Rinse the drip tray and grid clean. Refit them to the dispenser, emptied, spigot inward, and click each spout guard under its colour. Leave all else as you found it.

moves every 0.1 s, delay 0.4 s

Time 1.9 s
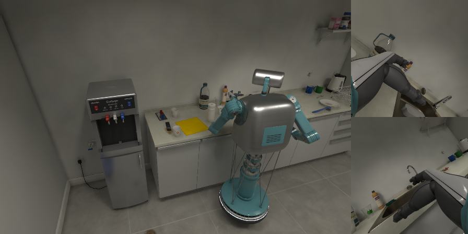C531 R743753659422503563558463573096t515488623i521606624m504606625e751726554 L640693684575508565566496425096t515512623i521394624m504394625e578741606

hold
B500498500
B500492501
B501483503
B501474505
B501467506
B502460506
B502453507
B502447509
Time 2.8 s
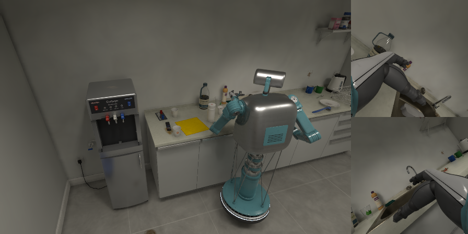C531 R749753662422503562557463573096t515488623i521606624m504606625e758726557 L645693685575508566566496425096t515512623i521394624m504394625e584741607

B503441510
B503437510
B503434511
B503432512
B503431512
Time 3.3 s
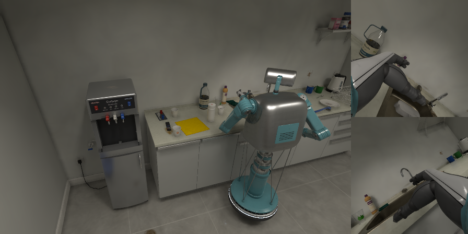C531 R769753670420503560555463575096t515488623i521606624m504606625e777726564 L665693691573508568568496427096t515512623i521394624m504394625e603741610

B503430511
B504430511
B504432511
B503435511
B503439511
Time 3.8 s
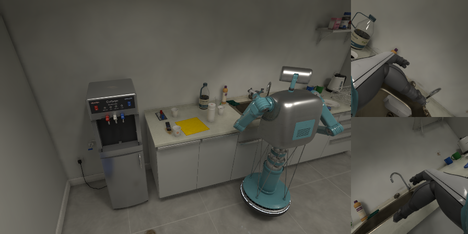C531 R800753684418503557552463577096t515488623i521606624m504606625e813726579 L696693701570508571571496430096t515512623i521394624m504394625e636741617

B502443510
B502448509
B502454507
B502461506
B501468505
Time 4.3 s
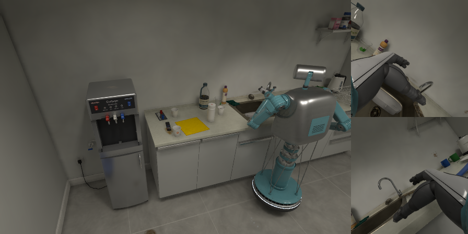C531 R830753700415503553549463579096t515488623i521606624m504606625e847726595 L725693712567508574574496433096t515512623i521394624m504394625e670741626

B501476504
B501484503
B500493502
hold
hold
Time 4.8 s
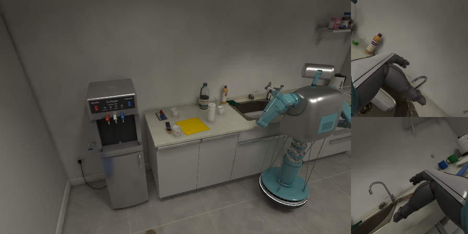C531 R850753710414503551546463580096t515488623i521606624m504606625e872726608 L744693719565508575576496435096t515512623i521394624m504394625e693741634

hold
hold
hold
hold
R492500503499499498500t500504501i500497501m500496500 L496501500500501502500t500497501i500503501m500504500
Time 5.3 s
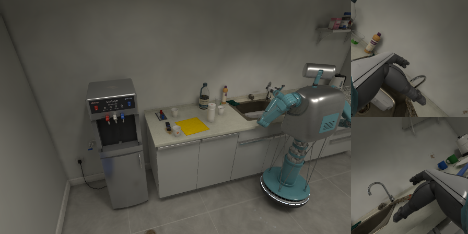C531 R850753711414503551546463580096t515488623i521606624m504606625e874726608 L745693720565508576576496435096t515512623i521394624m504394625e695741634

R482500506498498496500t500505501m500498500 L490503501499501504500t500495501m500502500
R466500511497497492500t500519504i500488503m500494501 L481505501498502508500t500480504i499512503m500507501
R454500515496496489500t500503501i500498501m500499500 L474508501497504512500t500497501i500502501m500501500
R446500518496495487500t500497500m500498500 L467511502497505515500t500503500m500501500e451476485
R443500519495495486500 L462512502497505517500
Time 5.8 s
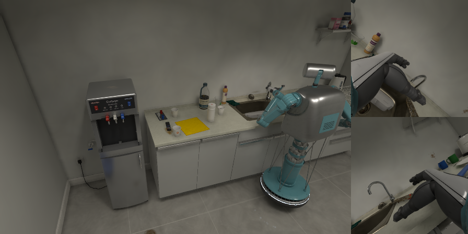C531 R847753712413506550544463582096t515491624i521604625m504604625e874726609 L743694720565510575575498434096t515509624i521397625m504396625e692741633

R442500519495495486500 L459512502496506518500
R442500519495494486500 L460513502496506518500
R441500520495494486500 L460513502496506518500
R441500520495495486500 L461512502496506519500
R441500519495495486500 L460513502496505518500
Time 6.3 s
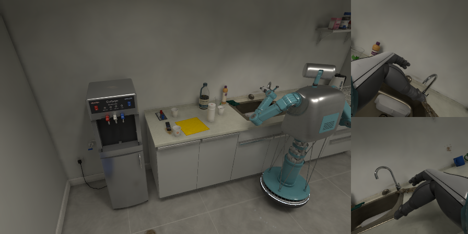C531 R823754720413526542530461587093t515493624i521601626m504601625e875729613 L728699720566529569569512429093t515507624i521399626m504398626e674732627

R441499520495494485500 L461515501496505516500e478464481
R442497521495494485500 L463518499495505512500
R444494522495495484500e480505580 L465521496494505508500
R448485525495496482500e470500581 L467526492494504503500
R453475528497496480500 L469528490494503500500
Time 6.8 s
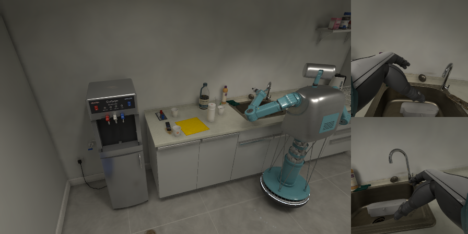C531 R789755731420553529510464593094t515492624i521601626m504601625e877738644 L705708721558557558553528420094t515508624i521399626m504398626e654709613

R457468527498495479500 L473527489494502498500
R462467525498496480500 L477522491495501497500
R472473520499497485500 L484516493496501498500
R482482513499498490500 L490511496497501499500
R492491506 L496505498
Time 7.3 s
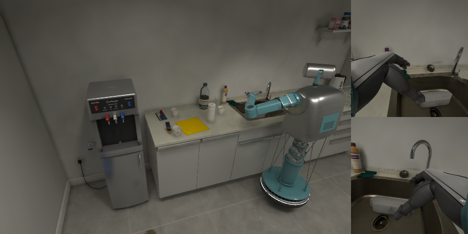C531 R765748742437575521494469595094t515492624i521601626m504601626e865739677 L690720717558565549546523414094t515508624i521399626m504398626e649699605

R497496502500500498500
hold
hold
hold
R500503501e496510493 L501503500e501506500
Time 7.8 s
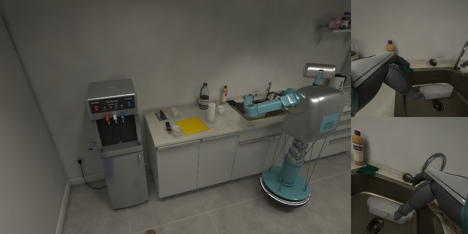C531 R755739749453587517484473595094t515492624i521601626m504601626e846733697 L684726714560566545546517413094t515508624i521399626m504398626e648695601

R500510501e484528481 L500510501e502519499
R500517500e474542472 L500516501e503530499
R500517500e471542471 L499516500e504533498
R500509500e471531474 L500509499e504527498
Re478516481 Le504516498
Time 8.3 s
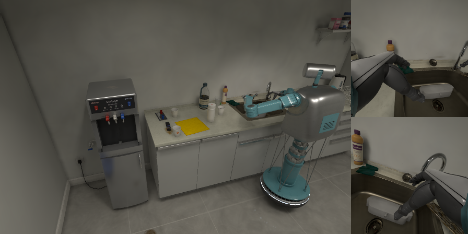C531 R755740749453587517484473595094t515492624i521601626m504601625e843737694 L684728715560566545546517413094t515508624i521399626m504398626e649698601

hold
hold
hold
hold
R500506503499500500500e506498505 L500500500
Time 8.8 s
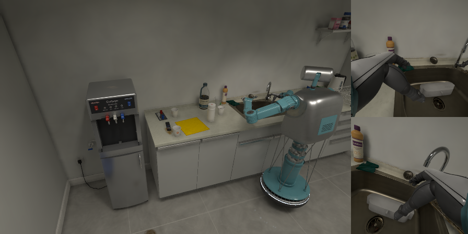C531 R755744749453587517484473595094t515492624i521601626m504601626e832750683 L684732714560566545546517413094t515508624i521399626m504398626e650709601

R499513508498499500500e511495510
R498524516495498499500e509494512
R498533522493497498500
R498540526492497498500
R497542528492497498500
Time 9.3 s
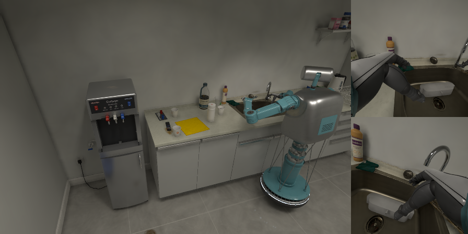C531 R755747751453587516484474595094t515492624i521601626m504601626e834750685 L684732714560566545546517413094t515508624i521399626m504398626e650710601

R497543529492497498500
R497543528492497498500
R497541527493497498500
R497537524494497499500
R498527518495498499500
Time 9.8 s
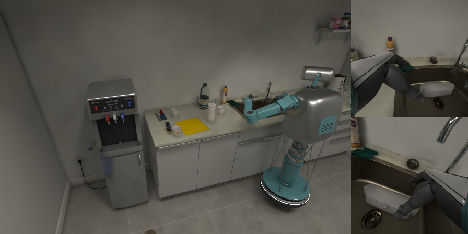C531 R753765762456590502478487597094t515492624i521601626m504601626e834747690 L684732714560566545546517413094t515508624i521399626m504398626e650710601

R499517511497499499500
R499508505
R499504502
R499502501500500500500
hold
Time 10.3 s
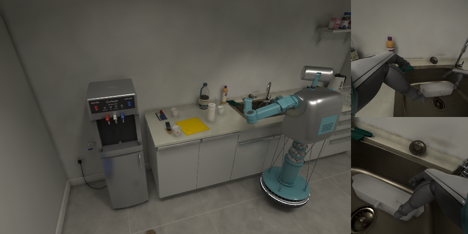C531 R752784774459590489473499596094t515492624i521601626m504601625e826739699 L684732714560566545546517413094t515508624i521399626m504398626e650710601

R500500500
hold
hold
R499505499
R496510498
R491519497
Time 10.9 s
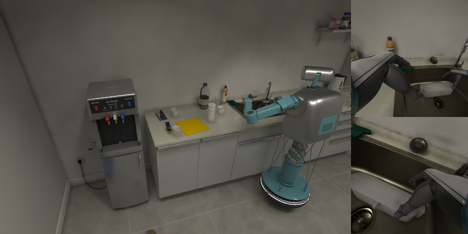C531 R752785774459590489473500596094t515492624i521601626m504601626e825739700 L684732714560566545546517413094t515508624i521399626m504398626e650710601

R488524497
R487525496
R489522497
R493516498
R496509498
R498504499
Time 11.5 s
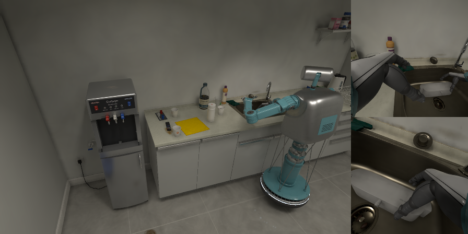C531 R749792773459590489473500596094t515492624i521601626m504601626e821739699 L684732714560566545546517413094t515508624i521399626m504398626e650710601

hold
hold
hold
Rt500504500i500496500m500496500
hold
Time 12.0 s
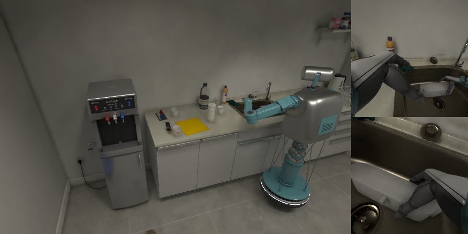C531 R745799772459590489473500596094t515492624i521601626m504601626e816737699 L684732714560566545546517413094t515508624i521399626m504398626e650710601

Rm500495500
Rt500498500i500497499m500495500
Ri500497500m500495500
Ri500496500m500495500
Ri500495500m500495500
Rm500495500
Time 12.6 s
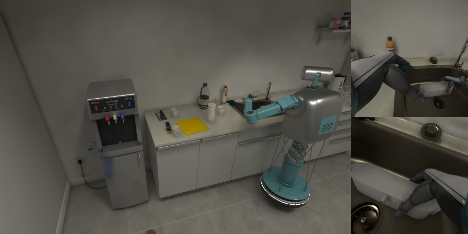C531 R745799772459590489473500596086t515495624i521597626m504597625e815737699 L684732714560566545546517413094t515508624i521399626m504398626e650710601

Ri500496500m500495500
Ri500495500m500495500
Ri500495500m500495500
Ri500496500m500495500
Ri500495500m500495500
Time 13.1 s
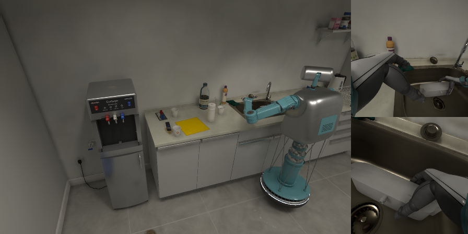C531 R745799772459590489473500596082t515492624i521590625m504589626e815737699 L684732714560566545546517413094t515508624i521399626m504398626e650710601

Ri500495500m500495500
Ri500495500m500499500
Rt500503501i500499500m500499500
Rt501521503i500490499m500494499
Rt501539502i499480496m500488497
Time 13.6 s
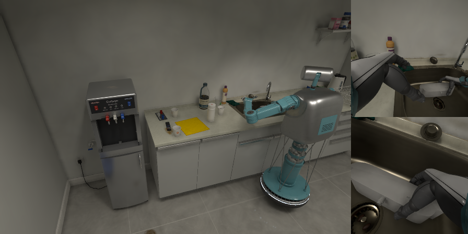C531 R745799772459590489473500596076t515492624i521583625m504583626e815737699 L684732714560566545546517413094t515508624i521399626m504398626e650710601

Rt502551497i499470493m500483495
Rt502545497i499469493m500482495
Rt502542497i500468492m501481495
hold
hold
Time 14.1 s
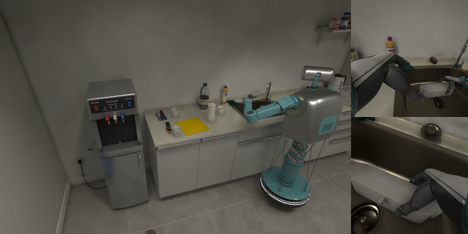C531 R745799772459590489473499596067t515500626i521582625m504582626e815737699 L684732714560566545546517413094t515508624i521399626m504398626e650710601

hold
hold
hold
hold
R500499500
R500495500
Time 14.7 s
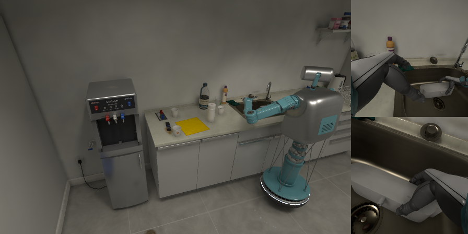C531 R745799772459590489473499596066t515501626i522581626m505582626e816737699 L684732714560566545546517413094t515508624i521399626m504398626e650710601

R500487501
R500476500500500502500t504541497i498469492m499481495
R502465497499500504500
R506457493498500507500e526507498 L501500501500500499500
R509451489497500511500e536504501 L503500502500500498500
R512450486496499514500e537503500 L509500507501502494500
R513448485495499515500e532503497 L517501515502504487500
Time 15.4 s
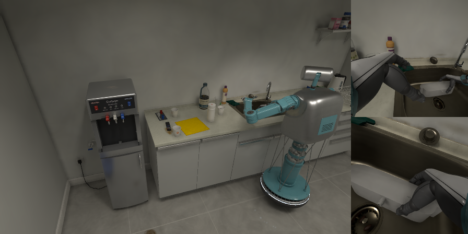C531 R745792772457590489473499596066t515501626i522582625m504582626e820739698 L684732714560566545546517413094t515508624i521399626m504398626e650710601

R512448484494499516500 L524501523503505481500
R511448484494499518500 L530501527503506478500
R510450485494499520500 L534498527504507476500
R508452484494499523500 L535494525506507475500
R506453483493499524500 L534491522507507475500
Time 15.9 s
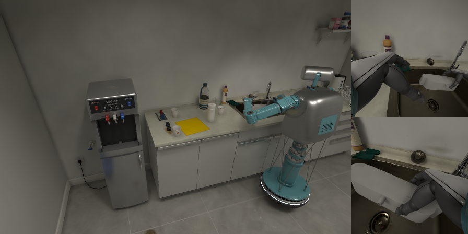C531 R750766765440578484473499596066t515501626i521582625m504582626e836742697 L689732719570557543544513411094t515508624i521399626m504398626e653715607

R505454483493500525500 L533490520507507475500
R503458485493500525500 L532488519508506476500
R499463486494499525500 L530486518509505476500
R495468489495499525500 L528485516509504476500
R493473491496499524500 L526485514508504476500
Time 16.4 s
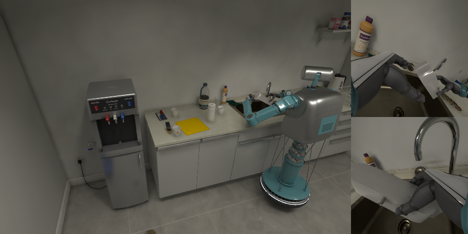C531 R754740756416548476472500596066t515501626i521582625m504582626e844745691 L707728732592517536536504407094t515508624i521399626m504398626e667733622

R493480493497500519500 L522486512507503480500
R494487496499500513500 L515490508505502486500
R496493498499500507500 L508495504503501492500
R498497499499500504500 L503498502501500496500
L502499501
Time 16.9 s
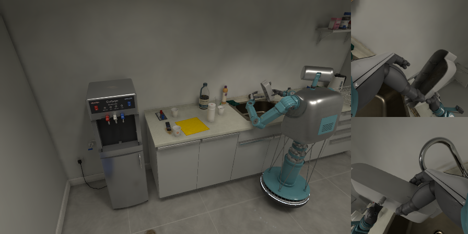C531 R752722750404510472472497596066t515501626i521582625m504582626e841749684 L721720739593475527529504405094t515508624i521399626m504398626e687745632

hold
Rt502540497
hold
hold
L504499501
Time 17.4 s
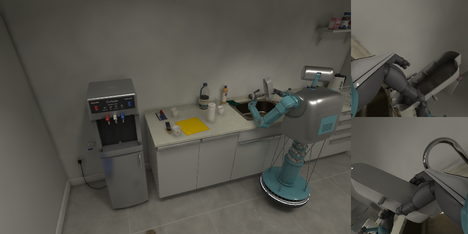C531 R750718749404496472472495596066t515501626i521582625m504582626e837751682 L725716742589461524528505404094t515508624i521399626m504398626e696748636

L509497501
L516494502500499499500
L521493504499499499500
L522492505
L520492505
L518492504
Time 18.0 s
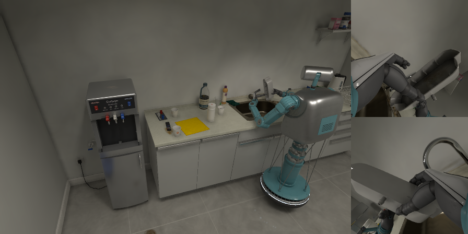C531 R750718749404496472472495596066t515501626i521582625m504582626e837751682 L729715742588461525529505404094t515508624i521399626m504398626e698748637

L516493504e501498506
L511495503
L507497502
hold
hold
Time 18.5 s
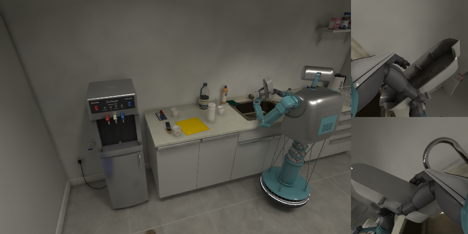C531 R750718749404496472472495596066t515501626i521582625m504582626e837751682 L738711744588460525529504404094t515508624i521399626m504398626e700748639

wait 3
Lt500494500i500504500m500504500
hold
Lt500495500m500504500
Lt500495500i500503500m500504500
Lt500495500i500503500m500504500
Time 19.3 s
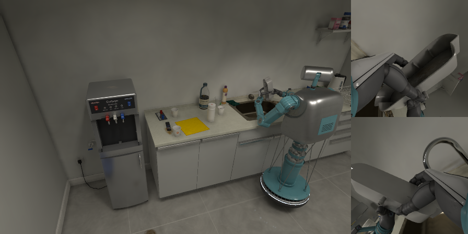C531 R750718749404496472472495596066t515501626i521582625m504582626e837751682 L741710745588460525529504404092t515506624i521400626m504399626e700747640

Lt500494500i500503500m500505500
Lt499500500i500503500m500505500
Li500503500m500505500
Li500503500m500505500
Li500503500m500505500
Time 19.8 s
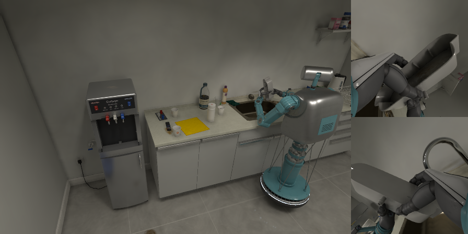C531 R750718749404496472472495596066t515501626i521582625m504582626e837751682 L741710745588460525529504404078t516498624i521406626m504406626e700747640

Li500503500m500505500
Li500503500m500505500
Li500503500m500500499
Li500503500m500499500
Li500503500
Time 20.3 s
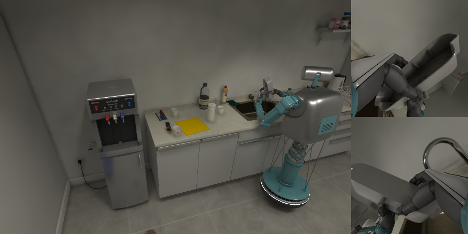C531 R750718749404496472472495596066t515501626i521582625m504582626e837751682 L741710745588460525529504404073t515500624i521411626m504413626e700747640

Li500503499
Lt500492501i500502500m500502500
Lt501476500i500511500m500508499
Lt502462496i500521498m500512498
Rt502539498m501482496 Lt502459494i499526496m500514497
Li499527496m500516497
Lt502460493
hold
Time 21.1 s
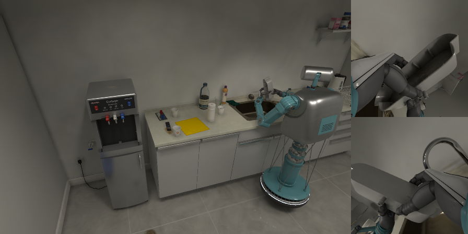C531 R750718749404496472473495596066t515501626i521582625m504582626e837751682 L741710745588460525529504404067t515496625i521414626m504414625e700747640

L500500501
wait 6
Rt501520501i499484498m500490499
Rt499500500i500499500m500499500
Rt500499500i500501500m500501500
Rt500499500i500501500m500501500
R500500499t500499501i500501500m500501500
Rt500498500i500501500m500502500
Rt501493499i500509500m500509499
Rt501490498i500515500m500515499
Rt501493498i500512499m500511499
Rt500498499i500504499m500504499
Rt500502501i500499500m500499500
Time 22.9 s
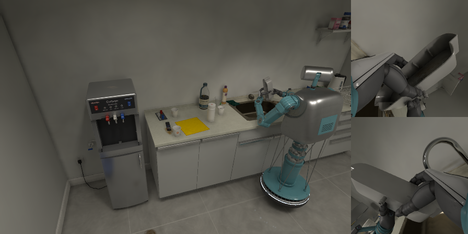C531 R750718749404496472472495596075t514497625i521586625m504587626e837751682 L741710745588460525529504404067t515496624i521414626m504414625e700747640

Rt500503501
Rt500504501i500499500
Rt500504500i500499500
R502500501t500504500
R507500502
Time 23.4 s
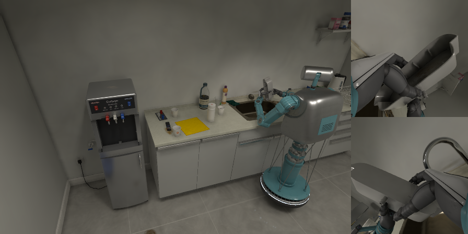C531 R750718749404496472472495596093t515490624i521598625m504598625e837751682 L741710745588460525529504404067t514496624i520414626m504414625e700747640

R516500504
R525501507
R531502512500501498500 L501504500500500503500
R533503516498503495500 L503509501499500508500
R533503522497507490500 L505516501498501515500
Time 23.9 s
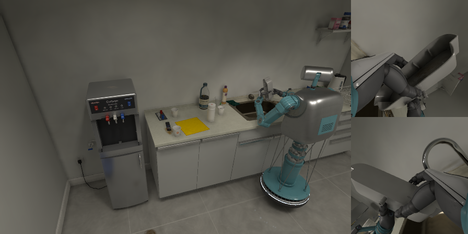C531 R751718749404496472472495596086t515496624i521597625m504598625e838751682 L741710745588460525529504404067t514496624i520414626m504414625e700747640

R531504529495511486500 L508521501498502520500
R529504533493513482500 L509526502498502523500
R528504535492514480500 L509527503497501525500
R528505536492515480500 L505527503497500525500
R528505537493515480500 L498528503498499525500e468473509
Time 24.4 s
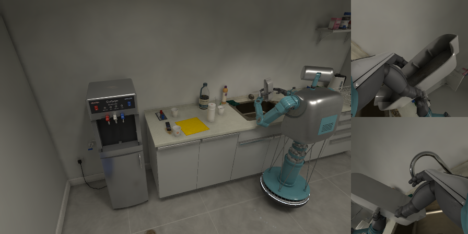C531 R768719758402505479479500598086t515496624i521597625m504598625e851747686 L743715746593475525528506404067t514496624i520414626m504414625e693744641

R528504537493515480500 L491529504498498525500e470472508
R527504536493515479500 L485528505497497525500
R523508532494515479500 L482528505497496525500
R516514526496514480500 L480528505498496525500
R506523517500513480500 L477526506498495524500
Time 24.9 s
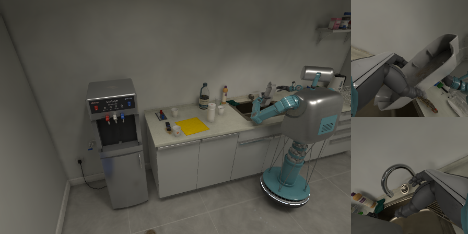C531 R783723778407538501507516598086t515496624i521597625m504598625e857736698 L745732747595518525523513404067t514496624i520414626m504414625e678733645

R494531506505512480500 L472522507499493524500
R488530499507509483500 L467517507500492524500
R489523496506506489500 L462513507501492524500
R494513497504503493500 L461512507502492524500
R497507498 L462511507502492522500
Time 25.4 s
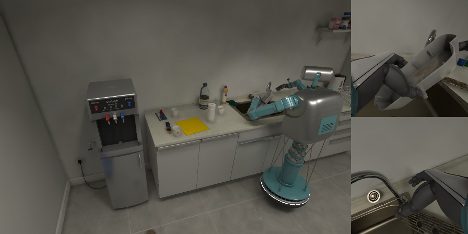C531 R792730792427566517535516592086t515496624i521597625m504598625e854729705 L735746750578555529523518404067t514496624i520414626m504414625e674728646

R499503499501501499500 L470509505502493518500
R500501500 L480506503501495512500
R499500500500500500500 L490503502500497507500
L496501501
R500500500 L499500501
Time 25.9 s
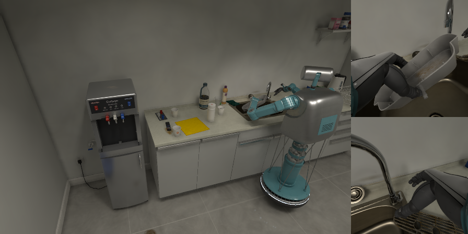C531 R789741791442576529546500589086t515496624i521597625m504598625e849733703 L715755754544581539526530408067t514496624i520414626m504414625e673728645

hold
hold
hold
R497503501t500502500i500499500
R494508503t500510501i500494501m500497500
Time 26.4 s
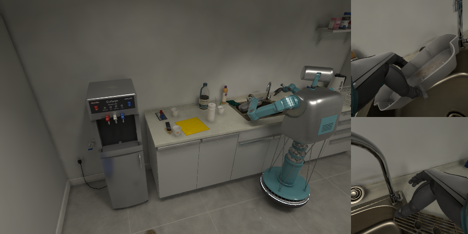C531 R789741791443576530546500589086t515496624i521597625m504598625e849734703 L709757755532585542527534410067t514496624i520414626m504414625e674729645

R488515505t500503500i500498500m500498500
R484520506t500507501i500495501m500497500
R483522505t500497500i500501500
R485519503m500499500
R487512498
R490506493
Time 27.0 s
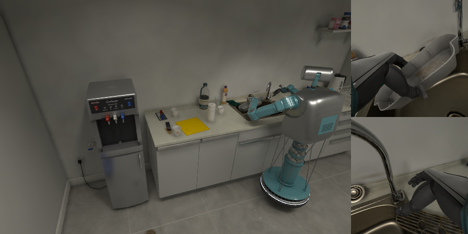C531 R784747793443576530546500589077t515502625i521594626m504595625e845735703 L709757755532585542527534410067t514496624i520414626m504414625e674729645

R493502489
R493500488
R492501487
R492503486i500496500m500496500
R494504489i500495500m500494500 L504500502
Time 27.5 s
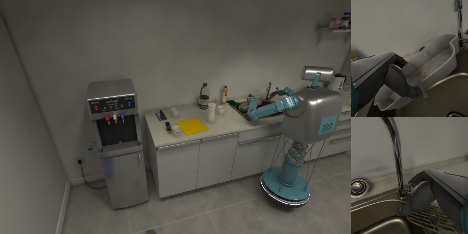C531 R779753792443576530546500589080t515499625i521595626m504595625e841737702 L709757755532585542527534410067t514496624i520414626m504414625e674729645

R495503492m501493500 L510501506
R499499495i499495500m501492500 L523502514499500500500
R503494495i499495500m501490500 L535504522498500499500
R510485496m501490501 L543505527497500499500e535497532
R517478496499499499500i499497501m500492501 L544505528497500499500e537493533
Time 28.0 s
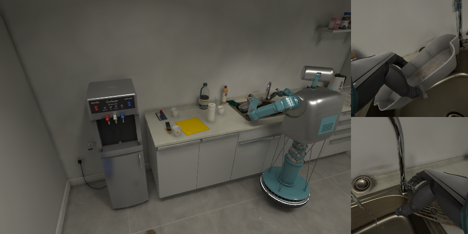C531 R776753787443576531547499588083t515499625i522596625m503600625e840739699 L710757756532585542527534410067t514496624i520414626m504414625e674729645

R524477495497499496500i499499501m500501501 L538503523498500499500
R527484493495499491500i500502500m500504500 L529502516
R530493491493499485500m500505500e518485510 L517500509499500500500
R532501489490499480500 L508500503
R534506489488498478500i500501500 L503499501
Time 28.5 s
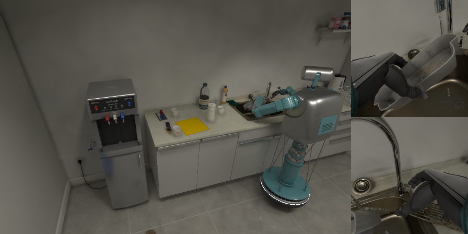C531 R781746785444577530546500589076t515499625i521592625m504589626e844738700 L729760768534586538527529408067t514496624i520414626m504414625e689728658

R534508489488498477500 L502500500
R533509489489498477500 L503499501
R530508489489499478500 L504499500
R523506492492499484500 L504498500
R514504495495499490500 L503499500
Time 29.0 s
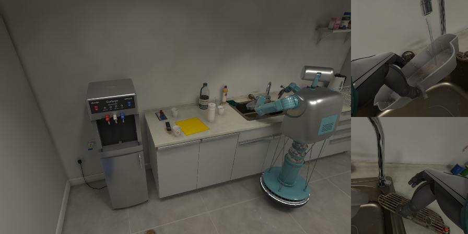C531 R801746779474596513544500590080t515499625i521594625m504594626e853730705 L736760771534587537527528408067t514496624i520414626m504414625e697727664

R507502498497500495500 L502499500
R503501499499500498500 L501499500
hold
hold
hold
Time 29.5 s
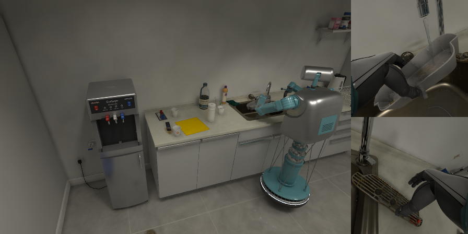C531 R812749775498600501542500591080t515499625i521594625m504594626e855727707 L737760771534587537527528408067t514496624i520414626m504414625e698727664

hold
hold
hold
hold
hold
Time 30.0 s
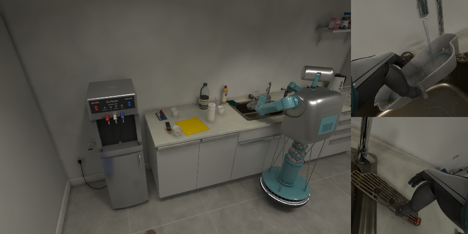C531 R813750775499600500542500591080t515499625i521594625m504594626e855726707 L738760771534587537527528408067t514496624i520414626m504414625e698727664

hold
hold
hold
L500499500
hold
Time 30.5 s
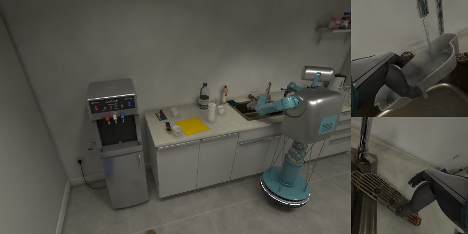C531 R812750775499600500542500591080t515499625i521594625m504594626e855726707 L738760771534587537527528408067t514496624i520414626m504414625e698727664

hold
hold
hold
hold
hold
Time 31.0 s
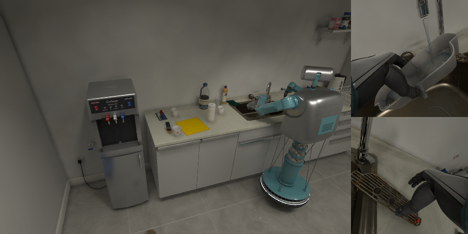C531 R812750775499600500542500591080t515499625i521594625m504594626e855726707 L738760771534587537527528408067t514496624i520414626m504414625e698727664

hold
hold
hold
hold
hold
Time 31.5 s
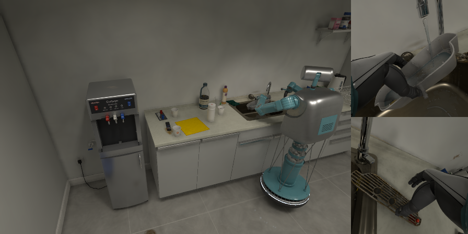C531 R812750775499600500542500591080t515499625i521594625m504594626e855726707 L738760772534587537527528408067t514496624i520414626m504414625e698727664

hold
hold
hold
hold
hold
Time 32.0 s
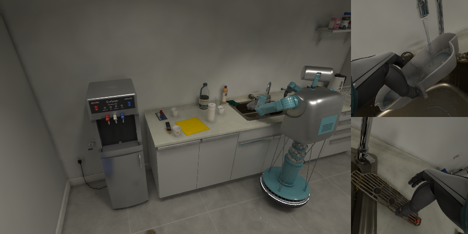C531 R812750775499600500542500591080t515499625i521594625m504594626e855726707 L738760772534587537527528408067t514496624i520414626m504414625e698727664

hold
hold
hold
R500504500
R499509499
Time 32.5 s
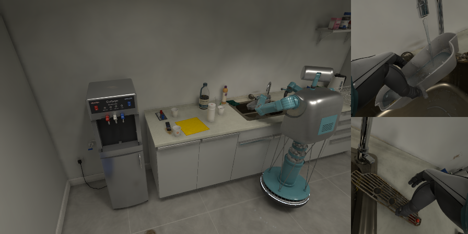C531 R812750775499600500542500591080t515499625i521594625m504594626e855726707 L738760772534587537527528408067t514496624i520414626m504414625e698727664

R498517498 L501499500
R498522498500499500500 L502499500
R499525498 L503498500
R499525499500499500500 L503498500
R498522499
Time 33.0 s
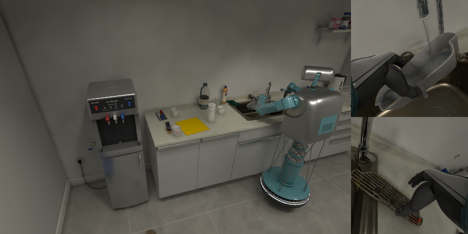C531 R812752775499600500542500591080t515499625i521594625m504594626e855727707 L738760772534587537527528408067t515496624i520414626m504414625e698727664

R499517499 L502499500
R500513499 L502499500
R500510500 L503499500
R500507500
R500507499
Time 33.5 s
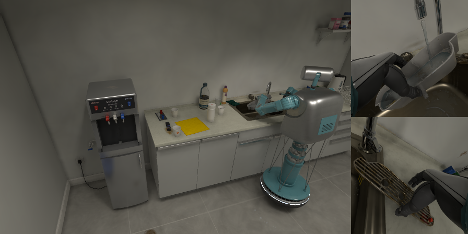C531 R811765774499600500541500591080t515499625i521594625m504594626e855732703 L739760772534587537527528408067t515496624i520414626m504414625e699727665

R500507499m500501500
Rt500500499
hold
hold
Rt500501500
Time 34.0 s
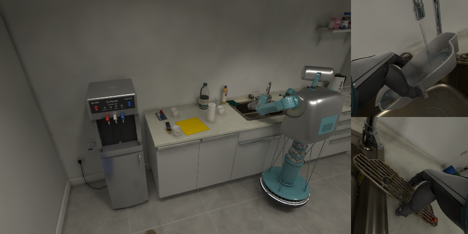C531 R811767774499600501541499591080t515499625i521594625m504594625e855732702 L740760772534586537527528408067t515496624i520414626m504414625e700727665

Rm500502501
hold
Rm500502502
Rt500502501
hold
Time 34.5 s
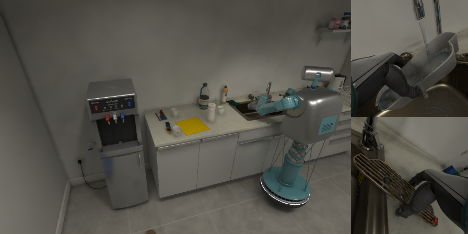C531 R811767774499600501541499591080t515498624i521594625m504594624e855732702 L740760772534586537527528408067t515496624i520414626m504414625e700727665

hold
hold
hold
hold
Rm501503501
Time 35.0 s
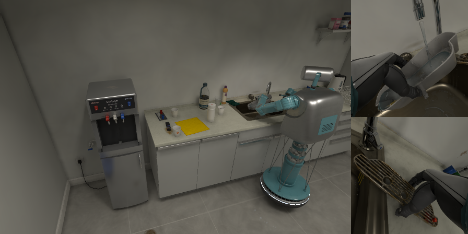C531 R811767774500600502541499591080t515499624i521594625m504594625e855732702 L740760771534586537527528408067t515496624i520414626m504414625e700727665

hold
hold
hold
hold
hold
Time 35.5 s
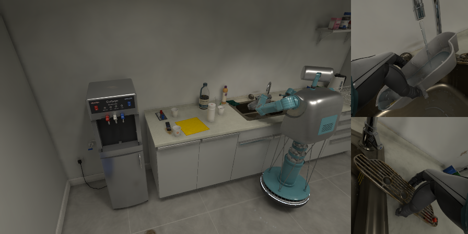C531 R811767774500600502541499591079t515499625i521594625m504594625e855732702 L740760771534586537527528408067t515496624i520414626m504414625e700727665

hold
hold
Rt500501500
hold
hold
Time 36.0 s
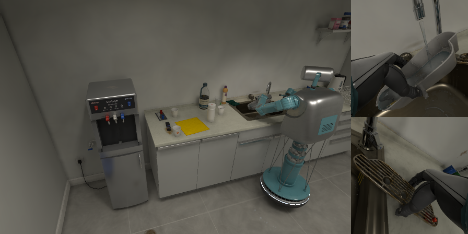C531 R811767774500600502541499591079t515499625i521594625m504594625e855732702 L740760771534586537527528408067t515496624i520414626m504414625e700727665

Rm500504501
hold
hold
Lt503458492i500528495m501517497
hold
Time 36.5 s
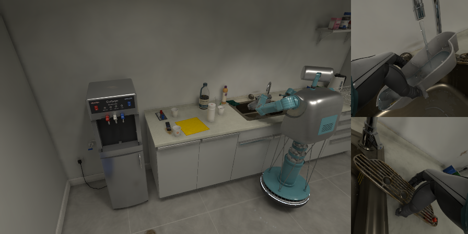C531 R811767774500600502541499591080t515499624i521594625m504594625e855732702 L740760771534586537527528408067t515496624i520414626m504414625e700727665

Rt501501499
hold
R500506500t500504500i500496500m500498500
R500500500t500508500i500491500m500492500e502496503
R500495500t500514501i500488500m500488500
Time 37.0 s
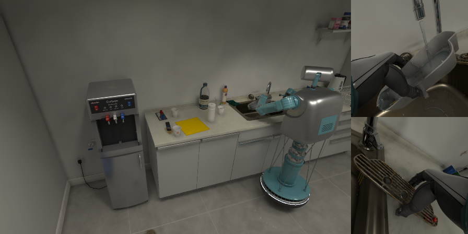C531 R811767774500600502541499591079t515499624i521594625m504594625e855732702 L740760771534586537527528408066t515496624i521415625m504414626e700727665

R501495499t500513500i500488500m500488500
R501496499t500505500i500495500m500489500 L500498500
Rt500504500i500497500m500501500
Rt500512500i500494500m500500499
Rt501520499i500490499m500499499
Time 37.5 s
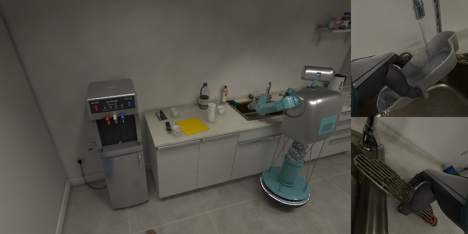C531 R811766774500600500541500591062t515508624i521585625m504585625e856731703 L740760772534586537527528408066t515496624i521415625m504414626e700727665

Rm500496499
Rt501518498i500487499m500494499
Rm500493499
hold
hold
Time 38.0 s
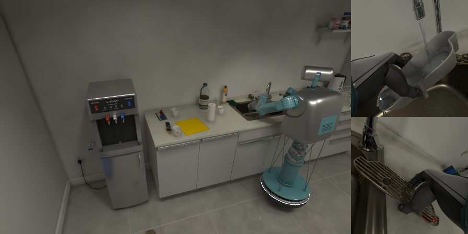C531 R811765774499600500541500591059t515510625i521584625m504585625e856731703 L740760772534586537527528408066t516496624i521415625m504414626e700727665

hold
hold
R500499500 L501499500
R501497499 L503498500
R503495498 L505498500
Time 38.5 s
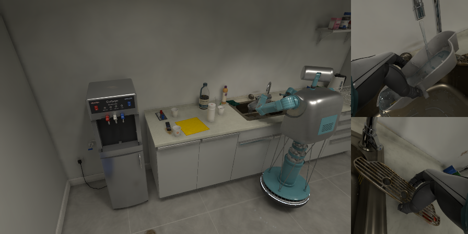C531 R811765774499600500541500591058t515510624i521584625m504584625e856731703 L740760772534586537527528408066t516496624i521415625m504414626e700727665

R506494497 L507497500
R508492496 L507497501
R510490495 L508497501
R512489495 L508497501
R513489494 L508497501
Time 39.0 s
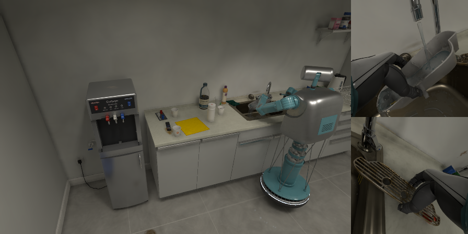C531 R813764773499600500541500591058t515510624i521584625m504584625e857731703 L742759772534586537527528408066t516496624i521415625m504414626e701727665

R512490495 L508497501
R509492496 L508497501
R506494497 L506497500
R504496498 L503498500
R502498499
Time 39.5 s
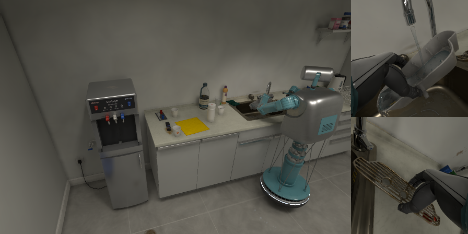C531 R818758771499600500540500591058t515510624i521583625m504584625e863729701 L746758773534587537527528408066t516496624i521415625m504414626e704726667

hold
hold
hold
hold
hold
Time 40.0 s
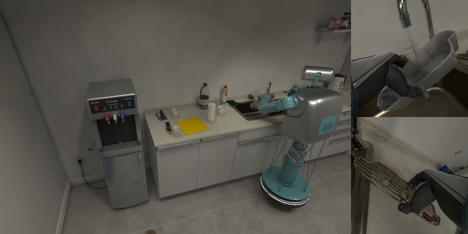C531 R820756770499600500541500591058t515510624i521583625m504584625e865728701 L748758773534586537527528408066t516496624i521415625m504414626e706726667

hold
Rt502517498i499487499m501495500 L501498500
hold
L503498500
L503499500
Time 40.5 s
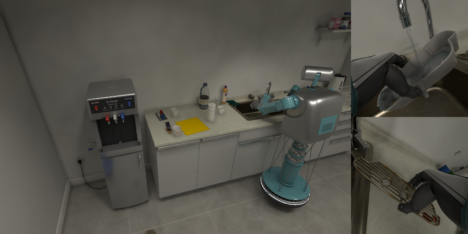C531 R820757770499600500541500591058t515510624i521583625m504584625e865728701 L748758773534586537527528408066t516496624i521415625m504414626e705726667

L504498500
L504498500
L504498500e499497503
L503498500e497495503
Le496495502
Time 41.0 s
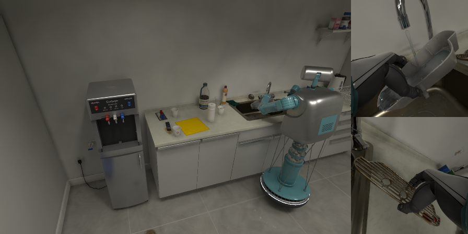C531 R820757770499600500541500591058t516510624i521584625m505584625e865728701 L749758773534586537527528408066t516496624i521415625m504414626e706726667

hold
L498500499
L496500499
L495500499
L495499499
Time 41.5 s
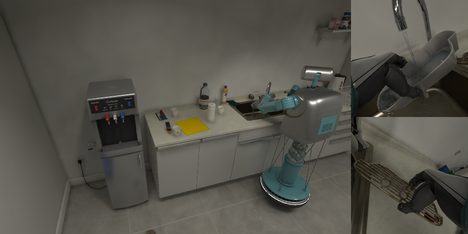C531 R820756770499600500541500591057t516511624i521584625m505583625e865728701 L750757773534586537527528408066t516496624i521415625m504414626e706725668

L496499500
L496499500
L496499499
L496499499
L497499499
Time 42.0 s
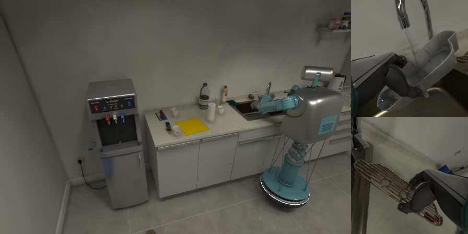C531 R820757770499600500541500591057t516511624i521584625m505583625e865728701 L748758773534586537527528408066t516496624i521415625m504414626e705725668

L496499499
L496499499
L496500499
hold
L500499500
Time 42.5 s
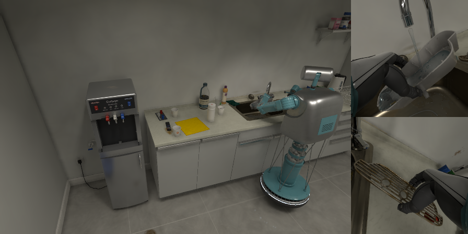C531 R820757770499600500541500591057t516511624i521584625m505583625e865728701 L746758773534586537527528408066t516496624i521415625m504414626e703725667

L502498500e499497502
L503498500e499497502
L503498500e501498502
L504498500
L505498500
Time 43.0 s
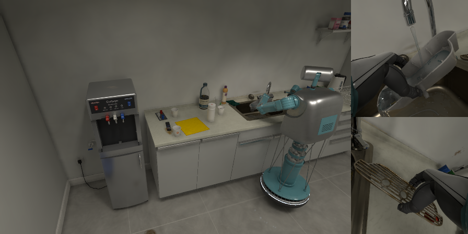C531 R820757770499600500541500591057t516511624i521584625m505583625e865728701 L746758773534586537527528408066t516496624i521415625m504414626e702725667

L504498500
L504498500
L504498500
L504498501
L504498501t501457492
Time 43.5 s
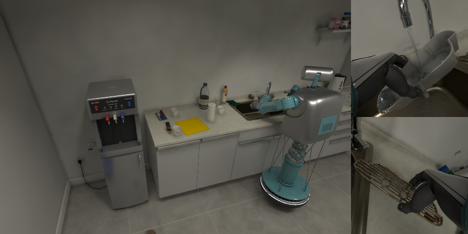C531 R820756770499600500541500591057t516511624i521584625m505583625e865728701 L747758773534586537527528408066t516496624i521415625m504414626e703725668

L504498500
L503498500
L502499500
hold
L499499499
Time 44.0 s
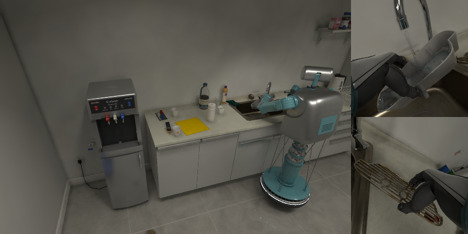C531 R820757770499600500541500591057t516511624i521584625m505583625e865728701 L750758773535586537527528408066t516496624i521415625m504414626e705724668

L497499499
L496499499
L496500499
L496500499
L495499499
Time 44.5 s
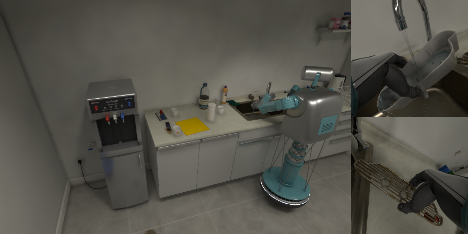C531 R820757770499600500541500591057t516511624i521584625m505583625e865728701 L750758773534586537527528408066t515496624i521415625m504414626e705724668

L496499499
L496499499
L496499499
L496499499
L496499499
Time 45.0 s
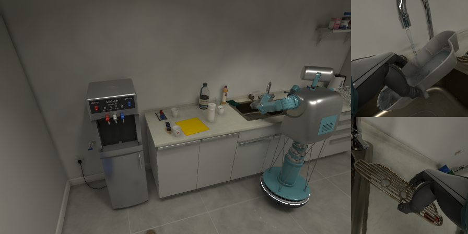C531 R820757770499600500541500591057t516511624i521584625m505583625e865728701 L748758773534586537527528408066t515496624i521415625m504414626e704725668

L496499499
L497499500
hold
L501498500
L503498500
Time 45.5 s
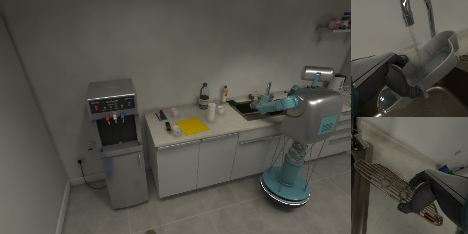C531 R820757770499600500541500591057t516511624i521584625m505583625e865728701 L746758773534586537527528408066t515496624i521415625m504414626e702725667

L504498500
L504498500
L503498500
L503498500
hold
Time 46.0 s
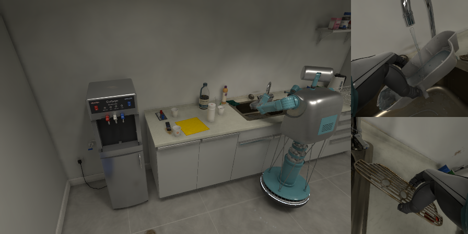C531 R820757770499600500541500591057t516511624i521584625m505583625e865728701 L746758773535586537527528408066t515496624i521415625m504414626e702725667

L502498500
hold
hold
hold
hold
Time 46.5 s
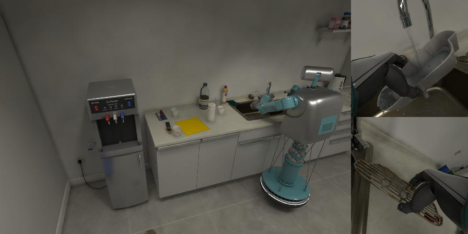C531 R820757770499600500541500591057t516511624i521584625m505583625e865728701 L748758773534586537527528408066t515496624i521415625m504414626e704725668

hold
hold
hold
hold
Rt500517498i500487499m499497499
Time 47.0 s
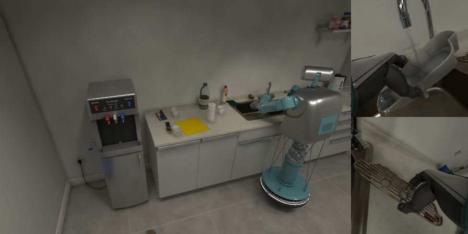C531 R820757770499600500541500591057t516511624i521584625m505583625e865728701 L748758773534586537527528408066t515496624i521415625m504414626e704725668

hold
hold
hold
R495496495501498499500 L494495495499501498500
R488492491503496498500 L486491489497502495500
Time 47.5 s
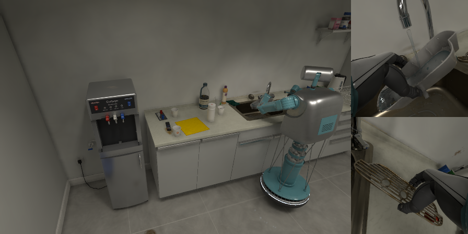C531 R820757770499600500541500591057t515511624i521584625m504583625e865728701 L748758773534586537527528408066t515496624i521415625m504414626e704725668

R476491489508493497500 L473486480494504491500e462495489
R465495490512491496500 L464483473491506488500
R455504496516490495500 L459480469489507485500
R450512502519490496500 L457479468489507484500
R448513506521490497500e474513499 L458478468489507484500
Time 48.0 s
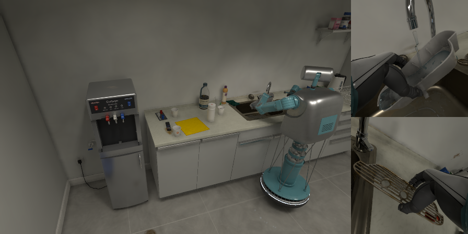C531 R817755768501600503537496593057t515511624i521584625m504583625e864729701 L744756770540585533527524407066t515496624i521415625m504414626e700725666

R450511506521491498500e473511500 L460479469490507483500
R452502508519493499500 L467482474491505481500
R457494508516494501500t503517498 L475487480493502478500
R468490507512496502500 L483491485494499477500
R480492505507497502500 L488493488495497476500
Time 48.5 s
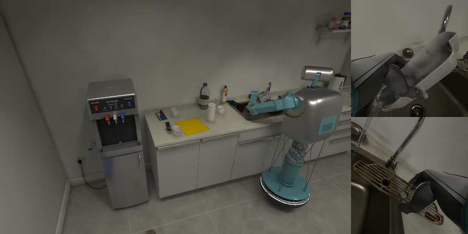C531 R793758769505593535519464591057t515511624i521584625m504583625e854734700 L724745753565575512519500402066t514496624i521415625m504414626e677720656

R491495503503499502500 L490495490496496475500t505457492i499528495m500518496
L491496491496496475500
L492495491496496475500
L493495491496496475500
L494495490496496475500
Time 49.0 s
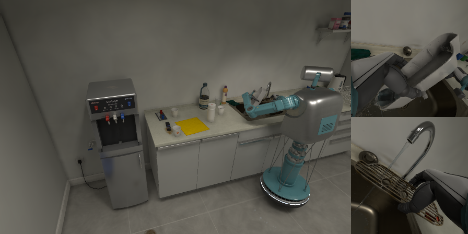C531 R776755773500584555513445583057t516511624i521584625m504583625e842737701 L715738744589544506515483402066t513496624i521415625m505414626e670723646

R500500500 L494495490496496476500
L494496492496497480500
L496497494497497484500
L498498497498498490500
Rt500517498m500497500 L500499498
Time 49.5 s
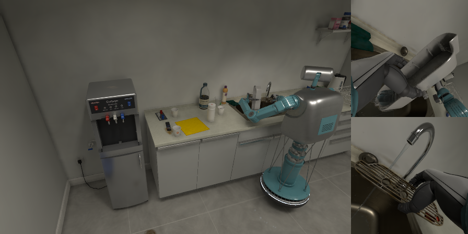C531 R776755773500583555514445583057t516511624i521584625m504583625e842737701 L711734739599501511511471405066t515496624i521415625m504414626e673732639

L500499500500500499500
hold
L500500500
hold
hold
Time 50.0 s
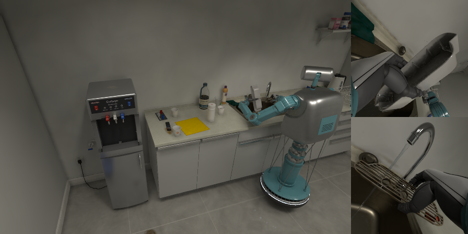C531 R775755773500583555514445583057t516511624i521584625m504583625e841737701 L710732737597482515508465407066t515496624i521415625m504414625e675736635

hold
hold
hold
hold
L500501500
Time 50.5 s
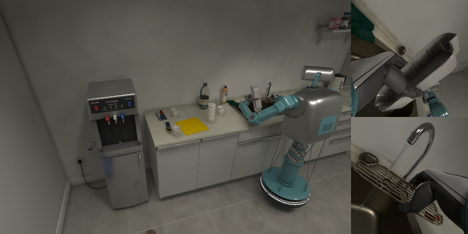C531 R775755773500583555514445583057t515511624i521584625m504583625e841737701 L710732737597482515508465407066t515496624i521415625m504414625e675736635

hold
hold
Rt503517499
hold
hold
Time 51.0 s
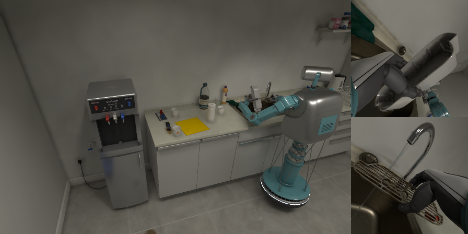C531 R775755773500583555514445583057t515511624i521584625m504583625e841737701 L710733737597482515508465407066t515496624i521415625m504414625e675736635

hold
hold
hold
R501500499 L499498499501502503500
R503500499 L497496498502504507500
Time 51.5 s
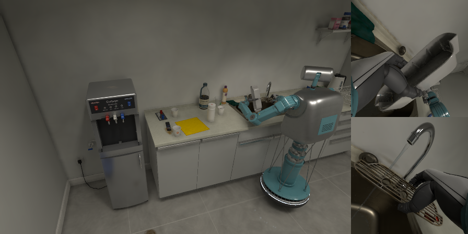C531 R775755773500583555514445583057t516511625i521584625m504583625e841737701 L710733737597482515508465407066t515496624i521415625m504414625e675736635

R506500499 L495493497503507513500
R508500499499499501500t501517498 L494490497503509518500e483477510
R509499499 L493488496504511521500
R509499499499500501500 L492487495504511521500
R509500499499500501500 L492488495504511522500
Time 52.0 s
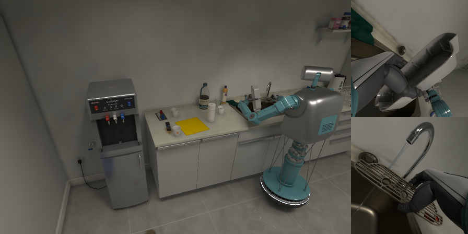C531 R776755773500583555514445583057t516511625i521584625m504583625e842737701 L709732736599488511507467406066t515496624i521415625m504414625e674735636

R509500499499500501500 L493488495504512522500
R510500499499500501500 L493488495505512522500
R510499499498500501500 L494488495505512522500
R510499499 L494488495505512522500
R509500498499500501500e511496501 L494489494505512522500
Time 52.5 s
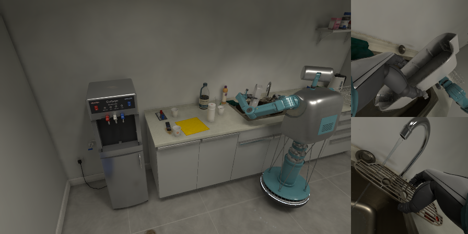C531 R781755772498584554514447584057t516511624i521584625m504583625e847737700 L705728733596526492499475403066t515496624i521415625m504414625e667723641

R507500499e509496501 L492494491506513520500
R504500500499500501500e506498500 L488499488508515517500
R499500500 L483505484510517513500
R495500500 L480510481511519510500
R492499501t500517498 L479513479511520509500
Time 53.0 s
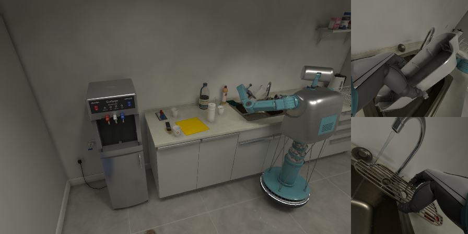C531 R786755772496585552515449585057t516511624i521584625m504583625e852736700 L701723730575562477486481403066t515496624i521415625m504414625e663711648

R491500501 L479514479512520509500
R491499501 L479515478512520509500
R491500501 L479515478512520509500
R490500502 L479515478512521509500
R491500502 L479514478512521509500
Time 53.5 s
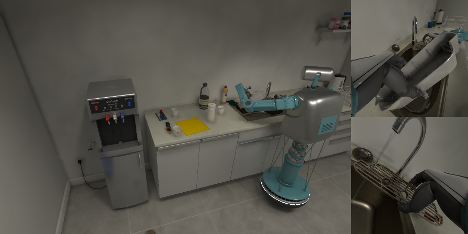C531 R784755772496586551515450585057t515511624i521584625m504583625e850736700 L690729719548583471455495411066t515496624i521415625m504414626e660708644

R491499501500499500500 L479514478512520509500
R491499501 L479515477512520509500
R493499501 L478515477512520510500e491498481
L478515477512520510500e491497480
R502500499 L479514478511520509500
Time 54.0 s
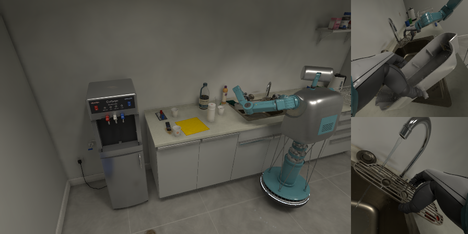C531 R779755773496586551515450585057t515511624i521584625m504583625e847737701 L679737709526594476429502430066t515496624i521415625m504414625e657709638

R506500499 L481513479510518508500
R509500499 L486510484508514506500
R509500499 L491506490505509504500
R507500499 L496503496502505502500t502457492
R504500499
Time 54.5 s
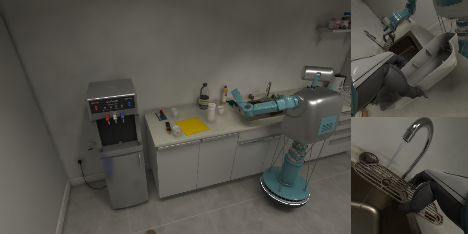C531 R778755773495586551514450585057t515511624i521584625m504583625e845737701 L666746697502600494407500463066t515496624i521415625m504414625e652709626

L500500500
hold
R500500500
Rt503517498i499487499m501497500
hold
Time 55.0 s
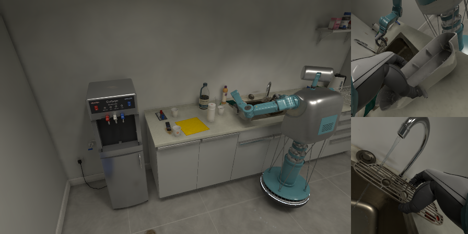C531 R781755772495586551514450585057t515511624i521584625m504583625e848736700 L663748694498600499404498471066t515496624i521415625m504414625e652709623

R500500500
hold
hold
hold
hold
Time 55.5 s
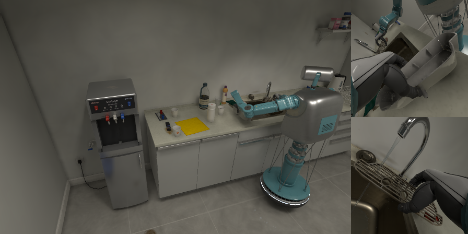C531 R781755772495586551514450585057t516511624i521584625m504583626e848736700 L663748694498600498404498471066t515496624i521415625m504414625e652709623

hold
hold
R501500500 L500503500501500500500
R503500499 L500507499501500499500
R505500499 L500513498502500499500
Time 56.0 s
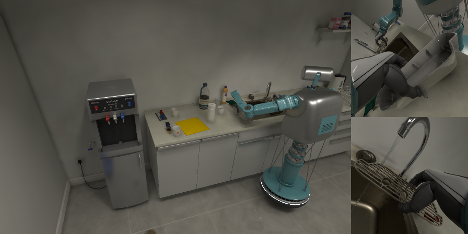C531 R781755772495586551514450585057t516511624i521584625m505583626e848736700 L663748694498600498404498471066t515496624i521415625m504414625e652709623

R507500499 L500517499503500498500
R508499499 L500519499503500498500
R508499499 L500518499
R508500499 L500515499501500500500
R508500499t500517498 L500511500501500500500
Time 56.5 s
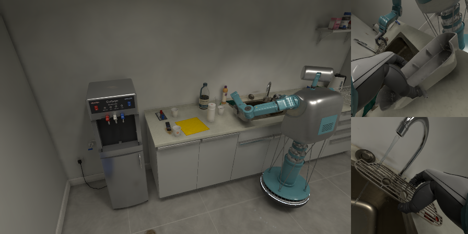C531 R782755772495586551514450585057t516511624i521584625m505583626e849736700 L663752694499600501404499471066t515496624i521415625m504414625e652710622

R505500499 L500507500
L500504500
R499500500
R498500501
hold
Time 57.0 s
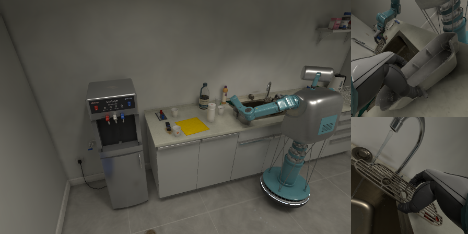C531 R787755772495586551514450585057t515511624i521584625m505583626e853736699 L663760694501600504404502471066t515496624i521415625m504414625e653714620

R499500500
hold
R499500500
Lt501457492
hold
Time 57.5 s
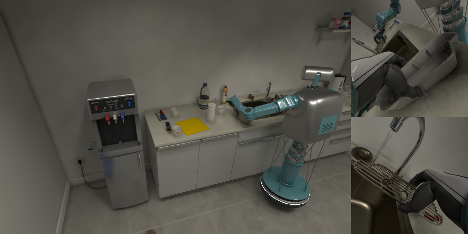C531 R786755772495586551514450585057t515511624i521584625m505583626e853736699 L663760694501600504404502471066t515496624i521415625m504414625e653714620

hold
R498500500 Lt501465495i500523497m500514498
R497500500 Lt500486500i500509500m500505500
R494500501 Lt500501500i500499500m500499500
R492500501 Lt500501500i500499500m500499500
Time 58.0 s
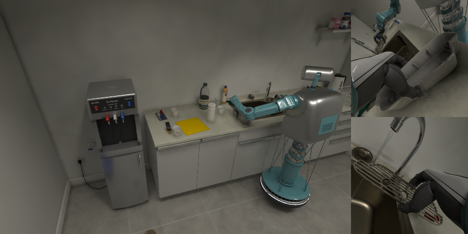C531 R786755772495586551514450585057t515511624i521584625m505583626e853736699 L663760694500600504404501471066t515496624i521415625m504414625e653714620

R491499501e492499505 Lt500501500i500498500m500498500
R491499502t502517498i500487499m499497499e492498505 L500500500t500501500i500498500m500498500
R491500502 L500495500t500504500i500495500m500495500
R491500501 L500488500t500507500i500491500m500491500
R491500501 L500478500t500505500
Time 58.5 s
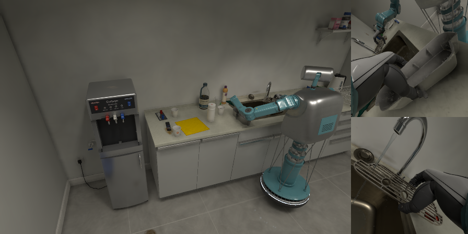C531 R783755772495586551514450585057t515511624i521584625m505583626e850736700 L663760694501600504404502471071t515499624i521412625m504412626e653714620

R491500501 L500471500500499500500t500502500
R493499501 L500472501500494500500
R496499501 L499477501499488499500
R500500500 L499485502499481499500
R504500499 L499492503499476500500e494491481
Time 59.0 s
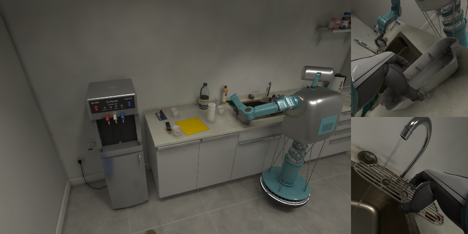C531 R779755773495586551514450586057t515511624i521584625m504583625e846736701 L663754694501600504404502471087t515505624i521403626m504403626e652712620

R508500499 L500495503499475500500
R510500499 L500495503500474499500t500499501
R510500499 L499495503500474499500
R509500498 L499495503499474499500t500499500
R509500498 L499495503499474500500
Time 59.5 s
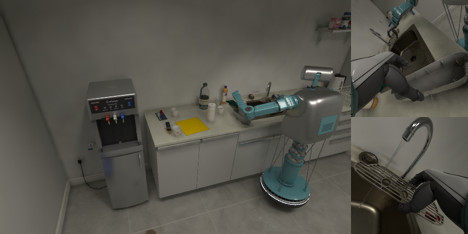C531 R778755773495586551514450585057t515511624i521584625m504583625e845737701 L663745695500600502417501444087t515505624i521403626m504403626e650708615

R509500498 L499495503499474500500
R509500499 L499495504500473500500
R509500499 L499496504501473499500
R507500499 L498497504502474500500
L497497504503474500500
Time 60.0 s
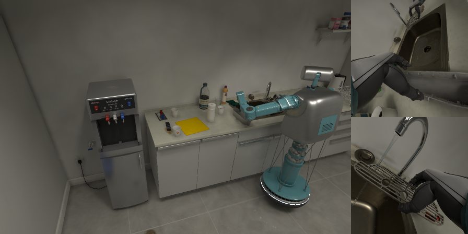C531 R784755772495586551514450585057t515511624i521584625m504583625e851736700 L662742697500600500456500410086t515503624i521403626m504403626e648703605

R498500500 L496497504503474500500
R495500501 L496497504504474500500
R492500501 L497498505504474501500
R491500501 L497498505504473501500
R490500501e491499505 L497498505504473501500
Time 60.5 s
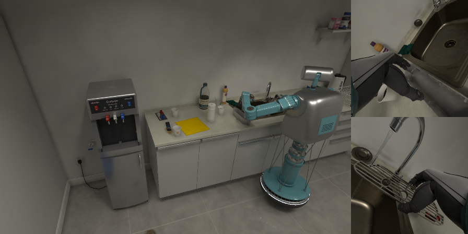C531 R786755772495586551514450585057t515511624i521584625m504583625e853736699 L661740699499600503497503400086t515504624i521403626m504403626e647701602

R490499502 L496497504504474501500
R491499502 L496497504504475500500
R491500501 L496497504506476498500
R491500501 L496496504509478496500
R491500501 L496494503513480494500
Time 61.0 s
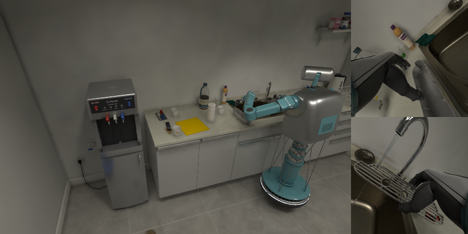C531 R782755772495586551514450585057t515511624i521584625m504583625e850736700 L659739701495599509543510410086t515504624i521403626m504403626e649706606

R494499501 L496494502515481492500e502504495
L496494501516482491500e501504491
R503500500 L495493501517482491500
R507501499 L496494502517483491500
R509500499 L496493502518483491500
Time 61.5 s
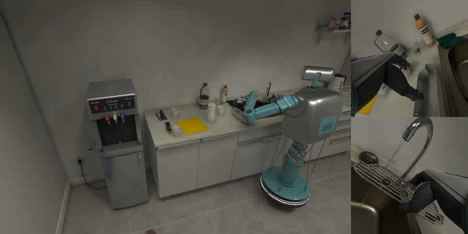C531 R777755773495586551514450585057t515511624i521584625m504583625e845737701 L657737704496597523576518437086t515504624i521403626m504403626e651712611

R509499498 L496493502518483491500
R509499498 L496491501518484491500
R509500499 L495487501520486492500
R509501499 L494482500522488493500
R509500498 L493478499523490494500
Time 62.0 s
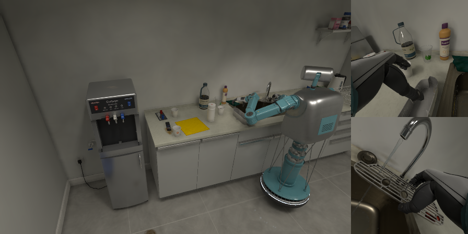C531 R780755773495586551514450585057t515511624i521584625m504583625e847736701 L655732706499584554595518474086t515504624i521403626m504403626e654717607

R509500498 L493476499524492495500e504506489
R509500499 L493476500524492495500e506508491
L494477500524492495500e509513495
L494479500522493495500
R497500500 L495484500517494496500
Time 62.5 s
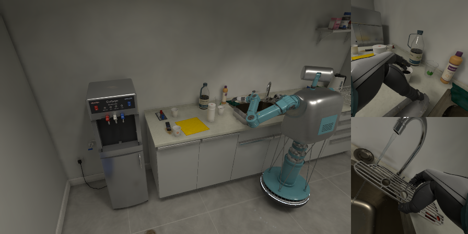C531 R784755772495586551514450585057t515511624i521584625m504583625e851736700 L652723707495561579599510498086t515504624i521403626m504403626e656722604

R494499501 L496489500511496498500
R494500501 L499495500506498499500
R496500500
R498500500
hold
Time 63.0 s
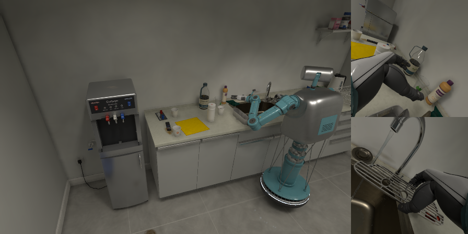C531 R785755772495586551514450585057t515511624i521584625m504583625e853736699 L648711707488529595599500513086t515504624i521403626m504403626e660728602

hold
hold
hold
hold
hold
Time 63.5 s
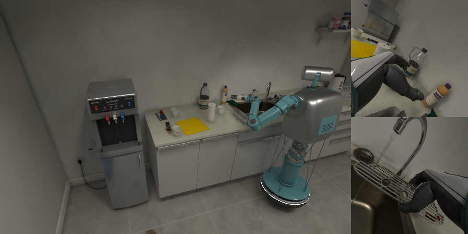C531 R784755772495586551514450585057t515511624i521584625m504583625e851737700 L648710707487526596599499514086t515504624i521403626m504403626e662729602

hold
hold
hold
hold
hold
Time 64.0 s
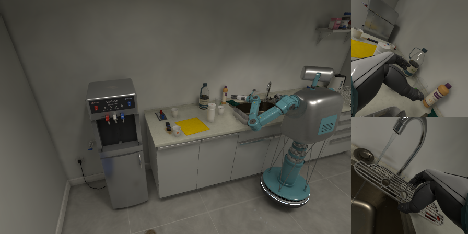C531 R784755772495586551514450585057t515511624i521584625m504583625e851737700 L648710707487526596599499514086t515504624i521403626m504403626e662729602

hold
hold
hold
hold
hold
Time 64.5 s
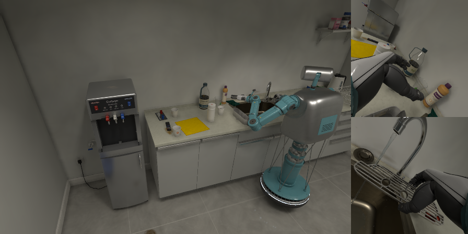C531 R784755772495586551514450585057t515511624i521584625m504583625e851737700 L648710707487526596599499514086t515504624i521403626m504403626e662729602

hold
hold
hold
hold
hold
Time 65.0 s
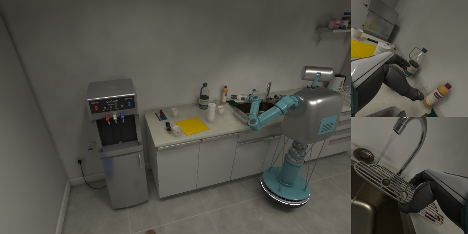C531 R784755772495586551514450585057t515511624i521584625m504583625e851737700 L648710707487526596599499514086t515504624i521403626m504403626e662729602

hold
hold
hold
hold
hold
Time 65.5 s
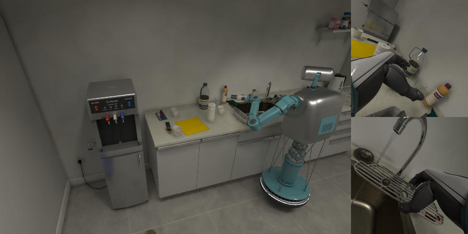C531 R784755772495586551514450585057t515511624i521584625m504583625e851737700 L648710707487526596599499514086t515504624i521403626m504403626e662729602

hold
hold
Rt503517498i499487499m501498500
hold
hold
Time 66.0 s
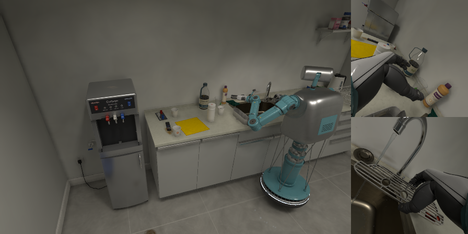C531 R784755772495586551514450585057t515511624i521584625m504583625e851737700 L648710707487526596599499514086t515504624i521403626m504403626e662729602

hold
hold
hold
hold
Rt500517498m500497500
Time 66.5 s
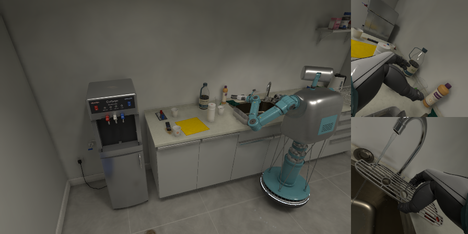C531 R784755772495586551514450585057t517511624i521584625m504583625e851737700 L648710707487526596599499514086t515504624i521403626m504403626e662729602

hold
hold
hold
hold
hold
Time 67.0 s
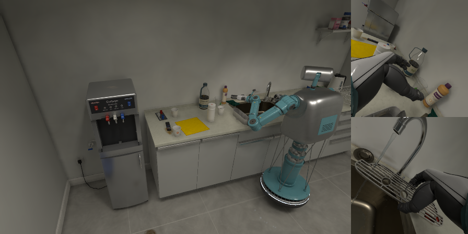C531 R784755772495586551514450585057t516511624i521584625m504583626e851737700 L648710707487526596599499514086t515504624i521403626m504403626e662729602

hold
hold
hold
hold
hold
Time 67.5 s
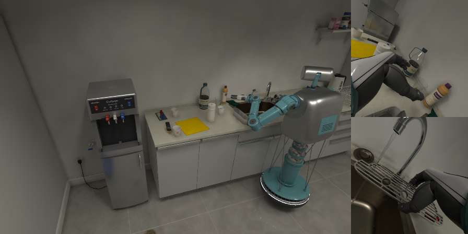C531 R784755772495586551514450585057t516511624i521584625m504583626e851737700 L648710707487526596599499514086t515504624i521403626m504403626e662729602

hold
hold
hold
hold
hold
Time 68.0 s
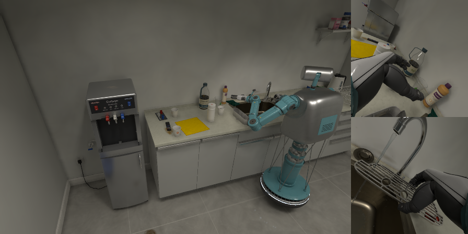C531 R784755772495586551514450585057t516511624i521584625m504583626e851737700 L648710707487526596599499514086t515504624i521403626m504403626e662729602

hold
hold
hold
hold
hold
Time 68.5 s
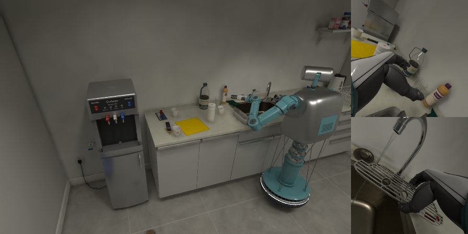C531 R784755772495586551514450585057t516511624i521584625m504583626e851737700 L648710707487526596599499514086t515504624i521403626m504403626e662729602

hold
hold
hold
hold
hold
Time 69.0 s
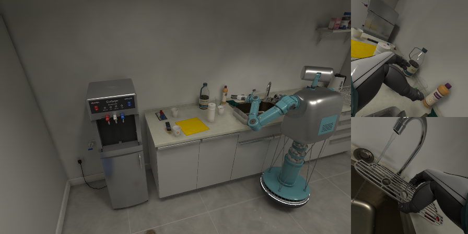C531 R784755772495586551514450585057t516511624i521584625m504583626e851737700 L648710707487526596599499514086t515504624i521403626m504403626e662729602

hold
hold
hold
hold
hold
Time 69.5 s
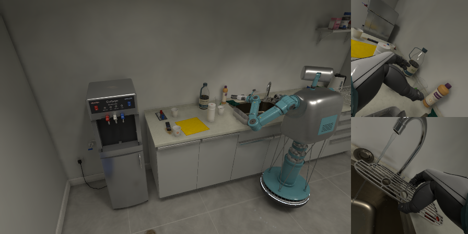C531 R784755772495586551514450585057t516511624i521584625m504583626e851737700 L648710707487526596599499514086t515504624i521403626m504403626e662729602

hold
hold
hold
hold
hold
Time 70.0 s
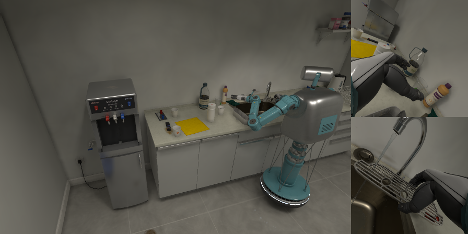C531 R784755772495586551514450585057t516511624i521584625m504583626e851737700 L648710707487526596599499514086t515504624i521403626m504403626e662729602

hold
hold
B500503502
B502513512
B505528526
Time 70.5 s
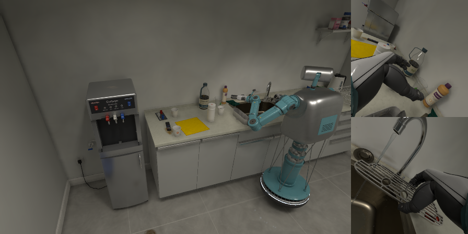C531 R784755772495586551514450585057t516511624i521584625m504583626e851737700 L648710707487526596599499514086t515504624i521403626m504403626e662729602

B507542539
R496499499 L496502500500500500500 B507550547
B507551548
Rt501519498i500486499m500494499 L501499499 B506546542
B505534531
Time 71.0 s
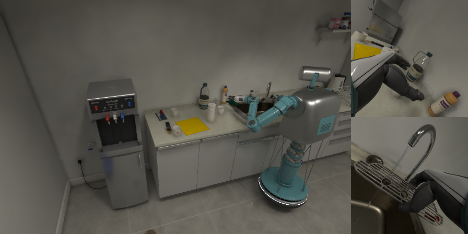C531 R768755770492586551510450586057t516511624i521584625m504583626e842736701 L636710699482526595598500519086t515504624i521403626m504403626e656729596

B503517516
hold
hold
hold
hold
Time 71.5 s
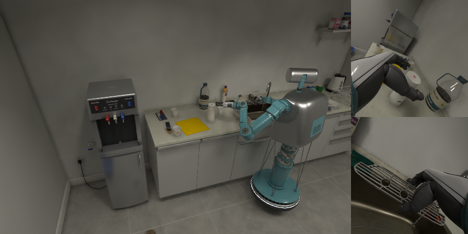C531 R720755760486586549497450586056t515511624i521584625m504581625e803737703 L600711669468526591594499533086t515504624i521403626m504403626e636729570

hold
hold
hold
L499500500
hold
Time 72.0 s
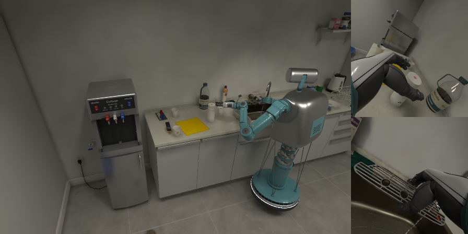C531 R721755760485586549497450587056t515511624i521584625m504581625e802737703 L601710669468526591594500533086t515504624i521403626m504403626e636729569

hold
hold
hold
hold
hold
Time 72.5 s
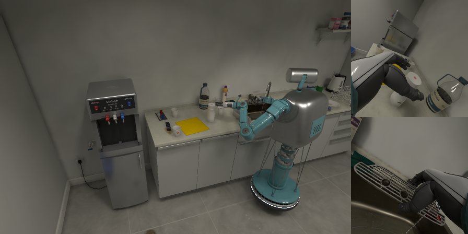C531 R721755760485586549497450587056t515511624i521584625m504581625e801737703 L601710669468526591594500533086t515504624i521403626m504403626e636729569

R498497496500497500500
R497493490500492500500
R494488482501486499500
R492483475501481498500
R490481471501477498500
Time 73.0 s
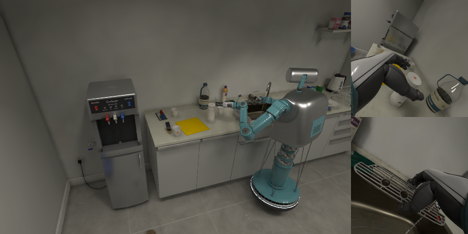C531 R721754760484586549496450587056t515511624i521584625m504581625e802736703 L601710669468526591594500533086t515504624i521403626m504403626e636729569

R489480470501476499500
R489479470500475499500e520482510
R489479470500475498500e518479512
R488479470501475498500e513479512
R485480471501476497500e506480512
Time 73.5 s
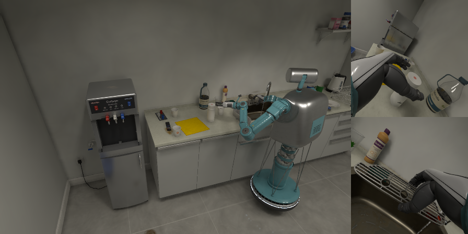C531 R716746747471586543466449579056t515511624i521584625m504581625e811732705 L601710669468526591594500533086t515504624i521403626m504403626e636729569

R479482473501477494500
R472484475501478492500
R465486476501478489500
R462487477501479488500
R460487477502479487500
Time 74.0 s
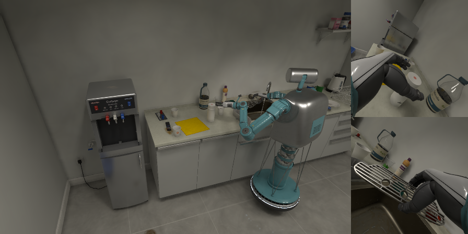C531 R709736732460587530436450558056t515511624i521584625m504581625e816724710 L601710669468526591594500533086t515504624i521403626m504403626e636729569

R460488476502479487500
R460488476502479487500
R461488477502480487500
R461488477502480487500
R461488476502480487500
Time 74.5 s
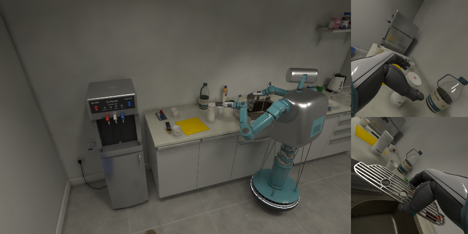C531 R691730719470593519410466526056t515511624i521584625m504581625e799715719 L601710669468526591594500534086t515504624i521403626m504403626e636729569

R462489477502480488500
R466490479502482489500
R476493485502487492500
R486495491501493496500
R494497497500497498500
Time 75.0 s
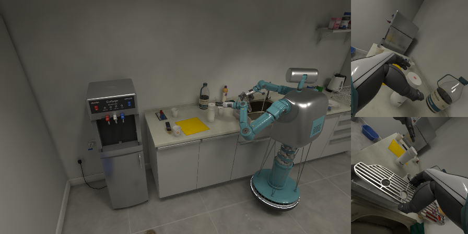C531 R671724707487598515401489490056t515511624i521584625m504581625e771702720 L601710669468526591594500534086t515504624i521403626m504403626e636729569

R497499499
hold
hold
hold
R500505499e502499501
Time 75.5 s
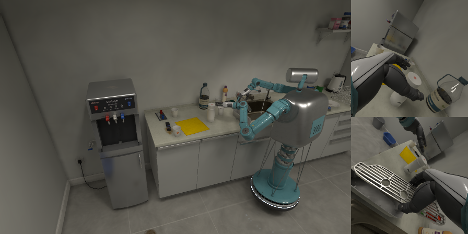C531 R662721701496599515404500473056t515511624i521584625m504581625e755694714 L601710669468526591594500534086t515504624i521403626m504403626e636729569

R500511498501499500500
R500520497
R500528496
R500533496500499501500
R501532495
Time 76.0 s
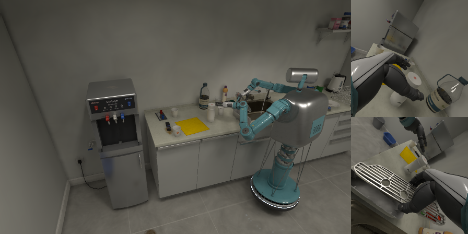C531 R662723701496599515404500473056t515511624i521584625m504581625e755694714 L601710669468526591594500533086t515504624i521403626m504403626e636729569

R501528495
R501523494
R501517494
R502513494
R502509494
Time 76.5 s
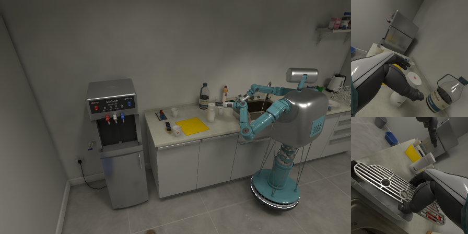C531 R662737698495599516404499472056t515511624i521584625m504581625e756701713 L601710669468526591594500533086t515504624i521403626m504403626e636729569

R501508495
R501508497498500499500
R500508499495500498500
R500508501492500498500
R499509502491500497500
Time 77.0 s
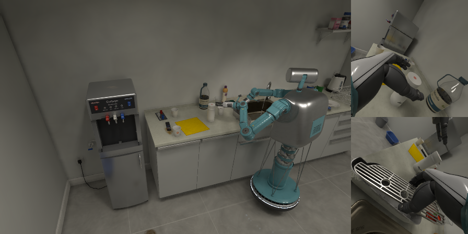C531 R663746695494599516404499472056t515511624i521584625m504581625e758707712 L601710669468526591594500533086t515504624i521403626m504403626e636729569

R499510504491500497500
R499509504491500497500
R499506503493500498500
R499504501496500499500
hold
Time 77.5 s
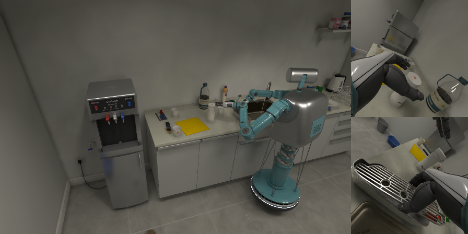C531 R663750695499600503404500472056t515511624i521584625m504581625e757709711 L601710669468526591594500533086t515504624i521403626m504403626e636729569

hold
R500503500500500499500t501514499i500489499m500497499
Rt500505500i500496500m500499500
Rt500499500i500501500m500501500
Ri500502500m500502500
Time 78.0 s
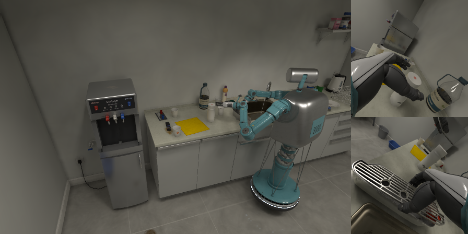C531 R663752696500600496404499472056t515511624i521583625m504581625e756710710 L601710669468526591594500533086t515504624i521403626m504403626e636729569

Rt500499500i500503500m500503500
R501502500t500499500i500502500m500504500
Rt500495500i500506500m500509501
Rt500492500i500508500m500513500
Rt500494500i500506500m500513500
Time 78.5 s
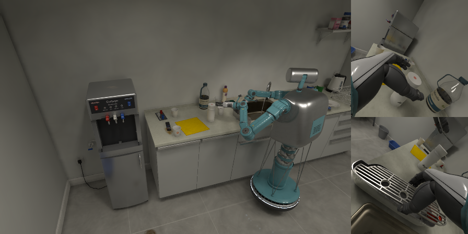C531 R662752696501600496404499472060t515508624i521586625m504582625e756710710 L601710669468526591594500533086t515504624i521403626m504403626e636729569

Rm500511500
hold
hold
hold
Ri500498501
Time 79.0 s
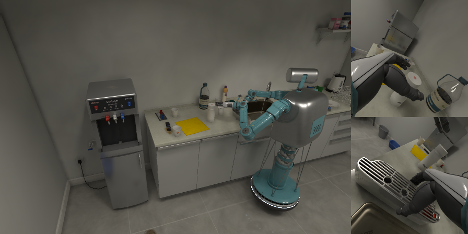C531 R663752696501600496404500472077t515501624i521595625m504592625e756710710 L601710669468526591594500533086t515504624i521403626m504403626e636729569

Ri500497501m499505501
R500500500m499504501
R500498500
R500491501i500496500
R501483502499501500500
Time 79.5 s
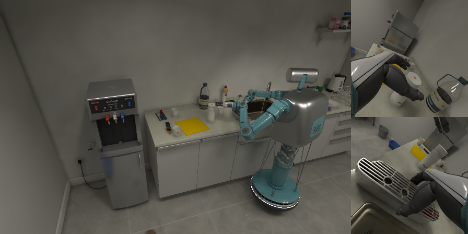C531 R663752696501600496404500472079t515501624i521596625m504594625e756710710 L601710669468526591594500533086t515504624i521403626m504403626e636729569

R505476509498506501500m500500499
R510474518497513501500i500501500m500496499e516489514
R517476530495520502500e525491517
R521479538493526503500i500501500m500497500
R524481542493529503500
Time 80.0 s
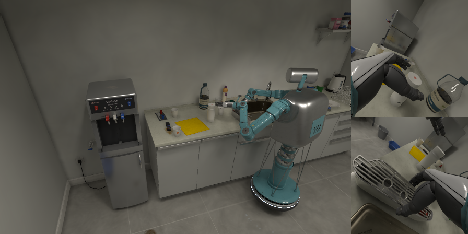C531 R663747696501600495404499473079t515501624i521592625m504597626e756709710 L601710669468526591594500533086t515504624i521403626m504403626e636729569

R526482542493529503500i500499500
R531486539494529504500
R539493536495529504500
R549501530498529504500
R557508526500529504500
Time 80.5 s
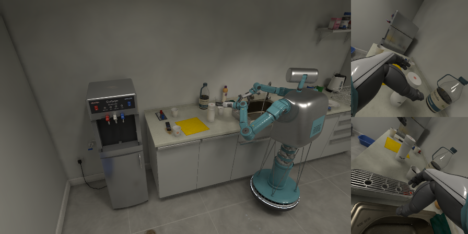C531 R674734716491598485402494520077t515501624i521593625m504593625e773705719 L601710669468526591594500533086t515504624i521403626m504403626e636729569

R562511523502528504500e562508496
R564512523502528504500e560505492
R564513522502528504500e557503487
R563513522501528503500e553500484
R563512522501528503500e549496482
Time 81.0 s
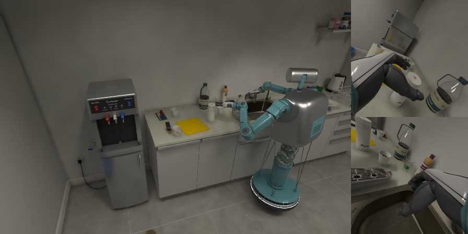C531 R696735731477597490423488563076t515501624i521592625m504593625e794709721 L601710669468526591594500533086t515504624i521403626m504403626e636729569

R563513523502528504500e545493481
R562514523502528504500e541490480
R562513523502529504500e536487481
R562513522502529503500
R562513522502528503500
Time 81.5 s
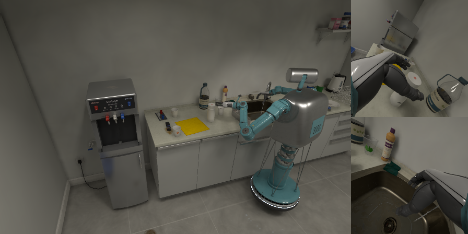C531 R729741743469595507464482592076t515501624i521592625m504593625e824710715 L601710669468526591594500533086t515504624i521403626m504403626e636729569

R562513523502528504500
R562513523502528504500
R562513523502529504500
R561512523502528504500
R556511525501525505500
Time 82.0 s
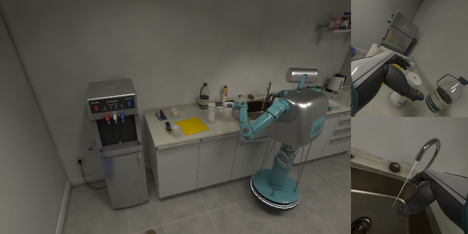C531 R765748757471592528520477595076t515501624i521592625m504593625e845701703 L601710669468526591594500533086t515504624i521403626m504403626e636729569

R548507529501520507500
R529501538499508511500
R509494547498495515500
R494488552498486518500
R488486550499482518500
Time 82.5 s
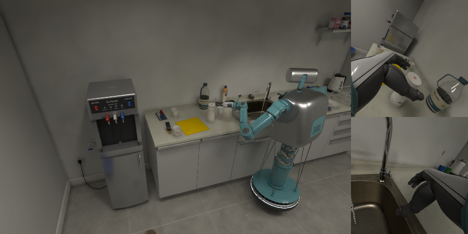C531 R793753769479589541560479577076t515501624i521592625m504593625e850695699 L601710669468526591594500533086t515504624i521403626m504403626e636729569

R488487539501485514500
R491491524501491509500
R494495512501495505500
R497498506
R499499502500499501500
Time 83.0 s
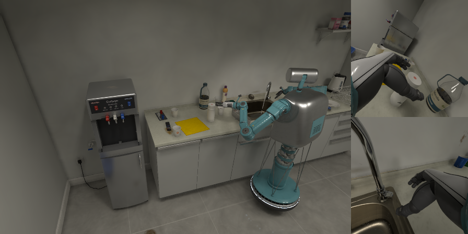C531 R794749793450580532552497586076t515501624i521592625m504593625e850693700 L601710669468526591594500533086t515504624i521403626m504403626e636729569

hold
hold
hold
R499501500
hold
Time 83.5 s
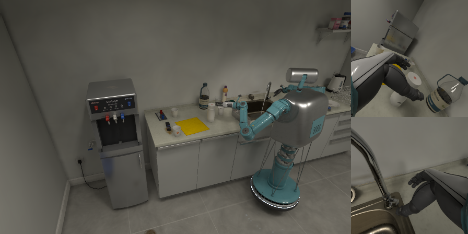C531 R792747798443577529546500589076t515501624i521592625m504593625e848696702 L601710669468526591594500533086t515504624i521403626m504403626e636729569

hold
R498503501e499499501
R495507502
R490513504
R487519506
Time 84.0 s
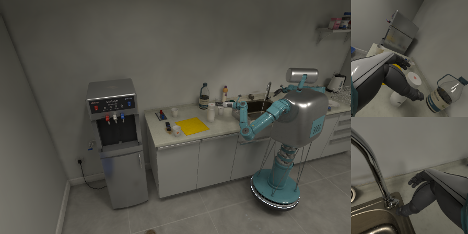C531 R792747798443577529546500589076t515501624i521592625m504593625e848696702 L601710669468526591594500533086t515504624i521403626m504403626e636729569

R485521507
R486519508
R490512508
R495504507
R500497507
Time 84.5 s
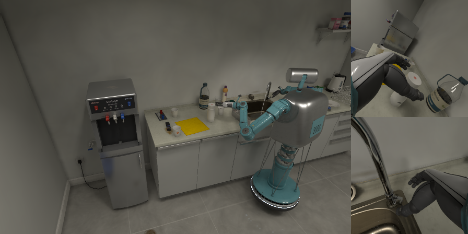C531 R787755800443577529546500589076t515501624i521592625m504593625e843702705 L601710669468526591594500533086t515504624i521403626m504403626e636729569

R503492507
R503490508
R504490509t501502500
R505491509
R505493509t503504501
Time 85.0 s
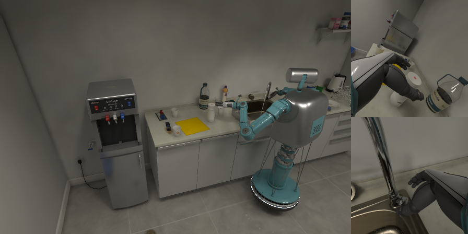C531 R784757804443577529546500589076t515501624i521592625m504593625e839706707 L601710669468526591594500533086t515504624i521403626m504403626e636729569

R505495509t504505501
R505496508t504506501
R504497505t504508501
R503498504t504508501
Rt504509501
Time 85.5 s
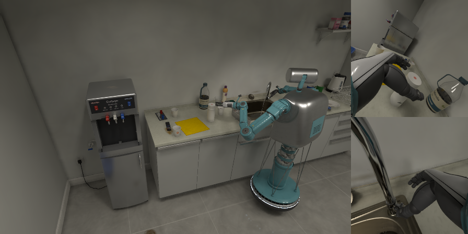C531 R786753808443577529546500589080t513497624i521592625m504593625e838705708 L601710669468526591594500533086t515504624i521403626m504403626e636729569

Rt504511501
hold
Rt504513501
hold
R501498501t504507502i500506500m500506500
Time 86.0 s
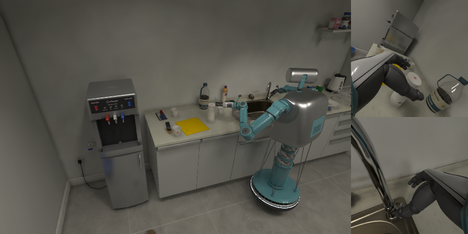C531 R787753809443577529545500589080t514497624i521592625m504593625e836705709 L601710669468526591594500533086t515504624i521403626m504403626e636729569

R500497498
R501494494
R505489489t503505502
R508483483500499500500
R510477478499495499500t499498500
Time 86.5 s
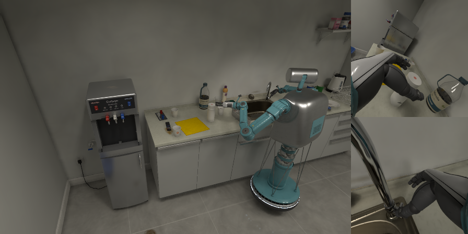C531 R787753809443577529545500589083t515497624i521596626m504596625e837705709 L601710669468526591594500533086t515504624i521403626m504403626e636729569

R503478469498489498500t497494499
R492484458497482496500t497493498
R481490448497477495500
R476492444496474494500
R473494442496472494500
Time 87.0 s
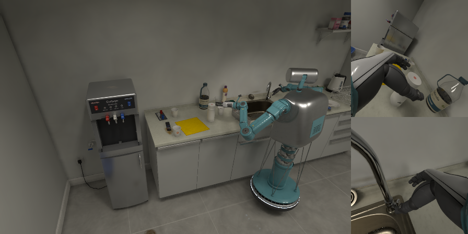C531 R790744799442578525539500592083t517500626i521598625m504598625e847695703 L601710669468526591594500533086t515504624i521403626m504403626e636729569

R472495441495471494500
R471494441495472494500
R471493441496472494500
R471494441496471494500
R471494441495471494500
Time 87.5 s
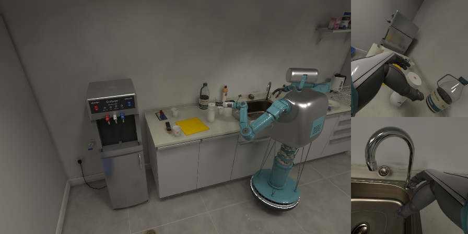C531 R780740772445584498501503600088t515495624i521598625m504598625e854684697 L601710669468526591594500533086t515504624i521403626m504403626e636729569

R467495443496472495500
R463497448498473495500
R455498456502474497500
R447500466505476498500e466541531
R441502472508477500500
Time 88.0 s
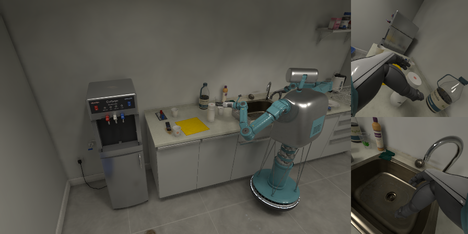C531 R766737740464588468454513588088t515495624i521598625m504598625e855680695 L601710669468526591594500534086t515504624i521403626m504403626e636729569

R437503475509478501500
R436504476509478501500
R436504477510478501500
R436503477510478501500
R436503476510478501500
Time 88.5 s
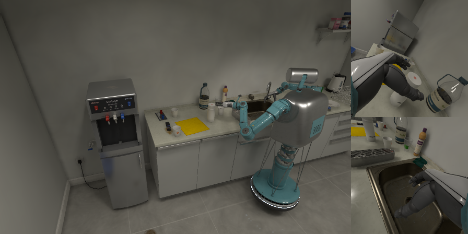C531 R737737719485592465418509557088t515495624i521598625m504598625e836702711 L601710669468526591594500534086t515504624i521403626m504403626e636729569

R437503476510478501500e431506510
R437504476510478501500
R437504476510479501500
R437504475509479501500
R439503476509479502500
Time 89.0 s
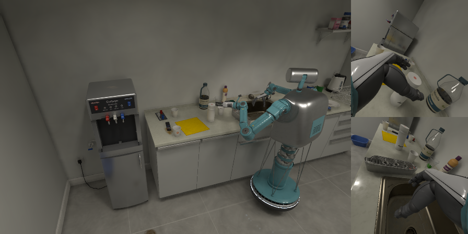C531 R708739709495597477403501525088t515495624i521598625m504598625e807712719 L601710669468526591594500534086t515504624i521403626m504403626e636729569

R441503477509479502500
R451503481508483501500
R467502487505489501500
R482501494502494501500
R492501498501497501500
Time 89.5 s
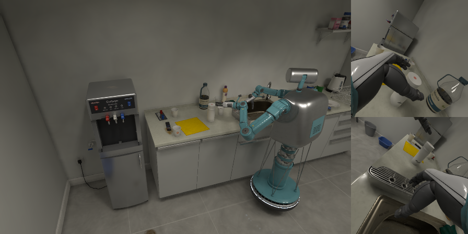C531 R675742697501600493401500486088t515495624i521598625m504598625e771711717 L601710669468526591594500534086t515504624i521403626m504403626e636729569

R497500499
R499500500
hold
hold
R498505499500499500500
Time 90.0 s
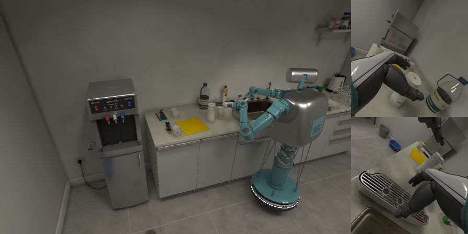C531 R663742692501600500404500471088t515495624i521598625m504598625e755707710 L601710669468526591594500534086t515504624i521403626m504403626e636729569

R495510498500498500500
R493518498500497500500
R494523498500497500500
R496526499
R498525500
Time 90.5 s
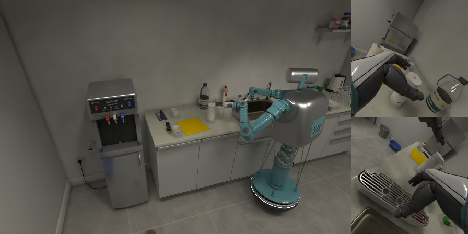C531 R662744692500600500405500470088t515495624i521598625m504598625e754708710 L601710669468526591594500533086t515504624i521403626m504403626e636729569

R500522500
R500517500
R500511500
R500506500
R500504500
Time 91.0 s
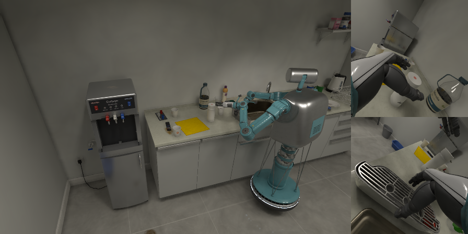C531 R660757691500600500406500467088t515495624i521598625m504598625e753714706 L601710669468526591594500533086t515504624i521403626m504403626e636729569

hold
Rt500501500
hold
hold
hold
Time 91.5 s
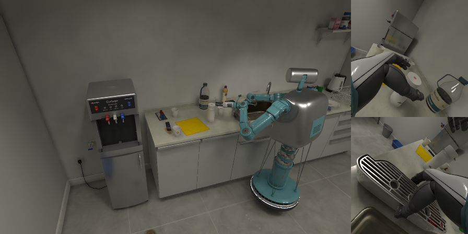C531 R660760691500600500406500467088t515495624i521598625m504598625e753715705 L601710669468526591594500533086t515504624i521403626m504403626e636729569

hold
Rt500502500i500499500m500499500
Rt500506500i500495500m500495500
Rt500506500
Rt500506500i500496500m500495500
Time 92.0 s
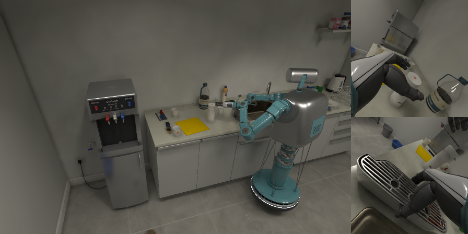C531 R660760691500600500406500467087t515495624i521598625m504598625e753715705 L601710669468526591594500533086t515504624i521403626m504403626e636729569

Rt499500500i500496500m500495500
Ri500495500m500495500
Rt500498500m500495500
Ri500495500m500495500
Ri500495500m500495500
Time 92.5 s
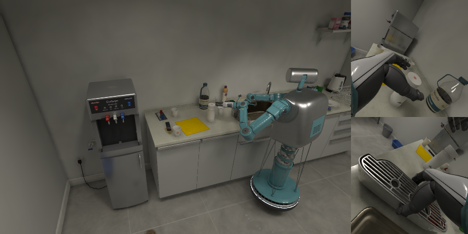C531 R660760691500600500406500467075t515502624i521592625m504592625e753715705 L601710669468526591594500533086t515504624i521403626m504403626e636729569

Ri500495500m500495500
Rt500505501i500499500m501500500
Rt501522500i500490499m500496499
Rt502537497i499481498m500491498
Rt502542494i499474497m500486498
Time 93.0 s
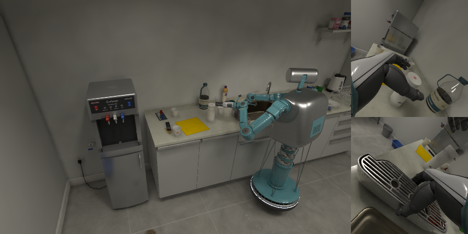C531 R660760691500600500406500467071t515499624i521585625m504585625e753715705 L601710669468526591594500533086t515504624i521403626m504403626e636729569

Ri499474496
Rt502541493i500472495m501483497
hold
hold
hold
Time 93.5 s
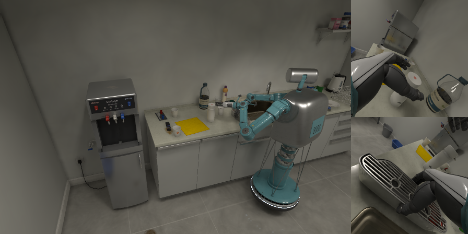C531 R660760691500600500406500467066t516504625i521586625m504586625e753715705 L601710669468526591594500533086t515504624i521403626m504403626e636729569

hold
hold
R500497500
R500493500e500494503
R500485500e501491505
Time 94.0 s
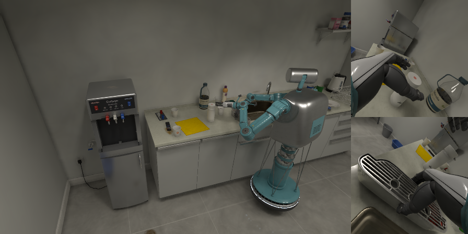C531 R660760691500600500406500467066t515504625i522585625m505586625e753715705 L601710669468526591594500533086t515504624i521403626m504403626e636729569

R502478501500501500500e501489507
R506475502500506501500
R511478503501512502500
R517483505501518502500
R520488507501522502500
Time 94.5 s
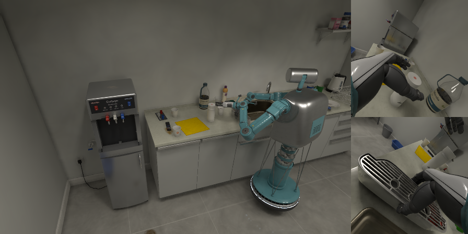C531 R660755691500600500405500468066t515504625i522585625m505586625e753712707 L601710669468526591594500533086t515504624i521403626m504403626e636729569

R522491508501525501500
R523491507501526502500
R523491507501526502500
R523491507501525502500
R523491507501525502500
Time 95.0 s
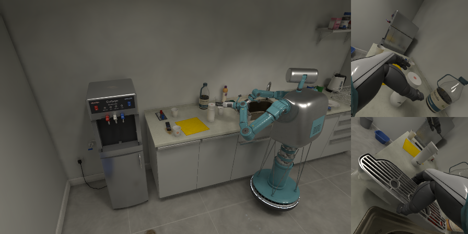C531 R669747694497600502400497500066t515504625i522585625m505586625e763712713 L601710669468526591594500533086t515504624i521403626m504403626e636729569

R523491507501525502500
R523492507501525501500
R523492508501525501500
R523491507501526502500e500500499
R523491507501526502500e498500499
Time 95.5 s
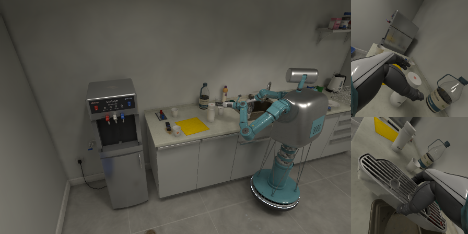C531 R681742698495600506411492544066t515504625i522585625m505586625e770716714 L601710669468526591594500533086t515504624i521403626m504403626e636729569

R522491507501525501500e496501498
R522493507501525501500e494498499
R521492505501524501500e495469513
R520492505501523501500e495439523
R517493507501519501500e496437519
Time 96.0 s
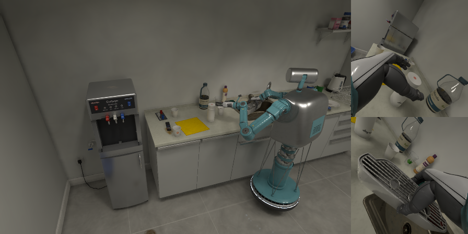C531 R692738702494599510437489577066t515504625i522585625m505586625e770716714 L601710669468526591594500533086t515504624i521403626m504403626e636729569

R513495506500514500500e497456510
R507497503499508500500e498477504
R503498501t503541493m499484497
hold
hold
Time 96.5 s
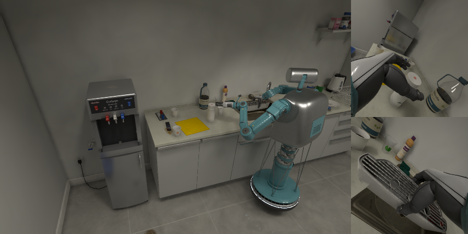C531 R702734705496599514471486594066t515504625i522585625m505586625e768699720 L601710669468526591594500533086t515504624i521403626m504403626e636729569

hold
B500502499
B499507497
B497515495
B496523493
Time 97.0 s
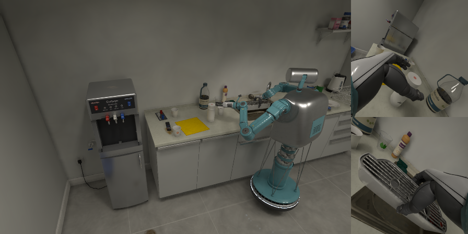C531 R703734706496599513475486596066t516504625i522586625m504586625e768693721 L601710669468526591594500533086t515504624i521403626m504403626e636729569

B496529490
B495535488
B494541485
B493547483
B492552482
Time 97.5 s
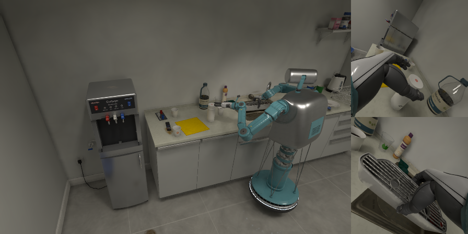C531 R699734702496599513477486596066t516504625i521586625m504586625e765693717 L597710667469526592595500532086t515504624i521403626m504403626e631729567

B491557481
B491561479
B491564477
B491567477
B490569476
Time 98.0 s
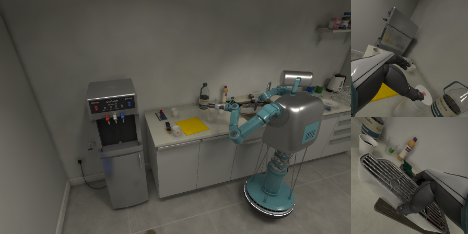C531 R686734688497599513483486598066t516504625i521586625m504586625e754693701 L582710660475526593597500526086t515504624i521403626m504403626e611729559

B490570476
B490571475
B490571475
B490570475
B490569476
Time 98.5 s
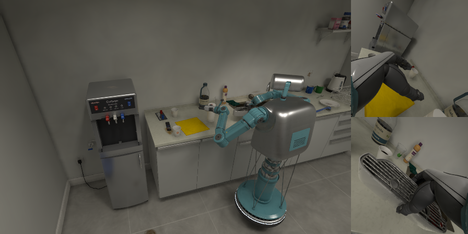C531 R665734671498599513491486599066t516504625i521586625m504586625e734693677 L559710652483526595598500517086t515504624i521403626m504403626e580729548

B491566477
B491563478
B491560479
B492556481
B493551482
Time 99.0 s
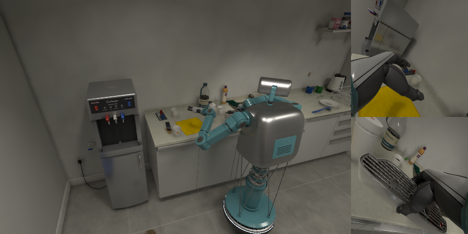C531 R642734654500599514501486599066t516504625i521586625m504586625e711693654 L534710645492526596600500508086t515504624i521403626m504403626e545729540

B493546484
B494541486
B495534488
B496528490
B496521493
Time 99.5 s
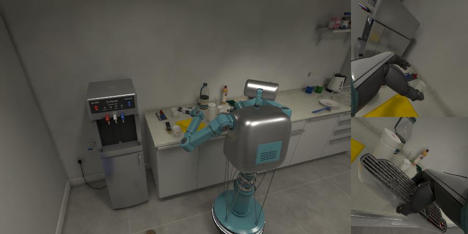C531 R622734642501599514508486599066t516504625i521586625m504586625e690693637 L514710642500526597600500500086t515504624i521403626m504403626e515729536

B497514495
B499507497
Rt501540493m501484497 B501505498
B502512496
B503525492
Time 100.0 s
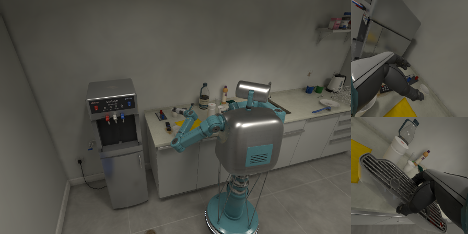C531 R610734636501599514512486598066t516504625i521586625m504586625e677693627 L502710640503526597600500496086t515504624i521403626m504403626e498729534

B504537487
B506548484
B507555481
B508560479
B508563478
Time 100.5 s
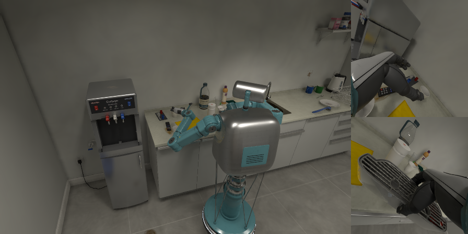C531 R606734636501599514514486598066t515504624i522585625m504586625e673693626 L498710642505526596600500495086t515504624i521403626m504403626e492729536

B508563478
B508559479
B507554481
Rt503540493 B506546484
B504536487
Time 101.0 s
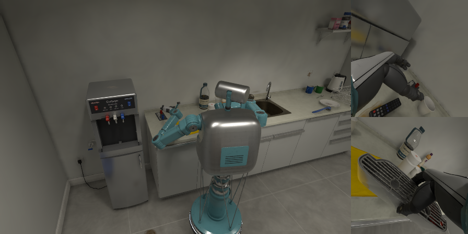C531 R582734636503599513521486597066t515504624i522585625m504586625e649693620 L475710649513526596599500487086t515504624i521403626m504403626e463729543

B503524491
B502512495
hold
hold
hold
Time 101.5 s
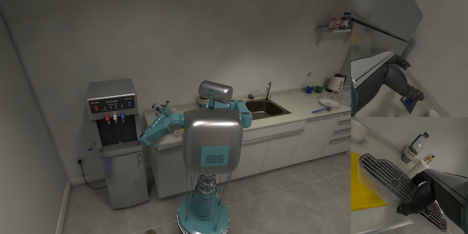C531 R562734637504599513528486595066t515504624i522585625m504586625e626693616 L456710657519526595598500481086t515504624i521403626m504403626e435729554

hold
hold
hold
L499500501t500499500
L492500505498502501500t500493500i500505500m500505500
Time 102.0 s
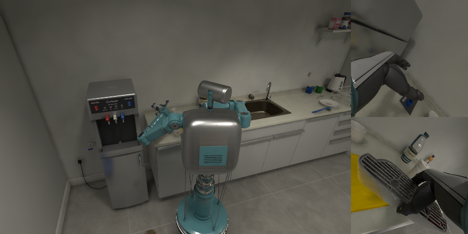C531 R562734637504599513528486595066t515504624i522585625m504586625e626693616 L457710658519526595598500480086t515504624i521403626m504403626e434729554

L485502510496505503500t500488500i500511500m500511500
L479509518494511505500t500488500i500511500m500511500
Rt504541493 L477518524492516505500t500488500i500511500m500511500
L486531525491519503500t500489500i500511500m500512500e484475495
L498542522492520501500t500497500i500502500m500501499e491484500
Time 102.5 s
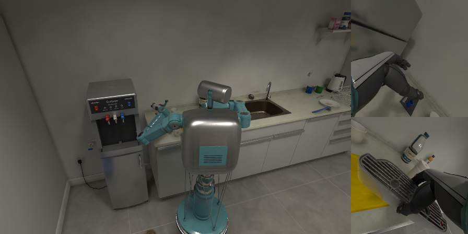C531 R562734637503599513528486595066t515504624i522585625m504586625e626693616 L453711660522529593597501477074t515497624i521408626m504407626e432727553

L508550515496520499500t501485498i500509499m500505498e498498499
L513552508501518497500t500499500i500504500m500504500e505511497
L511552508504511494500t500499500m500505500e516526499
L505550512505503492500t500498500i500503500m500500501e526536504
L497549517505496493500t500501500i501500500m500501500
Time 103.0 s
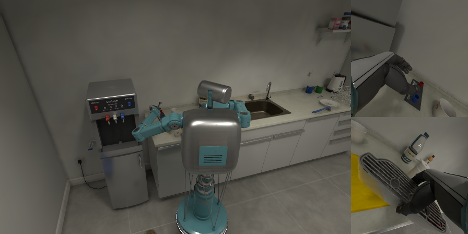C531 R562734637504599513528486595066t516504624i522585625m504586625e626693616 L449725670545541579587501450050t515485624i521420626m504419625e426718551

L492544518505493495500
L493532513505495498500i500499500
L495519506504497501500
L497509502
L499504500501499501500
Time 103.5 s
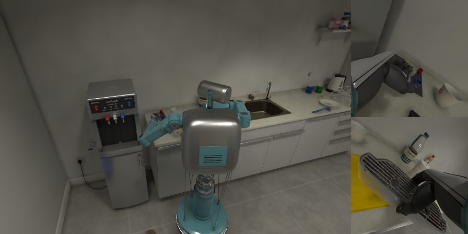C531 R562734637504599513528486595066t516504624i522585625m504586625e626693616 L451753677556528578582496443041t515481624i521425625m504424625e440735554

hold
hold
L500500500
hold
hold
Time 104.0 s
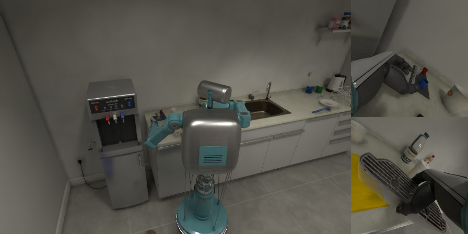C531 R562734637504599513528486595066t516504624i522585625m504586625e626693616 L450759679554526580583500445042t515482624i521425625m504424625e446740555

L502501504
L505503509
L509506516
Rt501541493 L512508521
L513508523
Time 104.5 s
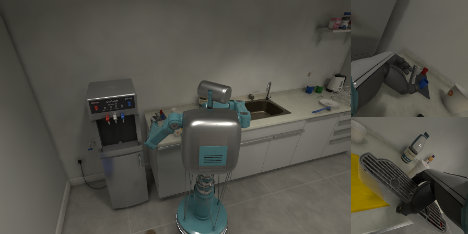C531 R562734637504599513528486595066t516504624i522585625m504586625e626693616 L450759679553526581583500445042t515482624i521425625m504424625e446740555

L512507521
L511506517
L509505513
L506503509
L503502505
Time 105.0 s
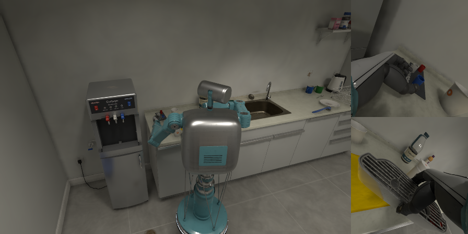C531 R562734637504599513528486595066t516504624i522585625m504586625e626693616 L456762690554525581583500445042t515482624i521425625m504424625e454742566

L501500502
hold
L500500500
hold
L500500500
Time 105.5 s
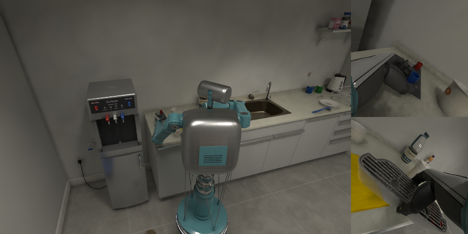C531 R562734637504599513528486595066t516504624i522585625m504586625e626693616 L459764694553526581583500445042t515482624i521425625m504424625e457742571

Lt500495500i500505500m500505500
hold
Li500505500m500505500
Lt500496500i500505500m500505500
Li500505500m500505500
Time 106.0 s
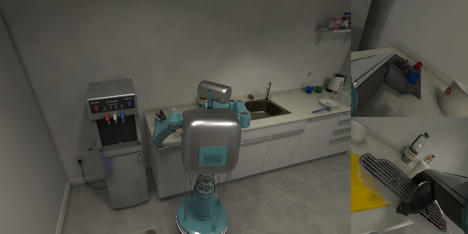C531 R562734637504599513528486595066t516504624i522585625m504586625e626693616 L459764694553526581583500445042t515482624i521425625m504424625e458742571

Lt500497500i500505500m500505500
Lt500496500i500505500m500505500
Lt500496500i500505500m500505500
Lt500501500i500501500m500505500
Lt500497499i500503499m500501499
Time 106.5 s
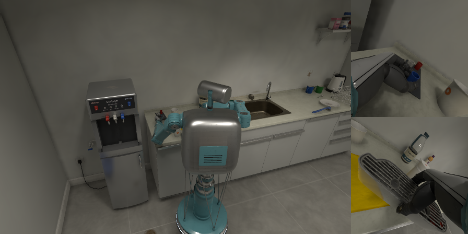C531 R562734637504599513528486595066t516504624i522585625m504586625e626693616 L459764694553526581583500445026t515475624i521434625m504434625e458742571

Lt501488497i500507497m500502498
Lt502480495i500511496m500504498
Lt502479494i499512496m500505498
hold
Li499513496m500506498
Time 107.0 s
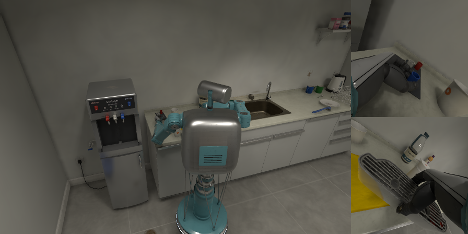C531 R562734637504599513528486595066t516504624i522585625m504586625e626693616 L459764694553526581583500445022t515474624i521437625m504437625e458742571

hold
L500499500
L500498500
L500492500
L500483500
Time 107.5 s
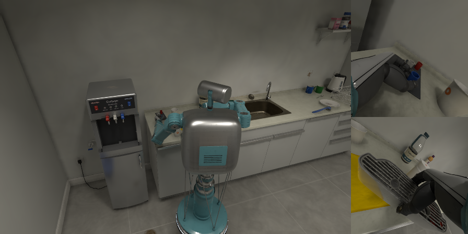C531 R562734637504599513528486595066t516504624i522585625m504586625e626693616 L459764694553526581583500445020t515472624i521437625m504437625e458742571

L498473497499499499500
L496466493498498497500e477490491
L491461486497496493500e473488486
L486457478495493489500e472487481
L488458468494490489500e477491476
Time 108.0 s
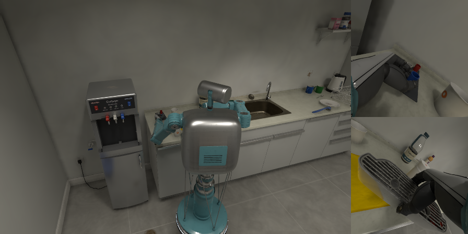C531 R562734637504599513528486595066t516504624i522585625m504586625e626693616 L458759694553526581584500445020t515472624i521437625m504437625e456741570

Rt503540493i498472496 L493463460496488493500e486499472
L500471454499486499500e498509469
L506478448501485506500
L510483445502484510500
L510485446503484511500e519519470
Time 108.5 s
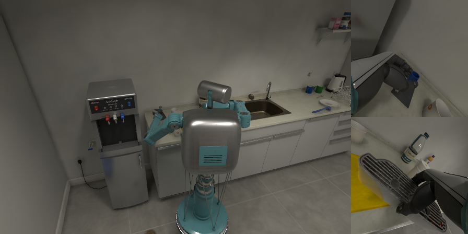C531 R562734637503599513528486595066t516504624i521585625m504586625e626693616 L453737681545525586589483459020t515472624i521437625m504437625e442736559

L508488455503486509500e516515476
L506492469502490506500e512510484
L503496483501494503500
L501498493t500481494
hold
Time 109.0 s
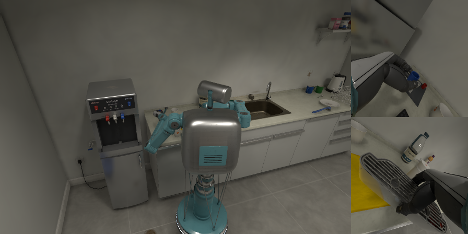C531 R562734637503599513528486595066t516504624i520586625m504586625e626693616 L456728656519527594598495482020t515472624i521437625m504437625e447743546

hold
Rt501540493
hold
hold
L501501501
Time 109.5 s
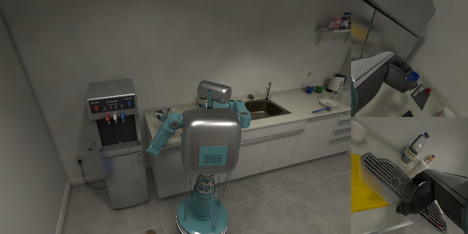C531 R562734637504599513528486595066t516504624i520586625m504586625e626693616 L457726650511526596599499489020t514472624i521438625m504437625e451746541

hold
L501500500
hold
Lt503481495m501506498
hold
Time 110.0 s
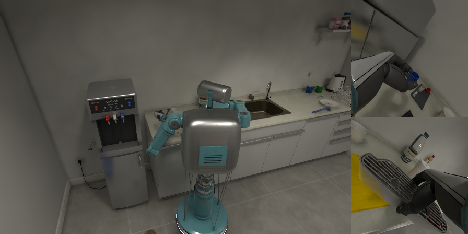C531 R562734637504599513528486595066t516504624i520586625m504586625e626693616 L457726650511526596599499489020t514472624i521438625m504437625e451746541

B499500500
Rt500540493i500472495 B494501501
B483503502
B471506504
B459509505
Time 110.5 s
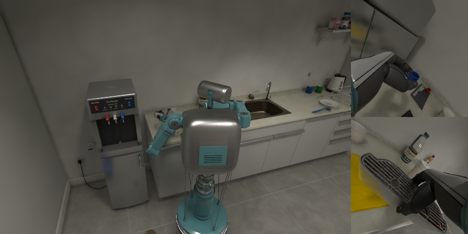C531 R562734637504599513528486595066t516504624i520586625m504586625e626693616 L457726650511526596599499489020t515472624i521438625m504437625e451746541

B450511506
B444512507
B440513508
B438513508
B439513507
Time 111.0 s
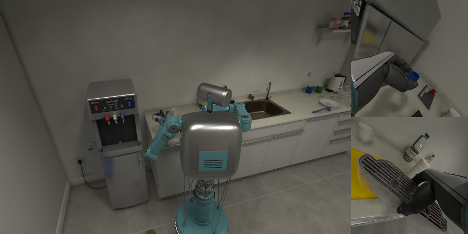C531 R557734620503599513526487596066t514504624i521585625m504586625e621693600 L452726631509526596600499490020t515472624i521438625m504437625e448746522

B442513507
L500500501500500501500 B448511507
L500501501 B456509506
B466507504
Rt503540493i499472496m500484497 B477505503
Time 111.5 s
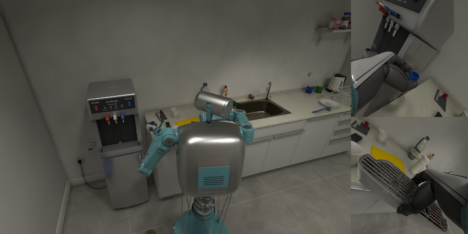C531 R549734589503599513524486596066t514504624i521585625m504586625e615693575 L444726598507526596600499493020t515472624i521438625m504437625e443746493

B490503501
B500504504
B508510511
B513520522
B518530532
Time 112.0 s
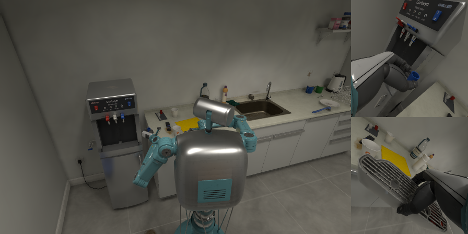C531 R545734569503599514522486597066t514504624i521585625m504586625e609693554 L439726576505526596600500495020t515472624i521438625m504437625e440746468

B523539541
B526546548
B529551554
B531554558
B532556560
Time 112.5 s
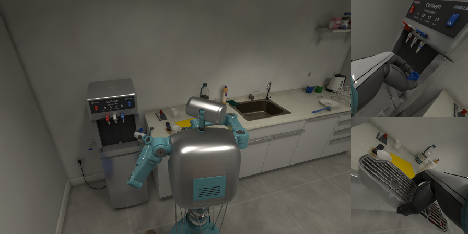C531 R526734575502599514515486598066t514504624i521585626m504586625e595693561 L420726574498526597600500502020t515472624i521438625m504437625e431746466

B532557560
Rt504541493 B531556558
B530552555
B527546550
B523539542
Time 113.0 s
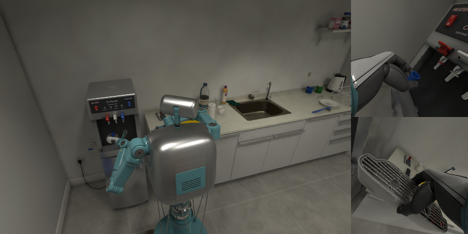C531 R470734581499599513494487599066t515504624i521585626m504586625e542693582 L366727558477526594597500523020t515472624i521438625m504437625e401746455

B519532534
B514523525
B508513515
hold
hold
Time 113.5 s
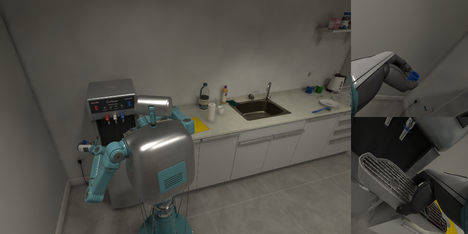C531 R420734577497599513475487596066t516504624i521585626m504586625e489693592 L323727534460526588591500541020t515472624i521438625m504437625e375746439

Lt503480494i499512496
hold
hold
hold
hold
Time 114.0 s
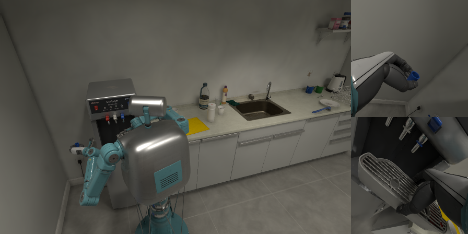C531 R411734575496599513472486595066t516504624i521585626m504586625e475693592 L316726529457526586589500545020t515472624i521438625m504437625e370746434

hold
R493502499e495494499
R485506499499500499500e488488496
R472511498498500498500e478481492
R462515497497500498500e470480487
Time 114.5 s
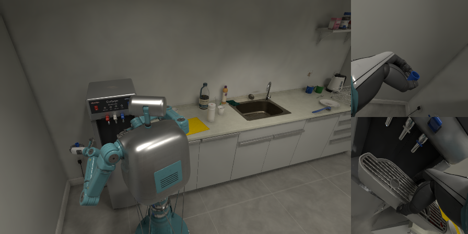C531 R411734575496599513472486595066t516504624i521585626m504586625e475693592 L315726529457526586589500545020t516472624i521437625m504438625e370746434

R455517497497500499500e465490481
R454518497497500499500e468502479
R457520499497500498500
R462521503497500499500t501541493e476518479
R470523510497500499500e486526484
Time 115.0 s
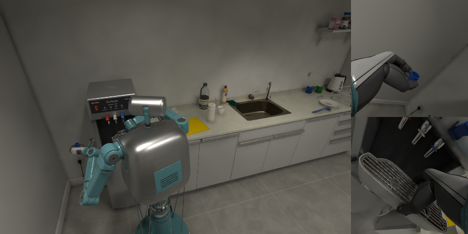C531 R398739574498600510472490595066t516504624i521585626m504586625e466687589 L315727528457526586589500545020t516472624i521437625m504438625e370746434

R478525516497499500500e492526488
R482526519498499500500e495522490
R484525520498500500500e496522489
R488524519498500500500
R491523518
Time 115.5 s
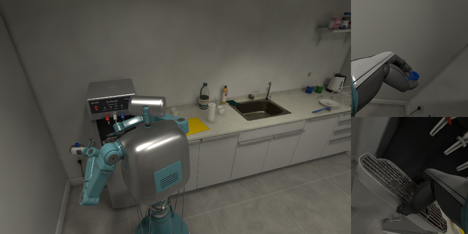C531 R378751576502600504472497596066t515504624i521585626m504586625e453693578 L315727528457526586589500545020t516472624i521437625m504438625e370746434

R494520513
R496517509500500500500
R498514505 Lt501480494m500505498
R500512502
R500509500
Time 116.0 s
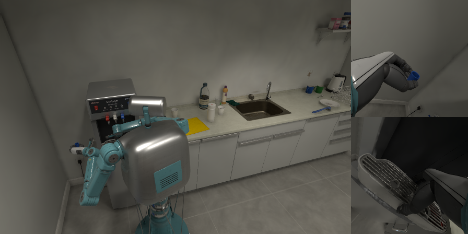C531 R372764586502600501471500596066t515504624i521585626m504586625e450704572 L315726529457526586589500545020t516472624i521437625m504438625e370746434

R500506500
hold
hold
R500501500t502531497i500479498m500488498
Rt500511500i500493500m500496500
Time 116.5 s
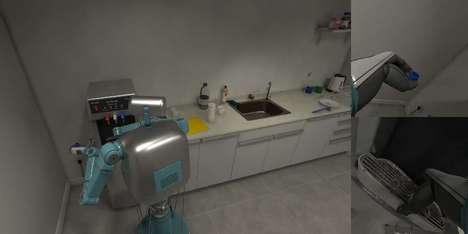C531 R371770587502600501472500596066t515504624i521585626m504586625e449706570 L315726529457526586589500545020t515472624i521437625m504437625e370746434

Rt500499500i500501500m500501500
Rt500499500i500501500m500501500
Rt500499500i500502500m500502500
Rt500499500i500502500m500502500
Rt500496500i500506500m500506500
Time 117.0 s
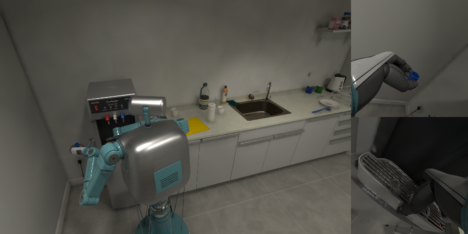C531 R371770587502600501472499596068t515503624i521586626m504586625e449707569 L315726528457526586589500545020t515472624i521437625m504437625e370746434

Rt500492500i500510500m500510500
Ri500510500m500510500
Rt500497501
R500500500
Rt500501500
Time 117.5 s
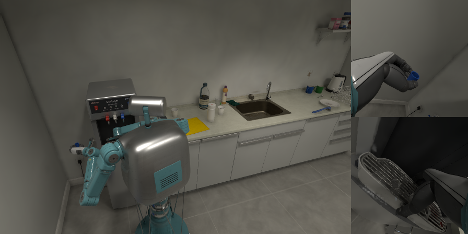C531 R371770587502600501471500596081t515497624i521593626m504593626e449707569 L315726528457526586589500545020t515472624i521437625m504437625e370746434

hold
Rt500501500
hold
R501499499502500501500
R501497498505500502500
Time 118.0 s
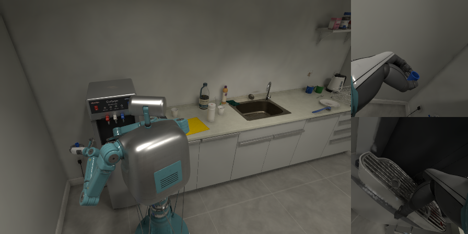C531 R371770587502600501471500596090t515494625i521600626m504600625e449707569 L315726528457526586589500545020t515472624i521437625m504437625e370746434

R501494496512500503500e504510498
R502491494518499505500e505517496
R503490491521497505500e506520495
R504490489522493503500e507519495
R505492485519485497500e511519499
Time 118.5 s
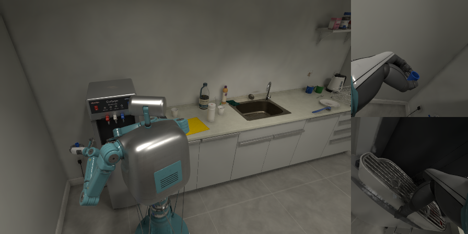C531 R371769587500600506471494596090t515494625i521600626m504600625e449707570 L315726529457526586589500545020t515472624i521437625m504437625e370746434

R506493482516478492500e516518504
R507494481514473488500e518512510
R507495481513471485500
R507496481512470484500
R506498482512470484500
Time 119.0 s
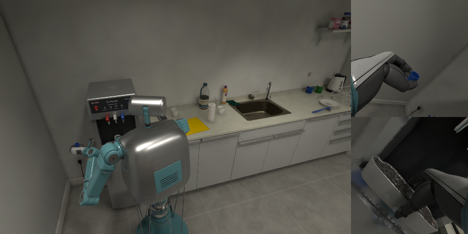C531 R373764582493592539457462582090t515494625i521600626m504600625e453716568 L315726528457526586589500545020t515472624i521437625m504437625e370746434

R506503486511470484500
R505508491511470484500e509481518
R504512495512470484500e508479517
R503514497512470484500e507480514
R503515498511471485500e506481512
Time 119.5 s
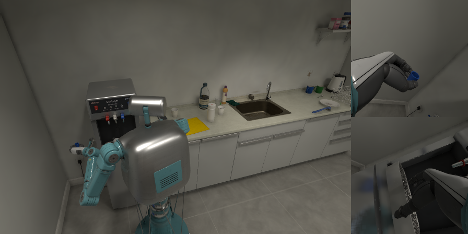C531 R376762573491582556414464537090t515494625i521600626m504600625e461716576 L315726528457526586589500545020t515472624i521437625m504437625e370746434

R503514500510473486500e503480510
R501511504508479489500
R499507509505486493500
R497503513502494496500
R496501514
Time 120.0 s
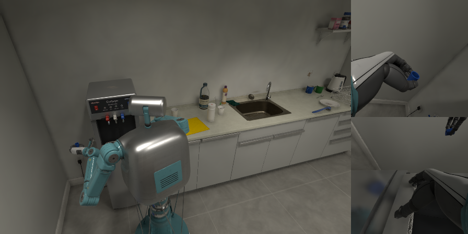C531 R378768571479573565402489481090t515494625i521600626m504600625e465706583 L315726528457526586589500545020t515472624i521437625m504437625e370746434

R496500514500500500500
R496500513
R496499513
R496499511
R497500511
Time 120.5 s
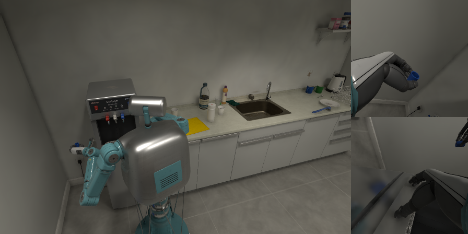C531 R376771576475571566407500464090t515494625i521600626m504600625e466701586 L315726528457526586589500545020t515472624i521437625m504437625e370746434

R497500510
R498500509
R498500510 Lt501480494i500511497
Rm499500500
Rt496501500
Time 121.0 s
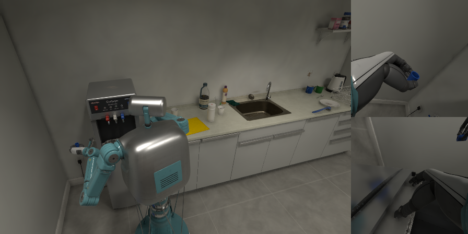C531 R375771581474571566407500464090t516494625i521600626m504600625e467700587 L315726528457526586589500545020t515472624i521437625m504437625e370746434

Rt495502500
Rt494502500m497500501
Rt493502500
hold
Rt492503500
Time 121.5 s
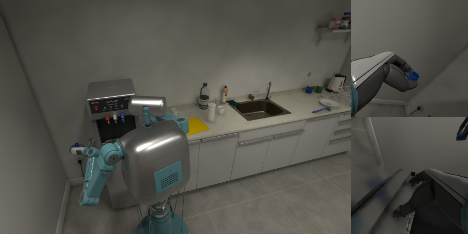C531 R374770582474571566407500463091t519493624i521600626m506599625e467700587 L315726528457526586589500545020t515472624i521437626m504437625e370746434

R500501506m497500501 L503500505
R502500502 L509500510
R506497495500500500500t492503499e502495502 L519500519500501499500
R513492487500499500500m499499500e506493505 L529500528499502499500
R525487486499496502500e520491512 L536499534
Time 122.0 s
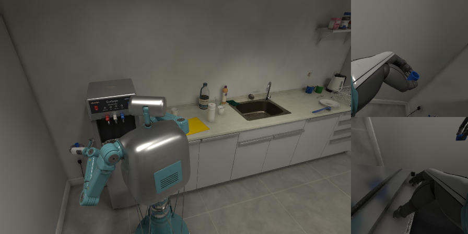C531 R374770582474571566407500463091t517493624i521600626m505599625e467700587 L316726528457526586589500545020t515472624i521437626m504437625e370746434

R538484493499493503500t504499501m501500500 L539499536499502500500
R548482501499491504500t506498501m502500500 L540499538500502499500e517509541
R553480505499490504500 L540499538500502499500e517507541
R555480506498489504500m501500499 L540499538500503499500e515503540
R556479507498489505500 L540499537499503499500e503496538
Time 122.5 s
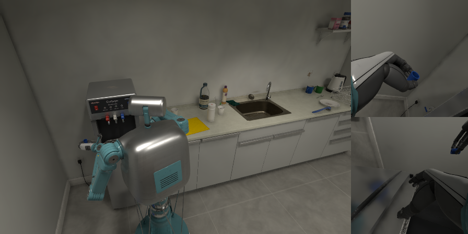C531 R382766578471571564408498460088t509496624i521600626m502599626e470697589 L329726541458527587590500543020t515472624i521437626m504437625e374751446

R556480507498489505500 L540499537e496491538
R555479507498489504500 L539499537499502499500e505491539
R554479507498490504500 L539499537e518494538
R553478509497491505500 L540499537500502499500e524494536
R544476517495495506500 L540499537500503499500e521490535
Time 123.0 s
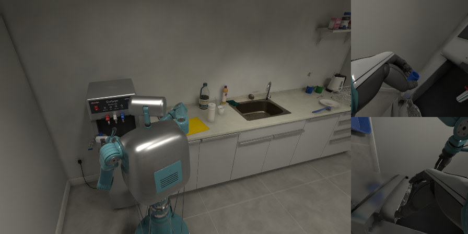C531 R412754580452569554419488443090t515494625i521600626m504599625e511689598 L352726563462529588592499540020t515472624i521437626m504437625e380752472

R532472526491500507500 L540499537499503499500e510483537
R521468535487505508500 L538499536499502499500e501477539
R514464541484508509500 L535499534499502499500e498474538
R511463545483510510500 L527500526e499478529
R510463545483511510500 L517500516t503481494i499512496e501486518
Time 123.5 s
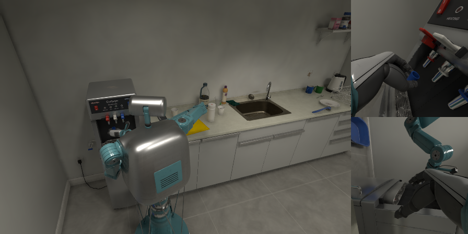C531 R434743586440567544428478435090t515494625i521600626m504599625e541684589 L371725581466530589593498537020t515472624i521437626m504437625e388749487

R510463544483511509500 L509500508500501499500e500492509
R509462544483511509500 L504500504e497494505
R509463544483511510500 L501500502e496496503
R510463544483511510500 L500500501
R510464543484511509500
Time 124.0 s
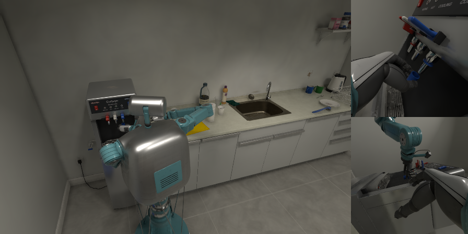C531 R441725607435568534425450457090t515494625i521600626m504599625e553683580 L385725594467531589594498535020t515472624i521437626m504437625e389738504

R509466541484510509500
R507473532488508507500
R504482521492506505500
R502491511
R501496505498502501500
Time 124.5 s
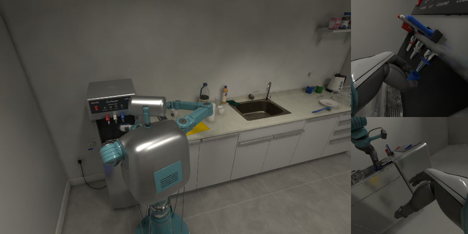C531 R445705630430566526430429490090t515494625i521600626m504599625e553680580 L386725595468531590594497534020t515472624i521437626m504437625e388736505

hold
hold
R500500500 L500498499500500501500
L500496499499501502500t503470488i499520493m500510496e493495502
L500492499499501502500t505459480i499527488m500514494e490492504
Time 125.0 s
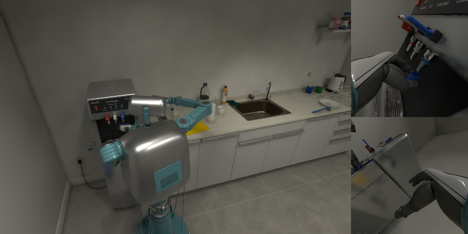C531 R447698638427564524434425504090t515494625i521600626m504599625e551679582 L386725595468531590594497534020t515472624i521437626m504437625e388736505

L499488499499501502500t505459479i499528487e490491506
L500486499t505458478i499530486m501516493e490489508
L500485500500500501500e488486509
L500485500501500501500e488484509
L499485500e489484508
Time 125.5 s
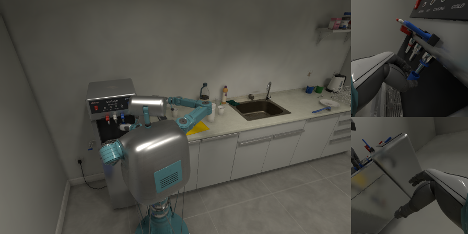C531 R447698638427564524434425504090t515494625i521600626m504599625e552679582 L386723594468531590594499533018t516471624i521437626m503438625e386734506

L500486500502500500500e491486507
L501488500502500500500e493489506
L500491500502500501500e494491504
L500490500503500501500e495491504
L500488500e495491504
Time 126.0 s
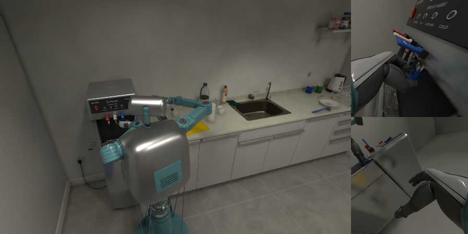C531 R447698638427564524434425504090t515494625i521600626m504599625e552679581 L385715594468530590594501533018t516470624i522437626m503438625e380727510

L500487500503500501500e495490504
Le495490504
hold
L500492499
L500495499501500501500
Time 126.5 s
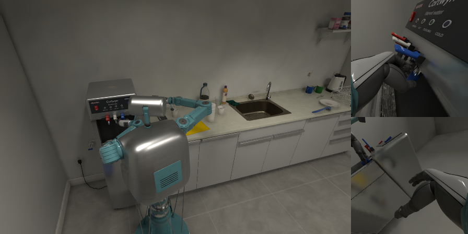C531 R447698638427564524434425504090t515494625i521600626m504599625e552679582 L385712594468528591594500533018t511471624i521438626m503437625e377723512

L500499499500500500500e498497501
L500503499499500500500
L500505499498500500500
L500506500
hold
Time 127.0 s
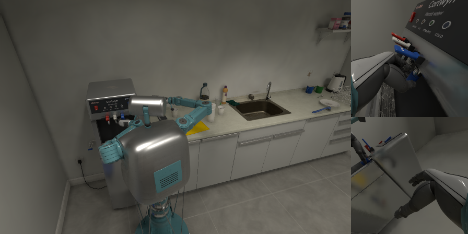C531 R447698638427564524434425504090t515494625i521600626m504599625e552679581 L385712594468527591594500533018t511471624i521438626m503437625e376721513

Lt506458479i497530486
hold
hold
L500504500t502477492i498516494m501508497
L500503500t501500500i499500500m500501500
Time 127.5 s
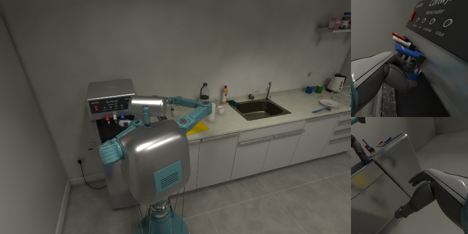C531 R447698638427564524434425504090t515494625i521600626m504599625e552679582 L386713594468528591594500533018t514471624i522438626m503438625e376721513

L500502500t500501500i500499500m500499500
L500501500500500500500t500501500i500498500m500498500
L500500500t499501500i500498500m500498500
Li500498500m500497500
Lt500506500i499493500m500491500
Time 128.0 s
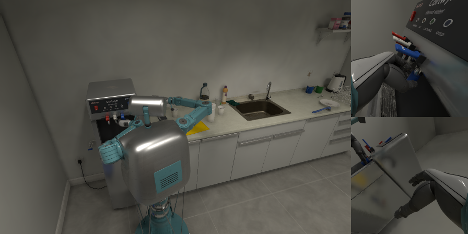C531 R447698638427564524434425504090t515494625i521600626m504599625e551679582 L385713594468528590594500533021t514473624i522437626m503437625e376721513

L500500498t501505500m500494500
L502501494t501503500i499496499
L503501490t501500500
L503503484500501500500t501499500m501500500e501516489
L500504478500502500500e501525481
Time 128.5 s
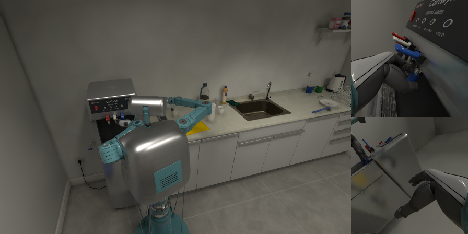C531 R447698638427564524434425504090t515494625i521600626m504599625e552679582 L385713594468528591594500533034t514478624i522430626m503429625e376721513

L492508471501505500500e493531469
L483510467501507500500e484532458
L475513464501509500500e477530447
L471514464501511500500e477527438
L471514465501511501500e480523434
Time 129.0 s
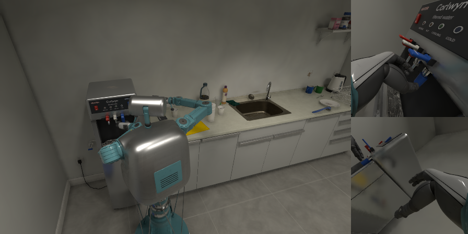C531 R447698638427564524434425504090t515494625i521600626m504599625e552679582 L386714584472528592596500529034t515478624i521429625m504429625e374730505

L474512468501509501500e480513438
L482509477501507501500
L489506486501504500500
L495503494
hold
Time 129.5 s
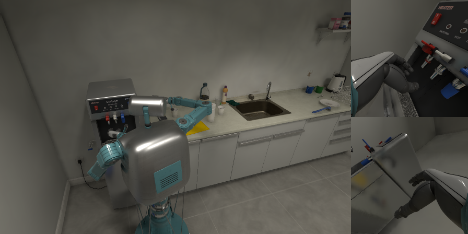C531 R447698638427564524434425504090t515494625i521600626m504599625e552679582 L372721566489527596599500512034t515478624i521429625m504429625e363743474

L500500500500500500500
hold
hold
B498497497
B494487488
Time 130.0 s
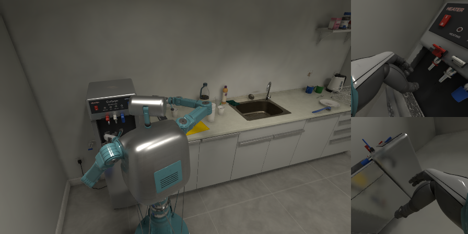C531 R447698638427564524434425504090t515494625i521600626m504599625e552679582 L370723563492526596600500508034t515478624i521429625m504429625e360742467

B489474475
B483461463
L503499501 B479453454
B476448450
B475447449
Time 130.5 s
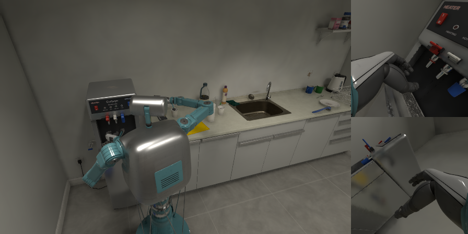C531 R454698638428565526434425505090t515494625i521600626m504599625e555679581 L375723565495526597600499505034t515478624i521429625m504429625e362742468

B477450451
B481457457
B485467468
B491480480
B497492491
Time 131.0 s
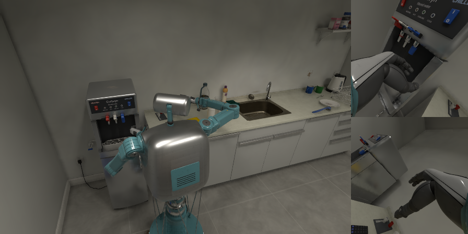C531 R513698642434564538437425517090t515494625i521600626m504599625e599679567 L422723584512526596599500488034t515478624i521429625m504429625e390742489

B506495494
B516489488
B525478478
B533469470
B539462464
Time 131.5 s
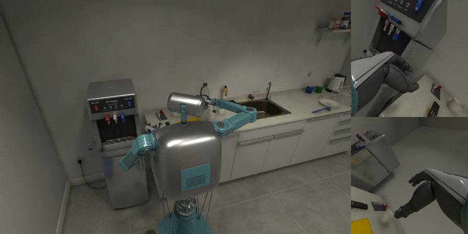C531 R542698639437564544438424523090t515494625i521600626m504599625e626679555 L446722589520526594598500479034t515478624i521429625m504429625e409742500

B543458460
B545457458
B545458458
B542460460
B538464464
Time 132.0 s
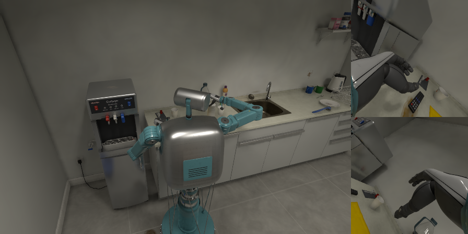C531 R567698655443564550441425529090t515494625i521600626m504599625e640679562 L467723616530526592595500469034t515478624i521429625m504429625e419742526

B531470471
B523479479
B514488487
hold
hold
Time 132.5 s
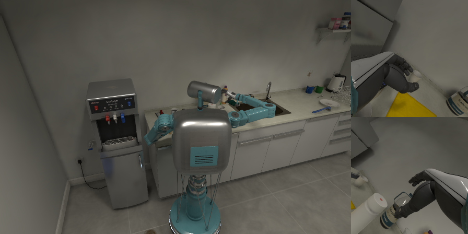C531 R608698673450564558446425537090t515494625i521600626m504599625e666679570 L503723649543526586589500455034t515478624i521429625m504429625e443742569

hold
hold
hold
hold
hold
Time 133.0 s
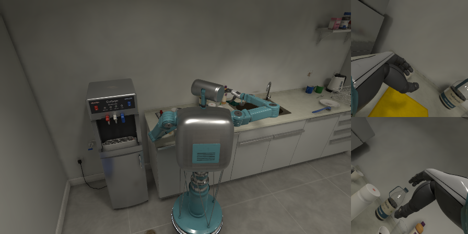C531 R617698676452564560447425539090t515494625i521600626m504599625e674679572 L511723655546526585588500452034t515478624i521429625m504429625e451742580

L496503507501498499500t500504500i500496500m500496500
L492507517502495497500
L485513529503491495500
L478516539503489494500e505499505
L469515542500491497500e495493508
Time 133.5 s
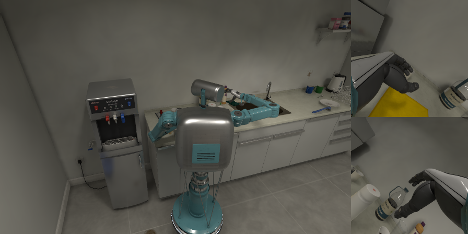C531 R617698676452564560447425539090t515494625i521600626m504599625e674679572 L511723655546525585588500452034t515478624i521429625m504429625e450742580

L462512540497496502500e483486508
L454507534492504508500e466477505
L448503530488509513500e454467502
L445501528486512515500e453461500
L446503526486511515500e461461498
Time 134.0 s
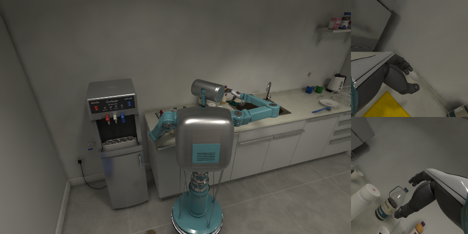C531 R617698676452564560447425539090t515494625i521600626m504599625e674679572 L497730675534522591594496466042t515482624i522425625m504425626e449740582

L449512519491505510500e473474493
L453523511496498504500e485490489
L456535504500492498500e495507485
L459541500504487494500e503516484
L462543498506485493500e510522486
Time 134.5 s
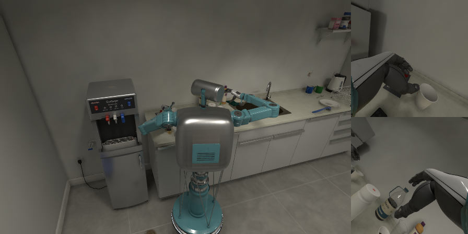C531 R617698676452564560447425539090t515494625i521600626m504599625e674679572 L472733688540547579587507451042t515482624i522425625m504425626e431725582

L466539498506486494500e518528486
L475530498504489495500e520527488
L484519498503493497500e517520492
L492509500502496499500e512513496
L497504500e508508498
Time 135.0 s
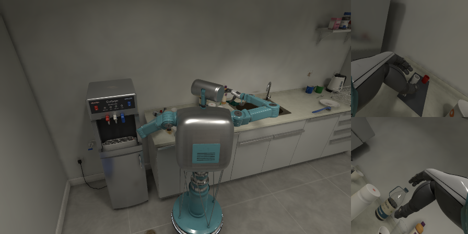C531 R617698676452564560447425539090t515494625i521600626m504599625e674679572 L448753689527541587595502470042t515482624i522425625m504425626e431731574

Le504504499
hold
L500500500
hold
hold
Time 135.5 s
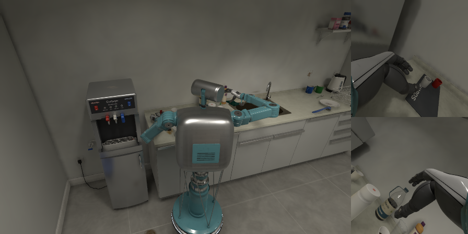C531 R617698676452564560447425539090t515494625i521600626m504599625e674679572 L444759689522537590597500476042t515482624i522425625m504425626e437738571

hold
hold
L499499500
hold
hold
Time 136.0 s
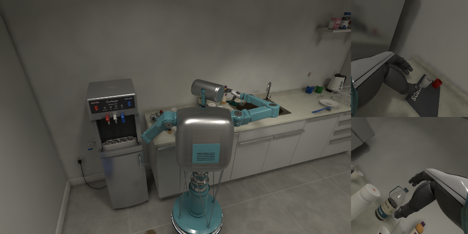C531 R617698676452564560447425539090t515494625i521600626m504599625e674679572 L444759689522537590597500476042t515482624i522425625m504425626e437738571

hold
L501501504
L502503510
L504505519
L505507526
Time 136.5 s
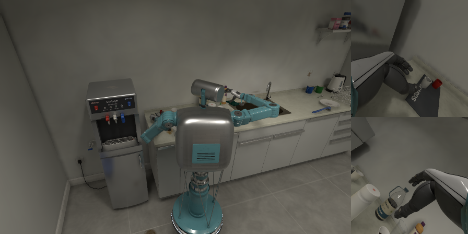C531 R617698676452564560447425539090t515494625i521600626m504599625e674679572 L443758689522537590597500476042t515482624i522425625m504425626e437737571

L506507527
L505507525
L505506521
L504504516
L503503511
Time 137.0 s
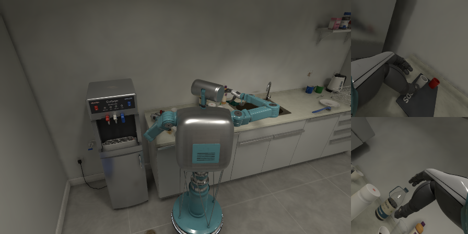C531 R617698676452564560447425539090t515494625i521600626m504599625e674679572 L445761699522537590597500476042t515482624i522425625m504425626e444738580

L501502507
hold
hold
hold
hold
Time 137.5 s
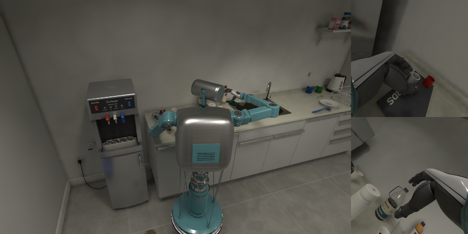C531 R617698676452564560447425539090t515494625i521600626m504599625e674679572 L447763706522537590597500476042t515482624i522425625m504425626e450737587

Lt500496500i500502500m500503500
Lt500494500i500505500m500505500
Lt500494500m500505500
Lt500495500i500504500m500505500
Lt500496500i500504500m500505500
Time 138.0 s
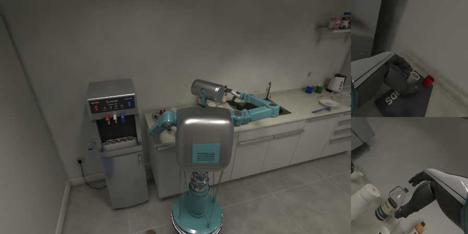C531 R617698676452564560447425539090t515494625i521600626m504599625e674679572 L447763707522537590597500476042t515482624i522425625m504425626e450737587

Lt500496500i500504500m500505500
Lt500496500i500504500m500506500
Lt500496500i500505500m500506500
Lt500501500m500501500
Lt500498499i499500500m500502499
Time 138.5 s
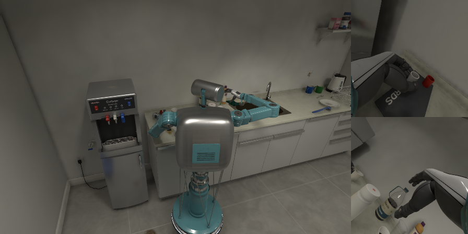C531 R617698676452564560447425539090t515494625i521600626m504599625e674679572 L447763707522537590597500476027t515474624i521431625m504433626e450737587

Lt501490497i499503498m500503498
Lt502482495i499508497m500506497
Lt502479494i500512496m500507497
Lt501481494
hold
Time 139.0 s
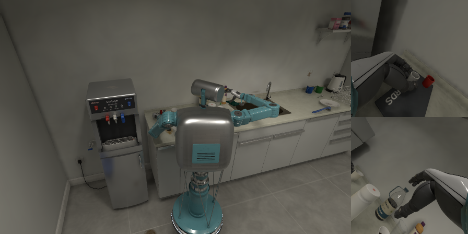C531 R617698676452564560447425539090t515494625i521600626m504599625e674679572 L447763707522537590597500476023t515473624i521435625m504436626e450737587

hold
hold
hold
L500497500
L500490500e493496501
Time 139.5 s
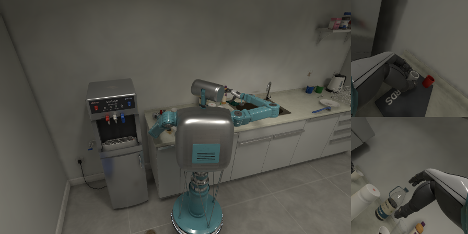C531 R617698676452564560447425539090t515494625i521600626m504599625e674679572 L447763707522537590597500476019t515470624i521435625m504437625e450737587

L501483500
L504476497
L509472492500501499500
L520473483501502499500
L530477475502504499500e489504484
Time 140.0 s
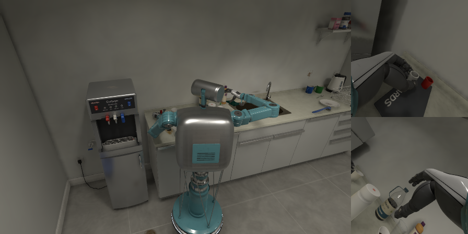C531 R617698676452564560447425539090t515494625i521600626m504599625e674679572 L447760707522537590597500476019t515470624i521435625m504437625e448736587

L537480470502505499500e491506482
L540480467502505499500e494507482
L542481466502505499500e498509484
L542481466503505500500e501508486
L541482466503505499500e503508488
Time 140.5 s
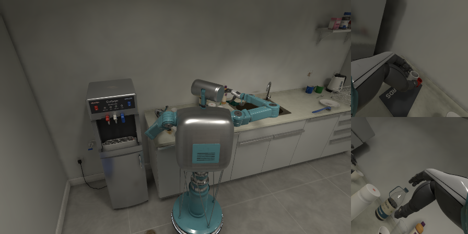C531 R617698676452564560447425539090t515494625i521600626m504599625e674679572 L457748699526536590596500473019t515470624i521435625m504437625e444736583

L541481466502505499500
L542481466502506499500
L543481467503506499500
L542481467503505499500e514509497
L541482467502505499500e516509500
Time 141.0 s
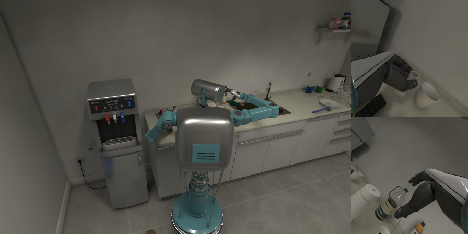C531 R617698676452564560447425539090t515494625i521600626m504599625e674679572 L478738681534532589594499465019t515470624i521435625m504437625e443740575

L539482468502505499500e519509500
L536484470502505499500e521509500
L528487478e517506501
L518492487501502500500
L508496494
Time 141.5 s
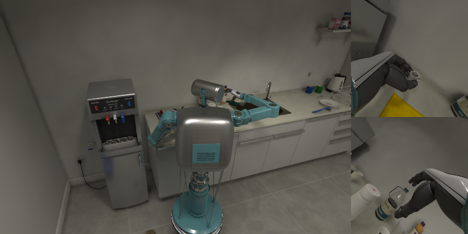C531 R617698676452564560447425539090t515494625i521600626m504599625e674679572 L500727663542528586590500456019t515470624i521435625m504437625e450746572

L502499498
hold
hold
B497502502
B490508508
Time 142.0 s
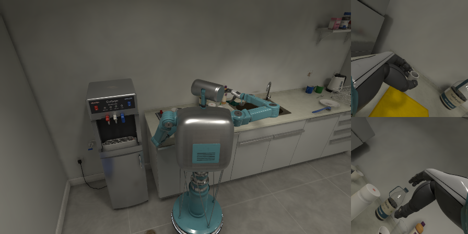C531 R617698676452564560447425539090t515494625i521600626m504599625e674679572 L511723655546526585588500453019t515470624i521435625m504437625e457749572

B481516517
B471524525
B463531532
B457536537
B453538540
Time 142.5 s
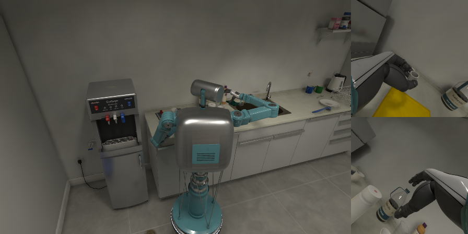C531 R613699675451564559447425538090t515494625i521600626m504599625e672679571 L507723652544526586589500454019t515470624i521435625m504437625e456749570

B451539541
B452538541
B456535538
B462531533
B469525527
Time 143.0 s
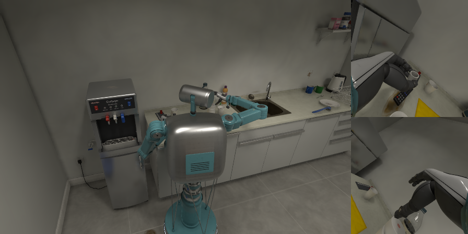C531 R575698659444564552442425531090t515494625i521600626m504599625e650679566 L474723623533526591594500466019t515470624i521435625m504437625e436749537

B478518520
Lt500482495 B488510511
B498506506
B505512511
B510525523
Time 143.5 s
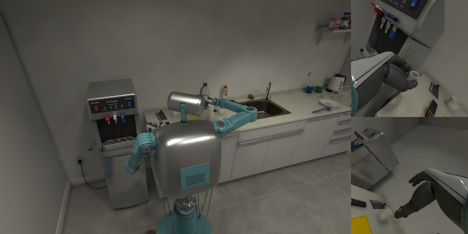C531 R543698640438564545438425523090t515494625i521600626m504599625e628679556 L447722591521526594598500478019t515470624i521435625m504437625e419749499

B514539535
B517549545
B518555551
B518556552
B517553548
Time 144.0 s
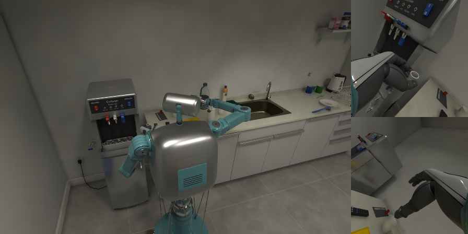C531 R526698640435564541437424519090t515494625i521600626m504599625e616679559 L432722585515526595599500484020t514471624i521436625m504437625e411749491

B515545542
B512535533
B507522521
hold
Lt502481494
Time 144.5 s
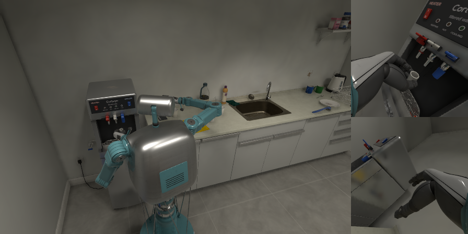C531 R459698638429565527434425506090t515494625i521600626m504599625e561679578 L378723566496526597600500504020t514471624i521436625m504437625e375749467

hold
hold
hold
hold
hold
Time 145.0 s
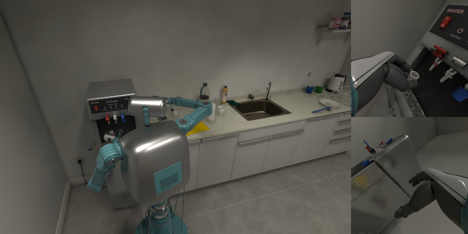C531 R448698636427564525435425504090t515494625i521600626m504599625e552679579 L371722561493526596600500508020t514471624i521436625m504437625e370749463

hold
hold
hold
L500500501
L499502508499498500500
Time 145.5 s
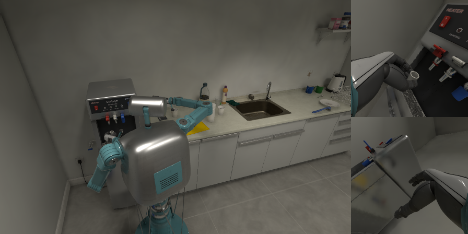C531 R448698636428564525434425504090t515494625i521600626m504599625e552679579 L370723561492526596600500508020t514471624i521436625m504437625e370749463

L498504518497495500500
L498507533494492499500
L499508546492489499500e521493554
L504505551491488500500e525486562
L509501549491489501500t503481494i499511497m500507498e527480560
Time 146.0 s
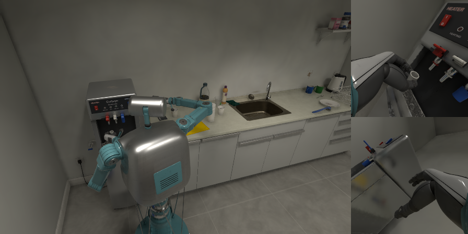C531 R448698636428564525434425504090t515494625i521600626m504599625e552679579 L369723564489528595599500511020t514471624i521436625m504437625e372749467

L511498537493492501500e522481545
L509497523495495500500e511483530
L504498511497497500500e501488516
L501499505e496492508
Le496497503
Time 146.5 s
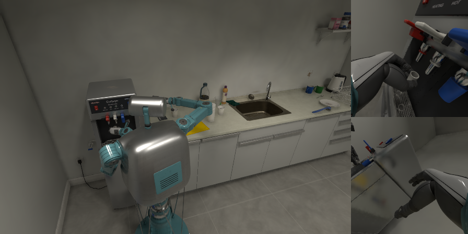C531 R448698636428564525434425504090t515494625i521600626m504599625e552679579 L371726586473540588596503528020t515471624i521436625m504437625e382744490

hold
hold
hold
L500498500t503470488i499519493m501510496
L500496500t505460480i499526489m501515494e495495503
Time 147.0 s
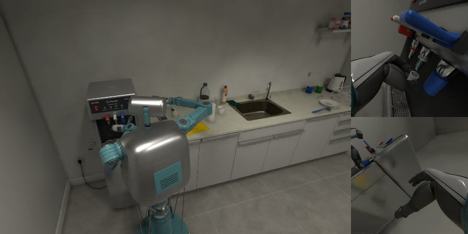C531 R448698636428564525434425504090t515494625i521600626m504599625e552679579 L372726591470543585595504532019t515471624i521435625m504437626e383738499

L500491500500500499500t505459479i499527488m501515493e494493505
L500488500t506459479i498528488m500516493e496493505
L500487499e496493506
L500486500501500500500e495493506
L500487500503500501500e498497503
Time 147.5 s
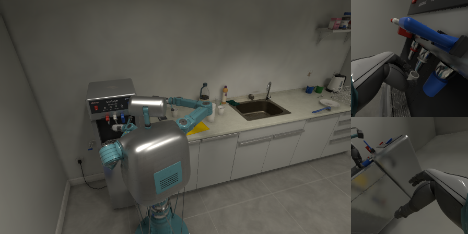C531 R448698636428564525434425504090t515494625i521600626m504599625e552679579 L372724591470543585595504532018t515469624i523436625m505437626e382738500

L500488500505500502500e502501499
L501491499507500503500
L500492499508500503500
L500492500508500502500
L500492500506500502500
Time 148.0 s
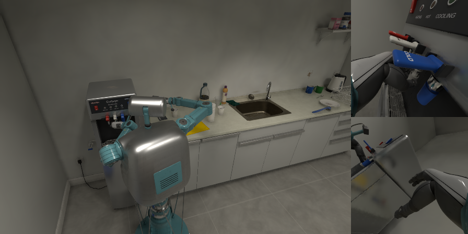C531 R448698636428564525434425504090t515494625i521600626m504599625e552679579 L372717591470541586595503532018t515469624i522436625m503437626e380734502

L500491500505500502500
L499490501
L499489501503500501500
L500487500503500501500
hold
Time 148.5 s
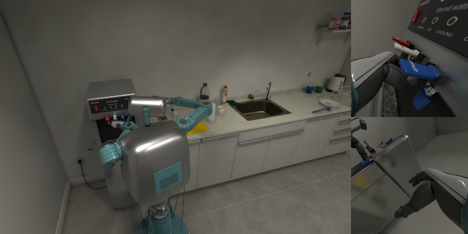C531 R448698636428564525434425504090t515494625i521600626m504599625e552678579 L372713590468529590595504532018t514470624i522436625m503437625e381736501

L500489501503500502500
L500491501
L500494501502500501500
L500498501500500501500
L500502501499501500500
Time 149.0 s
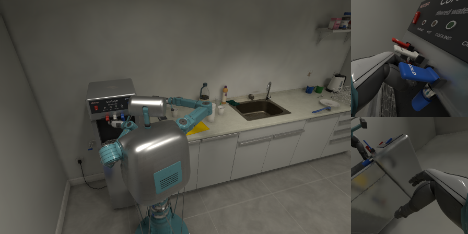C531 R447698636428564524434425504090t515494625i521600626m504599625e552678579 L372712590468528590595503532018t512470624i521436625m503437625e381736501

L500504501
L500504501499500500500
L500504501
Lt505458478
hold
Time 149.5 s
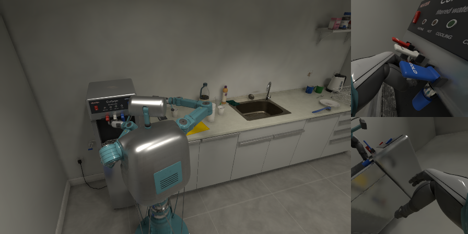C531 R448698636428564525434425504090t515494625i521600626m504599625e552678579 L372712590468529590595503532018t514470624i522436625m503437625e381736501

hold
Lt502477492i498515495m501508497
L500502501t501500500i500501500m500501500
Lt500501500i500499500m500499500
L500501500t500501500i501499500m500499500e497498501
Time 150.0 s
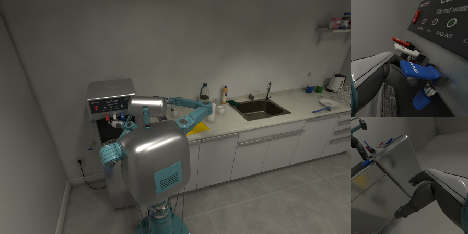C531 R448698636428564525434425504090t515494625i521600626m504599625e552678579 L372713590468529590595504532018t515470624i522436625m503437625e381736501

Lt500501500i500498500m500498500
L500500500t500502500i500498500m500497500
Lt500508499i499492499m500492499
L501500498t500507500i499494500m500493500
L503501493t500504500i499498500m501496500
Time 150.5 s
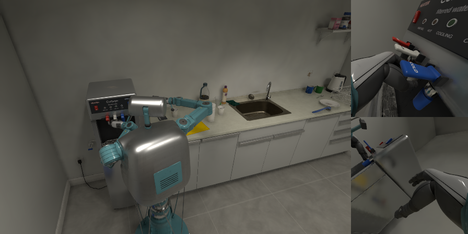C531 R448698636428564525434425504090t515494625i521600626m504599625e552678579 L372713590468529590595504532023t515473624i522433626m503435625e380736501

L504502486t500500501
L503504479501502500500t500499500
L502507474501504500500
L497512467501508499500t500499500e480515464
L493515462502511499500e473515452
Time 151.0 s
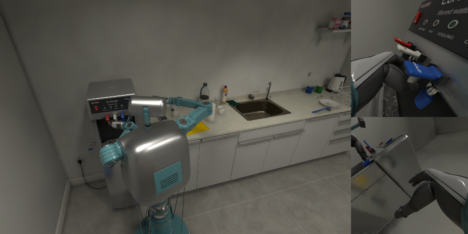C531 R448698636428564525434425504090t515494625i521600626m504599625e552678579 L373713588468529590595504532036t515479624i521428626m504428625e380736500

L490517460502512498500e470513443
L490516462502512498500e472507442
L493512472501510499500
L496508483501506500500
L498504492
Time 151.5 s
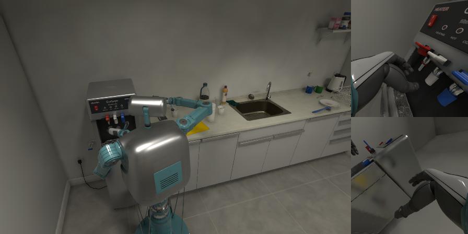C531 R448698636427564524434425504090t515494625i521600626m504599625e552678579 L372718572480527594598502520034t515478625i521429626m504428625e373743484

L499501498500501500500
hold
hold
hold
hold
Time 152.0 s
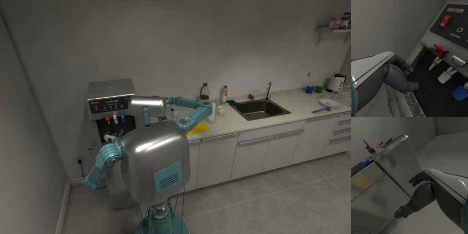C531 R448698636428564525434425504090t515494625i521600626m504599625e552679579 L370723561492526596600500508034t515478625i521429626m504428625e364745464

B500499499
B498493494
B494481484
B490467472
B486455462
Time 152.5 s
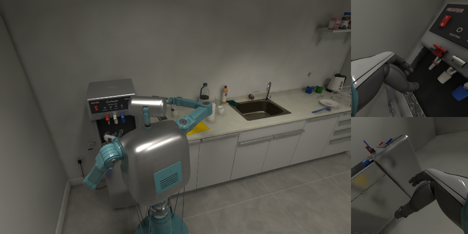C531 R448698636428564525434425504090t515494625i521600626m504599625e552679579 L370723561493526596600500507034t515478625i521429626m504428625e363744464

B483447456
B481443453
B481444452
L500500499 B483448455
B486455461
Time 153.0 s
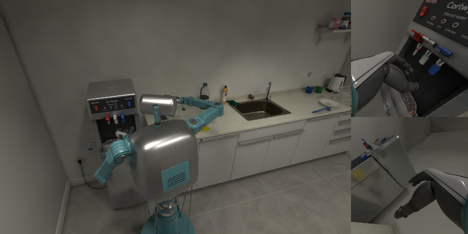C531 R479698642430564531435425510090t515494625i521600626m504599625e573678576 L395723575502526597600500498034t515478625i521429626m504428625e376744476

B489465470
B493478481
B498491492
B505495495
B513490490
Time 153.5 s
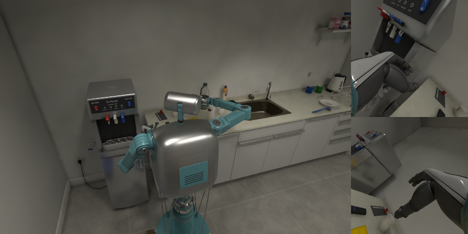C531 R536698644436564542438424521090t515494625i521600626m504599625e619679563 L442723592518526595598500482034t515478625i521429626m504428625e407745498

B522480482
B531471475
B538465469
B542460465
B545457462
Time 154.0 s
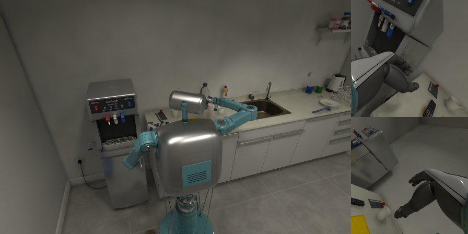C531 R550698648439564546439425524090t515494625i521600626m504599625e633679562 L454723601523526594597500476034t515478625i521429626m504428625e417744511

B546456462
B545457462
B543460464
B538465468
B532471474
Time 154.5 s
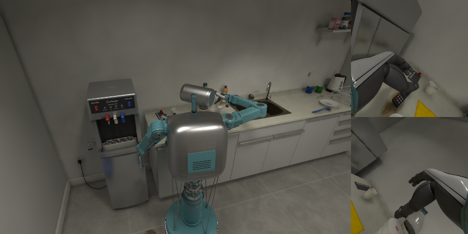C531 R587698670445564553443425532090t515494625i521600626m504599625e657679574 L485723636535526590593500464034t515478625i521429626m504428625e437745551

B524478480
B516486487
B507494494
hold
hold
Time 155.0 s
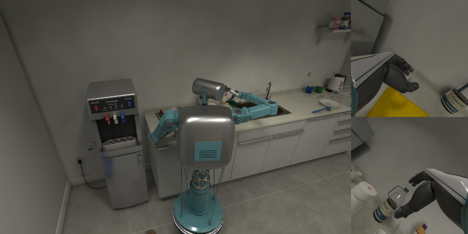C531 R618699684451564559446425538090t515494625i521600626m504599625e675679581 L512723661544526586589500454034t515478625i521429626m504428625e454745580

hold
hold
hold
hold
L493500505499500499500t500502500i500498500m500499500
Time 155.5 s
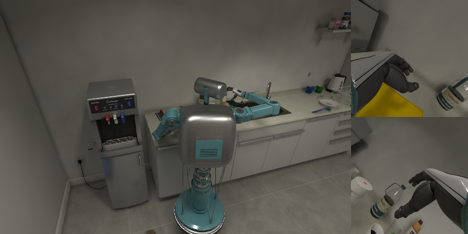C531 R622698685452564560447425539090t515494625i521600626m504599625e680678582 L516723664546526585588500452034t515478625i521429626m504428625e458744586

L484501513497500498500t500504500i500496500m500496500
L471501523494499497500
L461501530492499497500m500498500e475483505
L455502535491499496500e471478506
L452502537491499496500e473478506
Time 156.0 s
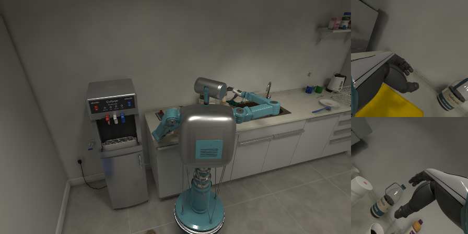C531 R622698686452564560447425539090t515494625i521600626m504599625e680679582 L515723666546526585588499452036t515478625i521428626m504428625e458744586

L451502537490498496500e477478506
L452502536491498496500e482479507
L454507533493498497500e486483504
L456515529495497499500e490489501
L458526523499495502500e495498496
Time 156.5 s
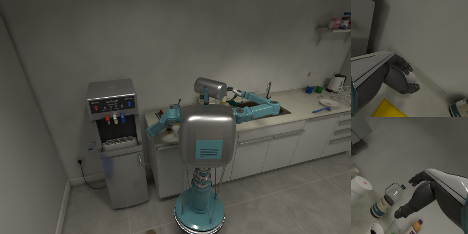C531 R622698686452564560447425539090t515494625i521600626m504599625e680679582 L493724683547536581588486455042t515481625i521425626m504425625e445736588

L461537517502493505500e500506491
L463544513504492508500e504512489
L465545511506491509500e509515491
L466545510506491508500e513516494
L469542510505492508500e516515497
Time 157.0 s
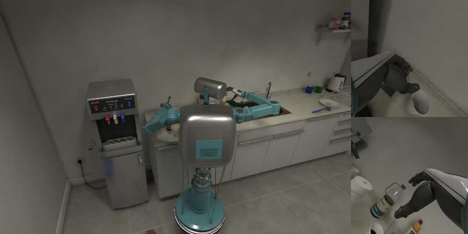C531 R622698686452564560447425539090t515494625i521600626m504599625e680678582 L468735699541541581591482463042t515481625i521425626m504425625e439729588

L477532507504494506500e514511500
L486521504503496504500
L492511502
L497505501
hold
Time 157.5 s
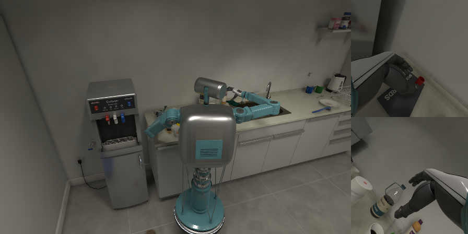C531 R622698686452564560447425539090t515494625i521600626m504599625e680678582 L451755704525539589597497474042t515481625i521425626m504425625e443735585

L500500500
hold
hold
L501501504
L503503510
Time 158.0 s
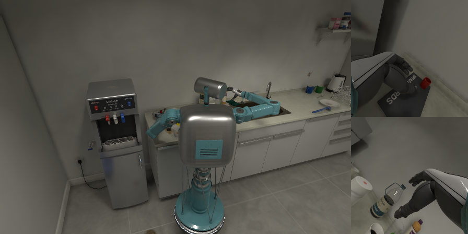C531 R622698686452564560447425539090t515494625i521600626m504599625e680678582 L448759705522538590597500477042t515481625i521425626m504425625e446737586

L505505518
L507507523
L508508524
L507507522
L505506519
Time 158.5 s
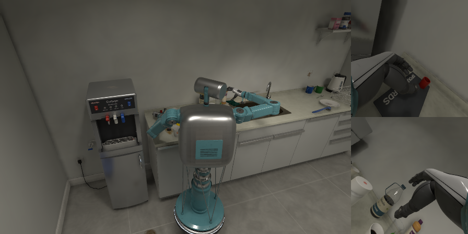C531 R622698686452564560447425539090t515494625i521600626m504599625e680678582 L449760707522538590597500477042t515481625i521425626m504425625e447737587

L504505515
L503503510
L501501507
hold
L500500501
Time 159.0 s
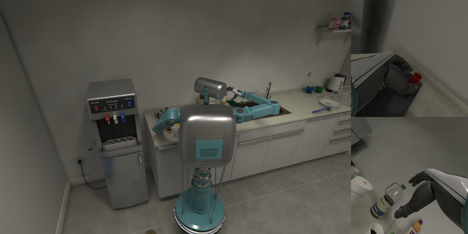C531 R622698686452564560447425539090t515494625i521600626m504599625e680678582 L452764720522538590597500476042t515481625i521425626m504425625e459736600

hold
hold
Lt500494500i500506500m500505500
hold
Lt500494500i500506500m500505500
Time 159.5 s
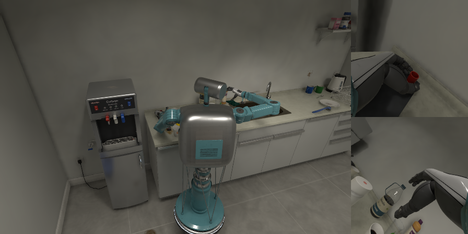C531 R622698686452564560447425539090t515494625i521600626m504599625e680678582 L453764721522537590597500477042t515481625i521425626m504425625e460735602

Lt500495500i500506500m500505500
Lt500495500i500506500m500505500
Lt500495500i500507500m500505500
Lt500498500m500505500
Lt500500499i500501499m500505500
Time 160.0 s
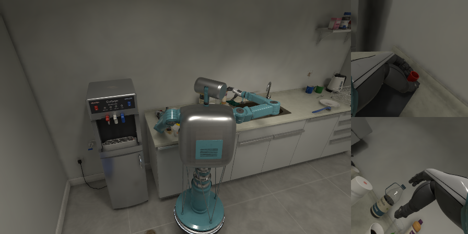C531 R622698686452564560447425539090t515494625i521600626m504599625e680678582 L453764721522538590597500477030t515475625i521431626m504430625e460735602

Lt500493498i500505498m500501499
Lt501485496i499509497m500502498
Lt502478494i499513496m500504498
Lt502478494i499514496m500505498
hold
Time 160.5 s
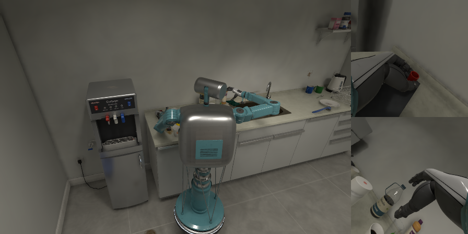C531 R622698686452564560447425539090t515494625i521600626m504599625e680678582 L453764721522538590597500477023t515474625i521436626m504436626e460735602

Lt502480494i499515495m500506498
hold
hold
hold
L500498500
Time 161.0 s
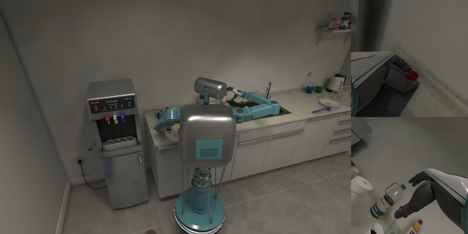C531 R622698686452564560447425539090t515494625i521600626m504599625e680678582 L453764721522538590597500477020t515471624i521436626m504435625e460735602

L500493500
L500484500e491496499
L503476498e486496496
L508470493500501500500e484498493
L517470485500503500500e483501486
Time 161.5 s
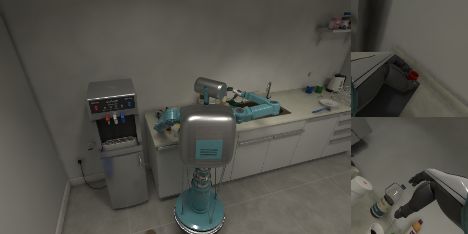C531 R622698686452564560447425539090t515494625i521600626m504599625e680678582 L453763721522538590597500477020t515471624i521437626m504436625e460735602

L526470476500505500500
L534472469500507500500
L538473467500508500500
L539473466500508499500
L539473466500507499500e490501487
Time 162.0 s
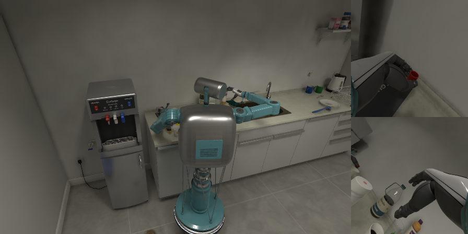C531 R622698686452564560447425539090t515494625i521600626m504599625e680679582 L458750717524538590597500474020t515471624i521437626m504436625e454734599

L538473466501507500500e492500491
L539474466501507500500e496501494
L539475465500507499500
L540477465501506499500
L541483464503505499500
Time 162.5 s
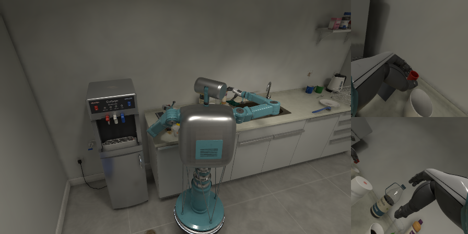C531 R622698686452564560447425539090t515494625i521600626m504599625e680678582 L480734697536537585592500461020t515471624i521437626m504436625e447736589

L543490463504503498500e518515495
L543495462505501497500e523517494
L541497463506500497500e527519492
L534498470505500498500e525516492
L524499480504500498500e518510494
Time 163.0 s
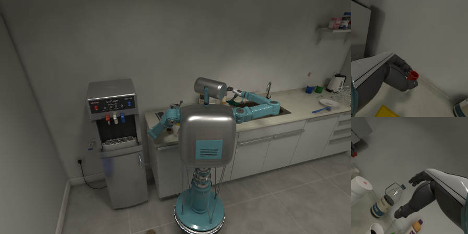C531 R622698686452564560447425539090t515494625i521600626m504599625e680679582 L499724680544535583588500453020t515471624i521437626m504436625e449739587

L513500489
L505500495
hold
hold
hold
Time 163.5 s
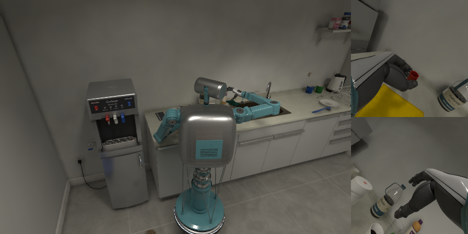C531 R622698686452564560447425539090t515494625i521600626m504599625e680678582 L516723665545526585588500453020t515471624i521437626m504436625e462747583

B497502502
B491508507
B482516515
B472524523
B464530529
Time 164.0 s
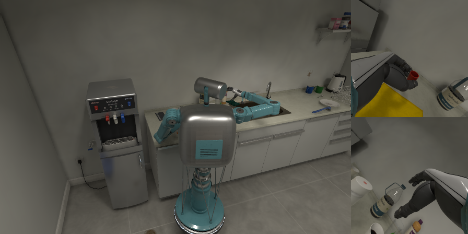C531 R622698686452564560447425539090t515494625i521600626m504599625e680678582 L517723664546526585588500453020t515471624i521437626m504436625e462747583

B458535534
Lt501480494i500515495 B453538537
B451540539
B451540540
B453538538
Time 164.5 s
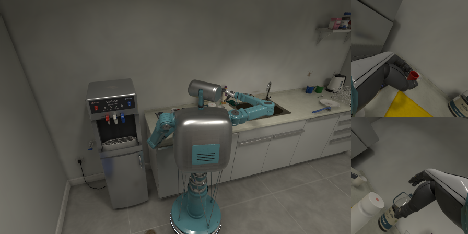C531 R600698677448564556444425535090t515494625i521600626m504599625e667678578 L496723648539526588592500460020t515471624i521437626m504436625e450747565

B457535535
B463530530
B471524524
B480517516
B490509508
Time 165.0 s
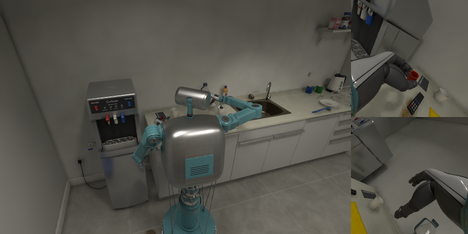C531 R556698653440564547439425525090t515494625i521600626m504599625e636678566 L458723607525526593597500475020t514471624i522437626m504436625e424747515

B499506505
B504512511
B508526522
B510540534
B512551542
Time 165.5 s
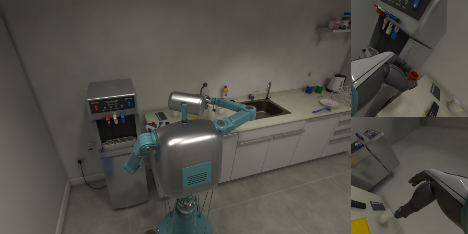C531 R542698643437564544438425522090t515494625i521600626m504599625e627678560 L447723592519526595598500480020t514471624i522437626m504436625e418747499

B513557547
L500500500t503480494 B513559549
B513556548
B512550543
B510541535
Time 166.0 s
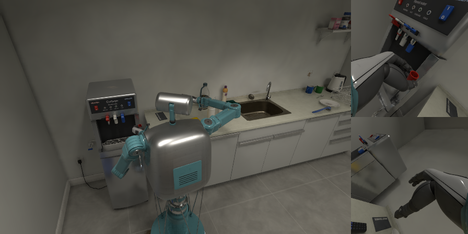C531 R504698644432564536436425515090t515494625i521600626m504599625e603678570 L415723583508526596600500491020t514471624i522437626m504436625e400747488

B507530525
B504516513
hold
hold
hold
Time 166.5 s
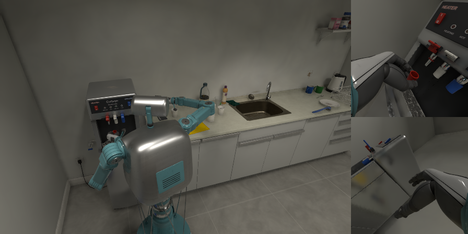C531 R447698636428565524434425504090t515494625i521600626m504599625e553678580 L370723561493526596600499508020t514471624i522437626m504436625e369747463

hold
hold
hold
hold
L497501507499500500500
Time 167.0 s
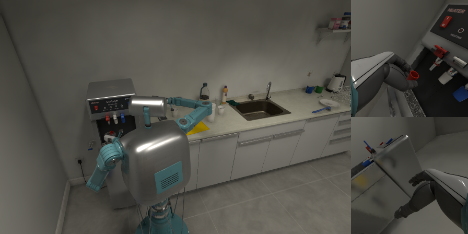C531 R447698636427564524434425504090t515494625i521600626m504599625e551678580 L370723561492526596600500508020t514471624i522437626m504436625e368747462

L493503516497499500500t504480494
L488504531495499500500
L483505541493499500500e498490534
L481504546492499500500e497486539
L481503544492498499500e499484538
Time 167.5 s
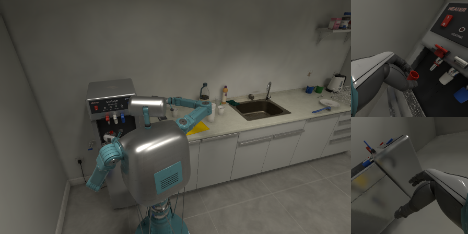C531 R446698636427564524434425503090t515494625i521600626m504599625e551678580 L368724563491528596600500509020t515471625i522437626m504436625e368747465

L487501533494499499500e501487529
L492499520e500491517
L496500509499500500500
L497500504
L499500502499500500500
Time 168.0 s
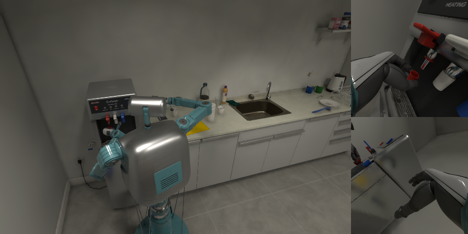C531 R446698636427564524434425504090t515494625i521600626m504599625e551678580 L360726583490539592599500511020t516471625i522437626m504436625e368742480

hold
hold
hold
L500498500t503469487i498522491m501509496
L499495500t505458479i498529486m501513494
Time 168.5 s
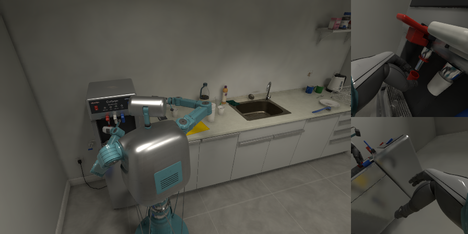C531 R446698636427564524434425503090t515494625i521600626m504599625e551678580 L358726587490541591599500511020t516471625i522437626m504436625e368740485

L499491500500499499500t505458478i499530486
L499487501t506458478i500531485m500514494
L499485501
L500485500502500500500
L500486499505500500500
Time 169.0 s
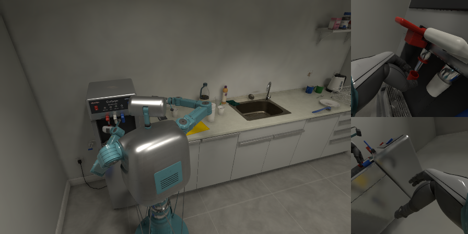C531 R446698636427564524434425503090t515494625i521600626m504599625e551678580 L358724587490541591599500511019t515470624i521437626m505436625e368739485

L500487499507500501500
L499489499508500501500e496500497
L499490500507500501500
L499490501506500501500
L499490501505500501500
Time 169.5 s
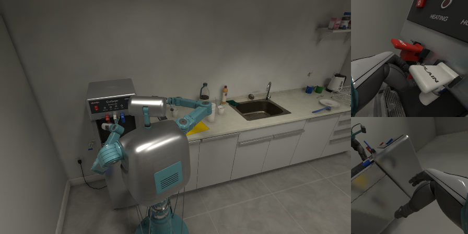C531 R446698636427564524434425503090t515494625i521600626m504599625e551678580 L358717587489537592599499512018t515470624i520437626m504437625e368738488

L499490501
L499487501503500500500
L500487501
L500488501504500501500
L499490501503500501500
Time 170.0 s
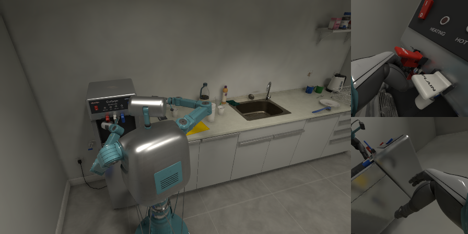C531 R446698636427564524434425504090t515494625i521600626m504599625e551679580 L358713587489528595599499512019t513471624i520438625m504436624e367738486

L499493500502500501500
L499497501500500501500
L500501501499500501500
L500503501499500501500
L499504501t507457478i500530486
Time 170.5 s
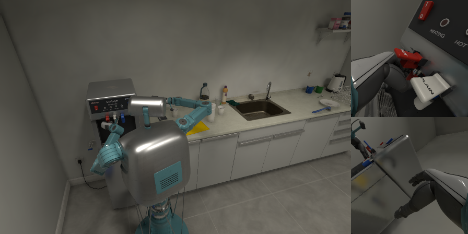C531 R446698636427564524434425503090t515494625i521600626m504599625e551679580 L358712587489528596599498512019t512471624i519438625m503437624e367738487

L499504501499500500500
hold
hold
Lt503466486i499523490m500510496
L500502501t501488497i500508498m500504499
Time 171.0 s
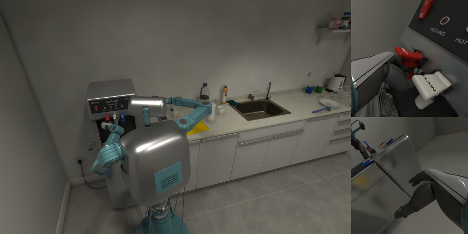C531 R446698636427564524434425503090t515494625i521600626m504599625e551678580 L358713587489529595599499511019t514471624i521438626m504437624e368738486

L500501501t500501500i500499500m500499500
Lt500501500
L500500500t500501500i499498500m500498500
Lt500501500i500498500m500498500
L500500499t500505499i500494499m500494500
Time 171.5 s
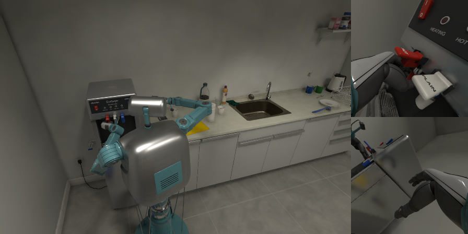C531 R446698636427564524434425503090t515494625i521600626m504599625e551679580 L358713587489529595599499512020t515472625i521437626m504436624e368738486

L500500498t500507499i500493499m500492500
L501501493t500504500i500495500m500495501e496501494
L502501487t500501500m500499500
L504503480t500499500m500501500
L507506474501501500500m500501500
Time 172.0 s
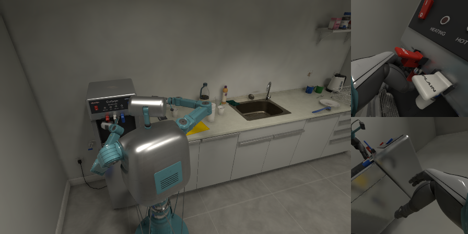C531 R446698636427564524434425503090t515494625i521600626m504599625e551679580 L358713586489530595599499512032t515478624i521431625m504430624e368739486

L513511468e499512471
L517515465502501501500e501513467
L519516465502501501500t500499500e503513466
L518515468502502501500e504511468
L514511476e503507476
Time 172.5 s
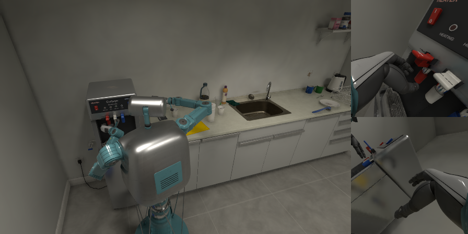C531 R446698636427564524434425503090t515494625i521600626m504599625e551678580 L361716575490529595599499511035t515479624i521428626m504429625e366742477

L509507485
L504503494
hold
hold
hold
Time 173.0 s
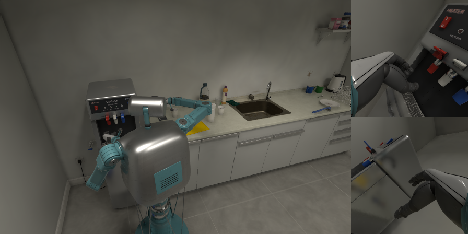C531 R446698636427564524434425503090t515494625i521600626m504599625e551679580 L369722561492526596600500509034t515478624i521428626m504429625e368747463

L500500500
L500501500
hold
hold
L500500501
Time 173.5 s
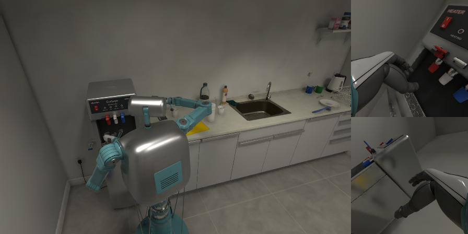C531 R446698636427564524434425503090t515494625i521600626m504599625e551679580 L370722560492526596600500509034t515478624i521428626m504429625e368747462

hold
hold
L499500498t500503500i500497499m500497500
L497501496499500500500t500509500i500491499m500491500
L494503493498500500500t500514500i500486500m500486500
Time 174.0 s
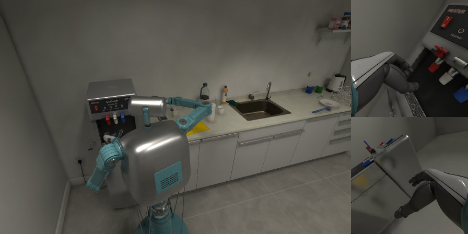C531 R446698636427564524434425503090t515494625i521600626m504599625e551679580 L369723560492526596600500509034t515478624i521428626m504429625e368748462

L492504491498500499500t500517500i500483500m500483500
L491505489497500499500t500515500i500485500m500485500
L490505488497500500500i500491500
L489505488497500500500
L490505488497500500500e489493485
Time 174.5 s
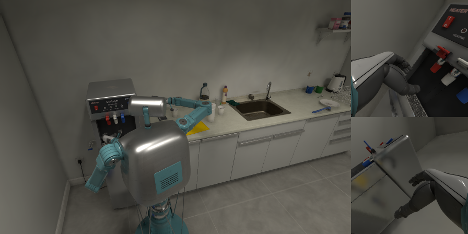C531 R446698636427564524434425503090t515494625i521600626m504599625e551679580 L368724558492528596600500509055t515488624i521417625m504418625e367747461

L490505488497500500500
L490505488497500500500
L490505488497500500500
L491504490497500500500
L493503493
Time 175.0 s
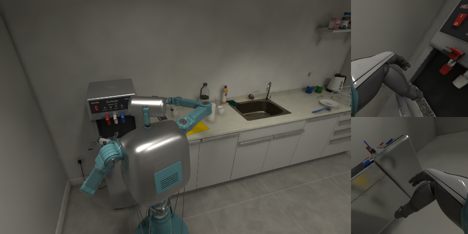C531 R446698636427564524434425503090t515494625i521600626m504599625e551678580 L363726552492533594600500508080t515500624i521406625m504406625e363745453

L496503495498500499500
hold
hold
hold
hold
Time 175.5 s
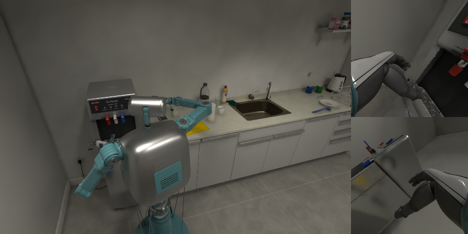C531 R446698636427564524434425503090t515494625i521600626m504599625e551678580 L358729547492537593600500508080t515500624i521406625m504406625e360742446

hold
hold
hold
hold
hold
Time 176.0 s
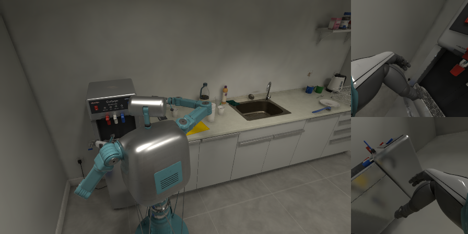C531 R446698636427564524434425503090t515494625i521600626m504599625e551678580 L358729547492538592600500508080t515500624i521406625m504406625e359742445

hold
hold
hold
hold
hold
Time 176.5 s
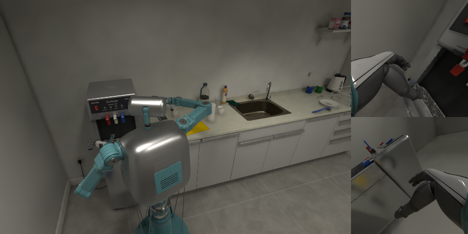C531 R446698636427564524434425503090t515494625i521600626m504599625e551678580 L358729547492538592600500508080t515500624i521406625m504406625e359742445

hold
hold
hold
hold
hold
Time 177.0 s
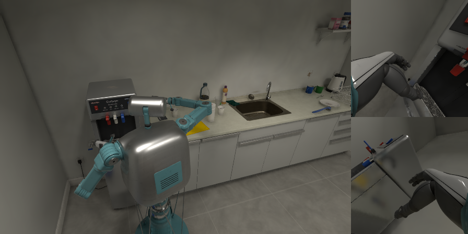C531 R446698636427564524434425503090t515494625i521600626m504599625e551678580 L358729547492538592600500508080t515500624i521406625m504406625e359742445

done
